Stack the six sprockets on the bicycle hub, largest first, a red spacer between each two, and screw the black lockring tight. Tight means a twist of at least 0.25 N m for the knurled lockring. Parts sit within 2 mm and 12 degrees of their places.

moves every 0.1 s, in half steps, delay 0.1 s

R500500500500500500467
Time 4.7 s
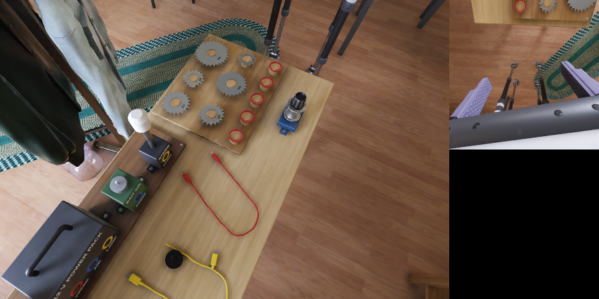C566 R554596435503600495403504522110e511570511

R486508496501498507500
R466520486499492518500
R450540479498486532500
R439558475498484542500
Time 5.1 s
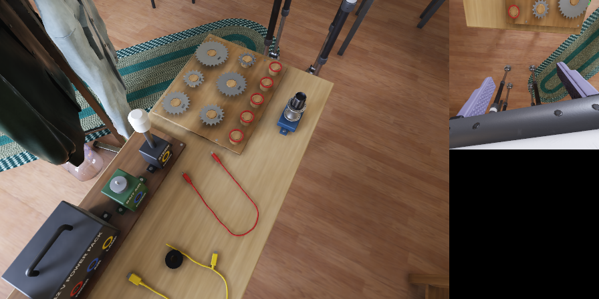C566 R547601432491599495402492517083e511570510

R438568473497482548500
R440572473499480550500
R443572477499480550500
R446572477496480549500
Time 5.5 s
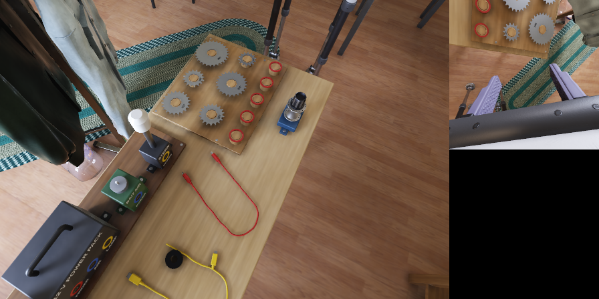C566 R532619426453588490412453502077e511569508

R448572477496480549500
R450570479496480549500
R451570480497480548500
R455572482497480548500
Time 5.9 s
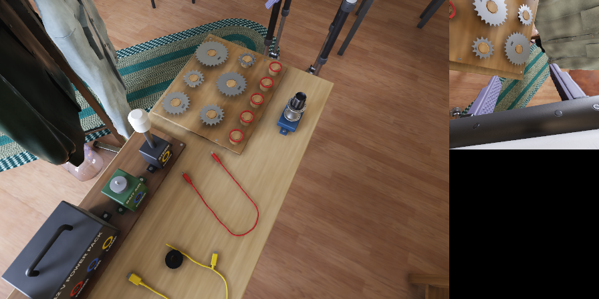C566 R523632422430569481431428492077e511568502

R458570485497480551500e494516441
R460570488497480548500
R467570501497484535500
R474566516498492517500
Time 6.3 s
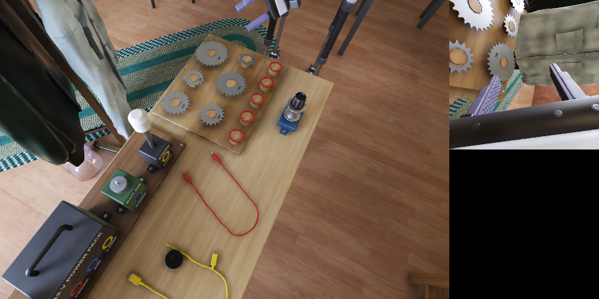C566 R514648420415542469460409486077e510573491

R482554519
R487538513
R492522506
R497508502
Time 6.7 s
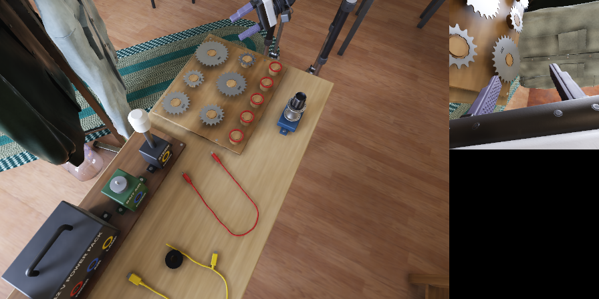C566 R511656423414541468462409486077e508579490

hold
hold
R494516499
R488534497
R482540497
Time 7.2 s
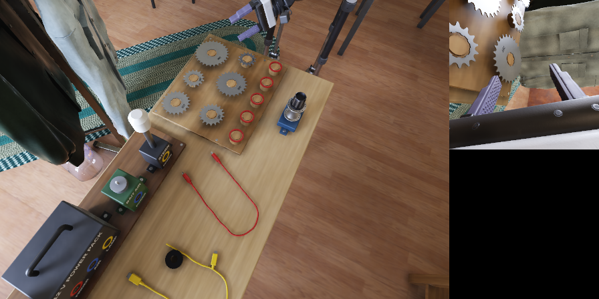C566 R509660423414541468462409486077e507581490

R478538495
R473532491
R468526489
R468520489
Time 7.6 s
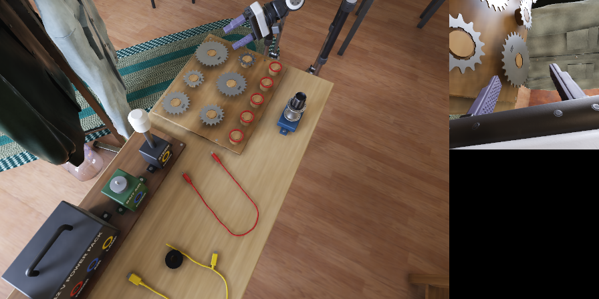C566 R504666421414541468462409486077e506585489

R473514491
R479510493
R486506496
R493504498
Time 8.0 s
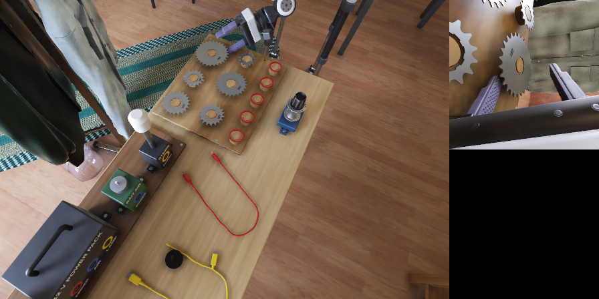C566 R499670420414541468462409486077e506586490

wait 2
R500500500500500500460
R500500500500500500460
R500500500500500500460
hold
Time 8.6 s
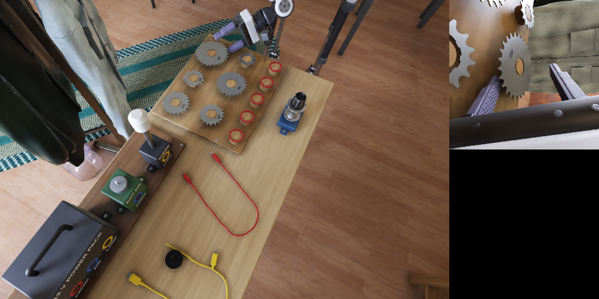C566 R498670420414541468462409486075e506586490

hold
R500500500500500500460
R500500500500500500460
R500500500500500500461
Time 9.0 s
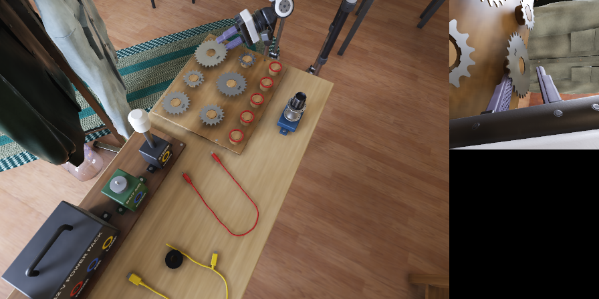C566 R498670420414541468462409486037e506586490

hold
hold
hold
hold
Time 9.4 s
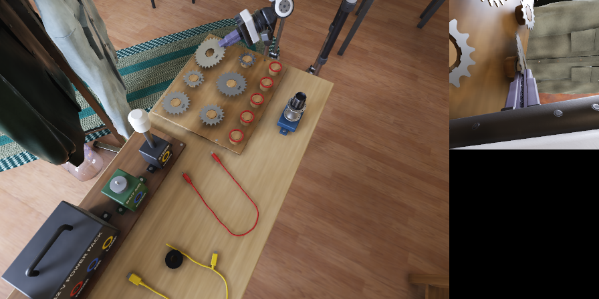C566 R498670420414541468461409486002e506586490

R506488495
R517468486
R536454468500498503500
R557450449498496504500
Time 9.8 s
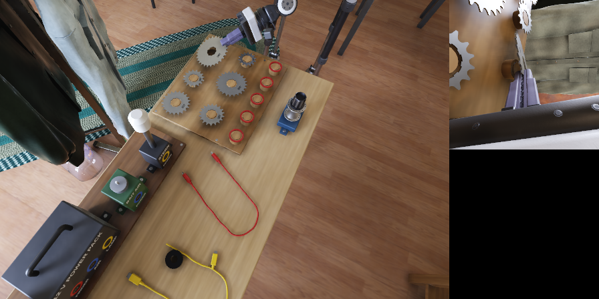C566 R502664416414541468462409486002e507584488

R570456437496494508500
R576464432493492513500
R579470429491488515500e534496399
R579472429491488515500e548482393
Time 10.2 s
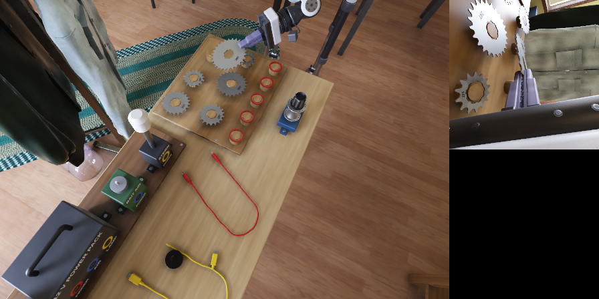C566 R520655400414531460472405488002e512584469

R580474431491488515500e553490396
R582478429491488515500e563488399
R581480428491488515500e569494404
R581480428492488516500e572492411
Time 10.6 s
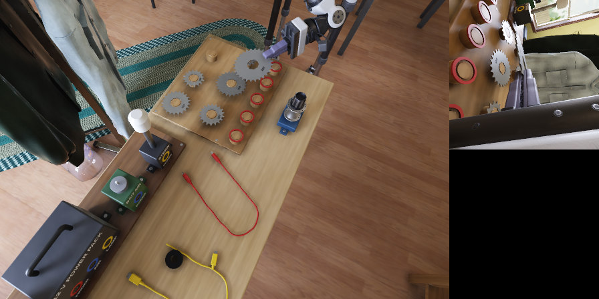C566 R536651386415520452482402492002e525582447

R582482429494488515500e577492418
R582484429491488515500e575502427
R579488432492488512500e569510439
R572492437495490509500e579498445
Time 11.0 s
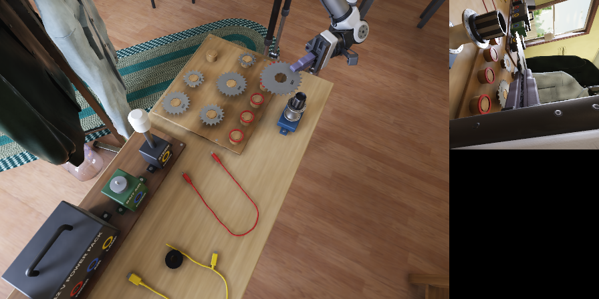C566 R553648370418508444493400496002e541582431

R563496447498494507500e569498455
R548500461e543508471
R528506478e525512483
R510506490
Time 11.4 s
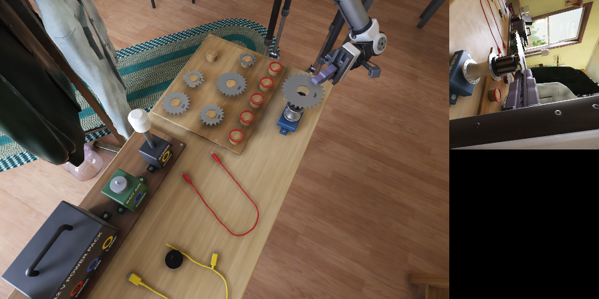C566 R564648361419505442496400497002e552583424

R502506499
hold
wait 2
R497500500
R493502498498502501500
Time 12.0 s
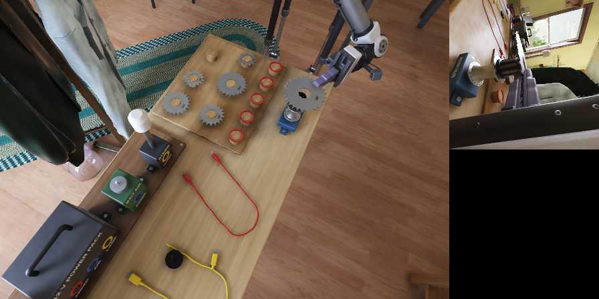C566 R564649361419506441496400497002e552584423

R490502497
R490504497
R494506499
R499510498
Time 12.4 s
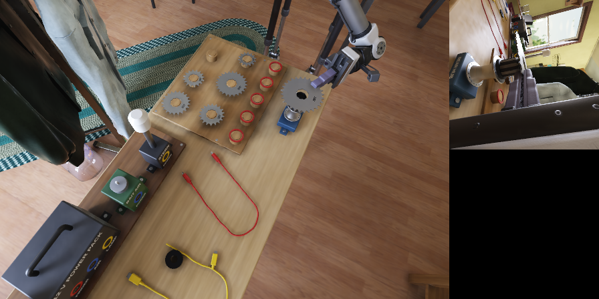C566 R562650361419505442496400497002e552585423

R500510500
R500510500
R501510502
R500512500
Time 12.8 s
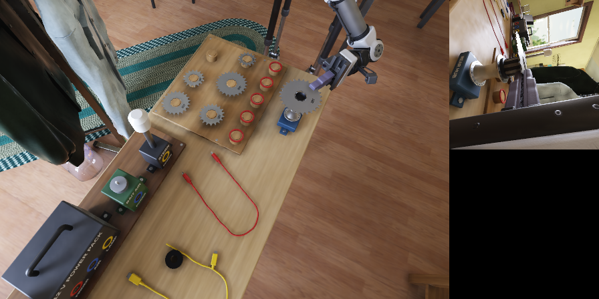C566 R562652361419505442496400497002e552587423

R500512500e505504496
R500510500e515496493
R500510500e515496493
R500510500e513498494
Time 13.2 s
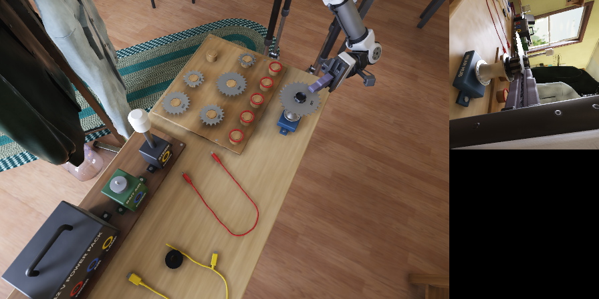C566 R562655361419505442496400497002e555587422

R500512500e509502495
R500510500
R500510500
R500510500
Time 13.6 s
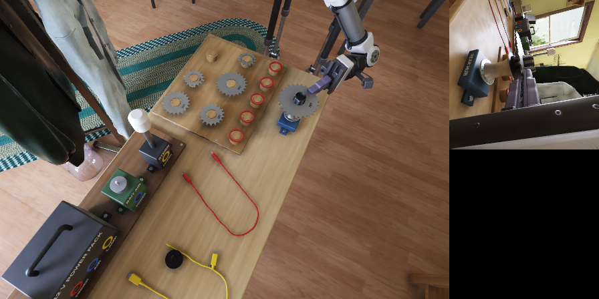C566 R562657361419505442496400497002e556588421

R500510500
R500508500
R500504500
R500502500
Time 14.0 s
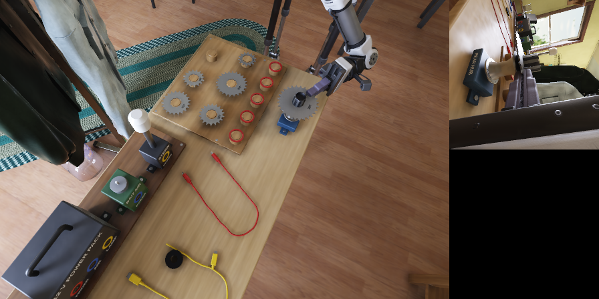C566 R562659361418505442496400497002e556589420

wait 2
R500500500500500500540
R500500500500500500540
R500500500500500500540
R500500500500500500540
R500500500500500500540
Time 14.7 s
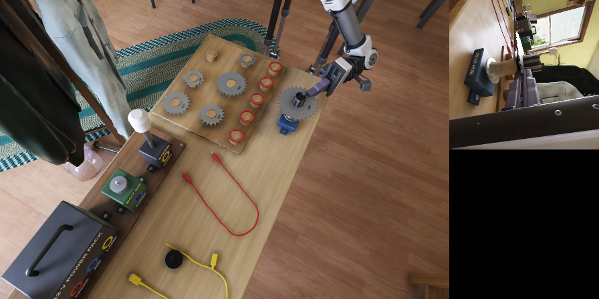C566 R562659361418505442496400497004e556589420

R500500500500500500540
R500500500500500500532
hold
hold
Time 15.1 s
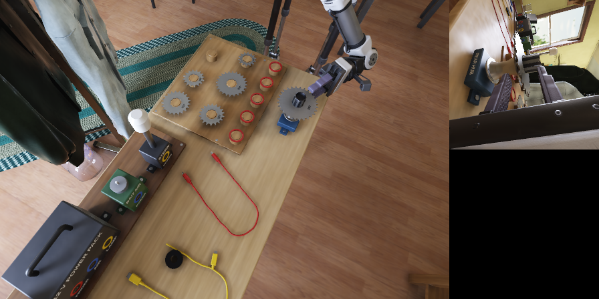C566 R562659361418505442496400497043e556589420

hold
R507500505
R528498519
R539488530
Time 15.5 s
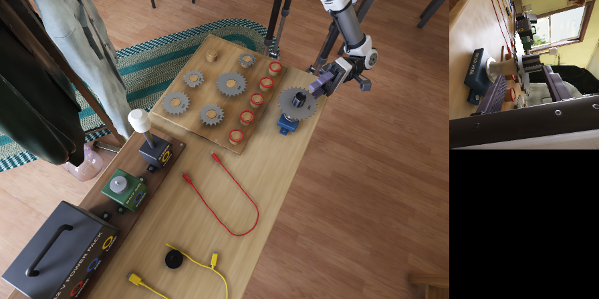C566 R563659362418505442496400497058e557590420

R521456529e505462506
R493432523498502494500e483436524
R470438514488508476500e457444537
R457460507480514459500
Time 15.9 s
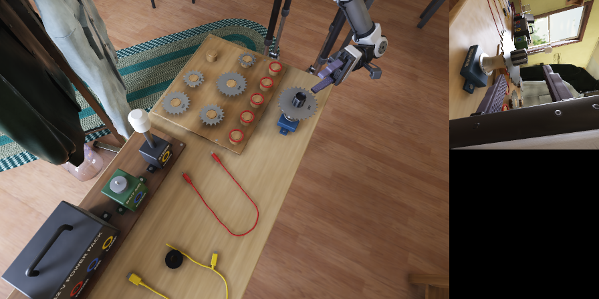C566 R565648368418509444488401501058e553580424

R450474502478516453500
R447478501477514452500
R444484501477514452500
R443490502477514452500
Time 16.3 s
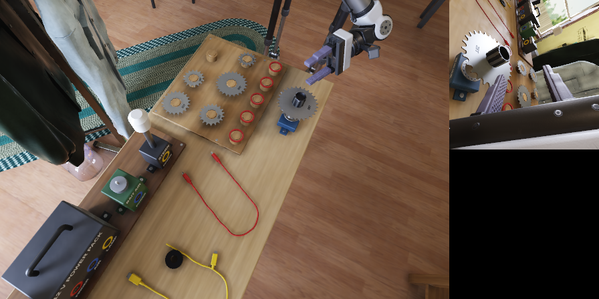C566 R553643368419530450455413521058e538575436

R442498501477514452500
R443504499475514453500
R443512499477514455500
R446520500478514453500
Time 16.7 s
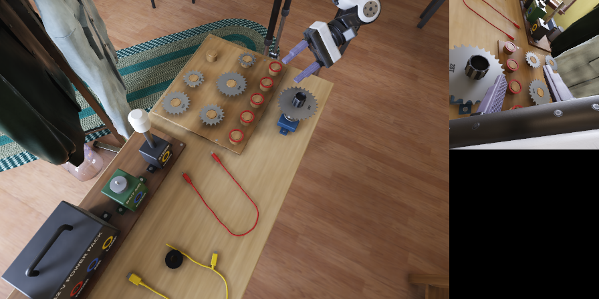C566 R543644368426547451434436539058e523578451

R449528500477514452500
R454536501477514452500
R462544500477514452500
R470552498479514455500
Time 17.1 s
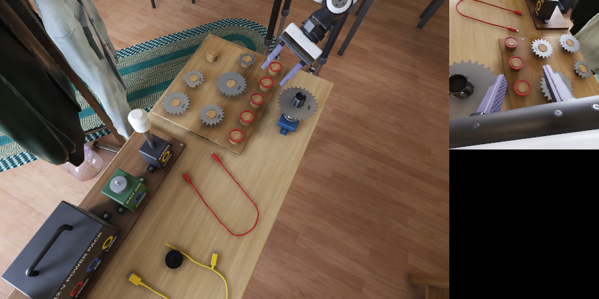C566 R532650368441563449422471555058e512589466

R478558497482512461500e475560543
R483560498485508471500
R490554500490504485500
R496544501
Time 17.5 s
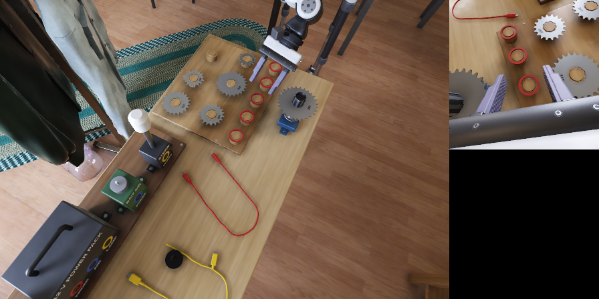C566 R528663368454570445423499564058e508601474

R497528500
R500512500
R500504500
hold
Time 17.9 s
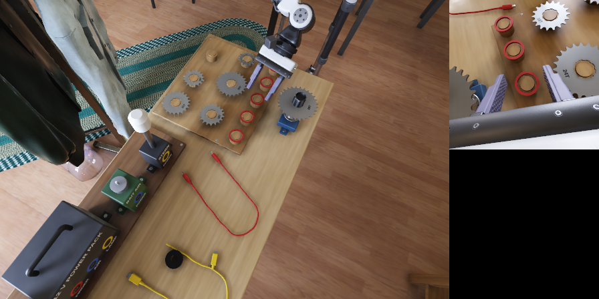C566 R528668368455570444423500564058e507604473

hold
R502510499
R500520497
R499522498
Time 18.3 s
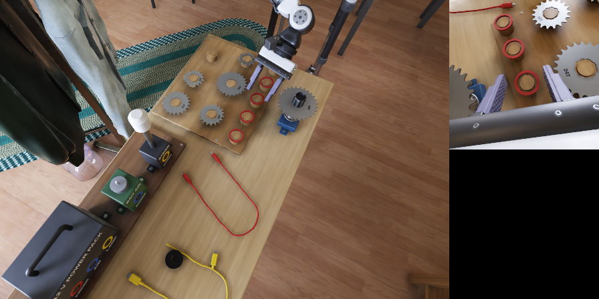C566 R527670367455570445423500564058e508605473

R499518498
R500514500
R500510500
R500506500
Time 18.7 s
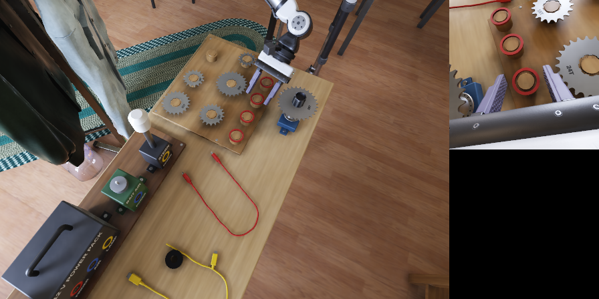C566 R527673367455570445423500564058e508607473

hold
hold
hold
R500500500500500500475
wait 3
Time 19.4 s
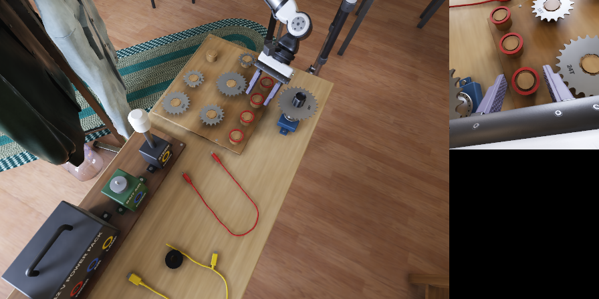C566 R527673367455570445423500564050e508608473

hold
hold
R500484500
R502460499
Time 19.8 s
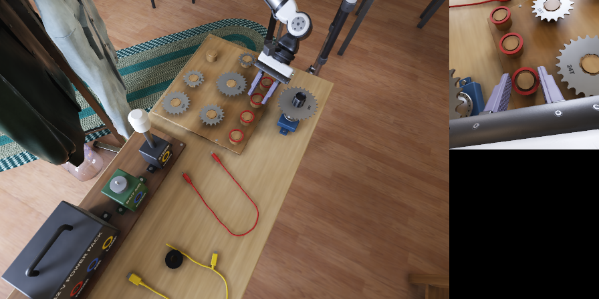C566 R527672367455570445423500564042e508607473

R511432494500496500500e502452499
R524412486500492500500
R542412476502488499500
R561424467502488499500
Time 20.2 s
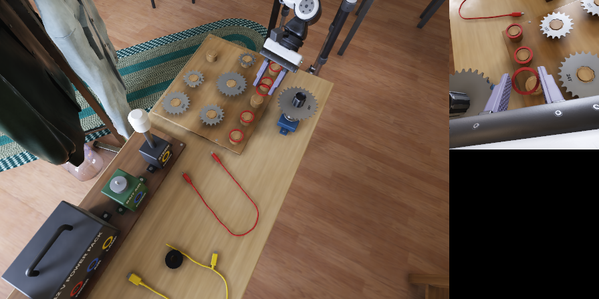C566 R534653363459570442419500558042e509597471

R572444458500488500500
R579468455498488501500
R571488461498492501500e528490445
R555500469500496500500
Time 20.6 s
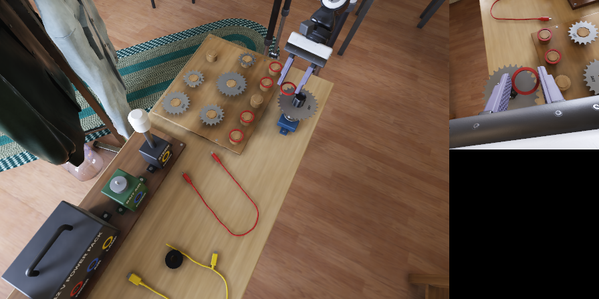C566 R549647355462570439415500553042e514593460

R533506481
R515510493
R502508499
hold
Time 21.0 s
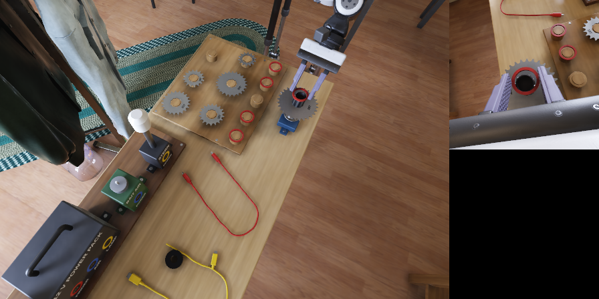C566 R553649353463570439415500552042e516594455

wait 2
R501502502
R506504501
R506506501
R503510500
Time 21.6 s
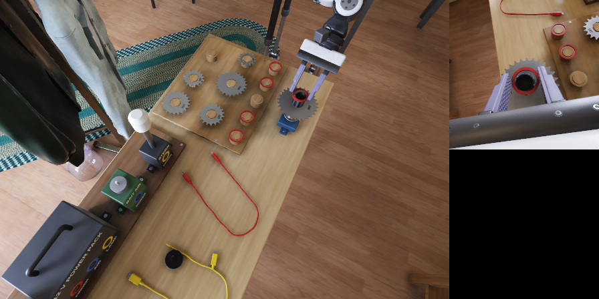C566 R554649353463570439415500552042e517594455

R501512502
R501512502
R500512500
R500512500
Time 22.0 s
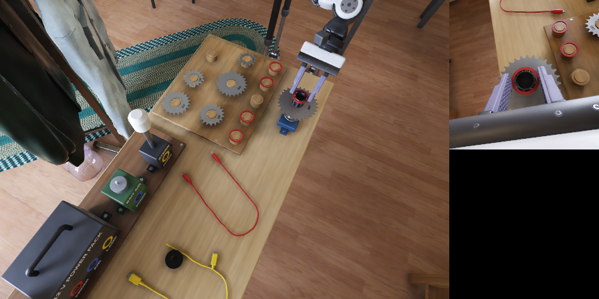C566 R554652353463570439415500552042e517595455

R500512500
R500512500
R500512500
R500510500
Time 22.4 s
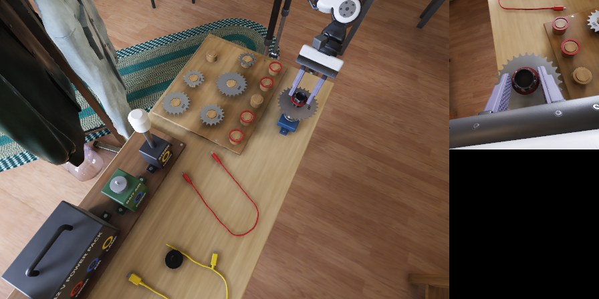C566 R554654353463570439415500552042e517597454

R500510500
R500512500
R500512500
R500510500
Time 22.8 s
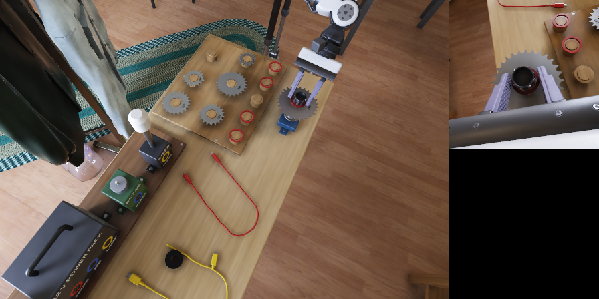C566 R554657353463570439415500552042e517598454

R500506500
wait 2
R500502500500500500540
R500502500500500500540
R500502500500500500540
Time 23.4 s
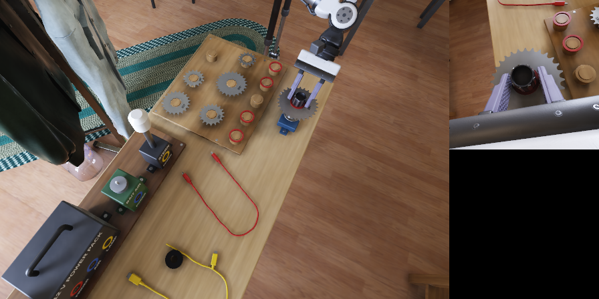C566 R554658353463570439415500552042e516599454

R500502500500500500540
R500502500500500500540
R500502500501500502540
R500502500503500500540
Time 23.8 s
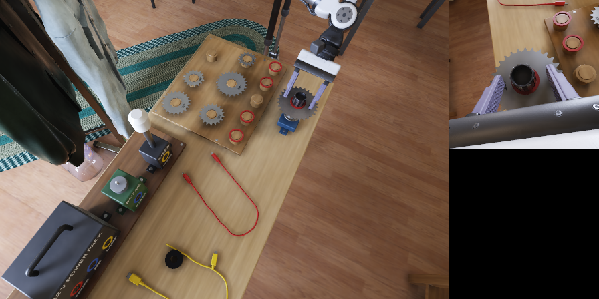C566 R554658353463570439415500552082e516599454

R499502498502500499529
R499502498500500500500
hold
hold
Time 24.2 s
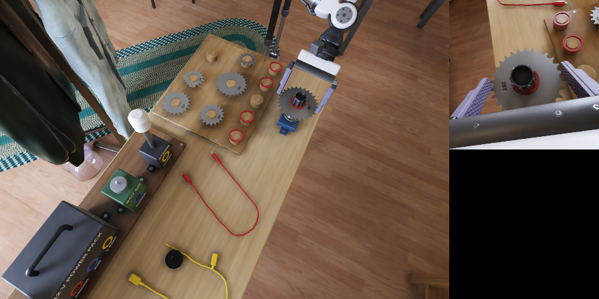C566 R554658353463570439415500552110e516599454

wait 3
R498490501
R495464504
R479444512
R453440530500502500500
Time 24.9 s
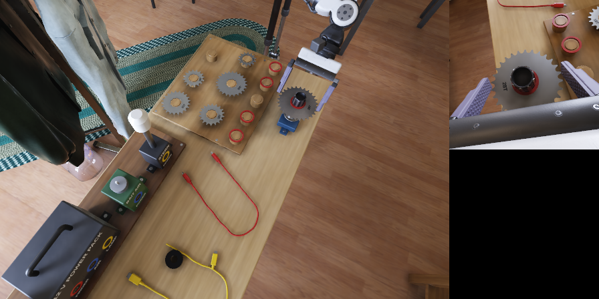C566 R553653354463570439415500552110e515595457

R430456543500504500500e471466569
R415488550500504500500e467482583
R412518553500504500500e468502585
R413534554500504500500
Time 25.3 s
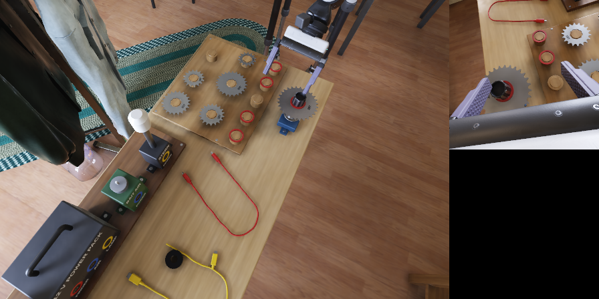C566 R537647364461570440416500554110e508592474

R416544552500504500500
R420552551500504500500
R425556547501504502500
R430556543503504500500e491524556
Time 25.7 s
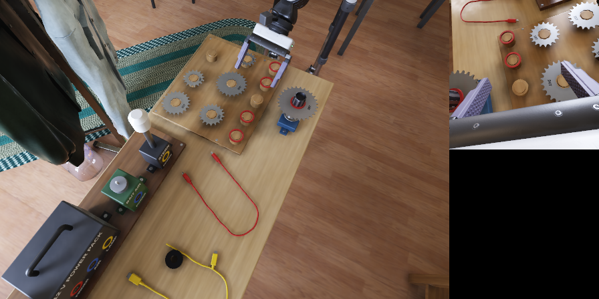C566 R519657375460570441418500557110e504598490

R440550537500504500500e495518545
R456540528
R473528517
R488518507
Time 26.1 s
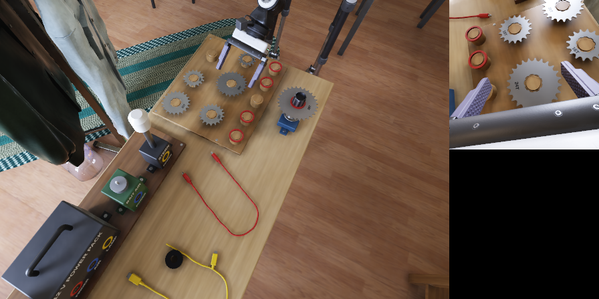C566 R508667382458570442419500558110e503602498

R497508502
hold
hold
R502500499
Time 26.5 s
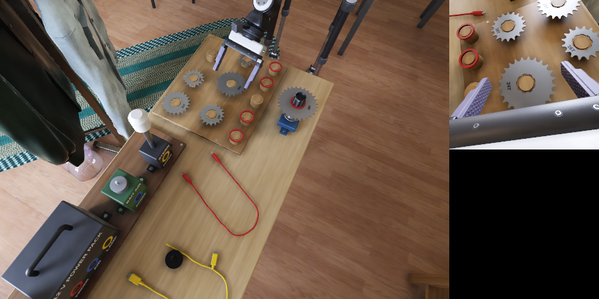C566 R507668383458570442419500558110e503603498

hold
hold
R500510500
R502520499
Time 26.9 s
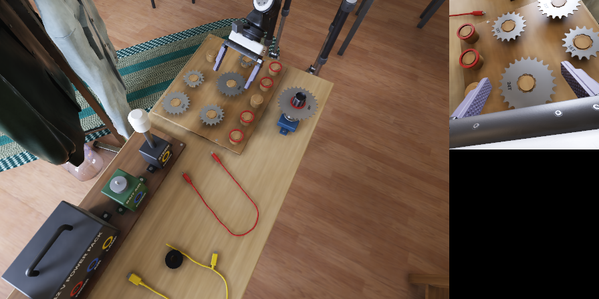C566 R507669383458570442419500558110e503603498

R500524497500502500500
R500520497
R502516499
R500510500
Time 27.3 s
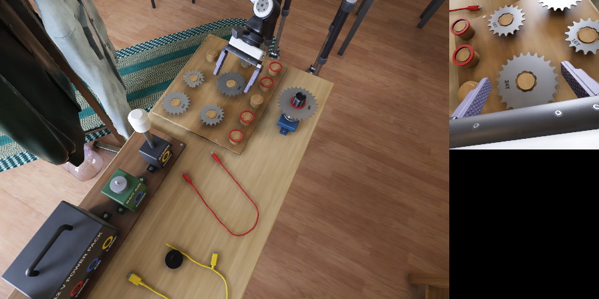C566 R507674382458570442419500559110e503607497

hold
hold
hold
R500500500500500500480
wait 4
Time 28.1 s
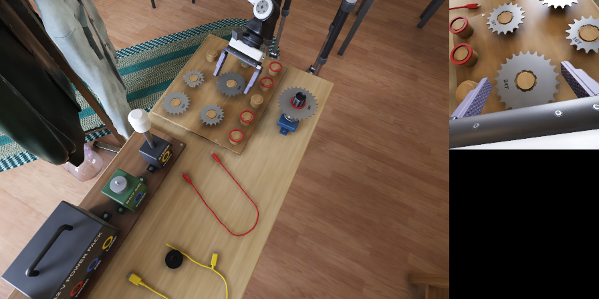C566 R507674382458570442419500559104e503607497

hold
hold
hold
R503488498
R509466495
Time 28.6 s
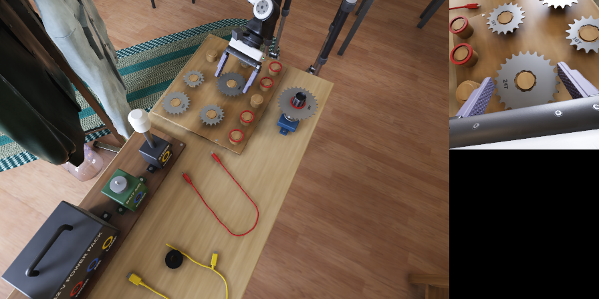C566 R507674382458570442419500559099e503607497

R524444486e502462480
R544430472500496500500e503452469
R561430461500494500500e507458454
R570438457500492500500e510464446
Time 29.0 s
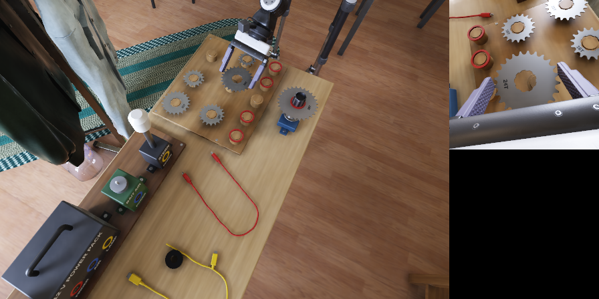C566 R514661378459570442418500558099e504598491

R575448453500492500500
R578456450500492500500
R581462448500492500500
R584468448500490500500e524484427
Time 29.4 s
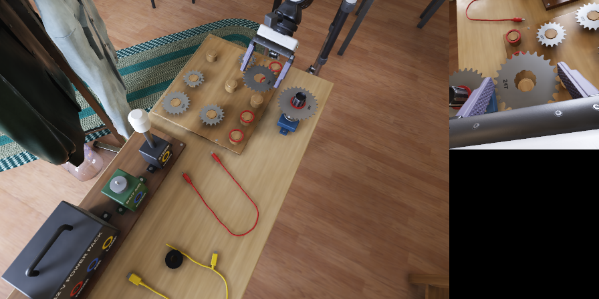C566 R531651367462570439415500553099e507594476

R582478449500492500500e527488428
R578490450499494498500e529498428
R566500458499494498500
R547508470
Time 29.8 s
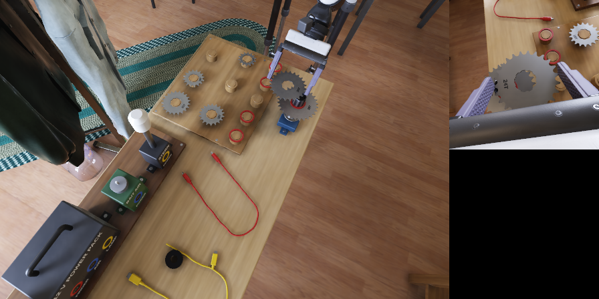C566 R550647355466570437412500547099e513592461

R529512485
R512510493
R502506499
hold
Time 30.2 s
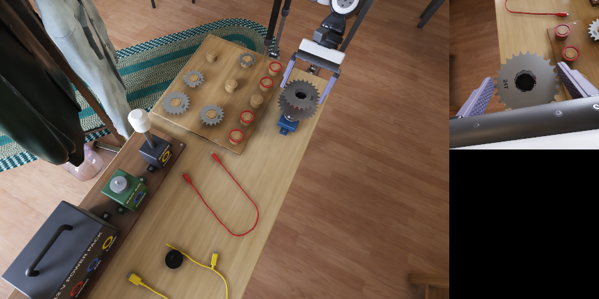C566 R553649353467570437412500547099e515594457

hold
hold
R503502500
R503504500
R503508500500502500500
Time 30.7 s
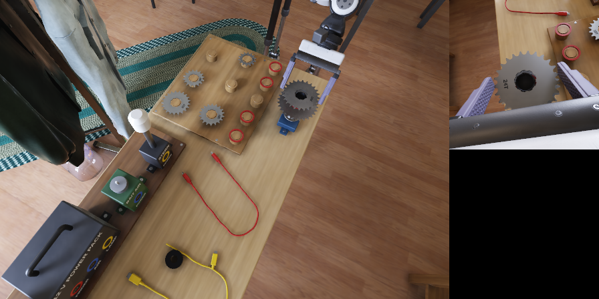C566 R554650353467570437412501547099e515595457

R503510500
R502510499
R500512500
R500512500
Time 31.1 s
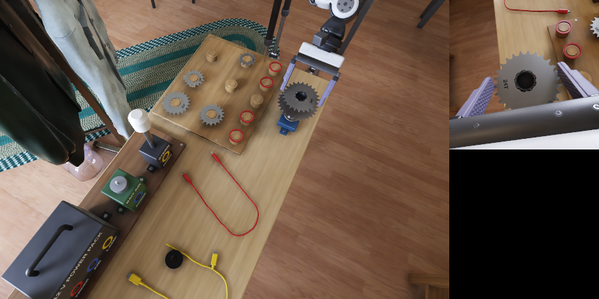C566 R554652353466570437412500548099e516596456

R500512500
R500510500
R500510500
R500510500
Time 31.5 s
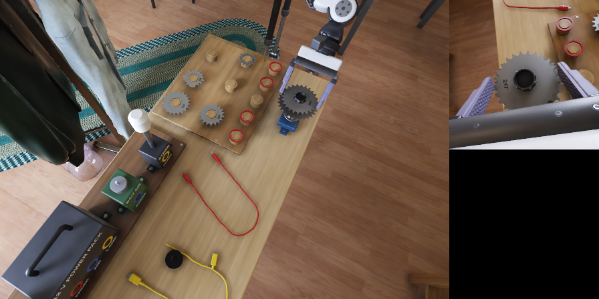C566 R554655353466570437412500548099e515598456

R500510500
R500512500
R501512502
R500508500
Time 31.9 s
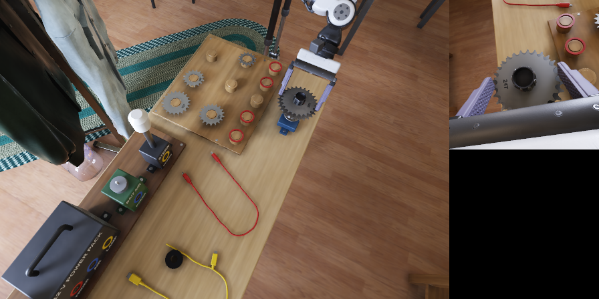C566 R554657353466570437412501548099e515599456

R500504500
hold
hold
R500500500500500500511
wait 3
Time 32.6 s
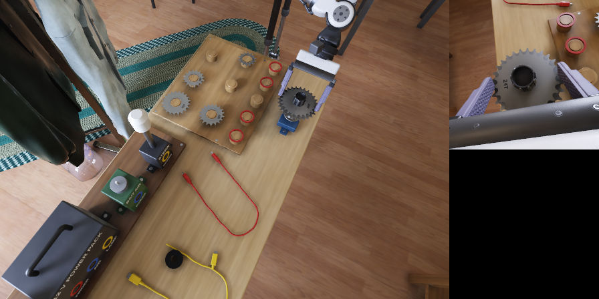C566 R554658353466570437412500548102e516599456

hold
hold
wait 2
R496490501
R488470502
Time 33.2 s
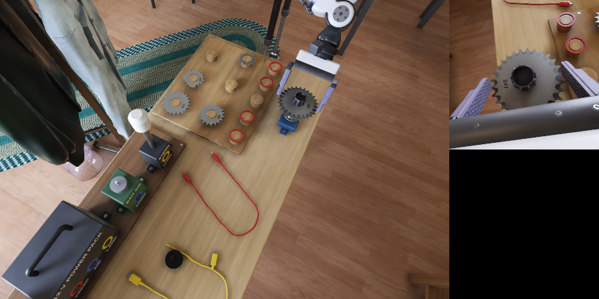C566 R554657353466570437412500548110e515599456

R470458498500498500500e490468523
R442458495500492500500
R420468492498488501500
R408490494498486501500
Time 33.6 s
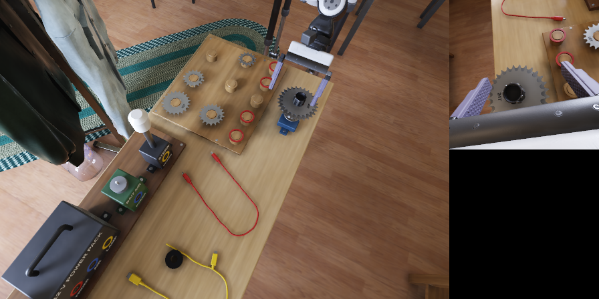C566 R542649352469570435410500543110e512594464

R410512493498486501500
R415534493497486502500
R428552496497486502500
R446564497498486501500e490530523
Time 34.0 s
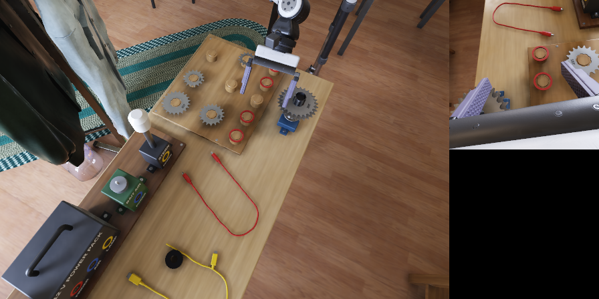C566 R524655351476568431406500533110e508599474

R468564498500490500500
R484552500
R494536499
R497520500
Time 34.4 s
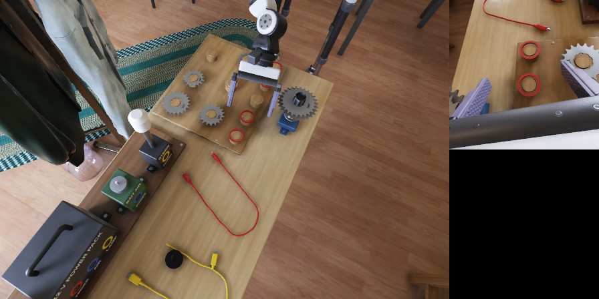C566 R519666350479568430404500529110e507605475

R500510500
hold
hold
hold
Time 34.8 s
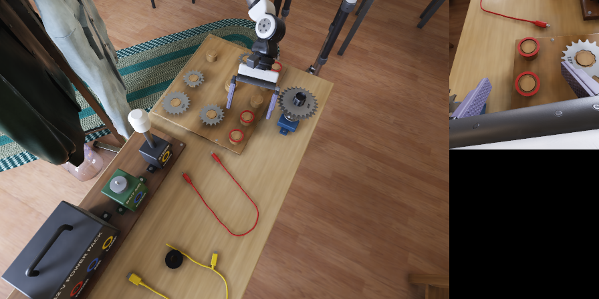C566 R519668350479568430404500529110e507606475

R500504500498500501460
R500510500498500501460
R500514500500500500460
R500514500
R500514500500500500462
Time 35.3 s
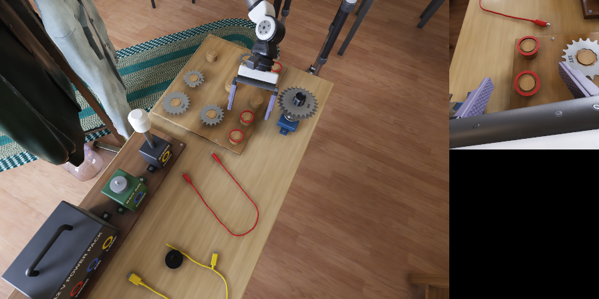C566 R519670350478568430404500529089e507608475

R500514500
R500512500
R500510500
R500506500
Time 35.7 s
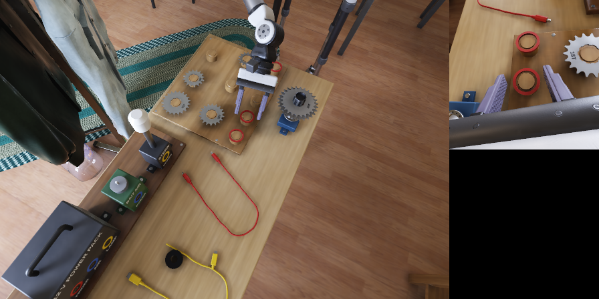C566 R519672350478568430404500529058e507610475

hold
hold
R500500500500500500475
hold
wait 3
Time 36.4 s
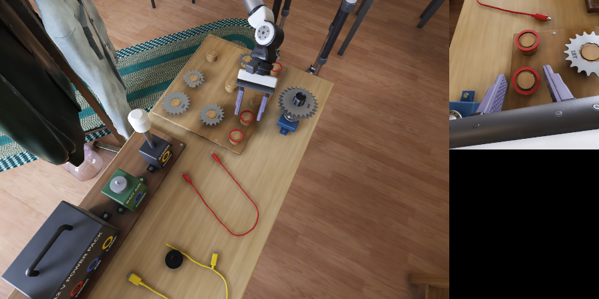C566 R519673350478568430404500529047e507610475

hold
hold
hold
R500496500
R508474501
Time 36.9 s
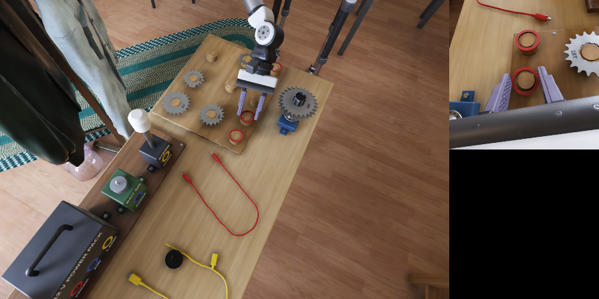C566 R519673350478568430404500529042e507610475

R520446502e499460498
R542426505500498500500
R564418503
R578426504502498499500e508454484
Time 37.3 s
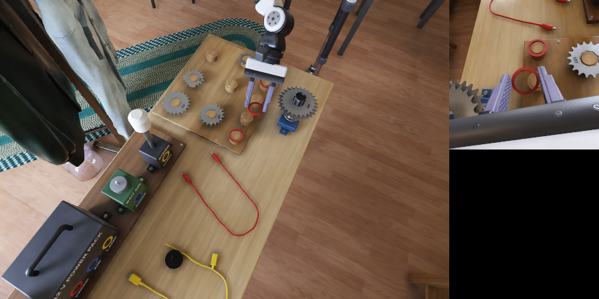C566 R528658351479567429404500528042e507601474

R586434505502496499500e511454478
R592448506500496500500e511468476
R589464506e513480469
R572488504500498500500e513492469
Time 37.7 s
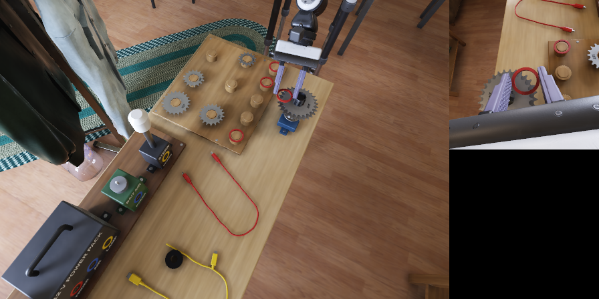C566 R547647353481568429404500526042e510594468

R551506503e508502478
R525512503
R508510501
hold
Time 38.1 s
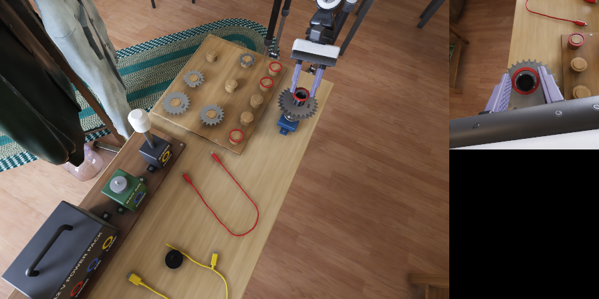C566 R554649353481568429403500526042e511595465

hold
hold
R500502500
R502504499
R503508500
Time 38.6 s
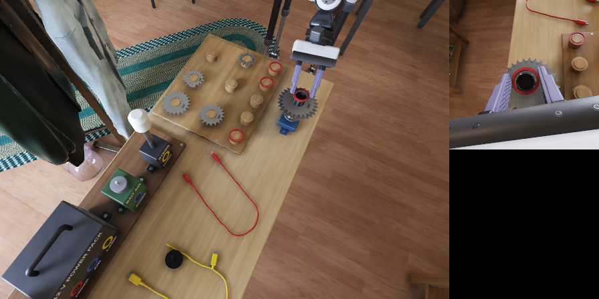C566 R554649353481568429403500526042e511595465

R501510502
R500512500
R500512500
R500512500
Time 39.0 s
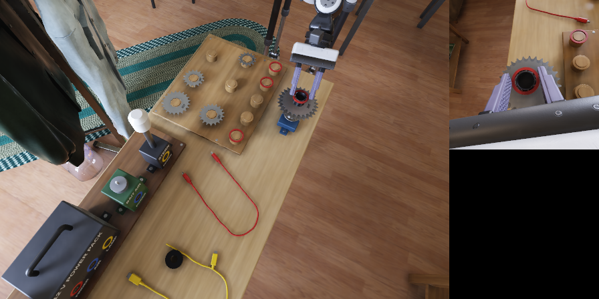C566 R555652353481568429403500526042e511597465

R500512500
R500512500
R500510500
R500510500
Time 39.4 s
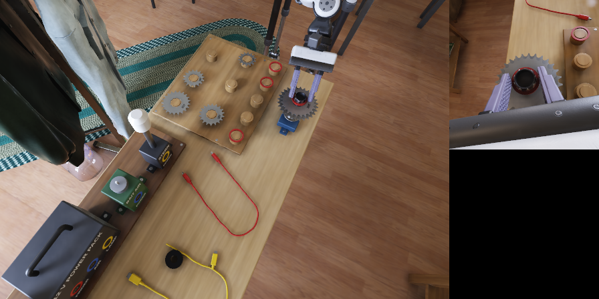C566 R554654353481568429403500526042e511598464

R500512500
R500512500
R500508500
R500504500
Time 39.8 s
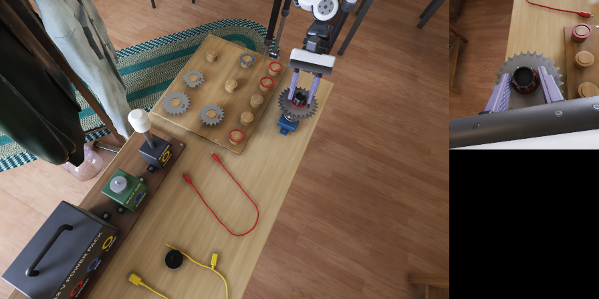C566 R554656353481568429403500526042e511600464

R500502500
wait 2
R500502500500500500540
R500502500500500500540
R500502500500500500540
R500502500500500500540
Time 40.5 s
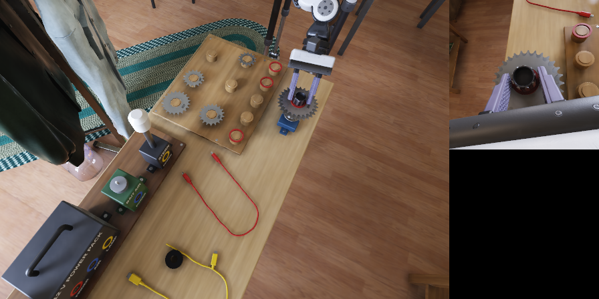C566 R554656353481568429403500526053e511600464

R500502500500500500540
R500500500500500500535
hold
hold
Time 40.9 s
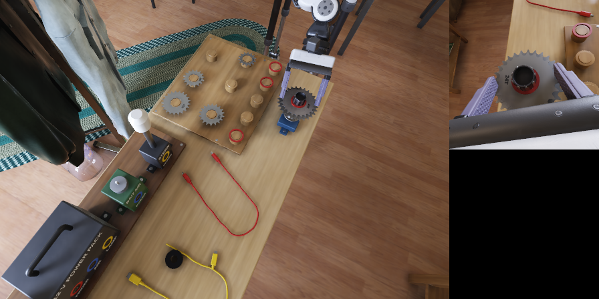C566 R555656353481568429403500526103e511600464

hold
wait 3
R497488500
R493462501e497472510
R470446504e495460522
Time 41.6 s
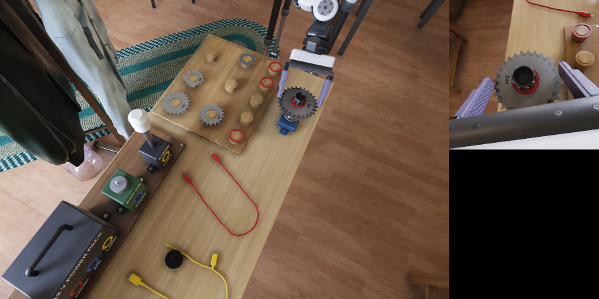C566 R554654353481568429403500526103e511598465

R439446507500502500500e487462544
R413464510500504500500e486474550
R401486510500506500500e484492551
R396506511500506500500e485506548
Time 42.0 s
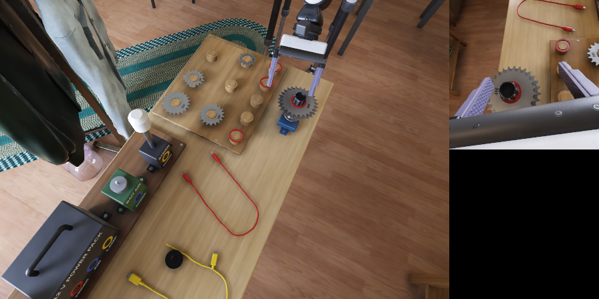C566 R540645355479568429404500528103e508592475

R396520511500508500500e487510544
R398528513500508500500e488514540
R399530512500508500500e491516533
R399534512500508500500e493518526
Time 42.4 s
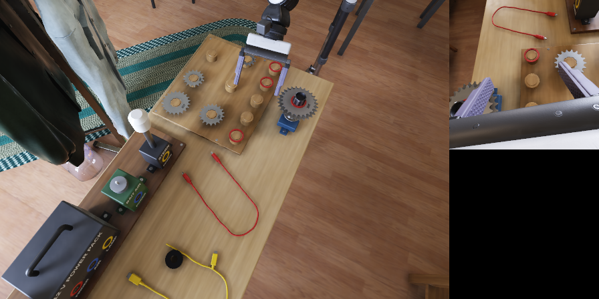C566 R517649357476568430406500533103e505595483

R400536513500508500500e493524523
R402538512500508500500e495520519
R402536512498508501500
R402536512498506501500
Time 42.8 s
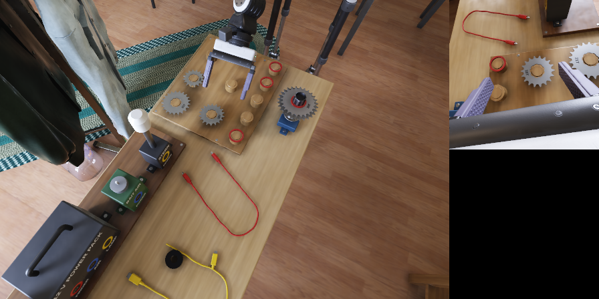C566 R496657360472567432408500538103e504600488

R402536512500508500500
R405534512
R412532512501504502500
R423522510
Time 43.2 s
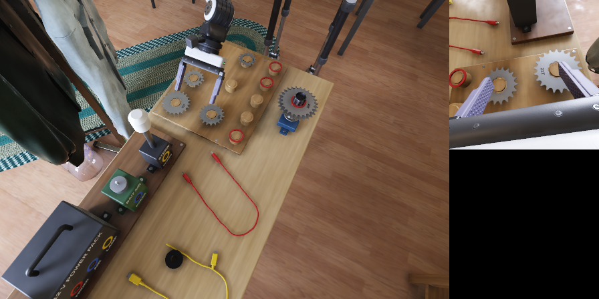C566 R475665362469567433409500542103e504604488

R444514507500502500500e501504492
R465510505e501502494
R486508501e500502497
R497508500
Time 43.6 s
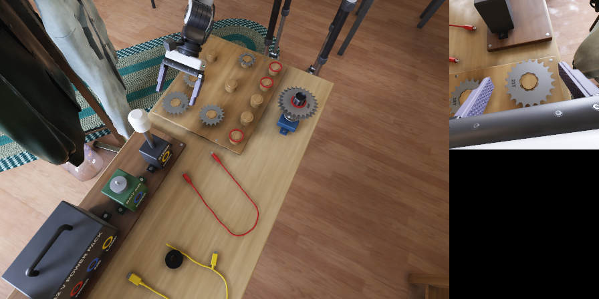C566 R464668363468567433410500543103e504606487

hold
hold
hold
R500510497500504500500
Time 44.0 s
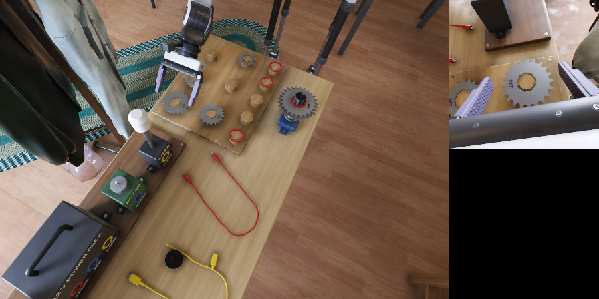C566 R464668363468567433410500543103e504606487

R499518496500510500500
R498522497500510500500
R499518498498506501500
R500514500
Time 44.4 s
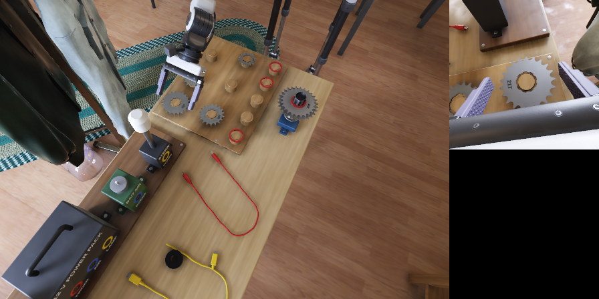C566 R463672363464567435413500549103e505609485

R500510500
hold
hold
hold
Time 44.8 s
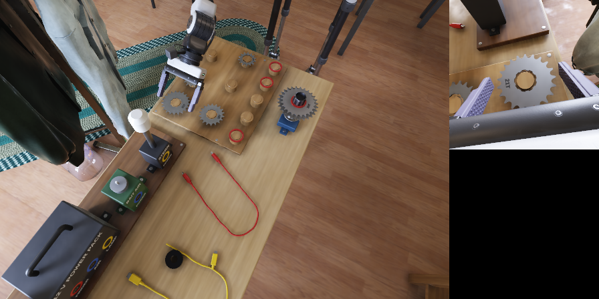C566 R463674363464567435413500549103e505610485

R500500500502500499475
hold
hold
hold
hold
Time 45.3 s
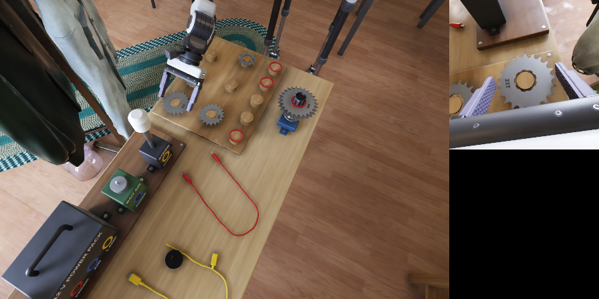C566 R463674363464567435413500549088e505609484

hold
R509490498
R523472497
R545458495
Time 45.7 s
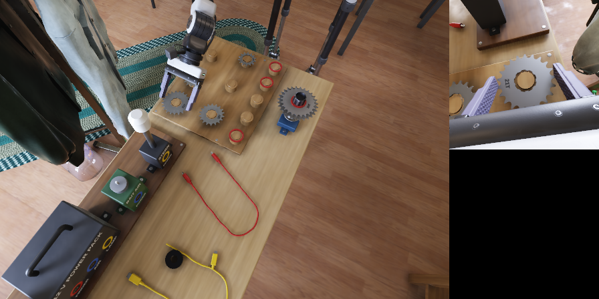C566 R465672362464567435413500549087e505608485

R569454493498500501500
R585456491e499474508
R592460490e501474494
R595464488e503478490
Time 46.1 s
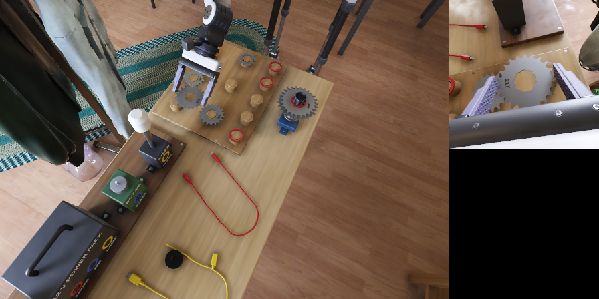C566 R480663361463567435413500549087e504603486

R595468488
R597470489
R597470489500498500500
R598472488e508484468
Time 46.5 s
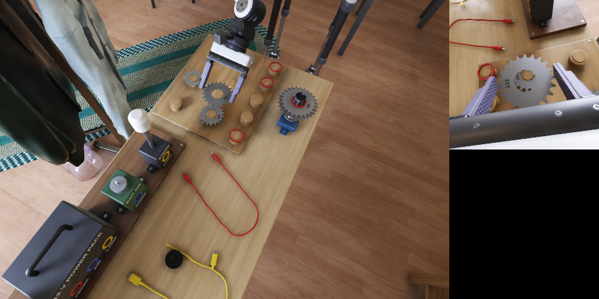C566 R501656359464567435413500549087e505600483

R598474488e510480464
R598478488e510486464
R597480489499498498500e513492459
R598480488e515492455
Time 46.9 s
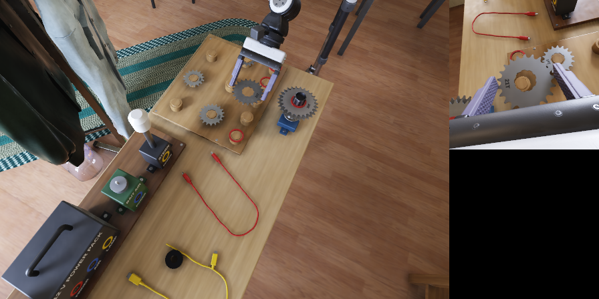C566 R523651356464567435412500548087e508597474

R599482490e518490449
R597486489e523492443
R589490490e526492443
R575498491
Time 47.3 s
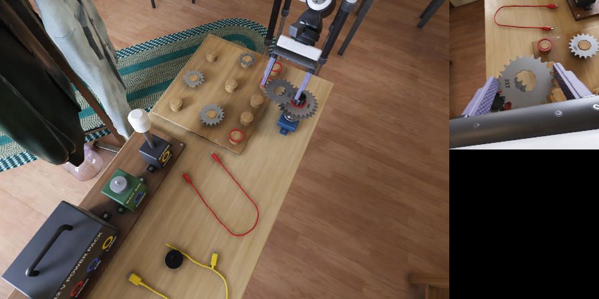C566 R544647354465567434412500547087e512595463

R555506495
R532512498
R512512498
R502506499
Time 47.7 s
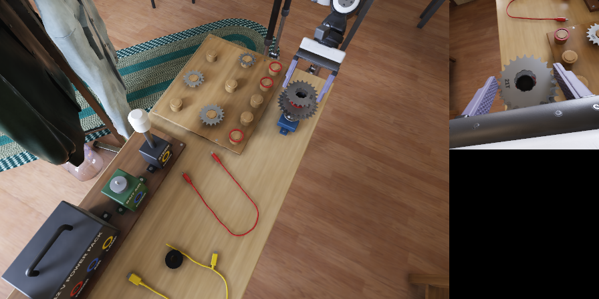C566 R554649353465567435412500547087e515596457

R500502500
hold
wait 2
R500502500
R500506500
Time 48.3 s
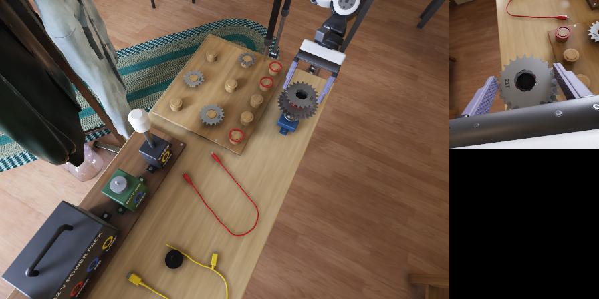C566 R554649353465567435412500547087e515597457

R500508500
R500510500
R500512500
R500512500
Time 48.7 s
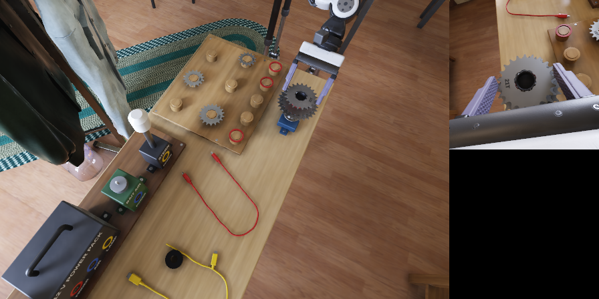C566 R554652353465567435412500547087e515598457

R500510500
R500510500
R500510500
R500510500
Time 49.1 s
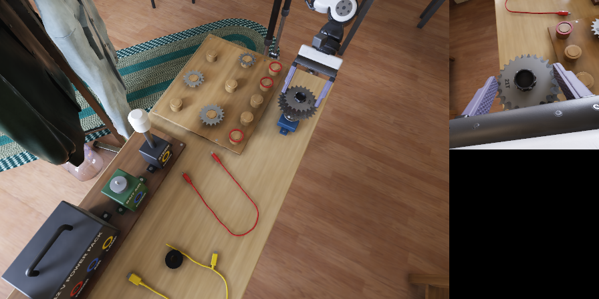C566 R554654353465567435412500547087e515599457

R500510500
R500512500
hold
R498504501
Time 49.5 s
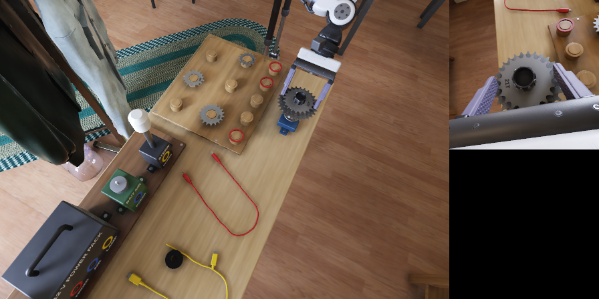C566 R554656353465567435412500547087e515601456

hold
hold
R500500500500500500512
hold
hold
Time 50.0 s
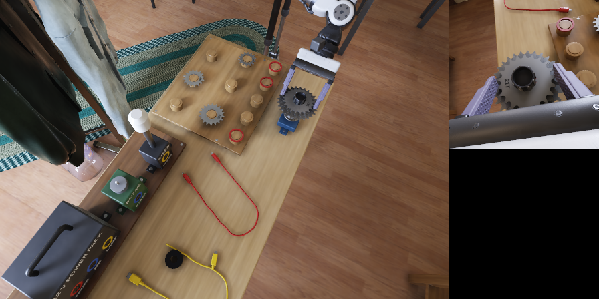C566 R554656353465567434412500547090e515601457

hold
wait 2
R500496503
R493480513
R483464527500498500500
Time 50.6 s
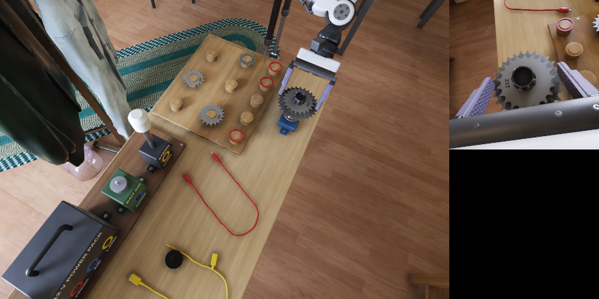C566 R553655354465567434412500547099e514600458

R468470553503492500500
R456490573506486498500e462474597
R451518583506482498500
R454540580506482498500
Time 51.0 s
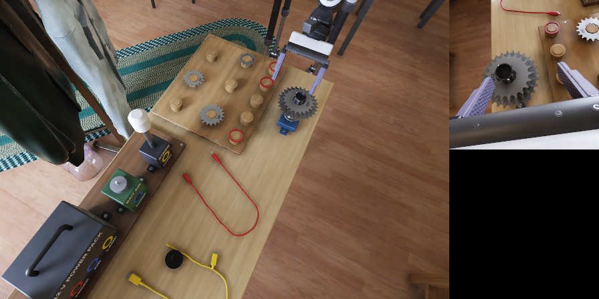C566 R545652369472569434408500539099e507596477

R461554570506484498500
R467558557506486498500
R475550543504490499500
R482538529502496499500e498512532
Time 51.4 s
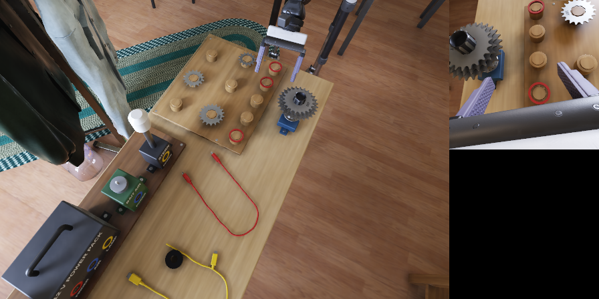C566 R538663381479572433405500530099e504600494

R491524515
R497512505
R500506500
hold
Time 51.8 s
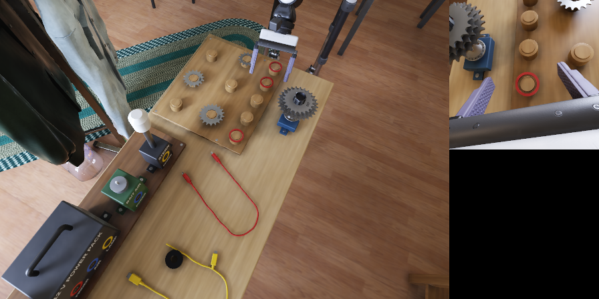C566 R537667384480572433404500529099e503601497

hold
hold
R500506500500500500460
R500512500500500500460
R500514500500500500460
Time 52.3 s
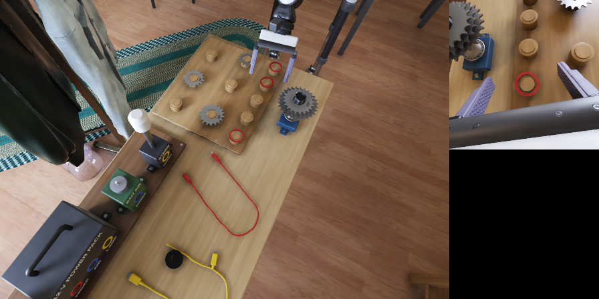C566 R537668383480572434404500529099e503603496

R500516500
R501516502500500500474
R500514500
R500512500
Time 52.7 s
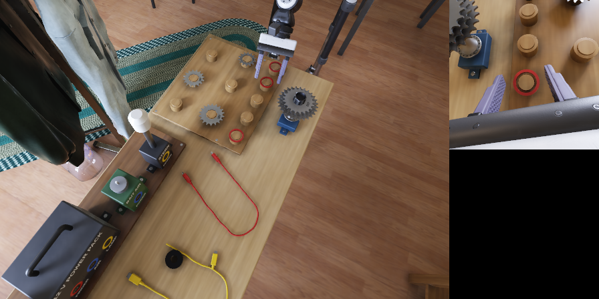C566 R537671384480572433404500529059e503605496

R500512500
hold
R500502500
hold
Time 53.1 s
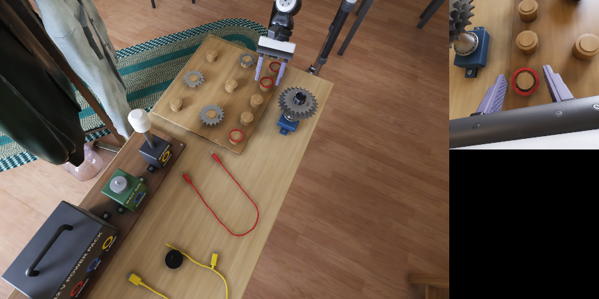C566 R537673383480572433404500529058e503607496

hold
R500500500500500500475
hold
hold
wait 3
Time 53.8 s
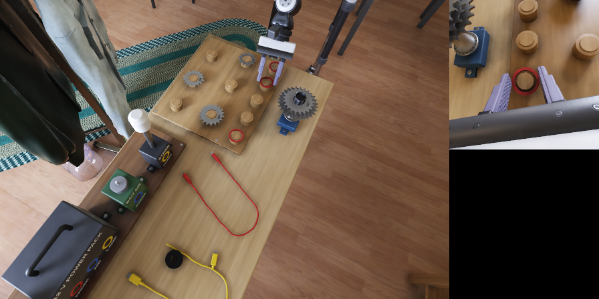C566 R537673383480572433404500529042e503607496

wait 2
R503486498
R507460489
R516436472e503450469
R528422452500498500500e509440447
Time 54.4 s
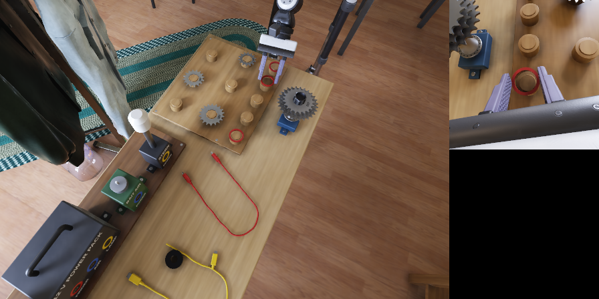C566 R538668382480572433404500529042e504601493

R537420437
R542426428500496500500
R544440421
R546454420500496500500
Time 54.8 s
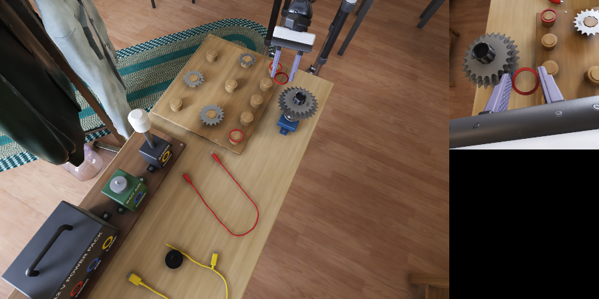C566 R547650365481572433404500527042e507592477

R542476428e527488425
R530498445e524498440
R518510468
R507512487
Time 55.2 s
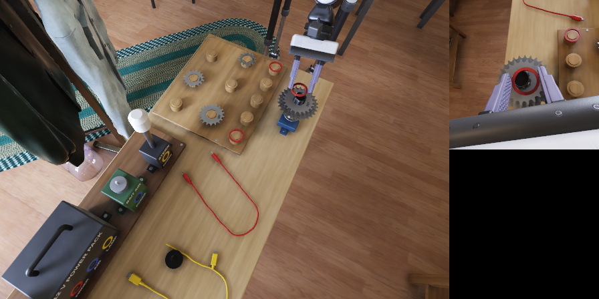C566 R554648354482572433403500526042e512591464

R502508499
hold
R500500500
hold
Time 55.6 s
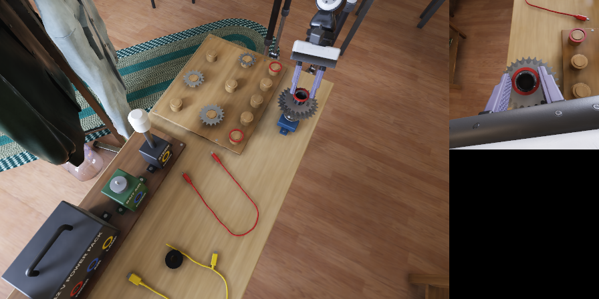C566 R554649353482572433403500526042e512592464

R500500500
R500502500
R500504500
R502508499
R502510499
R500512500
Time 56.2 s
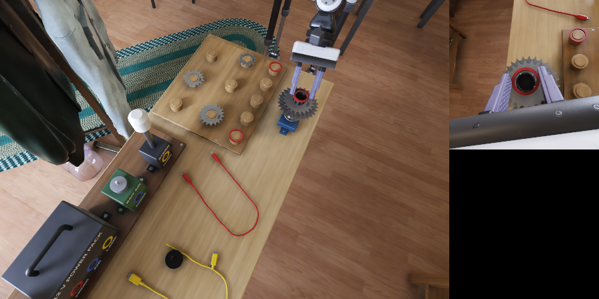C566 R554650353482572433403500526042e512593463

R501512502
R500512500
R500512500
R500512500
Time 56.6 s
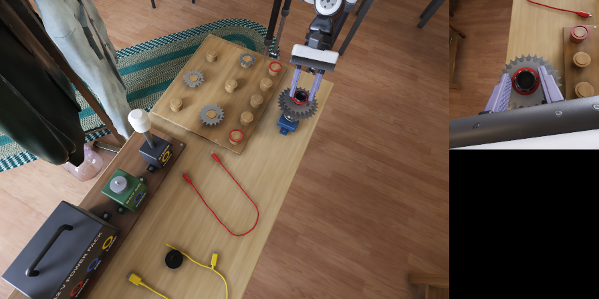C566 R554653353482572433403500526042e512595463

R500510500
R500510500
R500508500
R500504500
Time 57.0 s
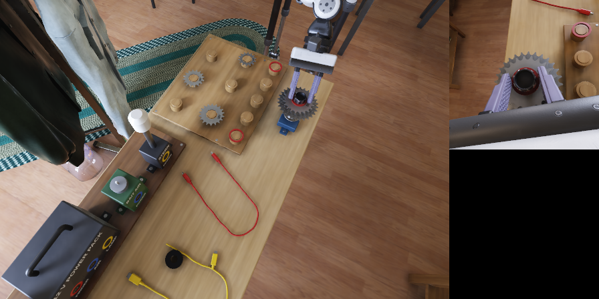C566 R554655353482572433403500526042e512596463

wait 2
R500502500500500500540
R500502500500500500540
R500502500500500500540
R500502500500500500540
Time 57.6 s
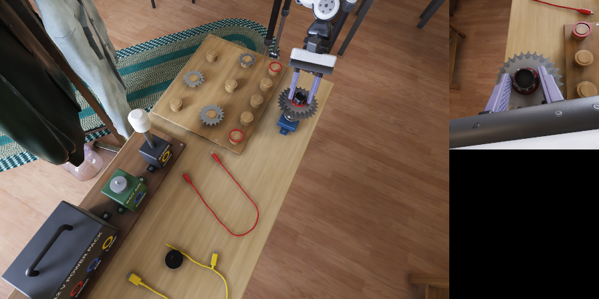C566 R554655353482572433403500526053e512596463

R500502500500500500531
hold
hold
hold
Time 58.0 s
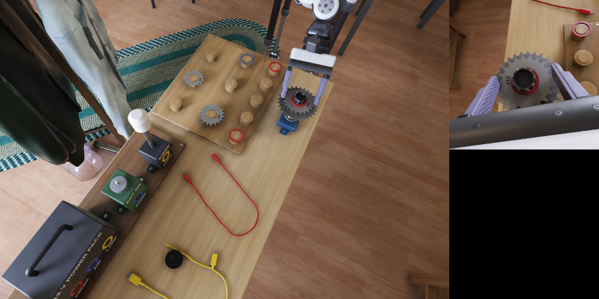C566 R554655353482572432403500526091e512596463

hold
hold
R500498500
hold
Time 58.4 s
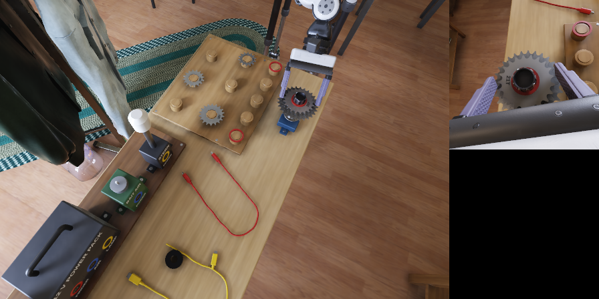C566 R554655353482572433403500526091e512596463

R496486501
R487462500
R459452500
R422466498500504500500e487476538
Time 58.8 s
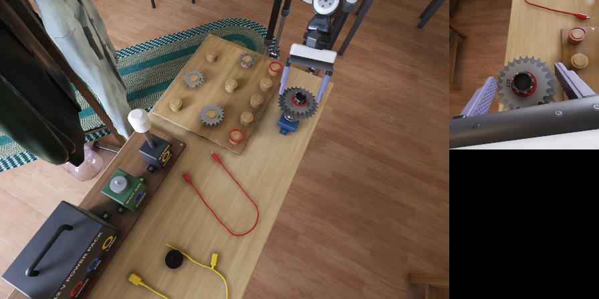C566 R548648353482572433403500526091e511593466

R398490497498506501500e484492544
R393514498496506501500e484510541
R392530499496506501500
R392538499496508501500
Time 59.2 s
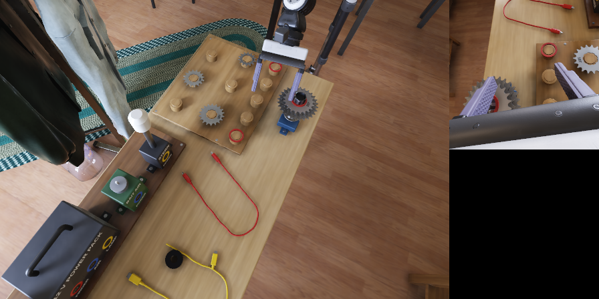C566 R528650352479570432405500530091e508594475

R396542498497508502500
R399546499497508502500
R402546499496506501500e494530515
R408546500496506501500e496528511
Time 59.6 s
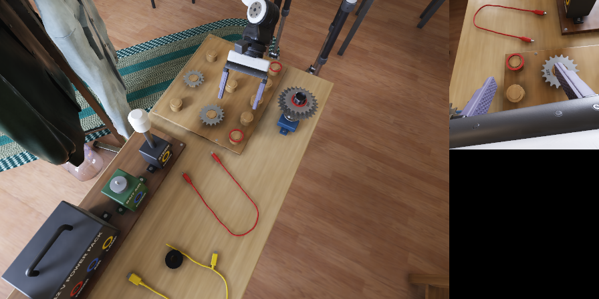C566 R505660352474568431406500535091e506601479

R422538501e498522504
R442530501
R464520500
R486514501
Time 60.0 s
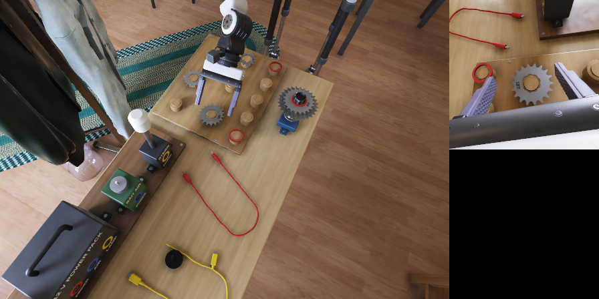C566 R492667352473567431407500537091e506605479

hold
R500502500
hold
hold
R500510500
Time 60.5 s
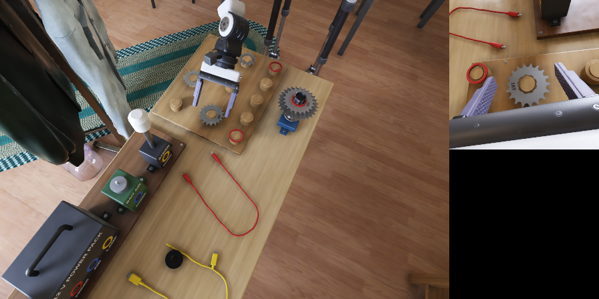C566 R492668352473567431407500537091e506606479

R502522499500502500500
R502526499
R500522500
R500516500
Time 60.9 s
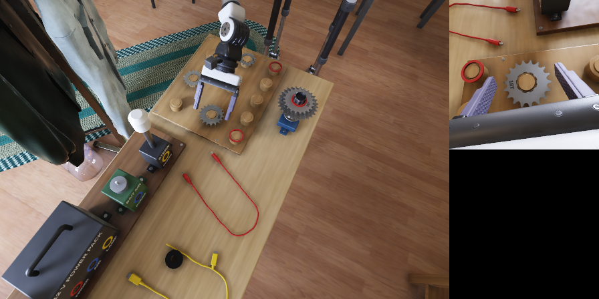C566 R492672352472567431407500538091e506609479

R500510500
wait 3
R500500500500500500475
hold
hold
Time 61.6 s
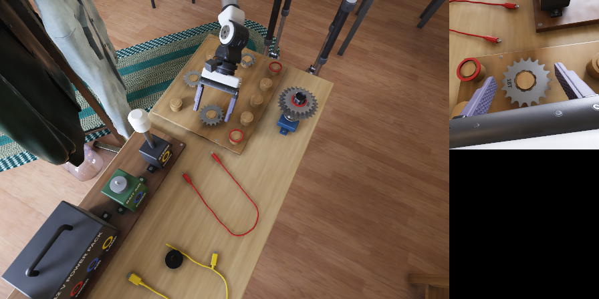C566 R492674352472567431407500538091e506610479

hold
hold
hold
R510488500
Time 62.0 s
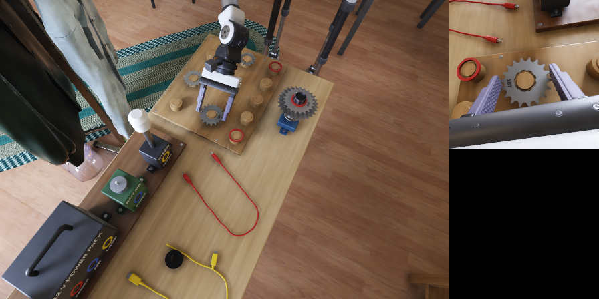C566 R492674352472567431407500538075e506610479

R526466500
R547448501500502500500e498470501
R571442502500504500500e500466497
R588442501500504500500e503472490
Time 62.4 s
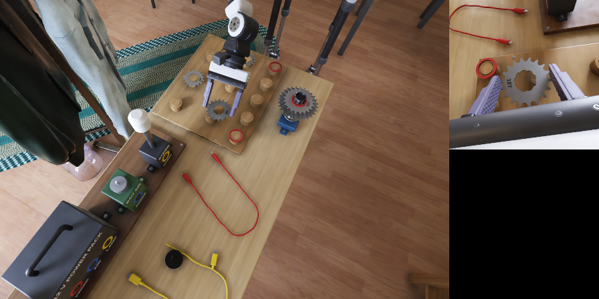C566 R502664352471567431408500539075e506605479

R595448501500506500500e505474483
R600454500500506500500e509480473
R601458501500506500500e511482466
R601462501500506500500e514478460
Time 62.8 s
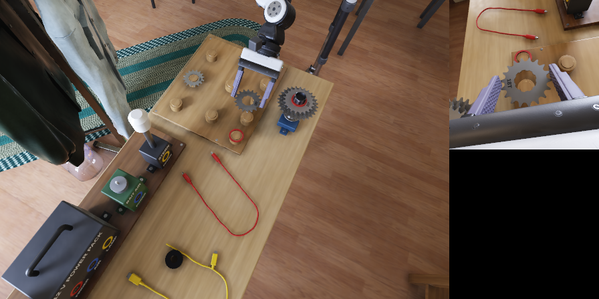C566 R523654353468567433410500543075e507601474

R602464500500506500500e518480452
R604472502500506500500e523484446
R600476500e523486448
R584488502500502500500e522494454
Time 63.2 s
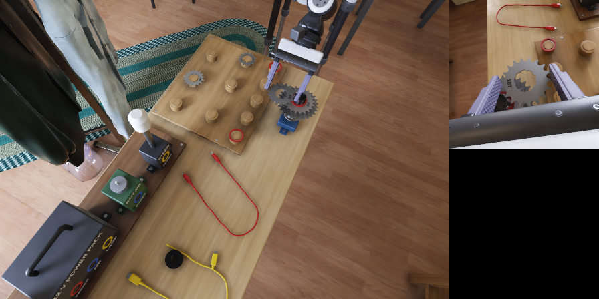C566 R545647353465567434411500546075e512597463

R560502501500502500500e517498466
R536512500
R514512499
R503508500
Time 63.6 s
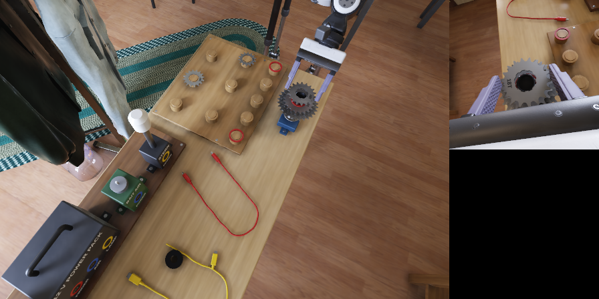C566 R554649353465567435412500547075e515597457

hold
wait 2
R499502498
R499506498
R500508500
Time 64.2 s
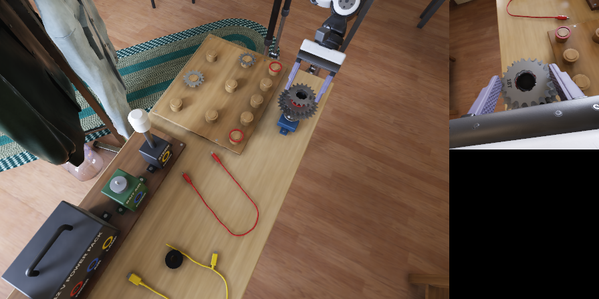C566 R554650353465567435412500547075e515598457

R500510500
R500512500
R500512500
R500510500
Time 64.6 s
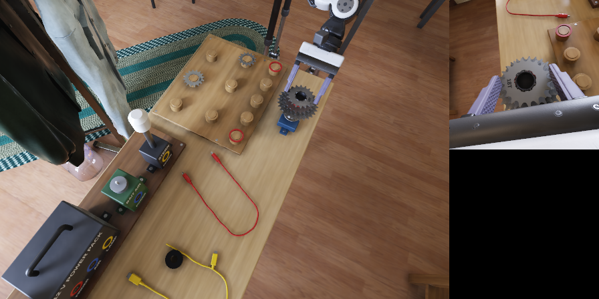C566 R554652353465567434412500547075e515599457

R500510500
R500510500
R500510500
R500506500
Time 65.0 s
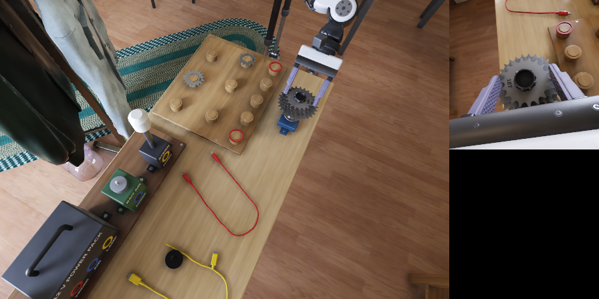C566 R554654353465567435412500547075e515601457

R500502500
hold
hold
R500500500500500500512
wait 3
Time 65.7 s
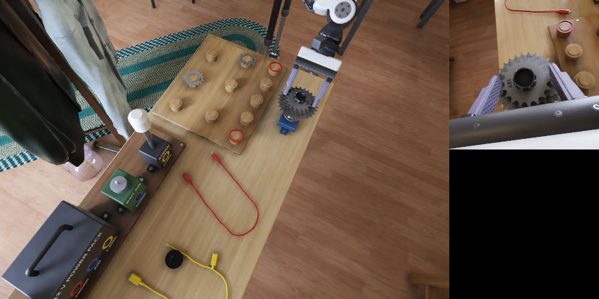C566 R554655353465567435412500547075e515601457

hold
hold
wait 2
R492490496
R478474492
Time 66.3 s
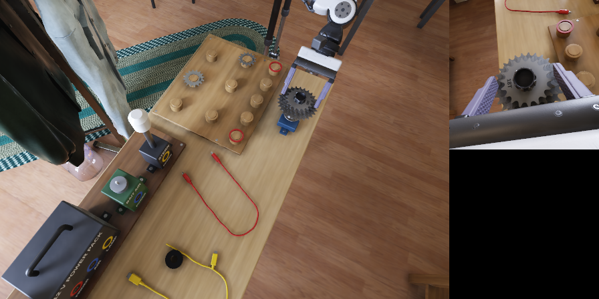C566 R554655353465567435412500547087e515600457

R455472482500498500500
R429490469500492500500
R413510462500488500500
R410524462500486500500
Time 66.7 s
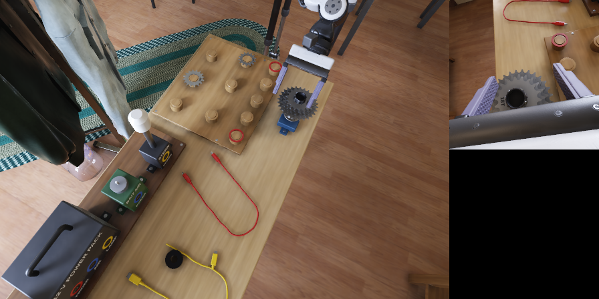C566 R542651348467567433410500544087e512600462

R412532460500486500500e491514517
R413538462500486500500e495516509
R418540465500486500500
R425542467500488500500
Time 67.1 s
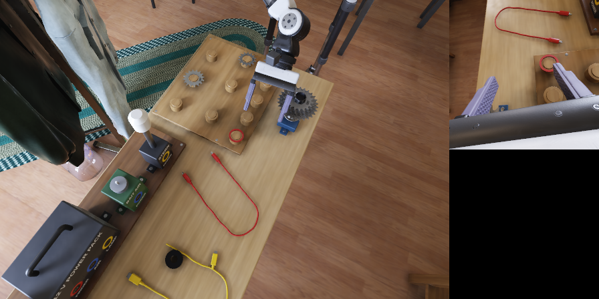C566 R521659338476567430406500533087e511603464

R440540473500492500500
R457534481500496500500
R474524490
R490514497
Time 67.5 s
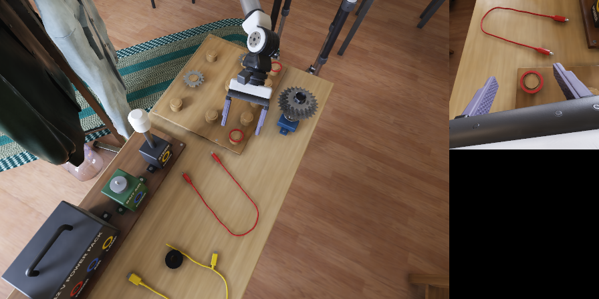C566 R511666334478567429404500529087e512608462

R499508498
hold
hold
R501500502
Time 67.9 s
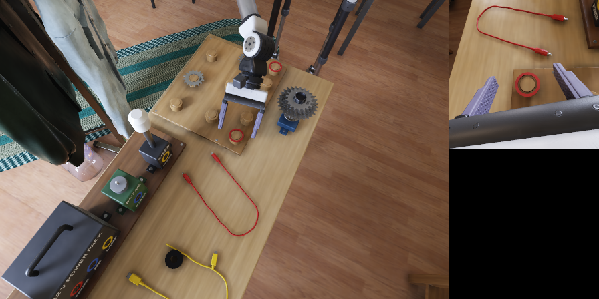C566 R510667333478567429404500529087e512608462

hold
R500502500500500500470
R500508500
R500514500
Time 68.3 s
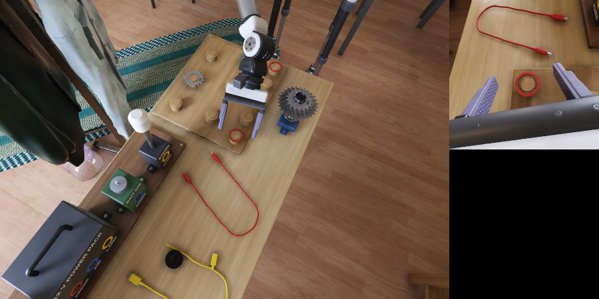C566 R510668334478567429404500529087e512609462

R500516500
R500514500
R500514500
R500512500
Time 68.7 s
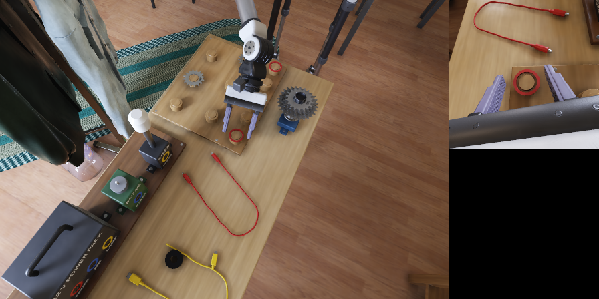C566 R510671334478567429404500529057e512611462

R500512500
R500508500
R500504500
hold
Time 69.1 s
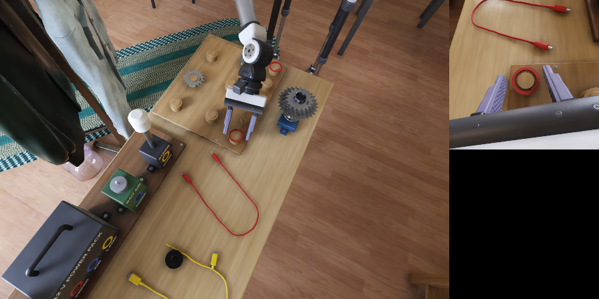C566 R510673334478567429404500529057e512612462

hold
R500500500500500500476
hold
hold
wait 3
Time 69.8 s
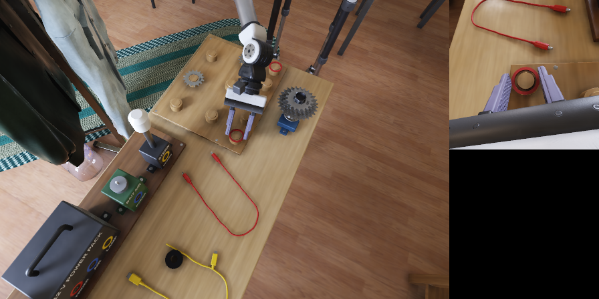C566 R510673334478567429404500529042e512612462

R507486502
R516464508e495472504
R537446517
R560436527500498500500
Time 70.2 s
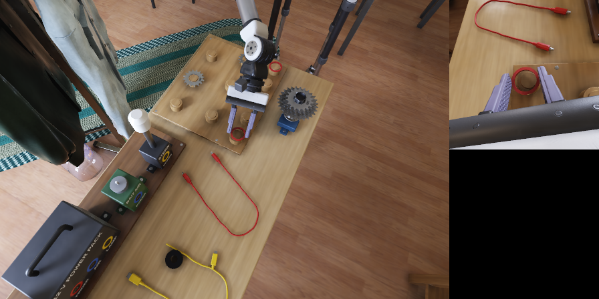C566 R513668335478567429404500529042e511608463

R575436533
R583442536500498500500
R587448538500496500500e497466510
R588452537e501462504
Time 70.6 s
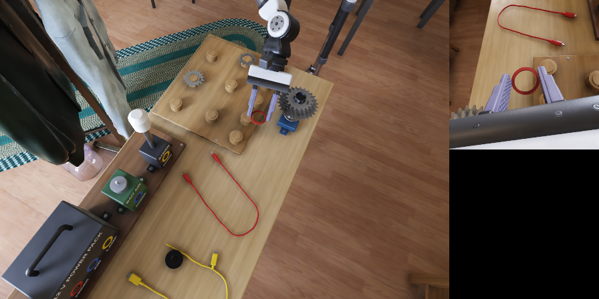C566 R530655342479567428404500528042e510600467

R588460537500498500500
R588468537500498500500
R573482531
R553500522
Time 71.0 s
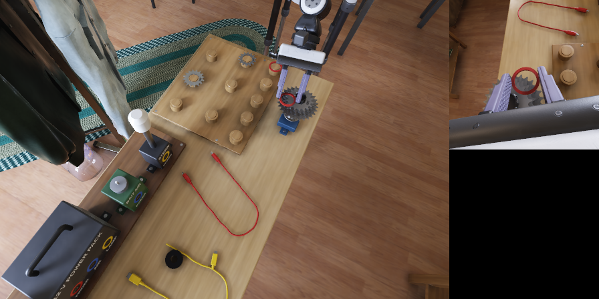C566 R549647351480567428403500526042e511596466

R530510512
R512512506
R503508500
R500504500500498500500
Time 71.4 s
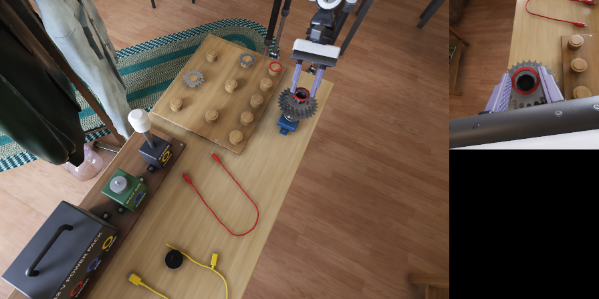C566 R554648353480567428404500526042e511597465

hold
hold
hold
R500502500
R500506500
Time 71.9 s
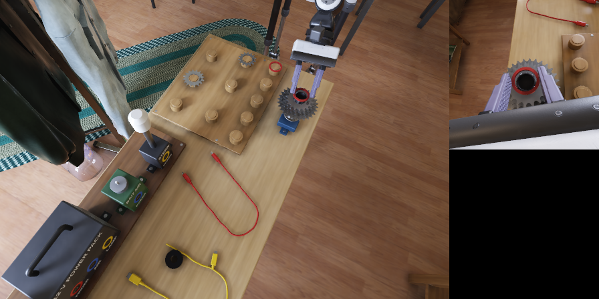C566 R554649353481567428403500525042e511597465

R502508499
R502510499
R500512500
R500512500
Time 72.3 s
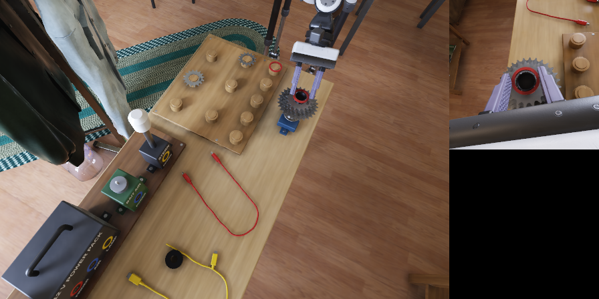C566 R554651353481567428403500525042e511599465

R500512500e502500496
R500510500
R500508500
R500508500
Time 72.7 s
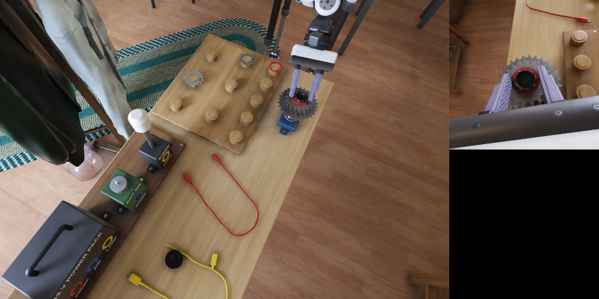C566 R554653353481567428403500525042e511599465

R500504500
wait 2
R500502500500500500540
R500502500500500500540
R500502500502500499540
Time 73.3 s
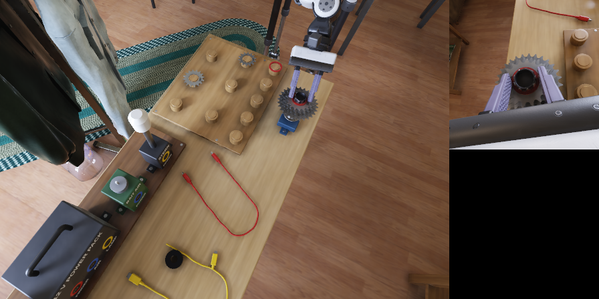C566 R554654353481566428403500526042e511600465

R500502500502500499540
R499502498500500500527
hold
R500500500
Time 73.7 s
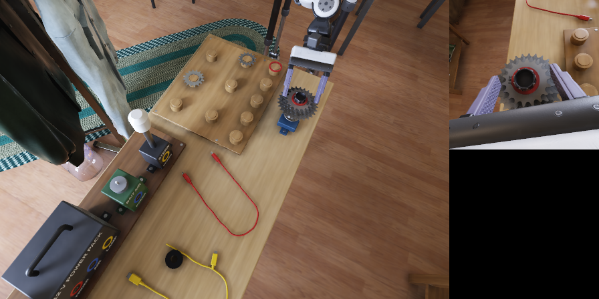C566 R554654353481567428403501526082e511600465

hold
hold
hold
R493488503
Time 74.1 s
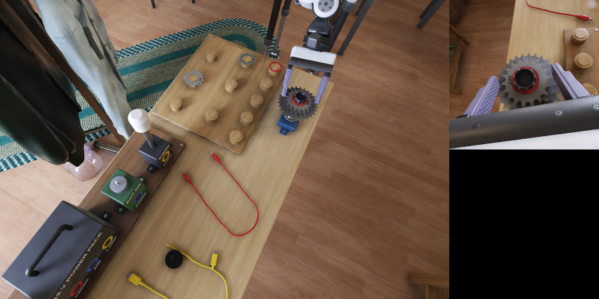C566 R554654353481567428403500525083e511600465

R481468508
R457464519
R427478530501500502500
R408494538e477486580
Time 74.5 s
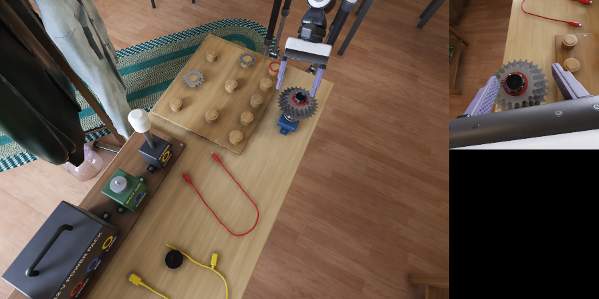C566 R545648357481567428403500526083e508596474

R404508541e479492583
R404518543e486498575
R406524542502500499500
R404526541
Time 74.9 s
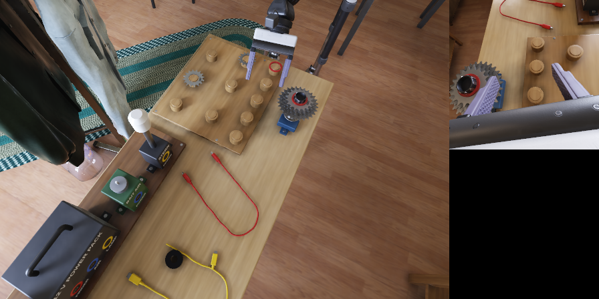C566 R524651366481567428403500525083e504595491

R404528541
R407530541503500500500e498498555
R407530541e501494546
R407530541e502490542
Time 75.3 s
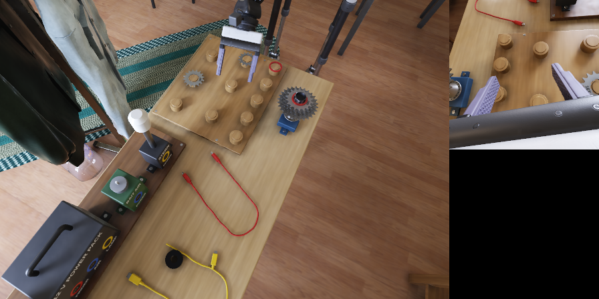C566 R504657375481568429403500525083e504596503

R407532541
R410532538
R416530536
R428526532
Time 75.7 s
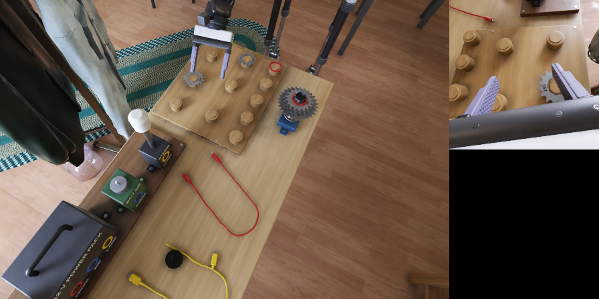C566 R482665384481568429403500526083e504595510

R448518524
R468514515
R487510506e499498496
R497508500503500500500
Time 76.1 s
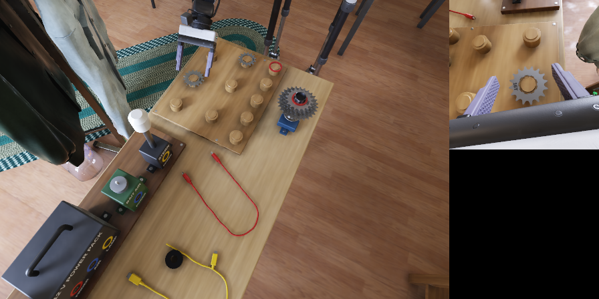C566 R476667387481568429403500526083e504596511

R500504500
R500502500500500500500
hold
hold
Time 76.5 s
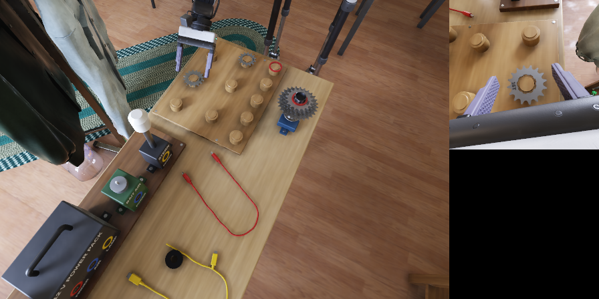C566 R476668387481568429403500526083e504595510

R500510500
R503520500500502500500
R502524499
R502520499
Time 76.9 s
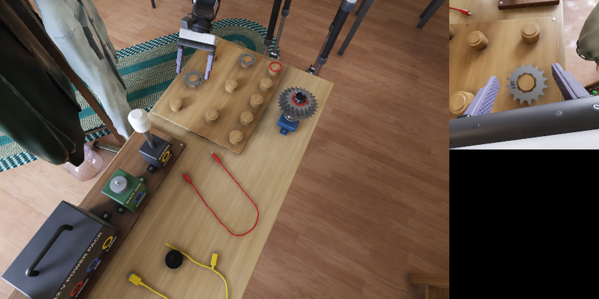C566 R477672387481568429404500526083e504598510

R500516500
R500510500
R500506500
hold
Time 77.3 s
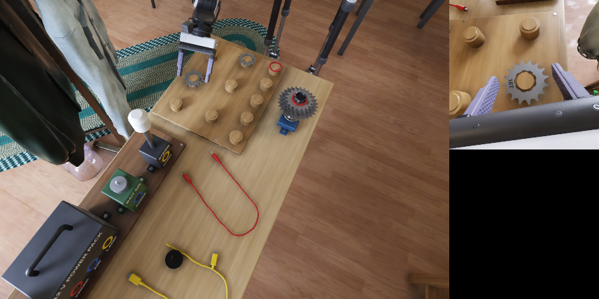C566 R477674387481568429404500526083e504600510

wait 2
R501500502500500500475
hold
R500500500
hold
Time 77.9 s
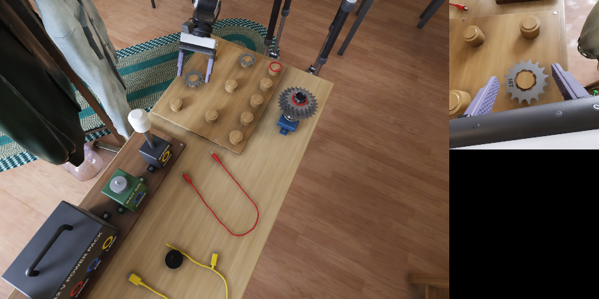C566 R477674387481568429404500526069e504600510

hold
hold
R509490495
R524470488
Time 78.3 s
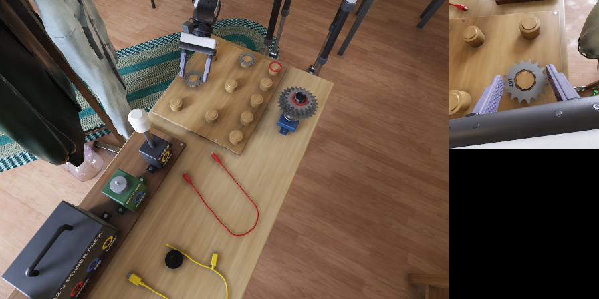C566 R477673387481568429404500526067e504600510

R545454479500502500500
R569450471e500486487
R584452464500506500500e499492483
R588458460500508500500e498504468
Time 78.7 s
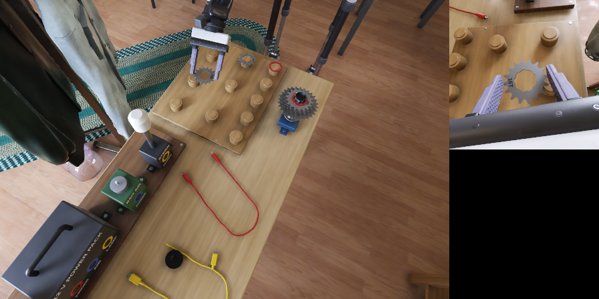C566 R491663381479568430404500529067e504597508

R588462460499510498500e497506461
R590464459499510498500e498502453
R593468459500510500500e501500440
R594472458500510500500e503500433
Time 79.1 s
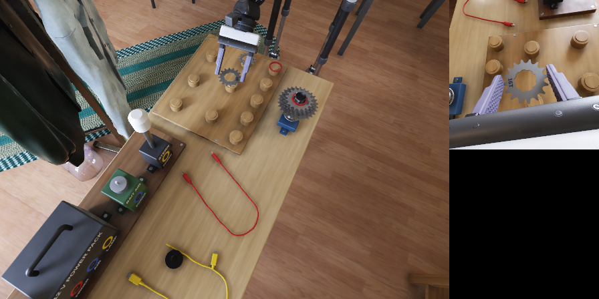C566 R511655372474568432407500536067e504598497

R594470458500510500500e507498425
R593472459500510500500e512492419
R594476461500510500500e518488414
R594478458498510501500e524490409
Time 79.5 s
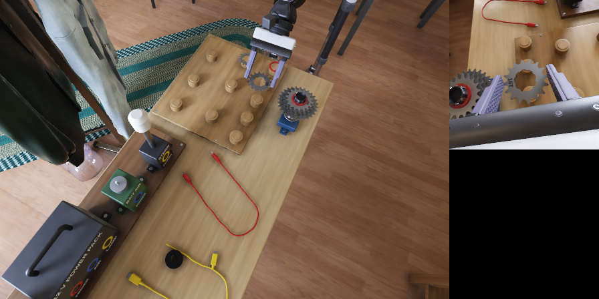C566 R531649363469569434410500543067e506596479

R593482459498508501500e528496411
R590488462500506500500e532496415
R575496468
R552506476
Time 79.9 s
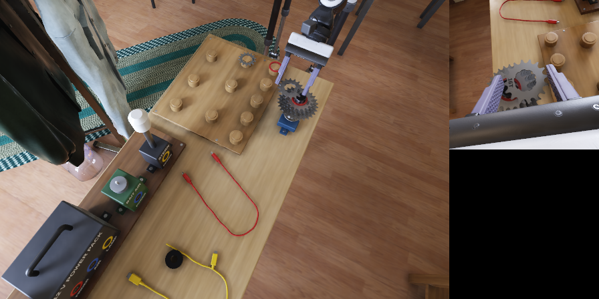C566 R550647355465568436412500547067e513596461

R532512485499500498500
R513510494
R503508500
hold
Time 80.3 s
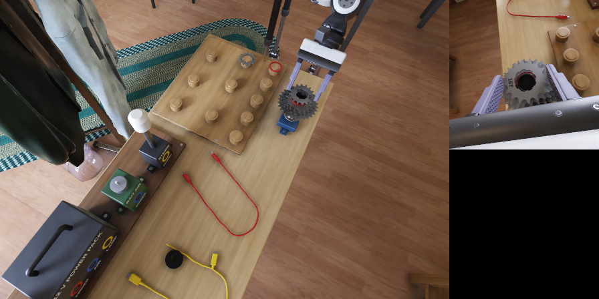C566 R554649353466568435412500547067e515597457

hold
hold
R500502500
R500506500
R500508500
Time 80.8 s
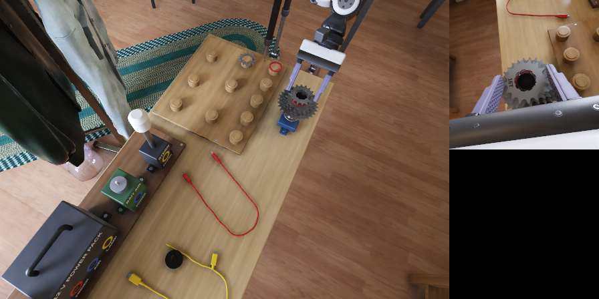C566 R554650353466568435412500547067e515598457

R500510500
R500510500
R500512500
R500510500
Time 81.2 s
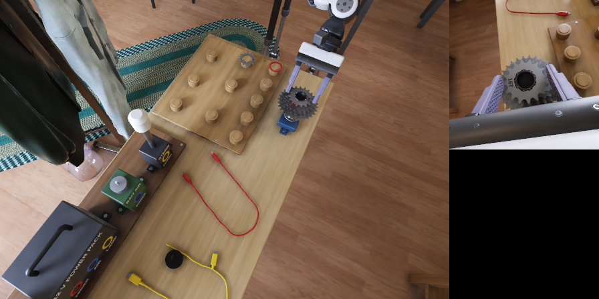C566 R554652353466568435412500547067e515599457

R500508500
R498506501
hold
hold
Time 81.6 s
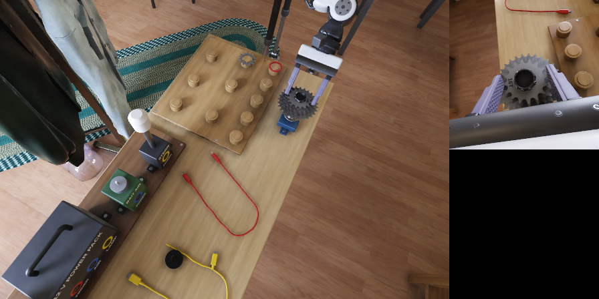C566 R554653353466568435412501547067e515600457

R500500500
hold
R500500500501500502512
hold
hold
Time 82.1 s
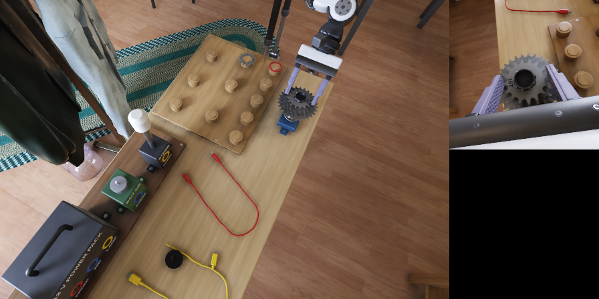C566 R554653353465568436412500547067e515600457

hold
hold
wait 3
R498490507
R496474521
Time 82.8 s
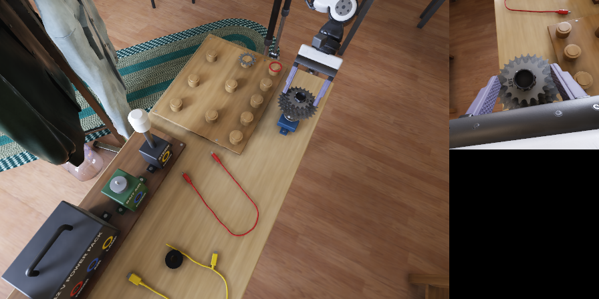C566 R554653353465568436412500547079e515599457

R492474545502498499500
R486496572503494498500e468486569
R483522591503488498500e463496591
R482536593506486498500e465504597
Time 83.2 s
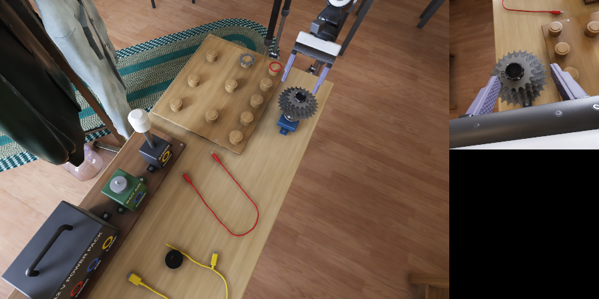C566 R552651365468569435410500544079e509597471

R483542591506486498500e472510597
R483546591506486498500e477512600
R486546588506486498500e485512597
R487542582506488498500e491504592
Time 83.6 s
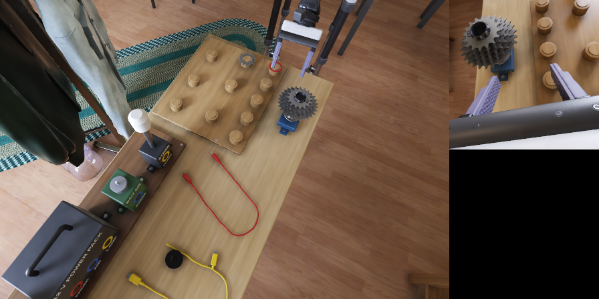C566 R548660386476572435406500534079e504599492

R487534570504492499500
R488524553
R493516533
R497512512
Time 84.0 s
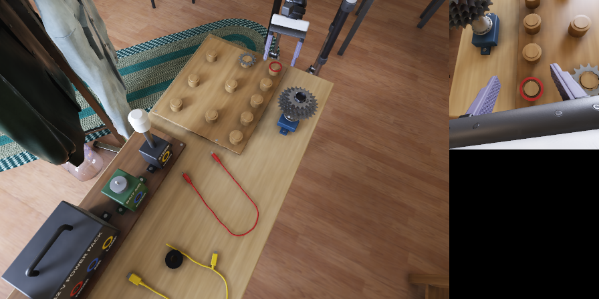C566 R546666399480574436404500529079e503601506

R498508501
hold
hold
R500500500
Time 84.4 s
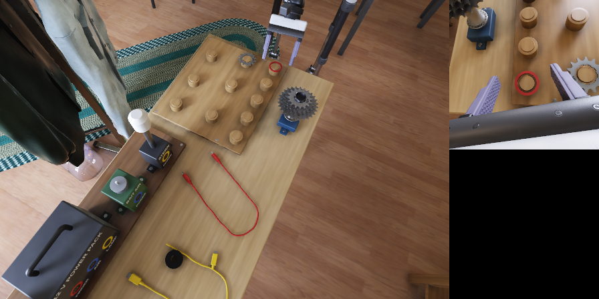C566 R546668400480574436404500530079e503601506

hold
R500504500500500500478
R500510500
R500512500
R500514500
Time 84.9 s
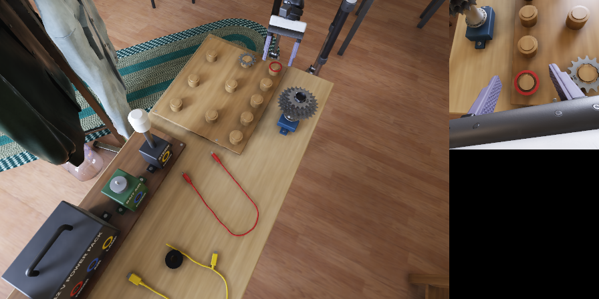C566 R546669400480574436404500530061e503603506

R500514500
R500514500
R500514500
R500512500
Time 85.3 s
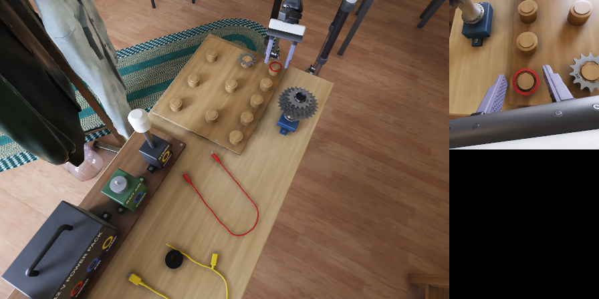C566 R546672400480574436404500530057e503606506

R500508500
R500504500
hold
hold
R500500500500500500476
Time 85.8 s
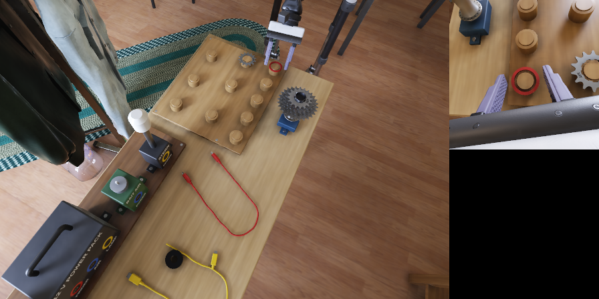C566 R546674400480574436404500530057e503607506

hold
hold
hold
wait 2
R500496497
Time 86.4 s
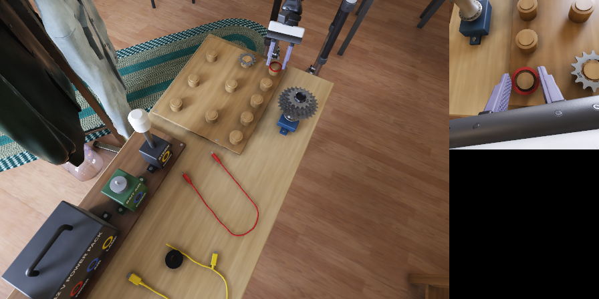C566 R546673400480574436404500530042e503607506

R503476488
R506454472e499458470
R509440447500498500500
R514434425
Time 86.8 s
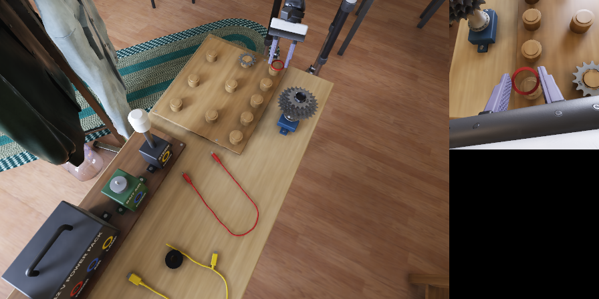C566 R547665394480574436404500529042e503600499

R517438412500498500500
R519444408500496500500e513468418
R519450405e518470417
R518454404e520478420
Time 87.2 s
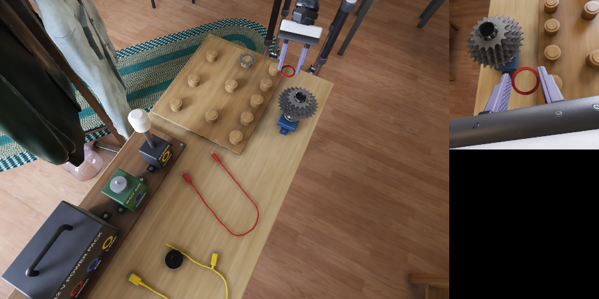C566 R550653374482574436404500527042e506593481

R518464407499498498500e524486424
R517474412
R512488432498498501500
R508504455
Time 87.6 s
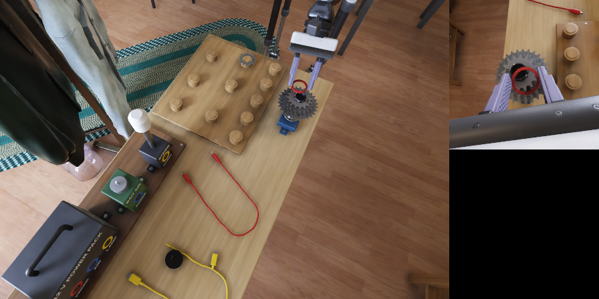C566 R554647355483574435403500526042e512591465

R504512479
R501510494
R498506501
hold
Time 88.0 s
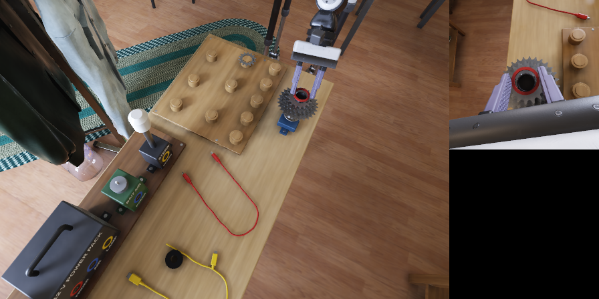C566 R554649353483574435403500525042e513592463

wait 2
R500502500
R500504500
R501508502
R501510502
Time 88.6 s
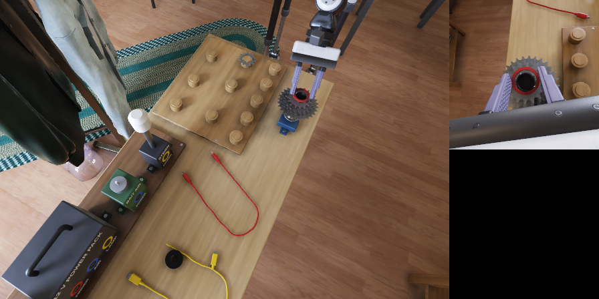C566 R554649353483574435403500526042e512593463

R500512500
R500512500
R500508500
R500504500
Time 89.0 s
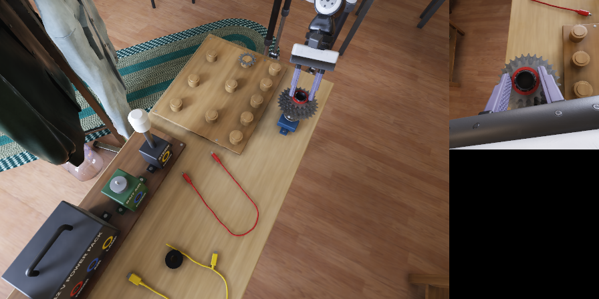C566 R554652353483574435403500526042e512594463

R500502500
R500502500
hold
hold
R500502500500500500533
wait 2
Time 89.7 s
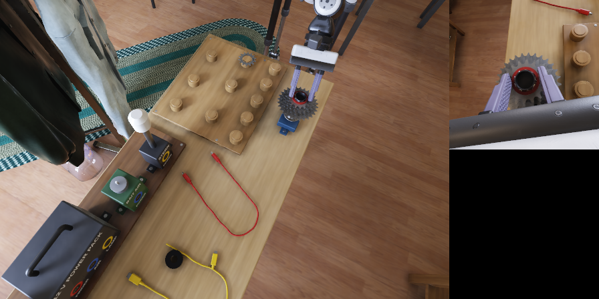C566 R554652353483574434403500526042e512595463

hold
hold
hold
hold
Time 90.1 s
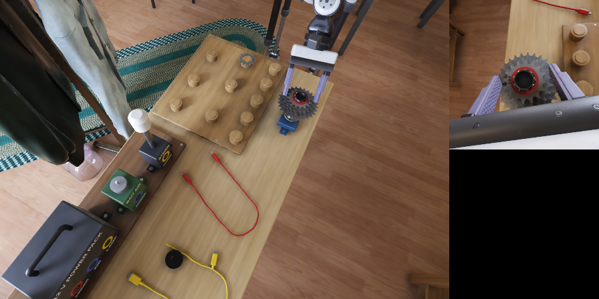C566 R554653353483574435403500526075e512595463

hold
R493490508
R485472522
R472474545
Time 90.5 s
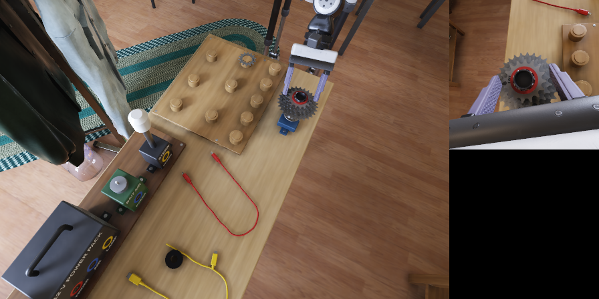C566 R553650355483574435403500526075e511593466

R458494572500496500500e472486584
R449516587500494500500e470496603
R446528589500494500500e473506611
R448536588500492500500e482514609
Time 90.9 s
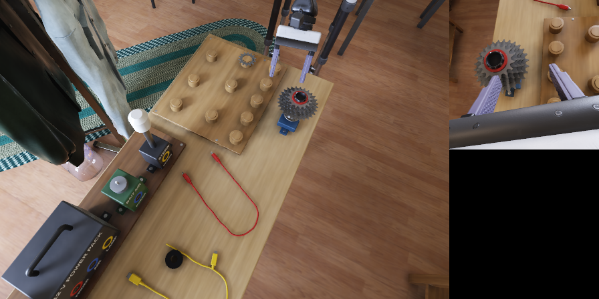C566 R543652373485573434403500522075e505592486

R449540587500492500500e489514611
R449542587500492500500e498510609
R449540587500492500500
R451538586500494500500
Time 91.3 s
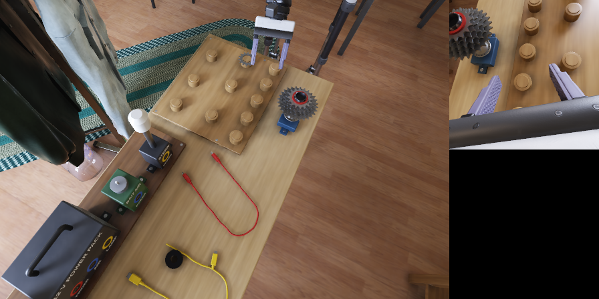C566 R532660392489573433401500516075e504595511

R452536581502494499500
R461530570
R468520553501498502500e518486552
R479514532
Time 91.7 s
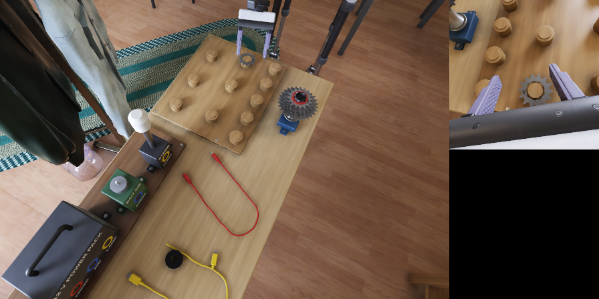C566 R523667408491573433401500513075e508594529

R492510512
R498506501
R500504500
hold
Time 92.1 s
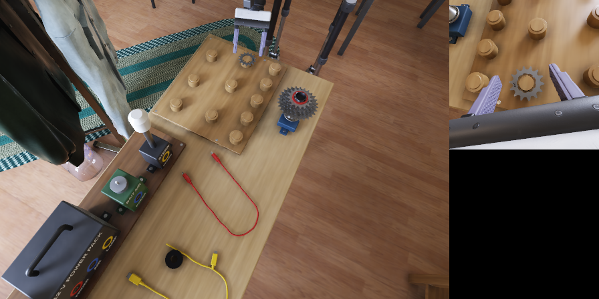C566 R522668408491573433401500513075e509594530

hold
hold
R502510499
R503520498500502500500
R502524499
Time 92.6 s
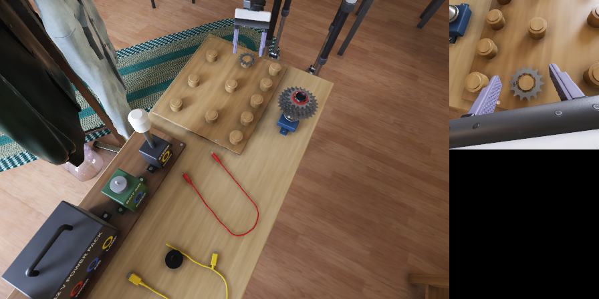C566 R522670408491573433401500513075e508597530

R500522500500502500500
R500516500
R500510500
hold
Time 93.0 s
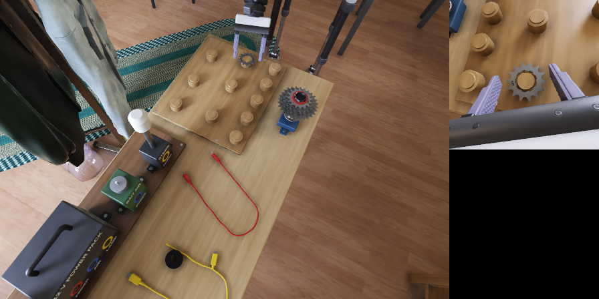C566 R522674408490573433401500515075e508601530

R500502500
hold
hold
R500500500500500500475
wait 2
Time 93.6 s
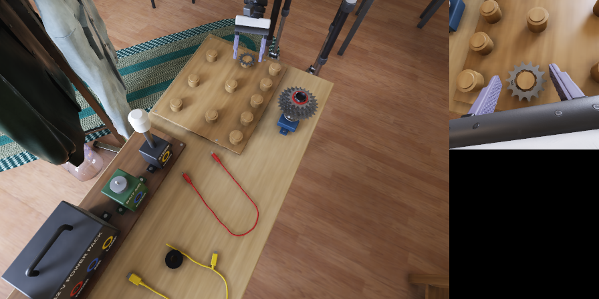C566 R522674408490573433401500515075e508602530

hold
hold
hold
R502496499
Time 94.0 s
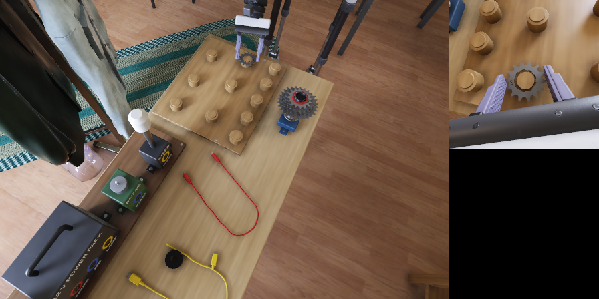C566 R522674408490573433401500515060e508602530

R507480489
R514462476e493468475
R526450456500504500500
R535448438500508500500
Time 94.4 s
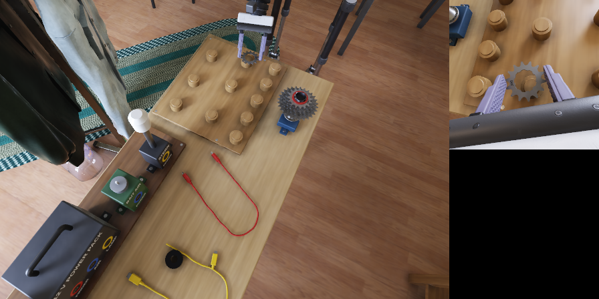C566 R526667403489573433401500516060e507597524

R541450426500514500500
R541454423499518498500e486498399
R544458424497518500500
R544462424498518501500
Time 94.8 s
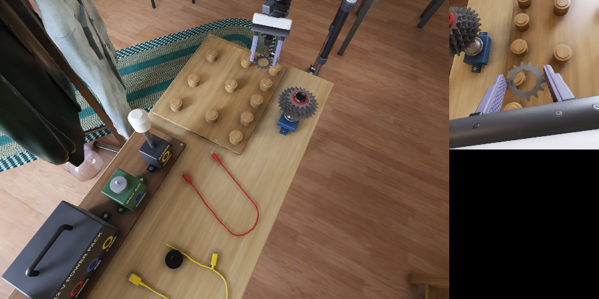C566 R535657387482573435404500527060e504597503

R544464421500518500500
R546466420500518500500e518486381
R547470421498518501500e524486386
R547474421498516501500e532490390
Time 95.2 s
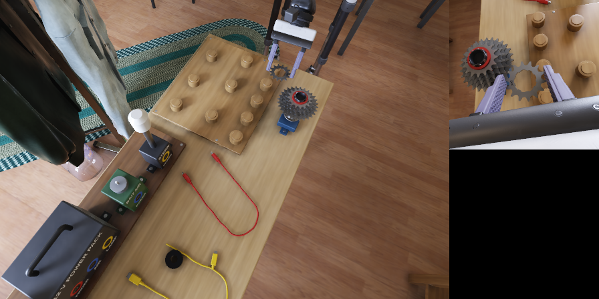C566 R544650369473573438408500540060e507595477

R545480425500514500500e537492399
R539488433500510500500
R528498449499506498500
R519508467
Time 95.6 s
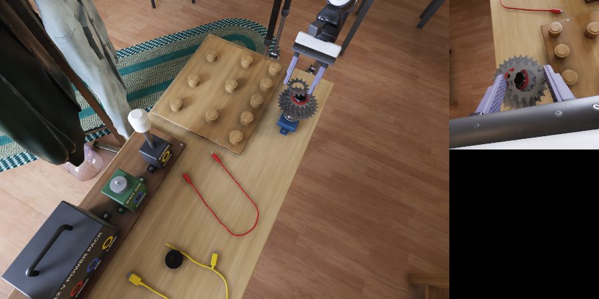C566 R553647355468574440412500548060e514595459

R510512484
R503510495
hold
hold
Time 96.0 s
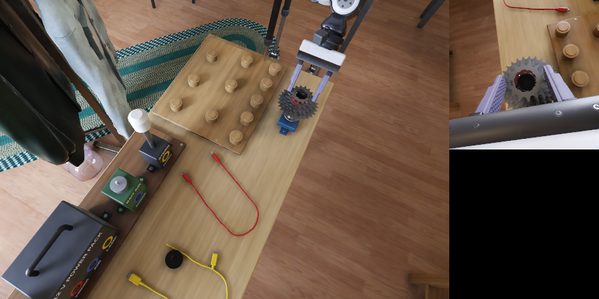C566 R554649353468573440412501547060e515596456

hold
R501502502
R501508502
R500510500
R500512500
R498510501
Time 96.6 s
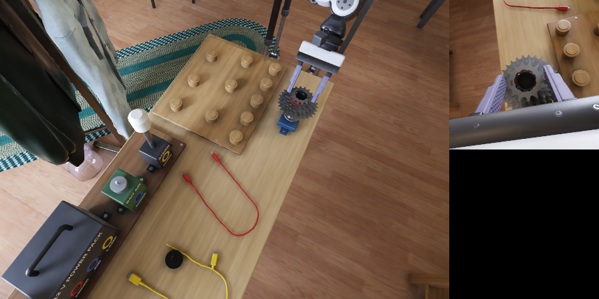C566 R554651353468573440412501547060e515597456

R500508500
R500506500
hold
hold
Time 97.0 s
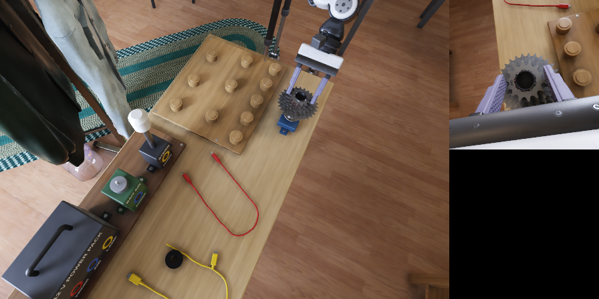C566 R554652353468573440412501547060e515598456

R500500500501500502512
hold
hold
hold
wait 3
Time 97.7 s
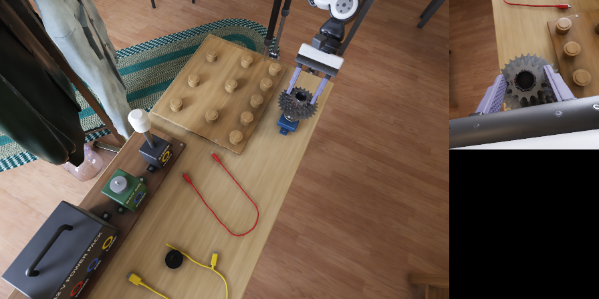C566 R554652353468573440412500547060e516598456

hold
R500502500
hold
R497498500
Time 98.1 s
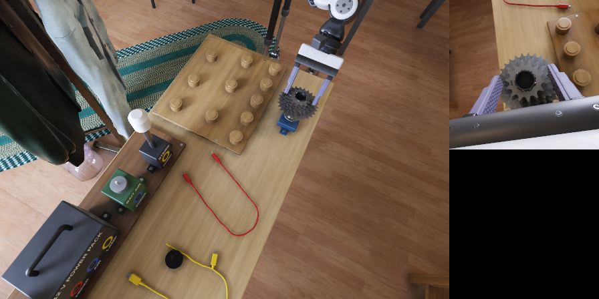C566 R554653353468573440412500547072e516598456

R488482492
R472470481
R448484464
R429504449497498500500
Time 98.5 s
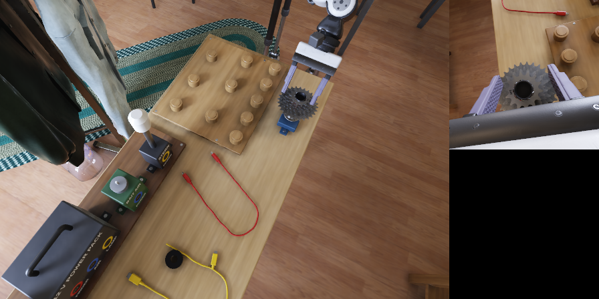C566 R548649349468573440412500547072e515597457

R421520443496498501500
R421528446497498502500
R423534446497498502500e506522488
R424536446497498502500e509524483
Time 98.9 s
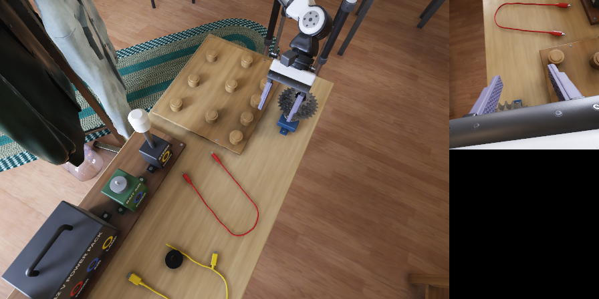C566 R531654336468572438411500546072e516601455

R424538446495498504500e511528481
R424540446
R424538446496500501500
R426536446496498501500
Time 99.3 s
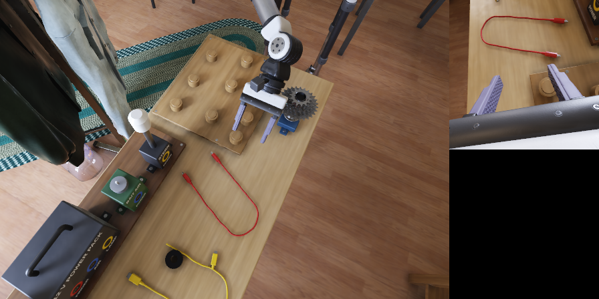C566 R514662324467570436411500546072e519608450

R434532453497498502500
R444526462
R460516473
R475508482
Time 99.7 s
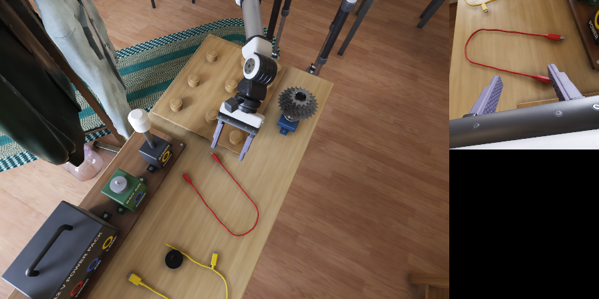C566 R501667316467569435411500545072e525613443

R490504490
hold
hold
hold
hold
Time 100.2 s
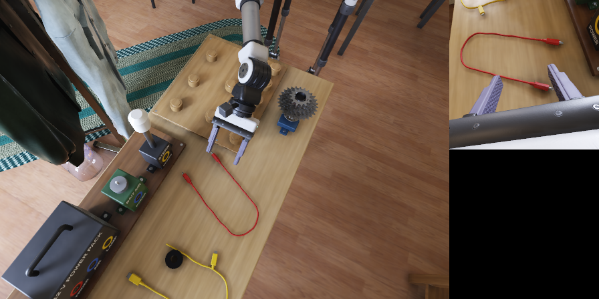C566 R500668315467568435411500545072e526614442

B506500500
B517500500
B530500500
B541500500
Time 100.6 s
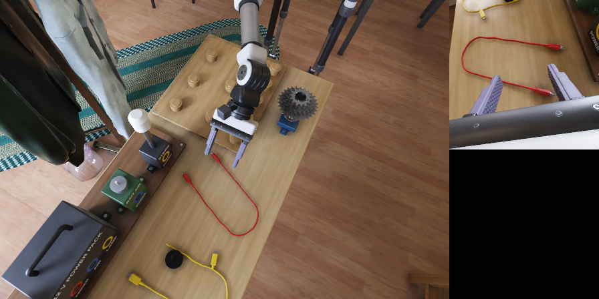C566 R497667309467568435411500545072e523614436

B550500500
B557500501
B562500501
R499502498 B564500500
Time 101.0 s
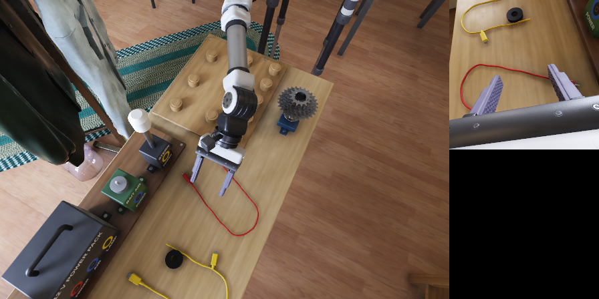C566 R487668287467568435411500545072e513614413

B564500500
B561500500
B556500500
B548500500
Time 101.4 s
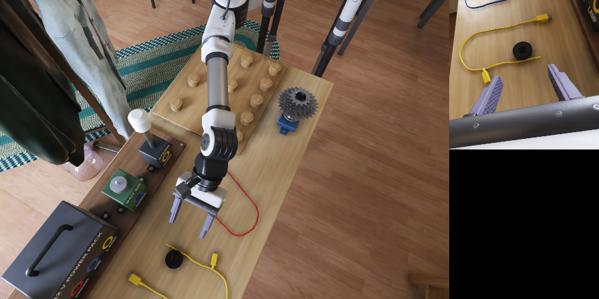C566 R476668262467568435411500545072e502614389

B539500501
B529500501
B517500500
hold
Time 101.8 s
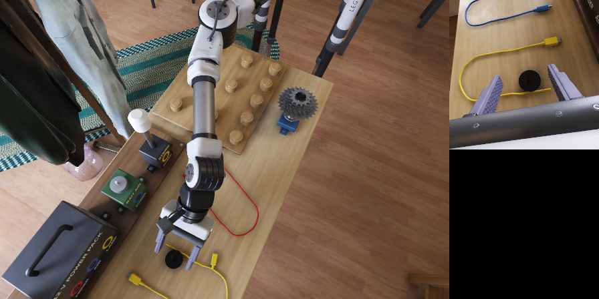C566 R470669249467568435411500545072e497614377

hold
hold
hold
hold
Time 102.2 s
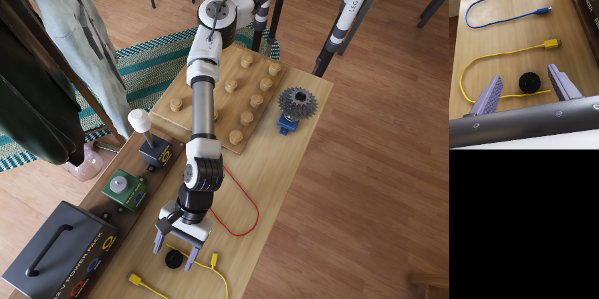C566 R471668250467568435411500545072e497614377

hold
hold
hold
R498516497500500500488
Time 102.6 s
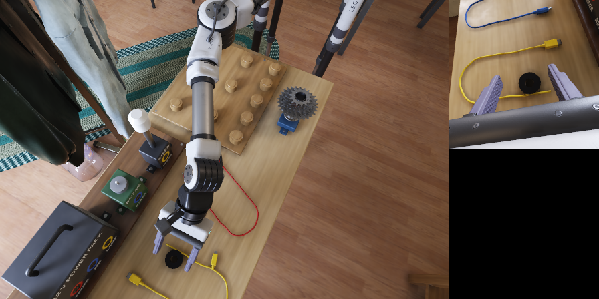C566 R471668250467568435411500545072e497614377

R493532495
R493540495
R498538497
R499530498
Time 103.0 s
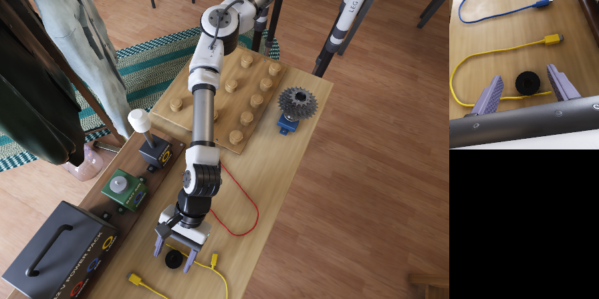C566 R469675249467568435411500545060e499618375

R498524501
R500518500
R500512500
hold
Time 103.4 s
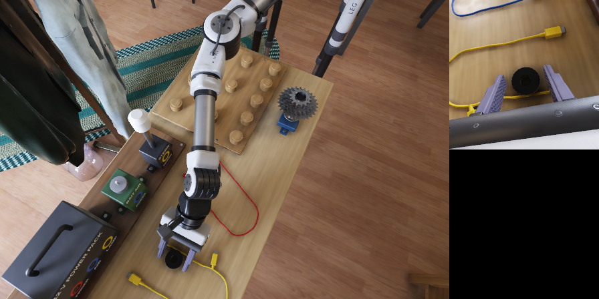C566 R469679249467568435411500545060e500620374

hold
hold
R500500500500500500471
hold
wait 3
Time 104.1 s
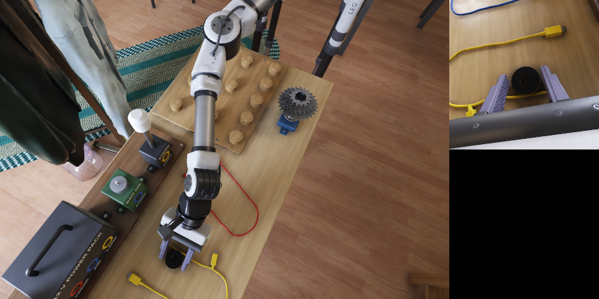C566 R469680249467568435411500545043e500620374

hold
R505490506
R515472519
R528456539
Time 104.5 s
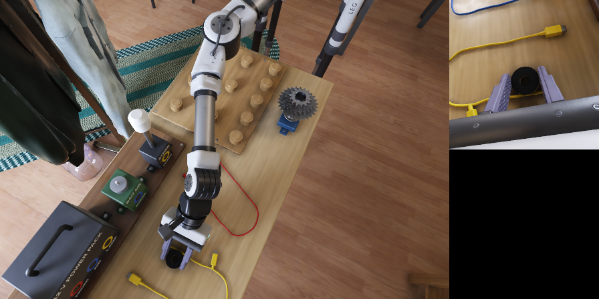C566 R470678250467568435411500545043e497618377

R543452558
R556456570500492500500
R564462574500478500500
R567466575502466499500e452466581
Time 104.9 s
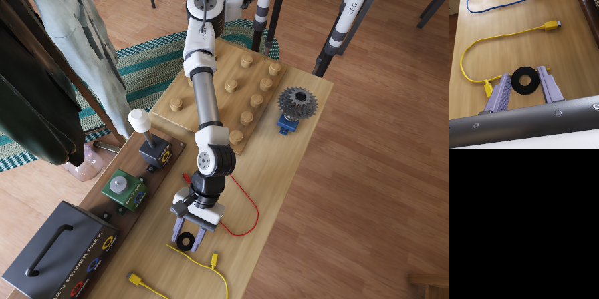C566 R481668263470568433409500541043e485612392

R569470578502458499500e458464585
R571472579502454499500e463464585
R572474578502454499500
R572474578502454499500
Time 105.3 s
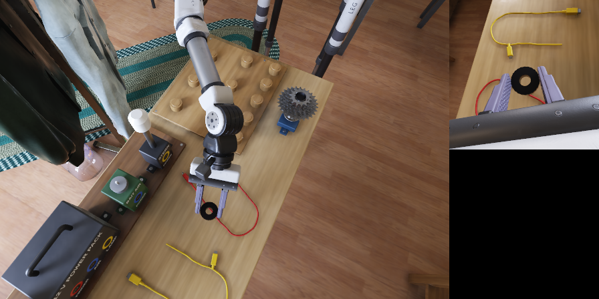C566 R496662280491568427401499511043e477604410

R572474581499454498500e485456568
R573476582499454498500
R573478582502454499500
R572478584502454499500
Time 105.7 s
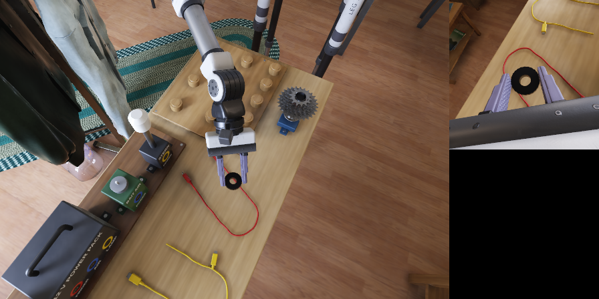C566 R511657298516568428402500478043e475596425

R572478584500454500500
R573480585500454500500
R573480585502454499500
R571480586500454497500
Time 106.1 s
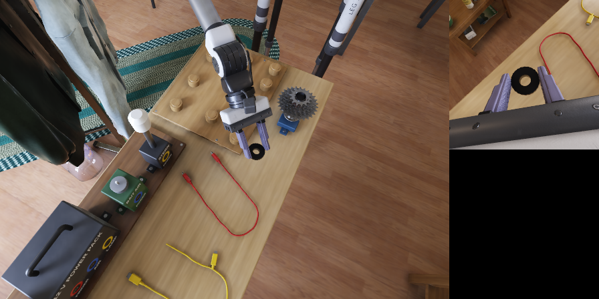C566 R529652319540569440417500444043e474597437

R571480586499454498500
R571482586500454500500
R570482588502454499500
R567484585502462499500
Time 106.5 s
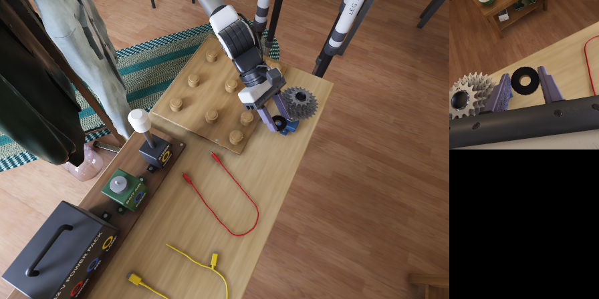C566 R542648336556569454437500423043e474604446

R562486578499478498500
R551490564
R537496547
R522502528
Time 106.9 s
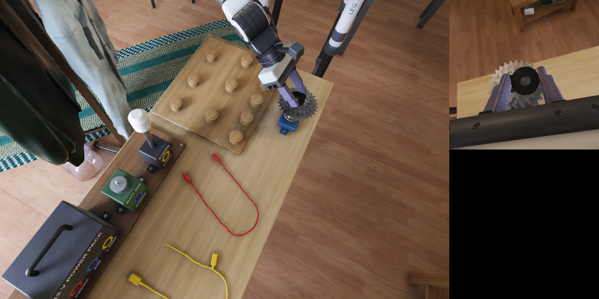C566 R554646351562568461448500415043e475604453

R509506511
R501506502
hold
hold
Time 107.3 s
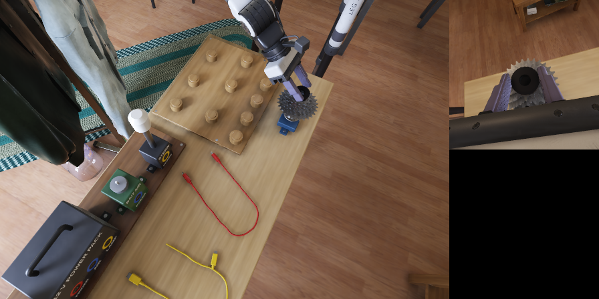C566 R556647354563568462448500415043e475604454

hold
R500500500
R503504500
R504506499
R503508500
R500508500
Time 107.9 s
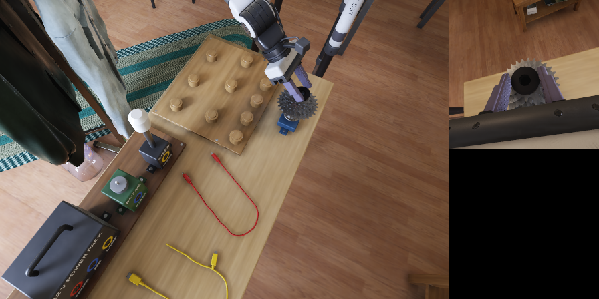C566 R557648354563568462448500415043e475604454

R500506500
R500504500
R500504500
R500500500
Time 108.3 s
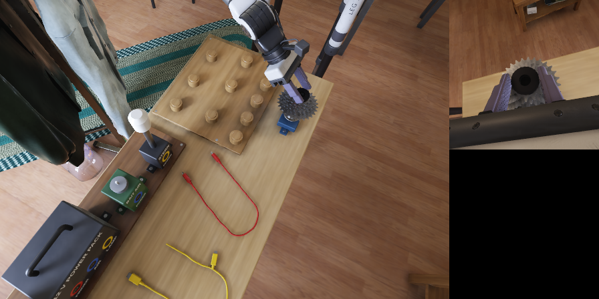C566 R557649354563568462448500415043e475605454

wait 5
R500500500500500500515
hold
hold
hold
hold
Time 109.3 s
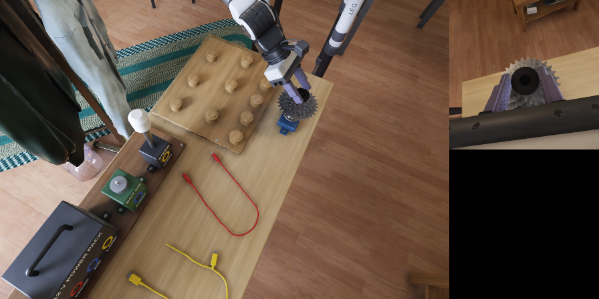C566 R557649354563568462448500415057e475605454

hold
hold
R501500502502480503500
R502500503505448509500
R502502503506426521500
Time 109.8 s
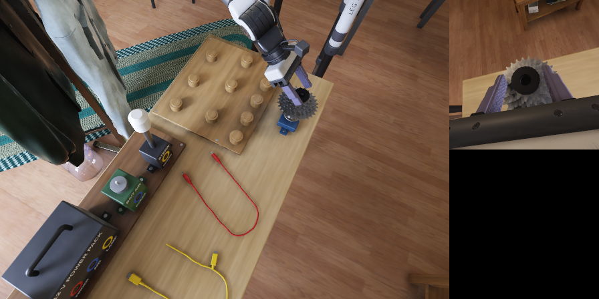C566 R557649354565570469458500409058e474607447

R501502504506418533500
R499500506502416544500
R497498502494418551500
R496500501484420551500
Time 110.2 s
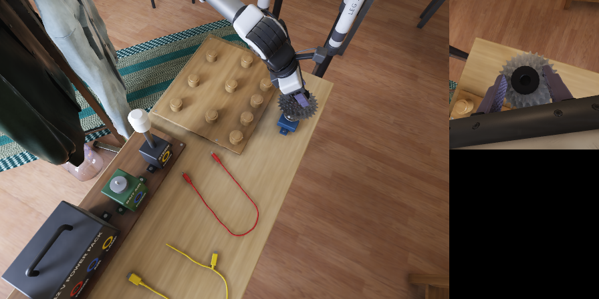C566 R557649355545589511526499403058e476597420

R496502501477422549500
R494504499472420542500
R496504498471416534500
R498504497475412523500
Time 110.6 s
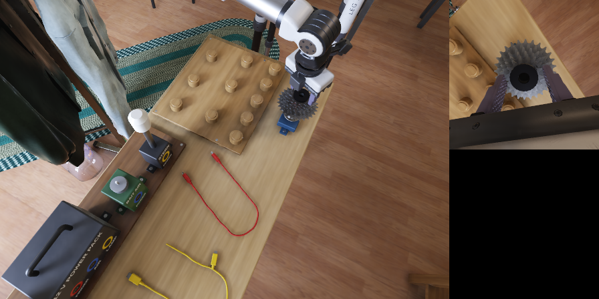C566 R556650355511599510572499431058e481586406

R499502498482410512500
R500502500490406503500
R500502500496404501500
R499500498498404501500
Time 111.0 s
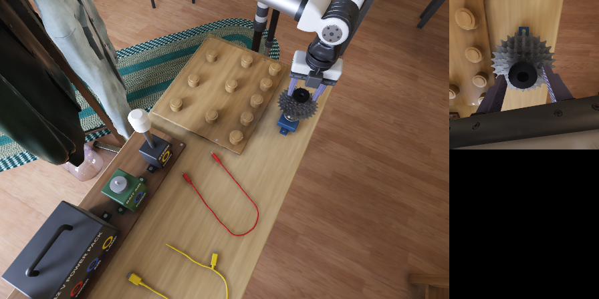C566 R555651355500600500600500494058e481589405

R500500500501404502500
R500500500501410502500
R500500500500420500500
R500500500500446500500
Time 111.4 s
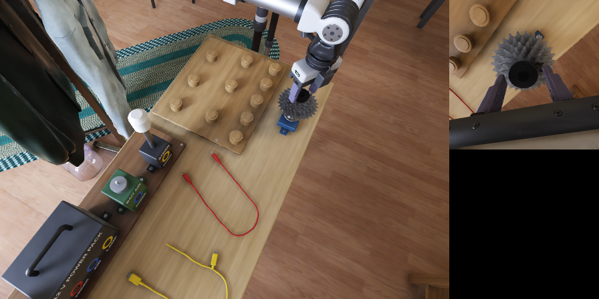C566 R555651355500600500581500559058e480594404

R500500500500478500500
hold
R500500500500500500500
hold
R500500500500500500460
R500500500500500500460
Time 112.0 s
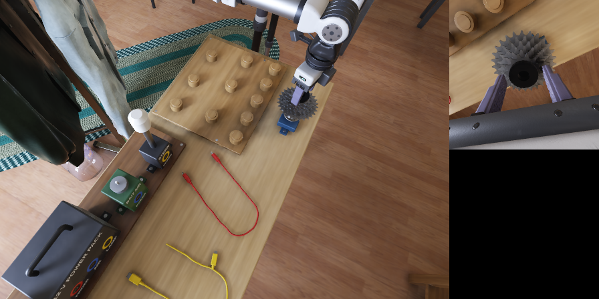C566 R555651355500600500569500572058e480594404

R498502501500500500460
R498502501500500500460
R498502501500500500460
R498502501500500500490
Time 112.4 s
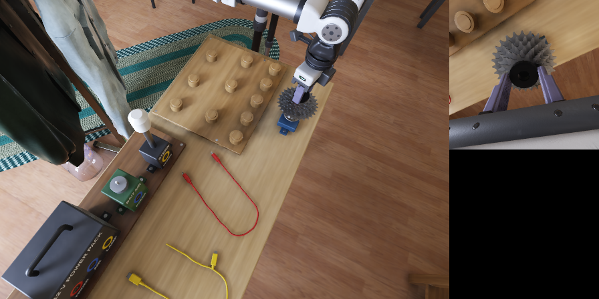C566 R555651355500600499569500572043e480594404

R498502501502502499490
R498502501502530499490
R498502501500572500500
R498502501500600500500
R498502501502610499500
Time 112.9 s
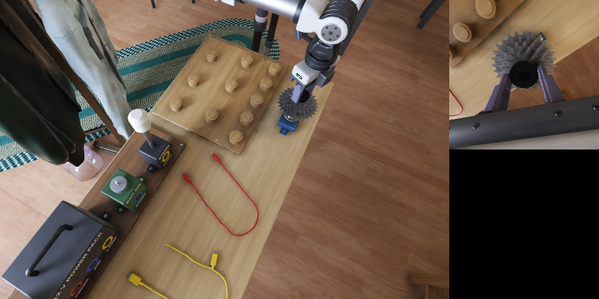C566 R555651354500600499590500544043e480592405

R500502503502612499500
R501502502502612499500
R501502502500612497500
R501502502499610498500
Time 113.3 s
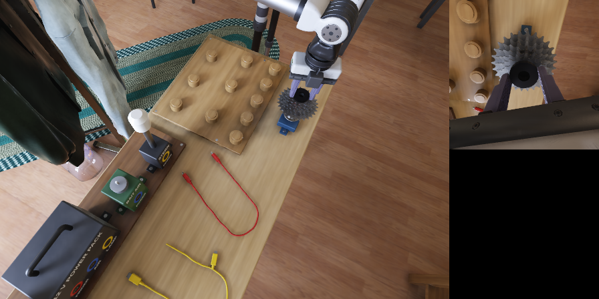C566 R555651354500600500593500463043e481586405

R501502502499610498500e508466507
R501502502499610498500
R503502500499610498500
R503502500498610497500
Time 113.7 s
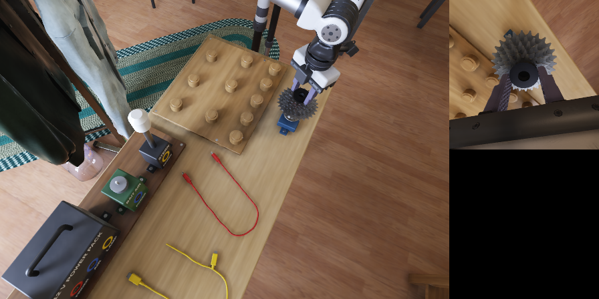C566 R555651355499600501536501407043e483578406

R503502500498610497500e498506501
R503502500499610498500
R504502499499610498500e501492502
R503502498497610500500e497508500
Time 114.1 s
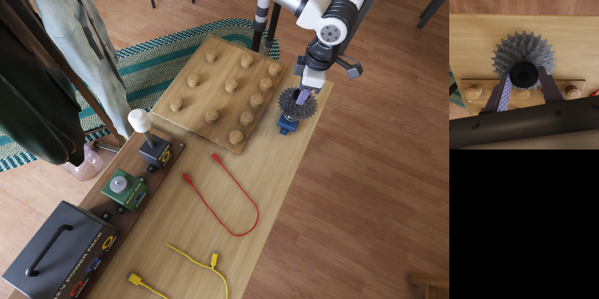C566 R555651355500600501455501411043e484577407

R503502498497610500500
R503502498497610500500e501492502
R503502498497610500500e498510497
R502502496497610500500
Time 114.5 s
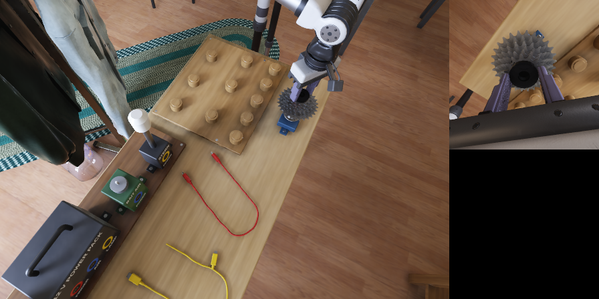C566 R555651355500600501404500473043e483578407

R500502497497610500500e503492500
R500502497497610500500e497508500
R500502497499610498500
R500502497499610498500e503492500
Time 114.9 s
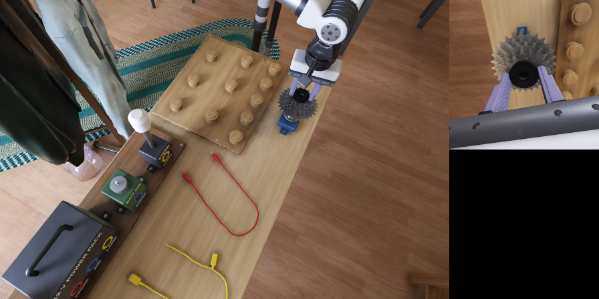C566 R555651355500600500415500552043e483577407

R500502497499610498500e497512500
R500502497499610498500
R499502498499610498500e505484503
R499502498497610500500
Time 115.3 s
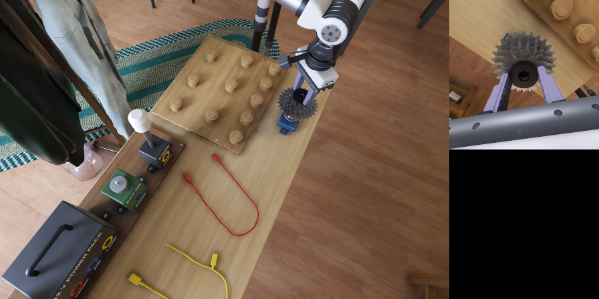C566 R555651355500600501481499598043e484576407

R499502498498582501500
R499502498498538501500
hold
hold
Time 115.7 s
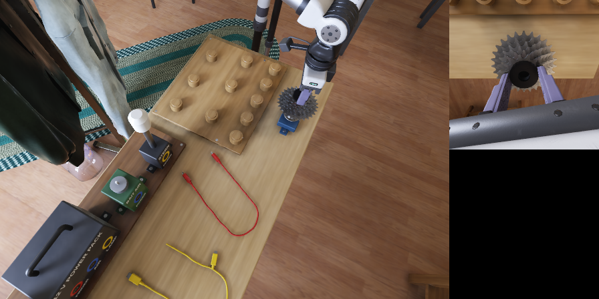C566 R555651355500600501528499596043e485572407

R497502500498498501510
hold
hold
hold
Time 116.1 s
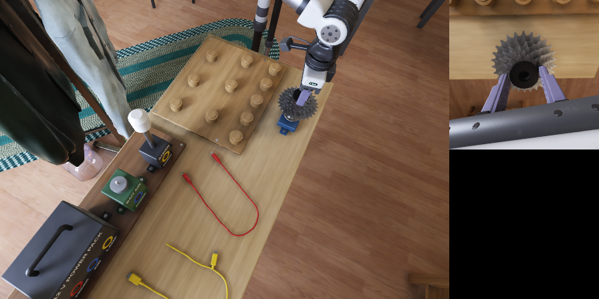C566 R555651355500600500528500596053e485572407

hold
R502500499500500500500
hold
R500500500
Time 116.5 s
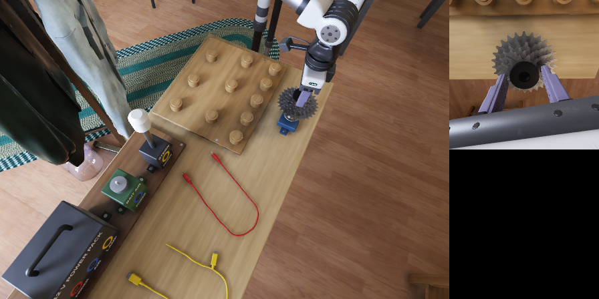C566 R555651355500600500528500596053e485572407

R500500500500490500500
R500500500500450500500
R500500500500410500500e488534497
R500500500500394500500
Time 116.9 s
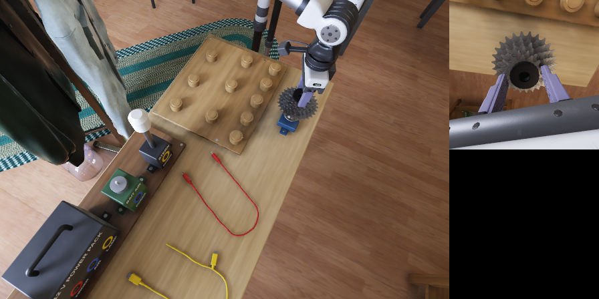C566 R555651355500600500492500600053e484576407

R500500500500390500500
R500500500501390502500
R500500500501390502500e492534493
R500500500500390500500
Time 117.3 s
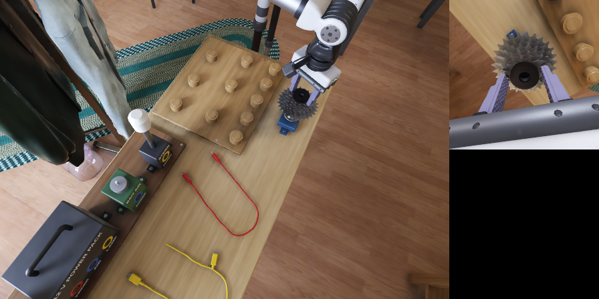C566 R555651355500600501421500562053e482583406

R500500500500390500500
R500500500498390501500
R500500500500390500500e495532497
R500500500501390502500
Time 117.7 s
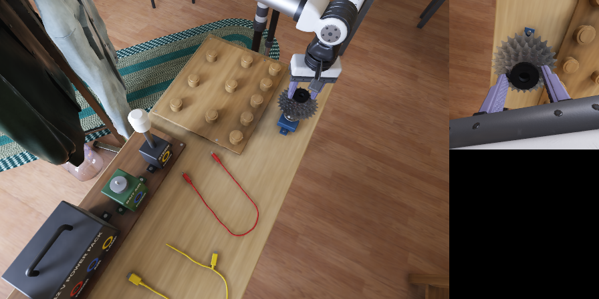C566 R555651355500600500404500474053e481589405

R500502500501390502500
R501500502500390500500
R500500500500392500500
R500500500500392500500e498528497
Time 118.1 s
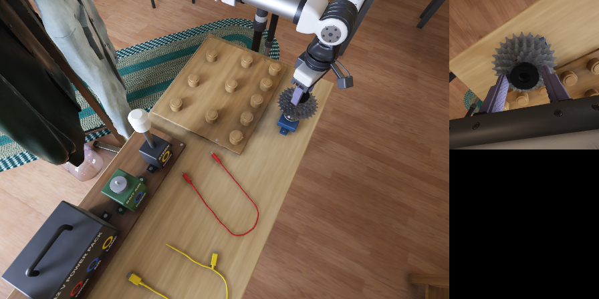C566 R555651355500600500445500416053e480594404

R500500500501390502500
R500500500501390502500
R500500500500390500500
R500500500500390500500
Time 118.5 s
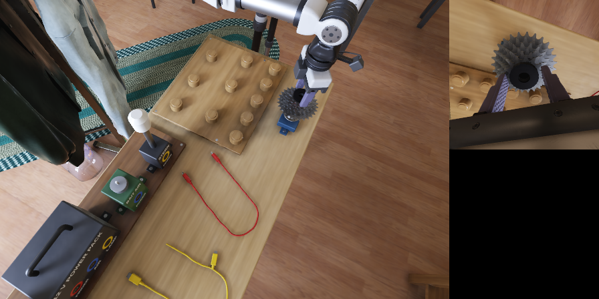C566 R555651355500600500525500403053e480599404

R498502501500390500500e502528496
R500502500500390500500
R500500500500390500500
R500500500500390503500
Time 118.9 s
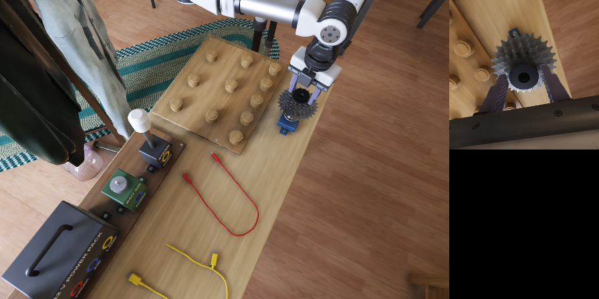C566 R555651355501600500588500453053e480604403

R500500500500390503500
R500500500501390502500
R500500500500390500500e501480504
R500500500500390500500
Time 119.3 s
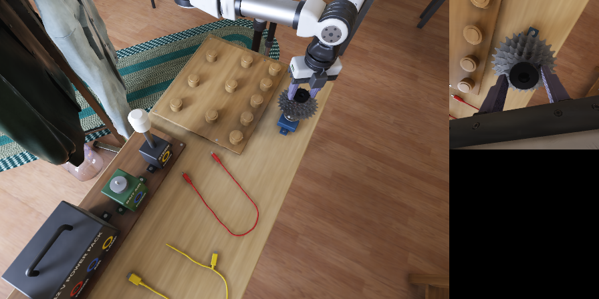C566 R555652355500600500594500533053e480603403

R500498500501402502500
R500498500501442502500
R500502500500480500500
hold
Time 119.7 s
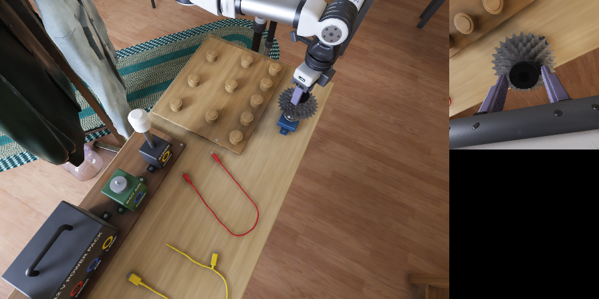C566 R555651355500600500569500572053e480604403

hold
R500500500500500500460
R500498500500500500460
R500498500500502500460
hold
R500500500500500500500
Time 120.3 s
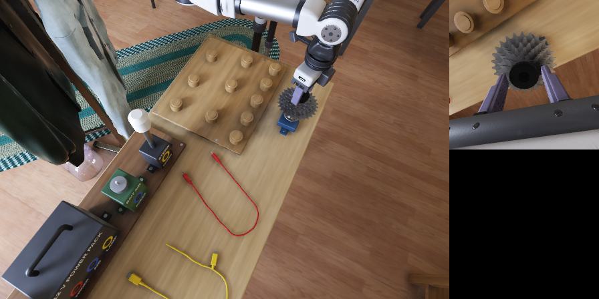C566 R555651355500600500569500572050e480604403

R500500500500498500460
R500500500500500500490
R500500500500500500490
R500500500500500500490
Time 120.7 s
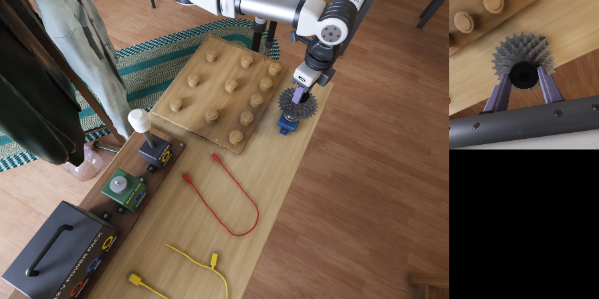C566 R555651355500600500569500572043e480604403

hold
R500500500500510500500
R500500500500550500500
R500500500500590500500
R500500500500608500500
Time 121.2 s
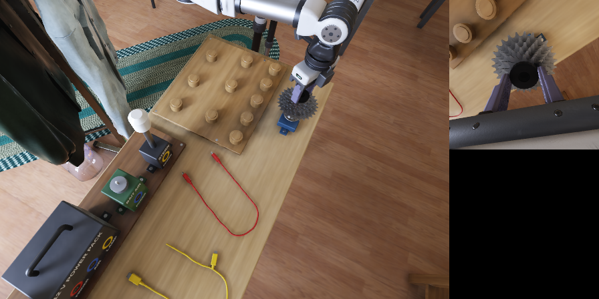C566 R555651355500600500590500544043e480602403

R500500500499610498500
R500500500499610498500
R500500500499610498500
R500500500499610498500
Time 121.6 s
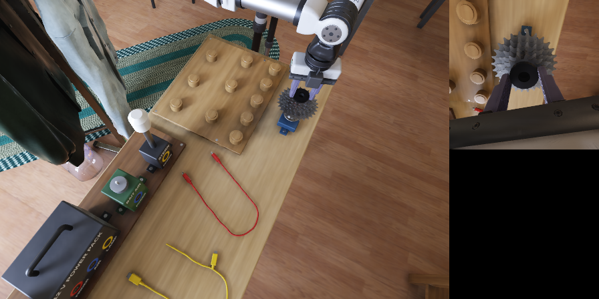C566 R555651355499600500593501463043e480597404

R500500500499610498500
R500500500499610498500
R502500499499610498500
R502500499498610497500
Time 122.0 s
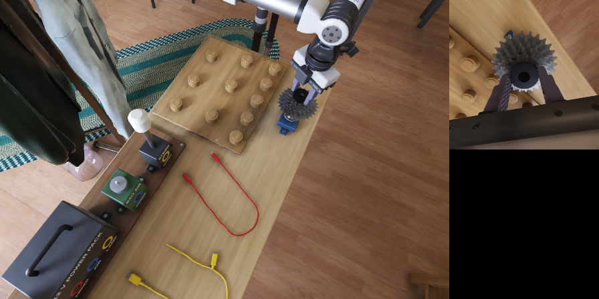C566 R555651355499600501536501407043e481591405

R502500499498608497500
R502500499497608500500
R502500499497610500500
R502500499497610500500
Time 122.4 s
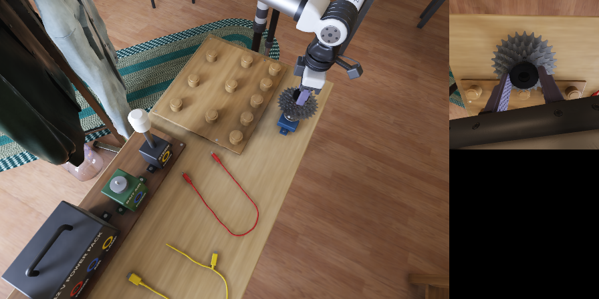C566 R555651355500600501446501416043e482585406

R502500499497610500500
R502500499497610500500
R502500499497610500500e502488503
R502500499498610501500e499502498
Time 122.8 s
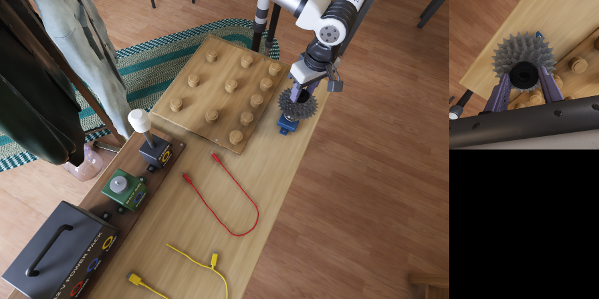C566 R555651355500600500404501472043e483579407

R502500499498610501500
R502500499500610500500e497504500
R502500499500610500500e498508497
R502500499500608500500
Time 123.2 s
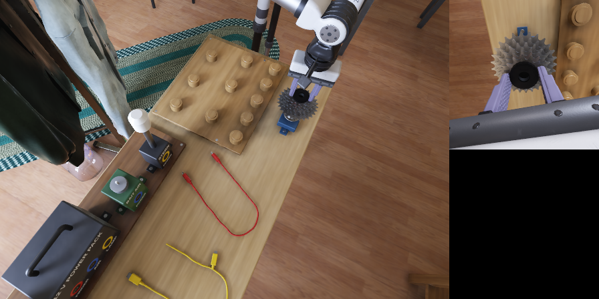C566 R555651355500600501415500552043e483579407

R502500499497608500500e500502500
R502500499497610500500e497508500
R502500499499610498500
R502500499499610498500
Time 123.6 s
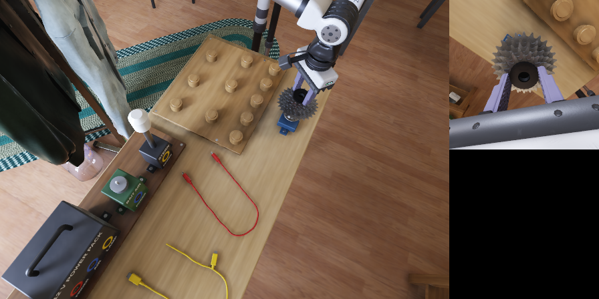C566 R555652355500600501480499598043e484577407

R500500500499600498500
R500500500499560498500
hold
hold
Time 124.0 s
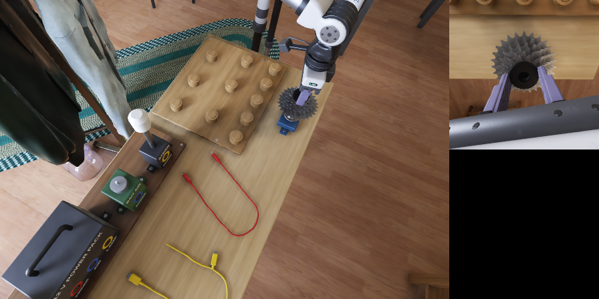C566 R555652355500600501527499596043e486573408

R500500500498500501510
hold
hold
hold
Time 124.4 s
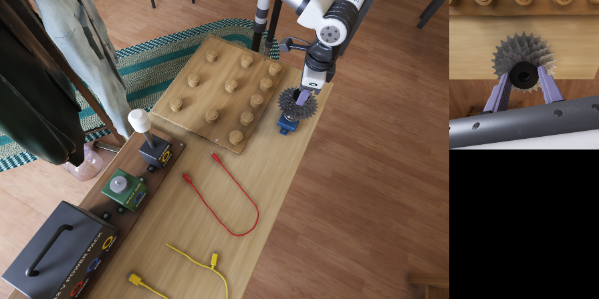C566 R555652355500600501527499596051e486572408

hold
hold
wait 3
R500500500500472500500
R500500500500428500500
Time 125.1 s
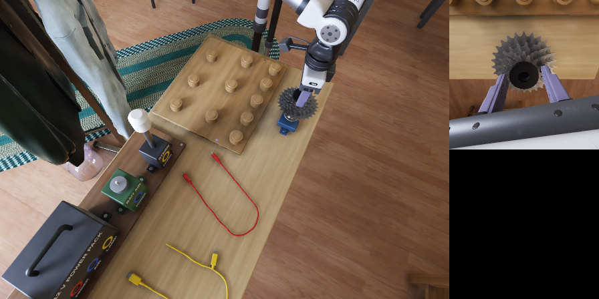C566 R555652355500600500525500597053e485573408

R500500500500400500500e486542496
R500500500500392500500
R502500499501390502500
R502500499501390502500
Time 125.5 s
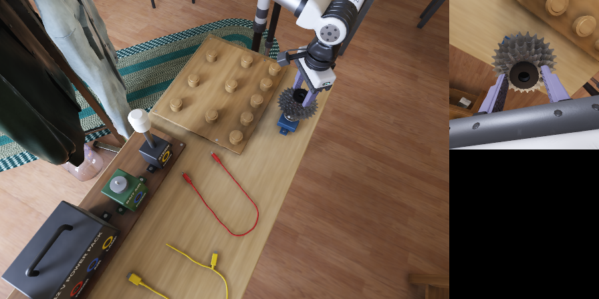C566 R555652355500600500453500588053e483581407

R500500500501390502500
R500502500500390500500e490536497
R500502500500390500500
R500500500501392502500
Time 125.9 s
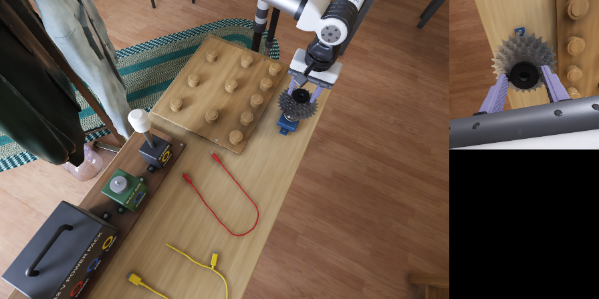C566 R555652355500600500401500514053e481588406

R500500500501392502500e495532494
R500500500500390500500
R500500500500390500500
R500500500500390500500
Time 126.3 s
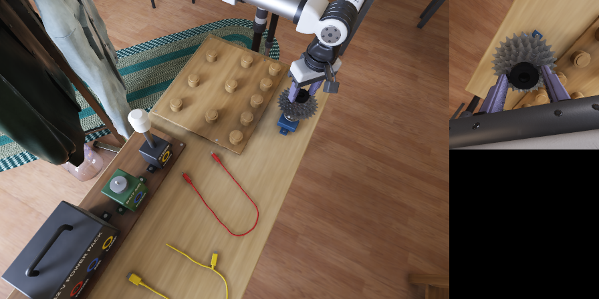C566 R555652355500600500416500446053e480594405

R500500500501390502500
R500500500501392502500e498526494
R500500500500392500500
R500502500500390500500
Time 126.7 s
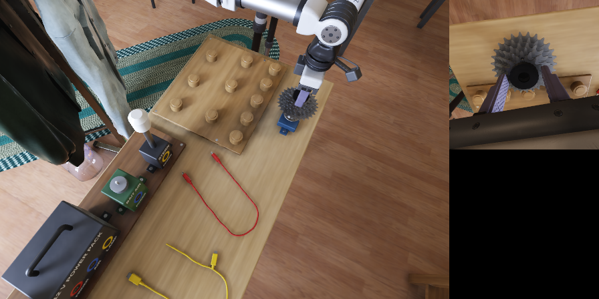C566 R555651355500600500493500400053e480600404

R500500500501390502500
R501500502500390500500
R500500500500392500500e499524498
R500500500500392500500
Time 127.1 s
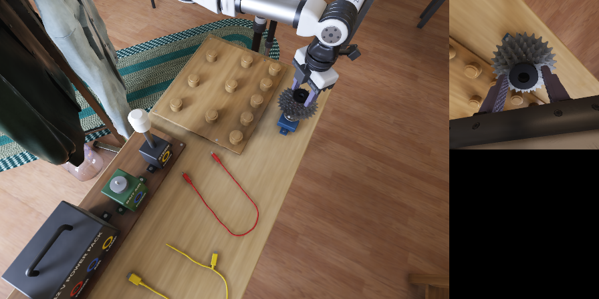C566 R555652355500600500561500421053e480604403

R500500500501390502500e500502497
R500500500500390503500e498478504
R500500500500390500500
R500500500500390500500
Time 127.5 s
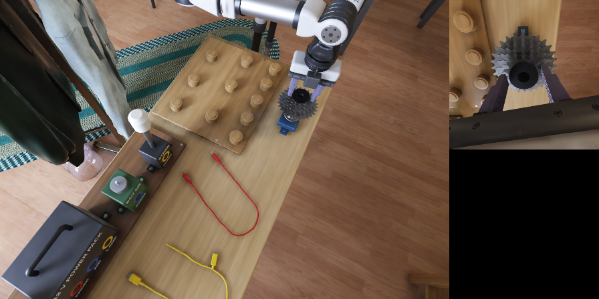C566 R555652355500600500600500491053e480604403

R500500500501390502500
R500500500501392502500
R500500500500420500500
R500500500500464500500
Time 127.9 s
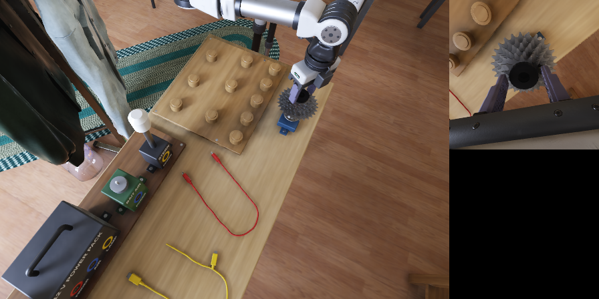C566 R555651355500600500576500565053e480607402

hold
hold
R500500500500500500460
R500500500500500500460
R500500500500500500460
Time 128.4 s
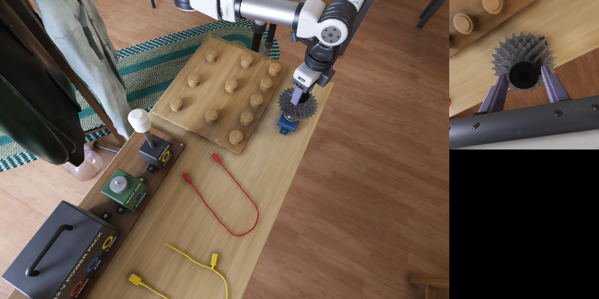C566 R555651355500600500570500571053e480607402

hold
R500500500500500500460
R500500500500500500490
R500500500500500500490
R500500500500500500490
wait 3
R500500500500528500500
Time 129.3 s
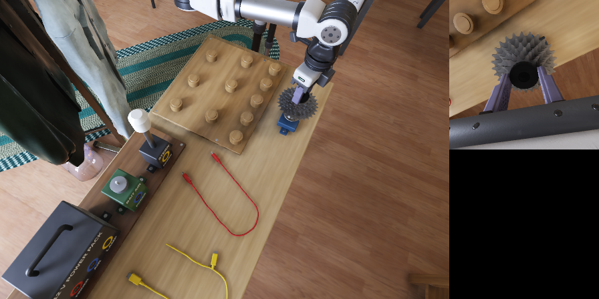C566 R555651355500600500570500571042e480607402

R500500500500572500500
R500500500500600500500
R500500500499608498500
R500500500499610498500
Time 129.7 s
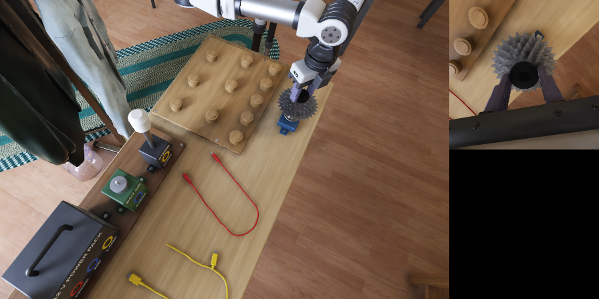C566 R555651355500600500597500524042e480604403

R500500500500610500500
R500500500500610500500
R500500500499610498500
R500500500499610498500
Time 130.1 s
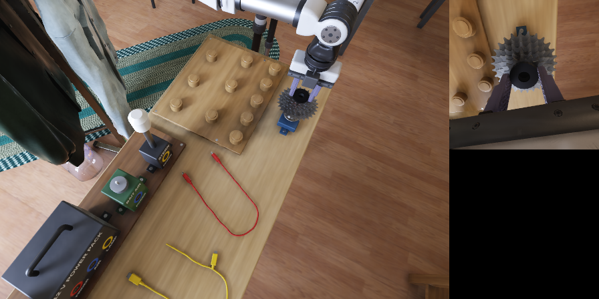C566 R555652355500600500583500444042e480598404

R500500500499610498500
R502500499499610498500
R502500499499608498500
R502500499497608500500
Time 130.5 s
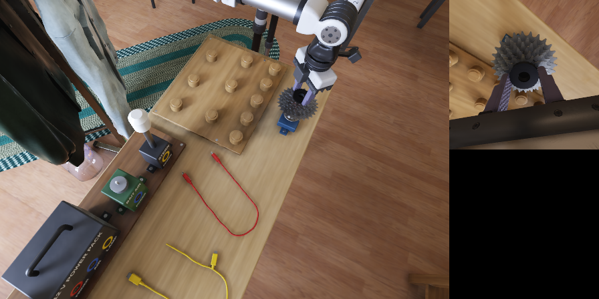C566 R555652355500600501505501400042e481592405

R502500499497610500500
R502500499497610500500
R502500499497610500500
R502500499497608500500
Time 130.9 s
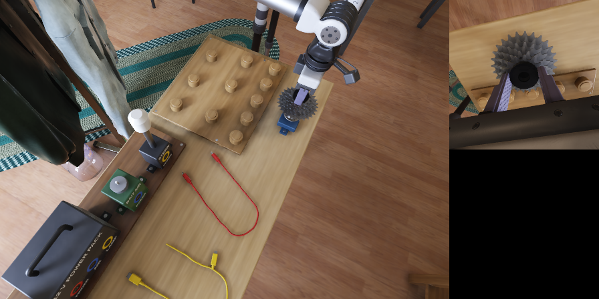C566 R555652355500600501438501422042e482585406

R502500499497608500500
R502500499497610500500
R502500499497610500500e501498502
R502500499497610500500e497510500
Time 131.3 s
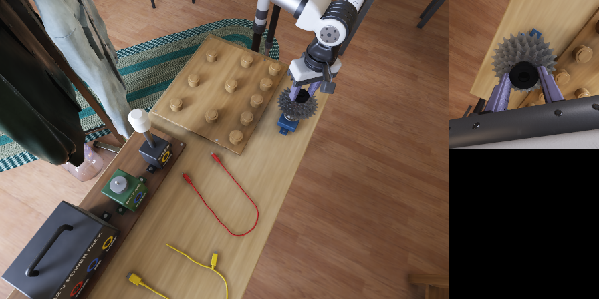C566 R555652355500600500400500492042e483580407

R502500499500608500500
R502500499500608500500e499500498
R502500499499610498500e497506500
R502500499499610498500e501494502
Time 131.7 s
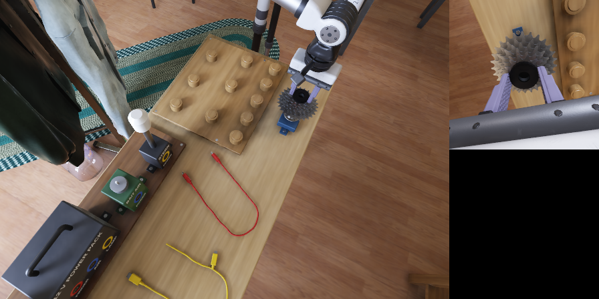C566 R555652355500600500427500568042e483580407

R502500499499610498500e497506500
R502500499499610498500e498504501
R500500500499608498500
R500500500497580500500
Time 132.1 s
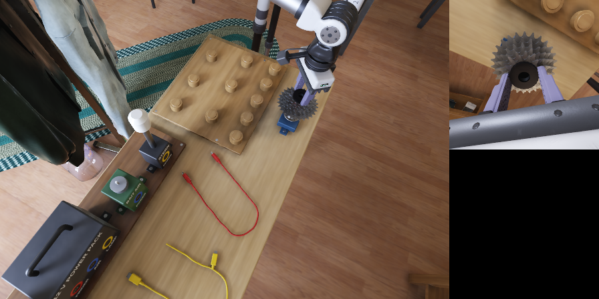C566 R555652355500600501500499600042e484578407

R500500500497536500500
hold
hold
R500500500498500501511
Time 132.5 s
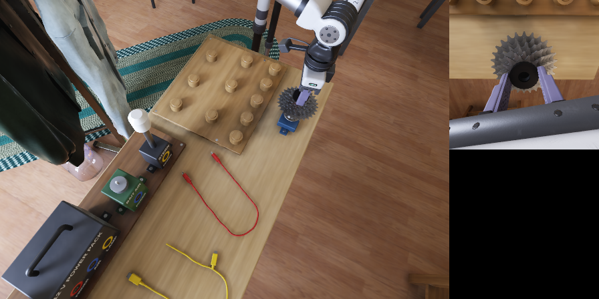C566 R555652355500600501526499597042e484576408

hold
hold
hold
hold
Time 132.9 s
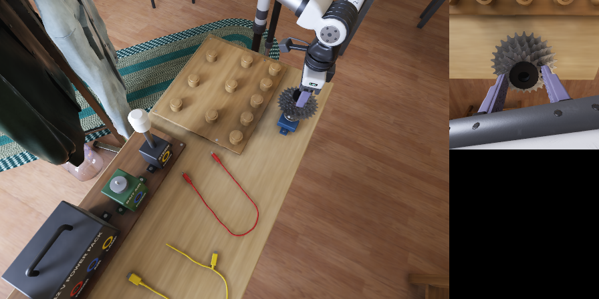C566 R555652355500600500526500597053e485576408

hold
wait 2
R500500500500492500500
R500500500500456500500
R500500500500418500500e489534496
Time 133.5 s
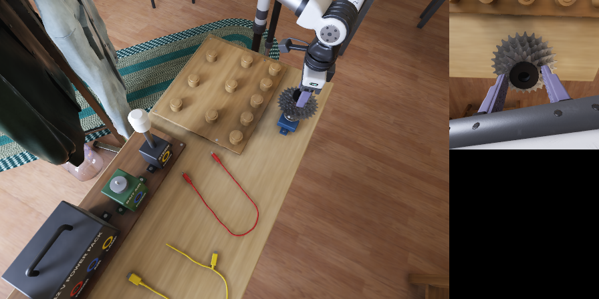C566 R555652355500600500512500599053e484577408

R500500500500404500500
R502500499501402502500
R500502500501400502500
R500502500501400502500e492534493
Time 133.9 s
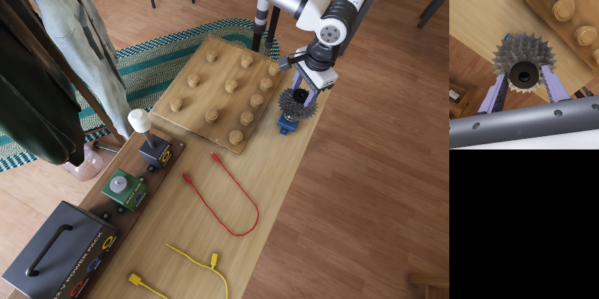C566 R555652355500600500442500581053e482585406

R500500500500402500500
R500500500500402500500
R500500500500400500500
R500500500501400502500
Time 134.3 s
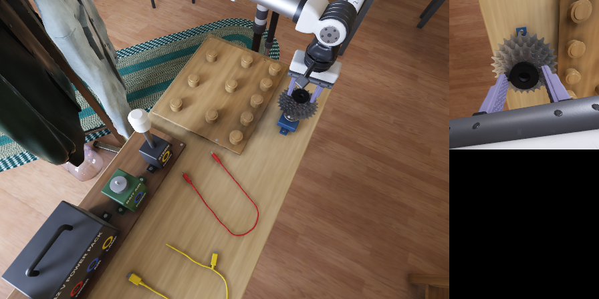C566 R555652355500600500402500520053e481591406

R500500500501402502500e497530492
R500500500500402500500
R500500500500400500500
R500500500500410500500
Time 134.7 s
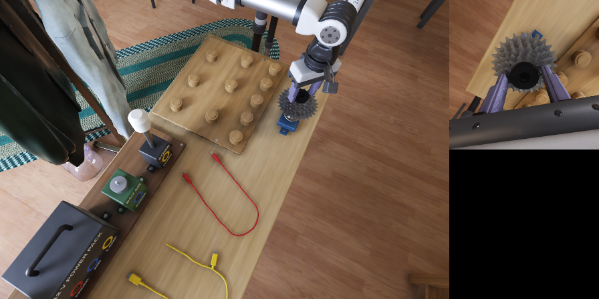C566 R555652355500600500415500448053e480597404

R500500500500446500500
R500500500
hold
hold
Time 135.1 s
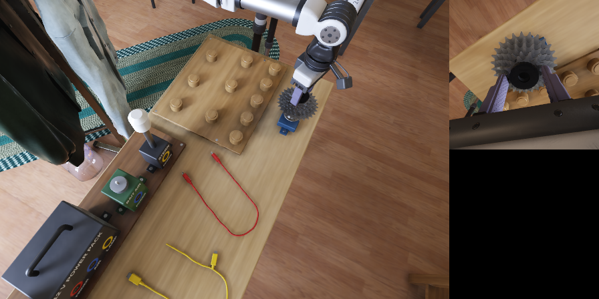C566 R555652355500600500429500429053e480598404

R500500500500500500460
R500500500500500500460
R500498500500500500460
hold
R500500500
R500500500500500500460
R500500500500500500490
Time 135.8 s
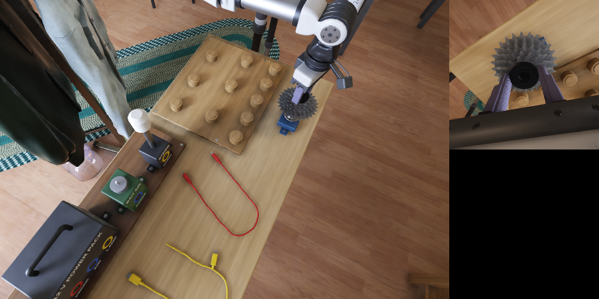C566 R555652355500600500429500429043e480598404

R500500500500500500490
R500500500500500500490
hold
R500500500500510500500
R500500500500544500500
R500500500500576500500
R500500500500590500500
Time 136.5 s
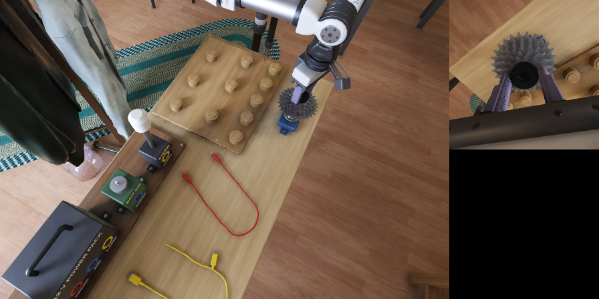C566 R555652355500600500411500454043e480596405

R500500500500588500500e501484502
R500500500500570500500
R500500500500552500500
R500500500499544498500
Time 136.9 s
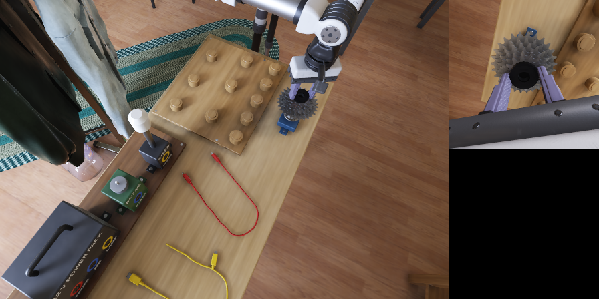C566 R555652355500600500400500501043e481592405

R500500500499542498500
R500500500500542500500
R500500500500544500500
R500500500499544498500
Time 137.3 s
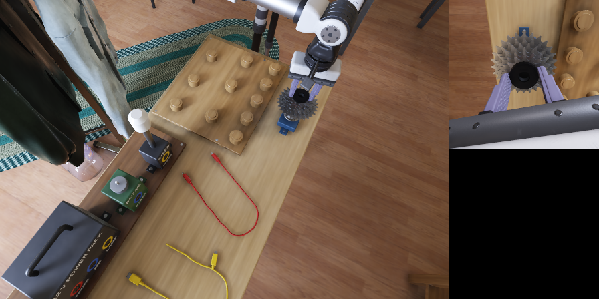C566 R555652355500600500406500533043e481590405

R500500500499542498500
R500500500500542500500
R500500500500542500500
R502500499499532498500
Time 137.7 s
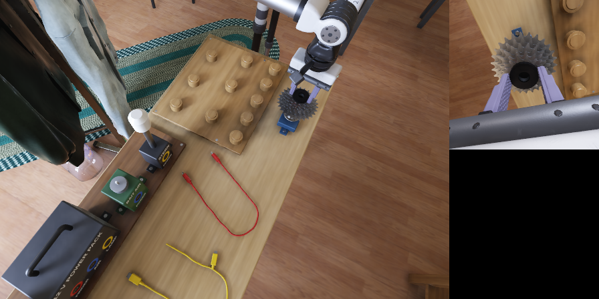C566 R555652355500600500421500561043e482587406

R500500500499520498500
R500500500500516500500
R500500500500516500500
R500500500500496500500
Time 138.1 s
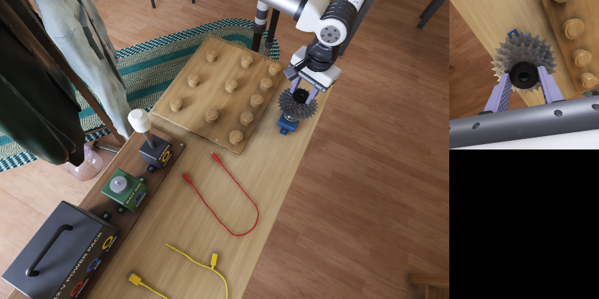C566 R555652355500600500431500572043e482586406

hold
hold
hold
hold
R500500500500500500517
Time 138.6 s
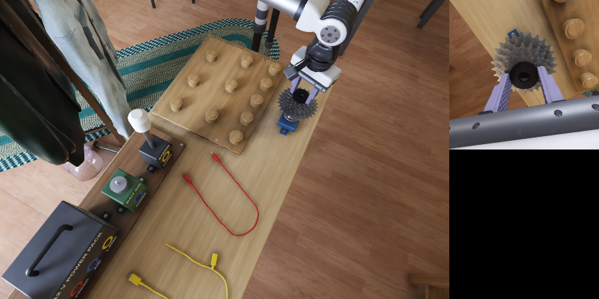C566 R555652355500600500429500570043e482586406

hold
hold
hold
hold
hold
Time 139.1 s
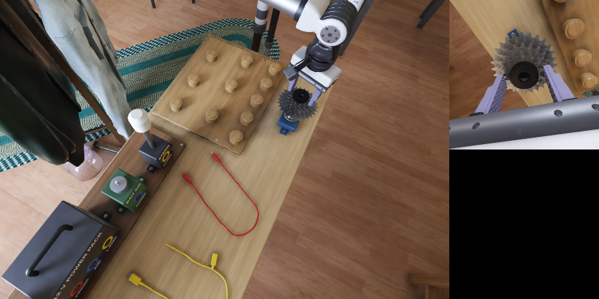C566 R555652355500600500429500570060e482586406

R500496500
R500476500
R500454500497500500500
R500434500488500502500
R499422498480500503500
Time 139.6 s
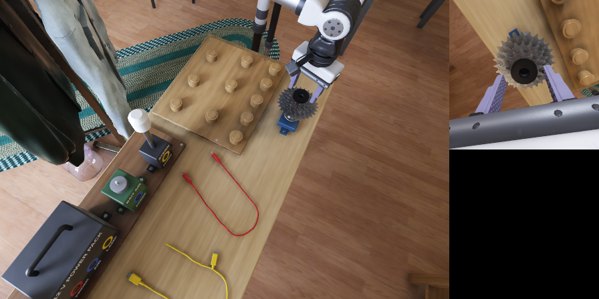C566 R555643355499600496429502570060e482582409

R499426498477500503500
R500440500480500501500
R500458500486500501500
R500474500490500500500
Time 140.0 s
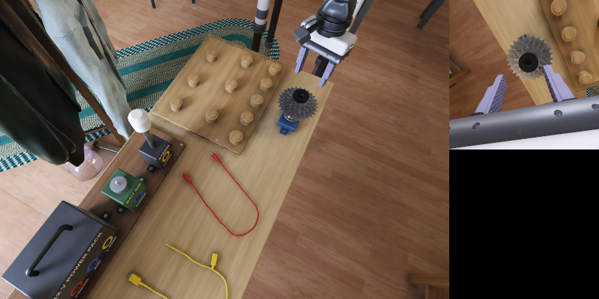C566 R555630355498598482429511569060e482576416

R500488500e498504504
hold
hold
hold
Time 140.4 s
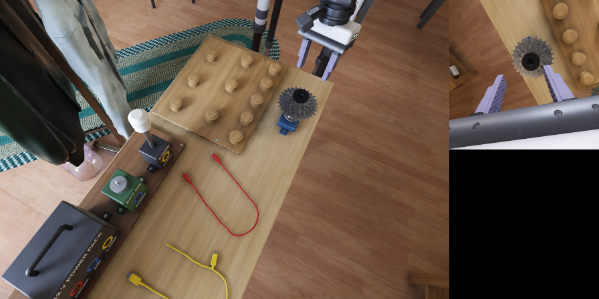C566 R555628355498598479429513569060e482577417

hold
hold
hold
hold
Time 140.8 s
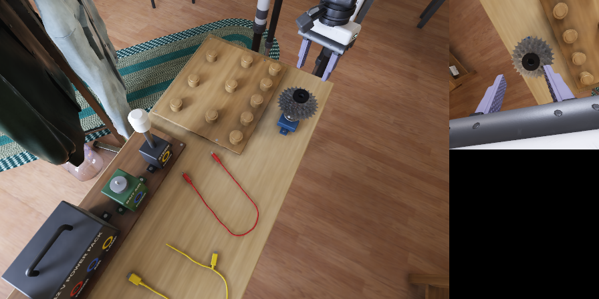C566 R555628355498598480429513569060e482577417

hold
hold
hold
hold
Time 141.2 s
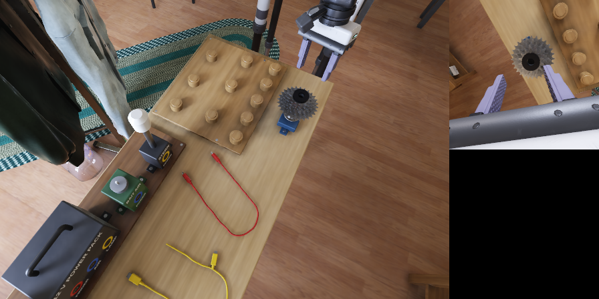C566 R555628355498598480429513569060e482577417

done
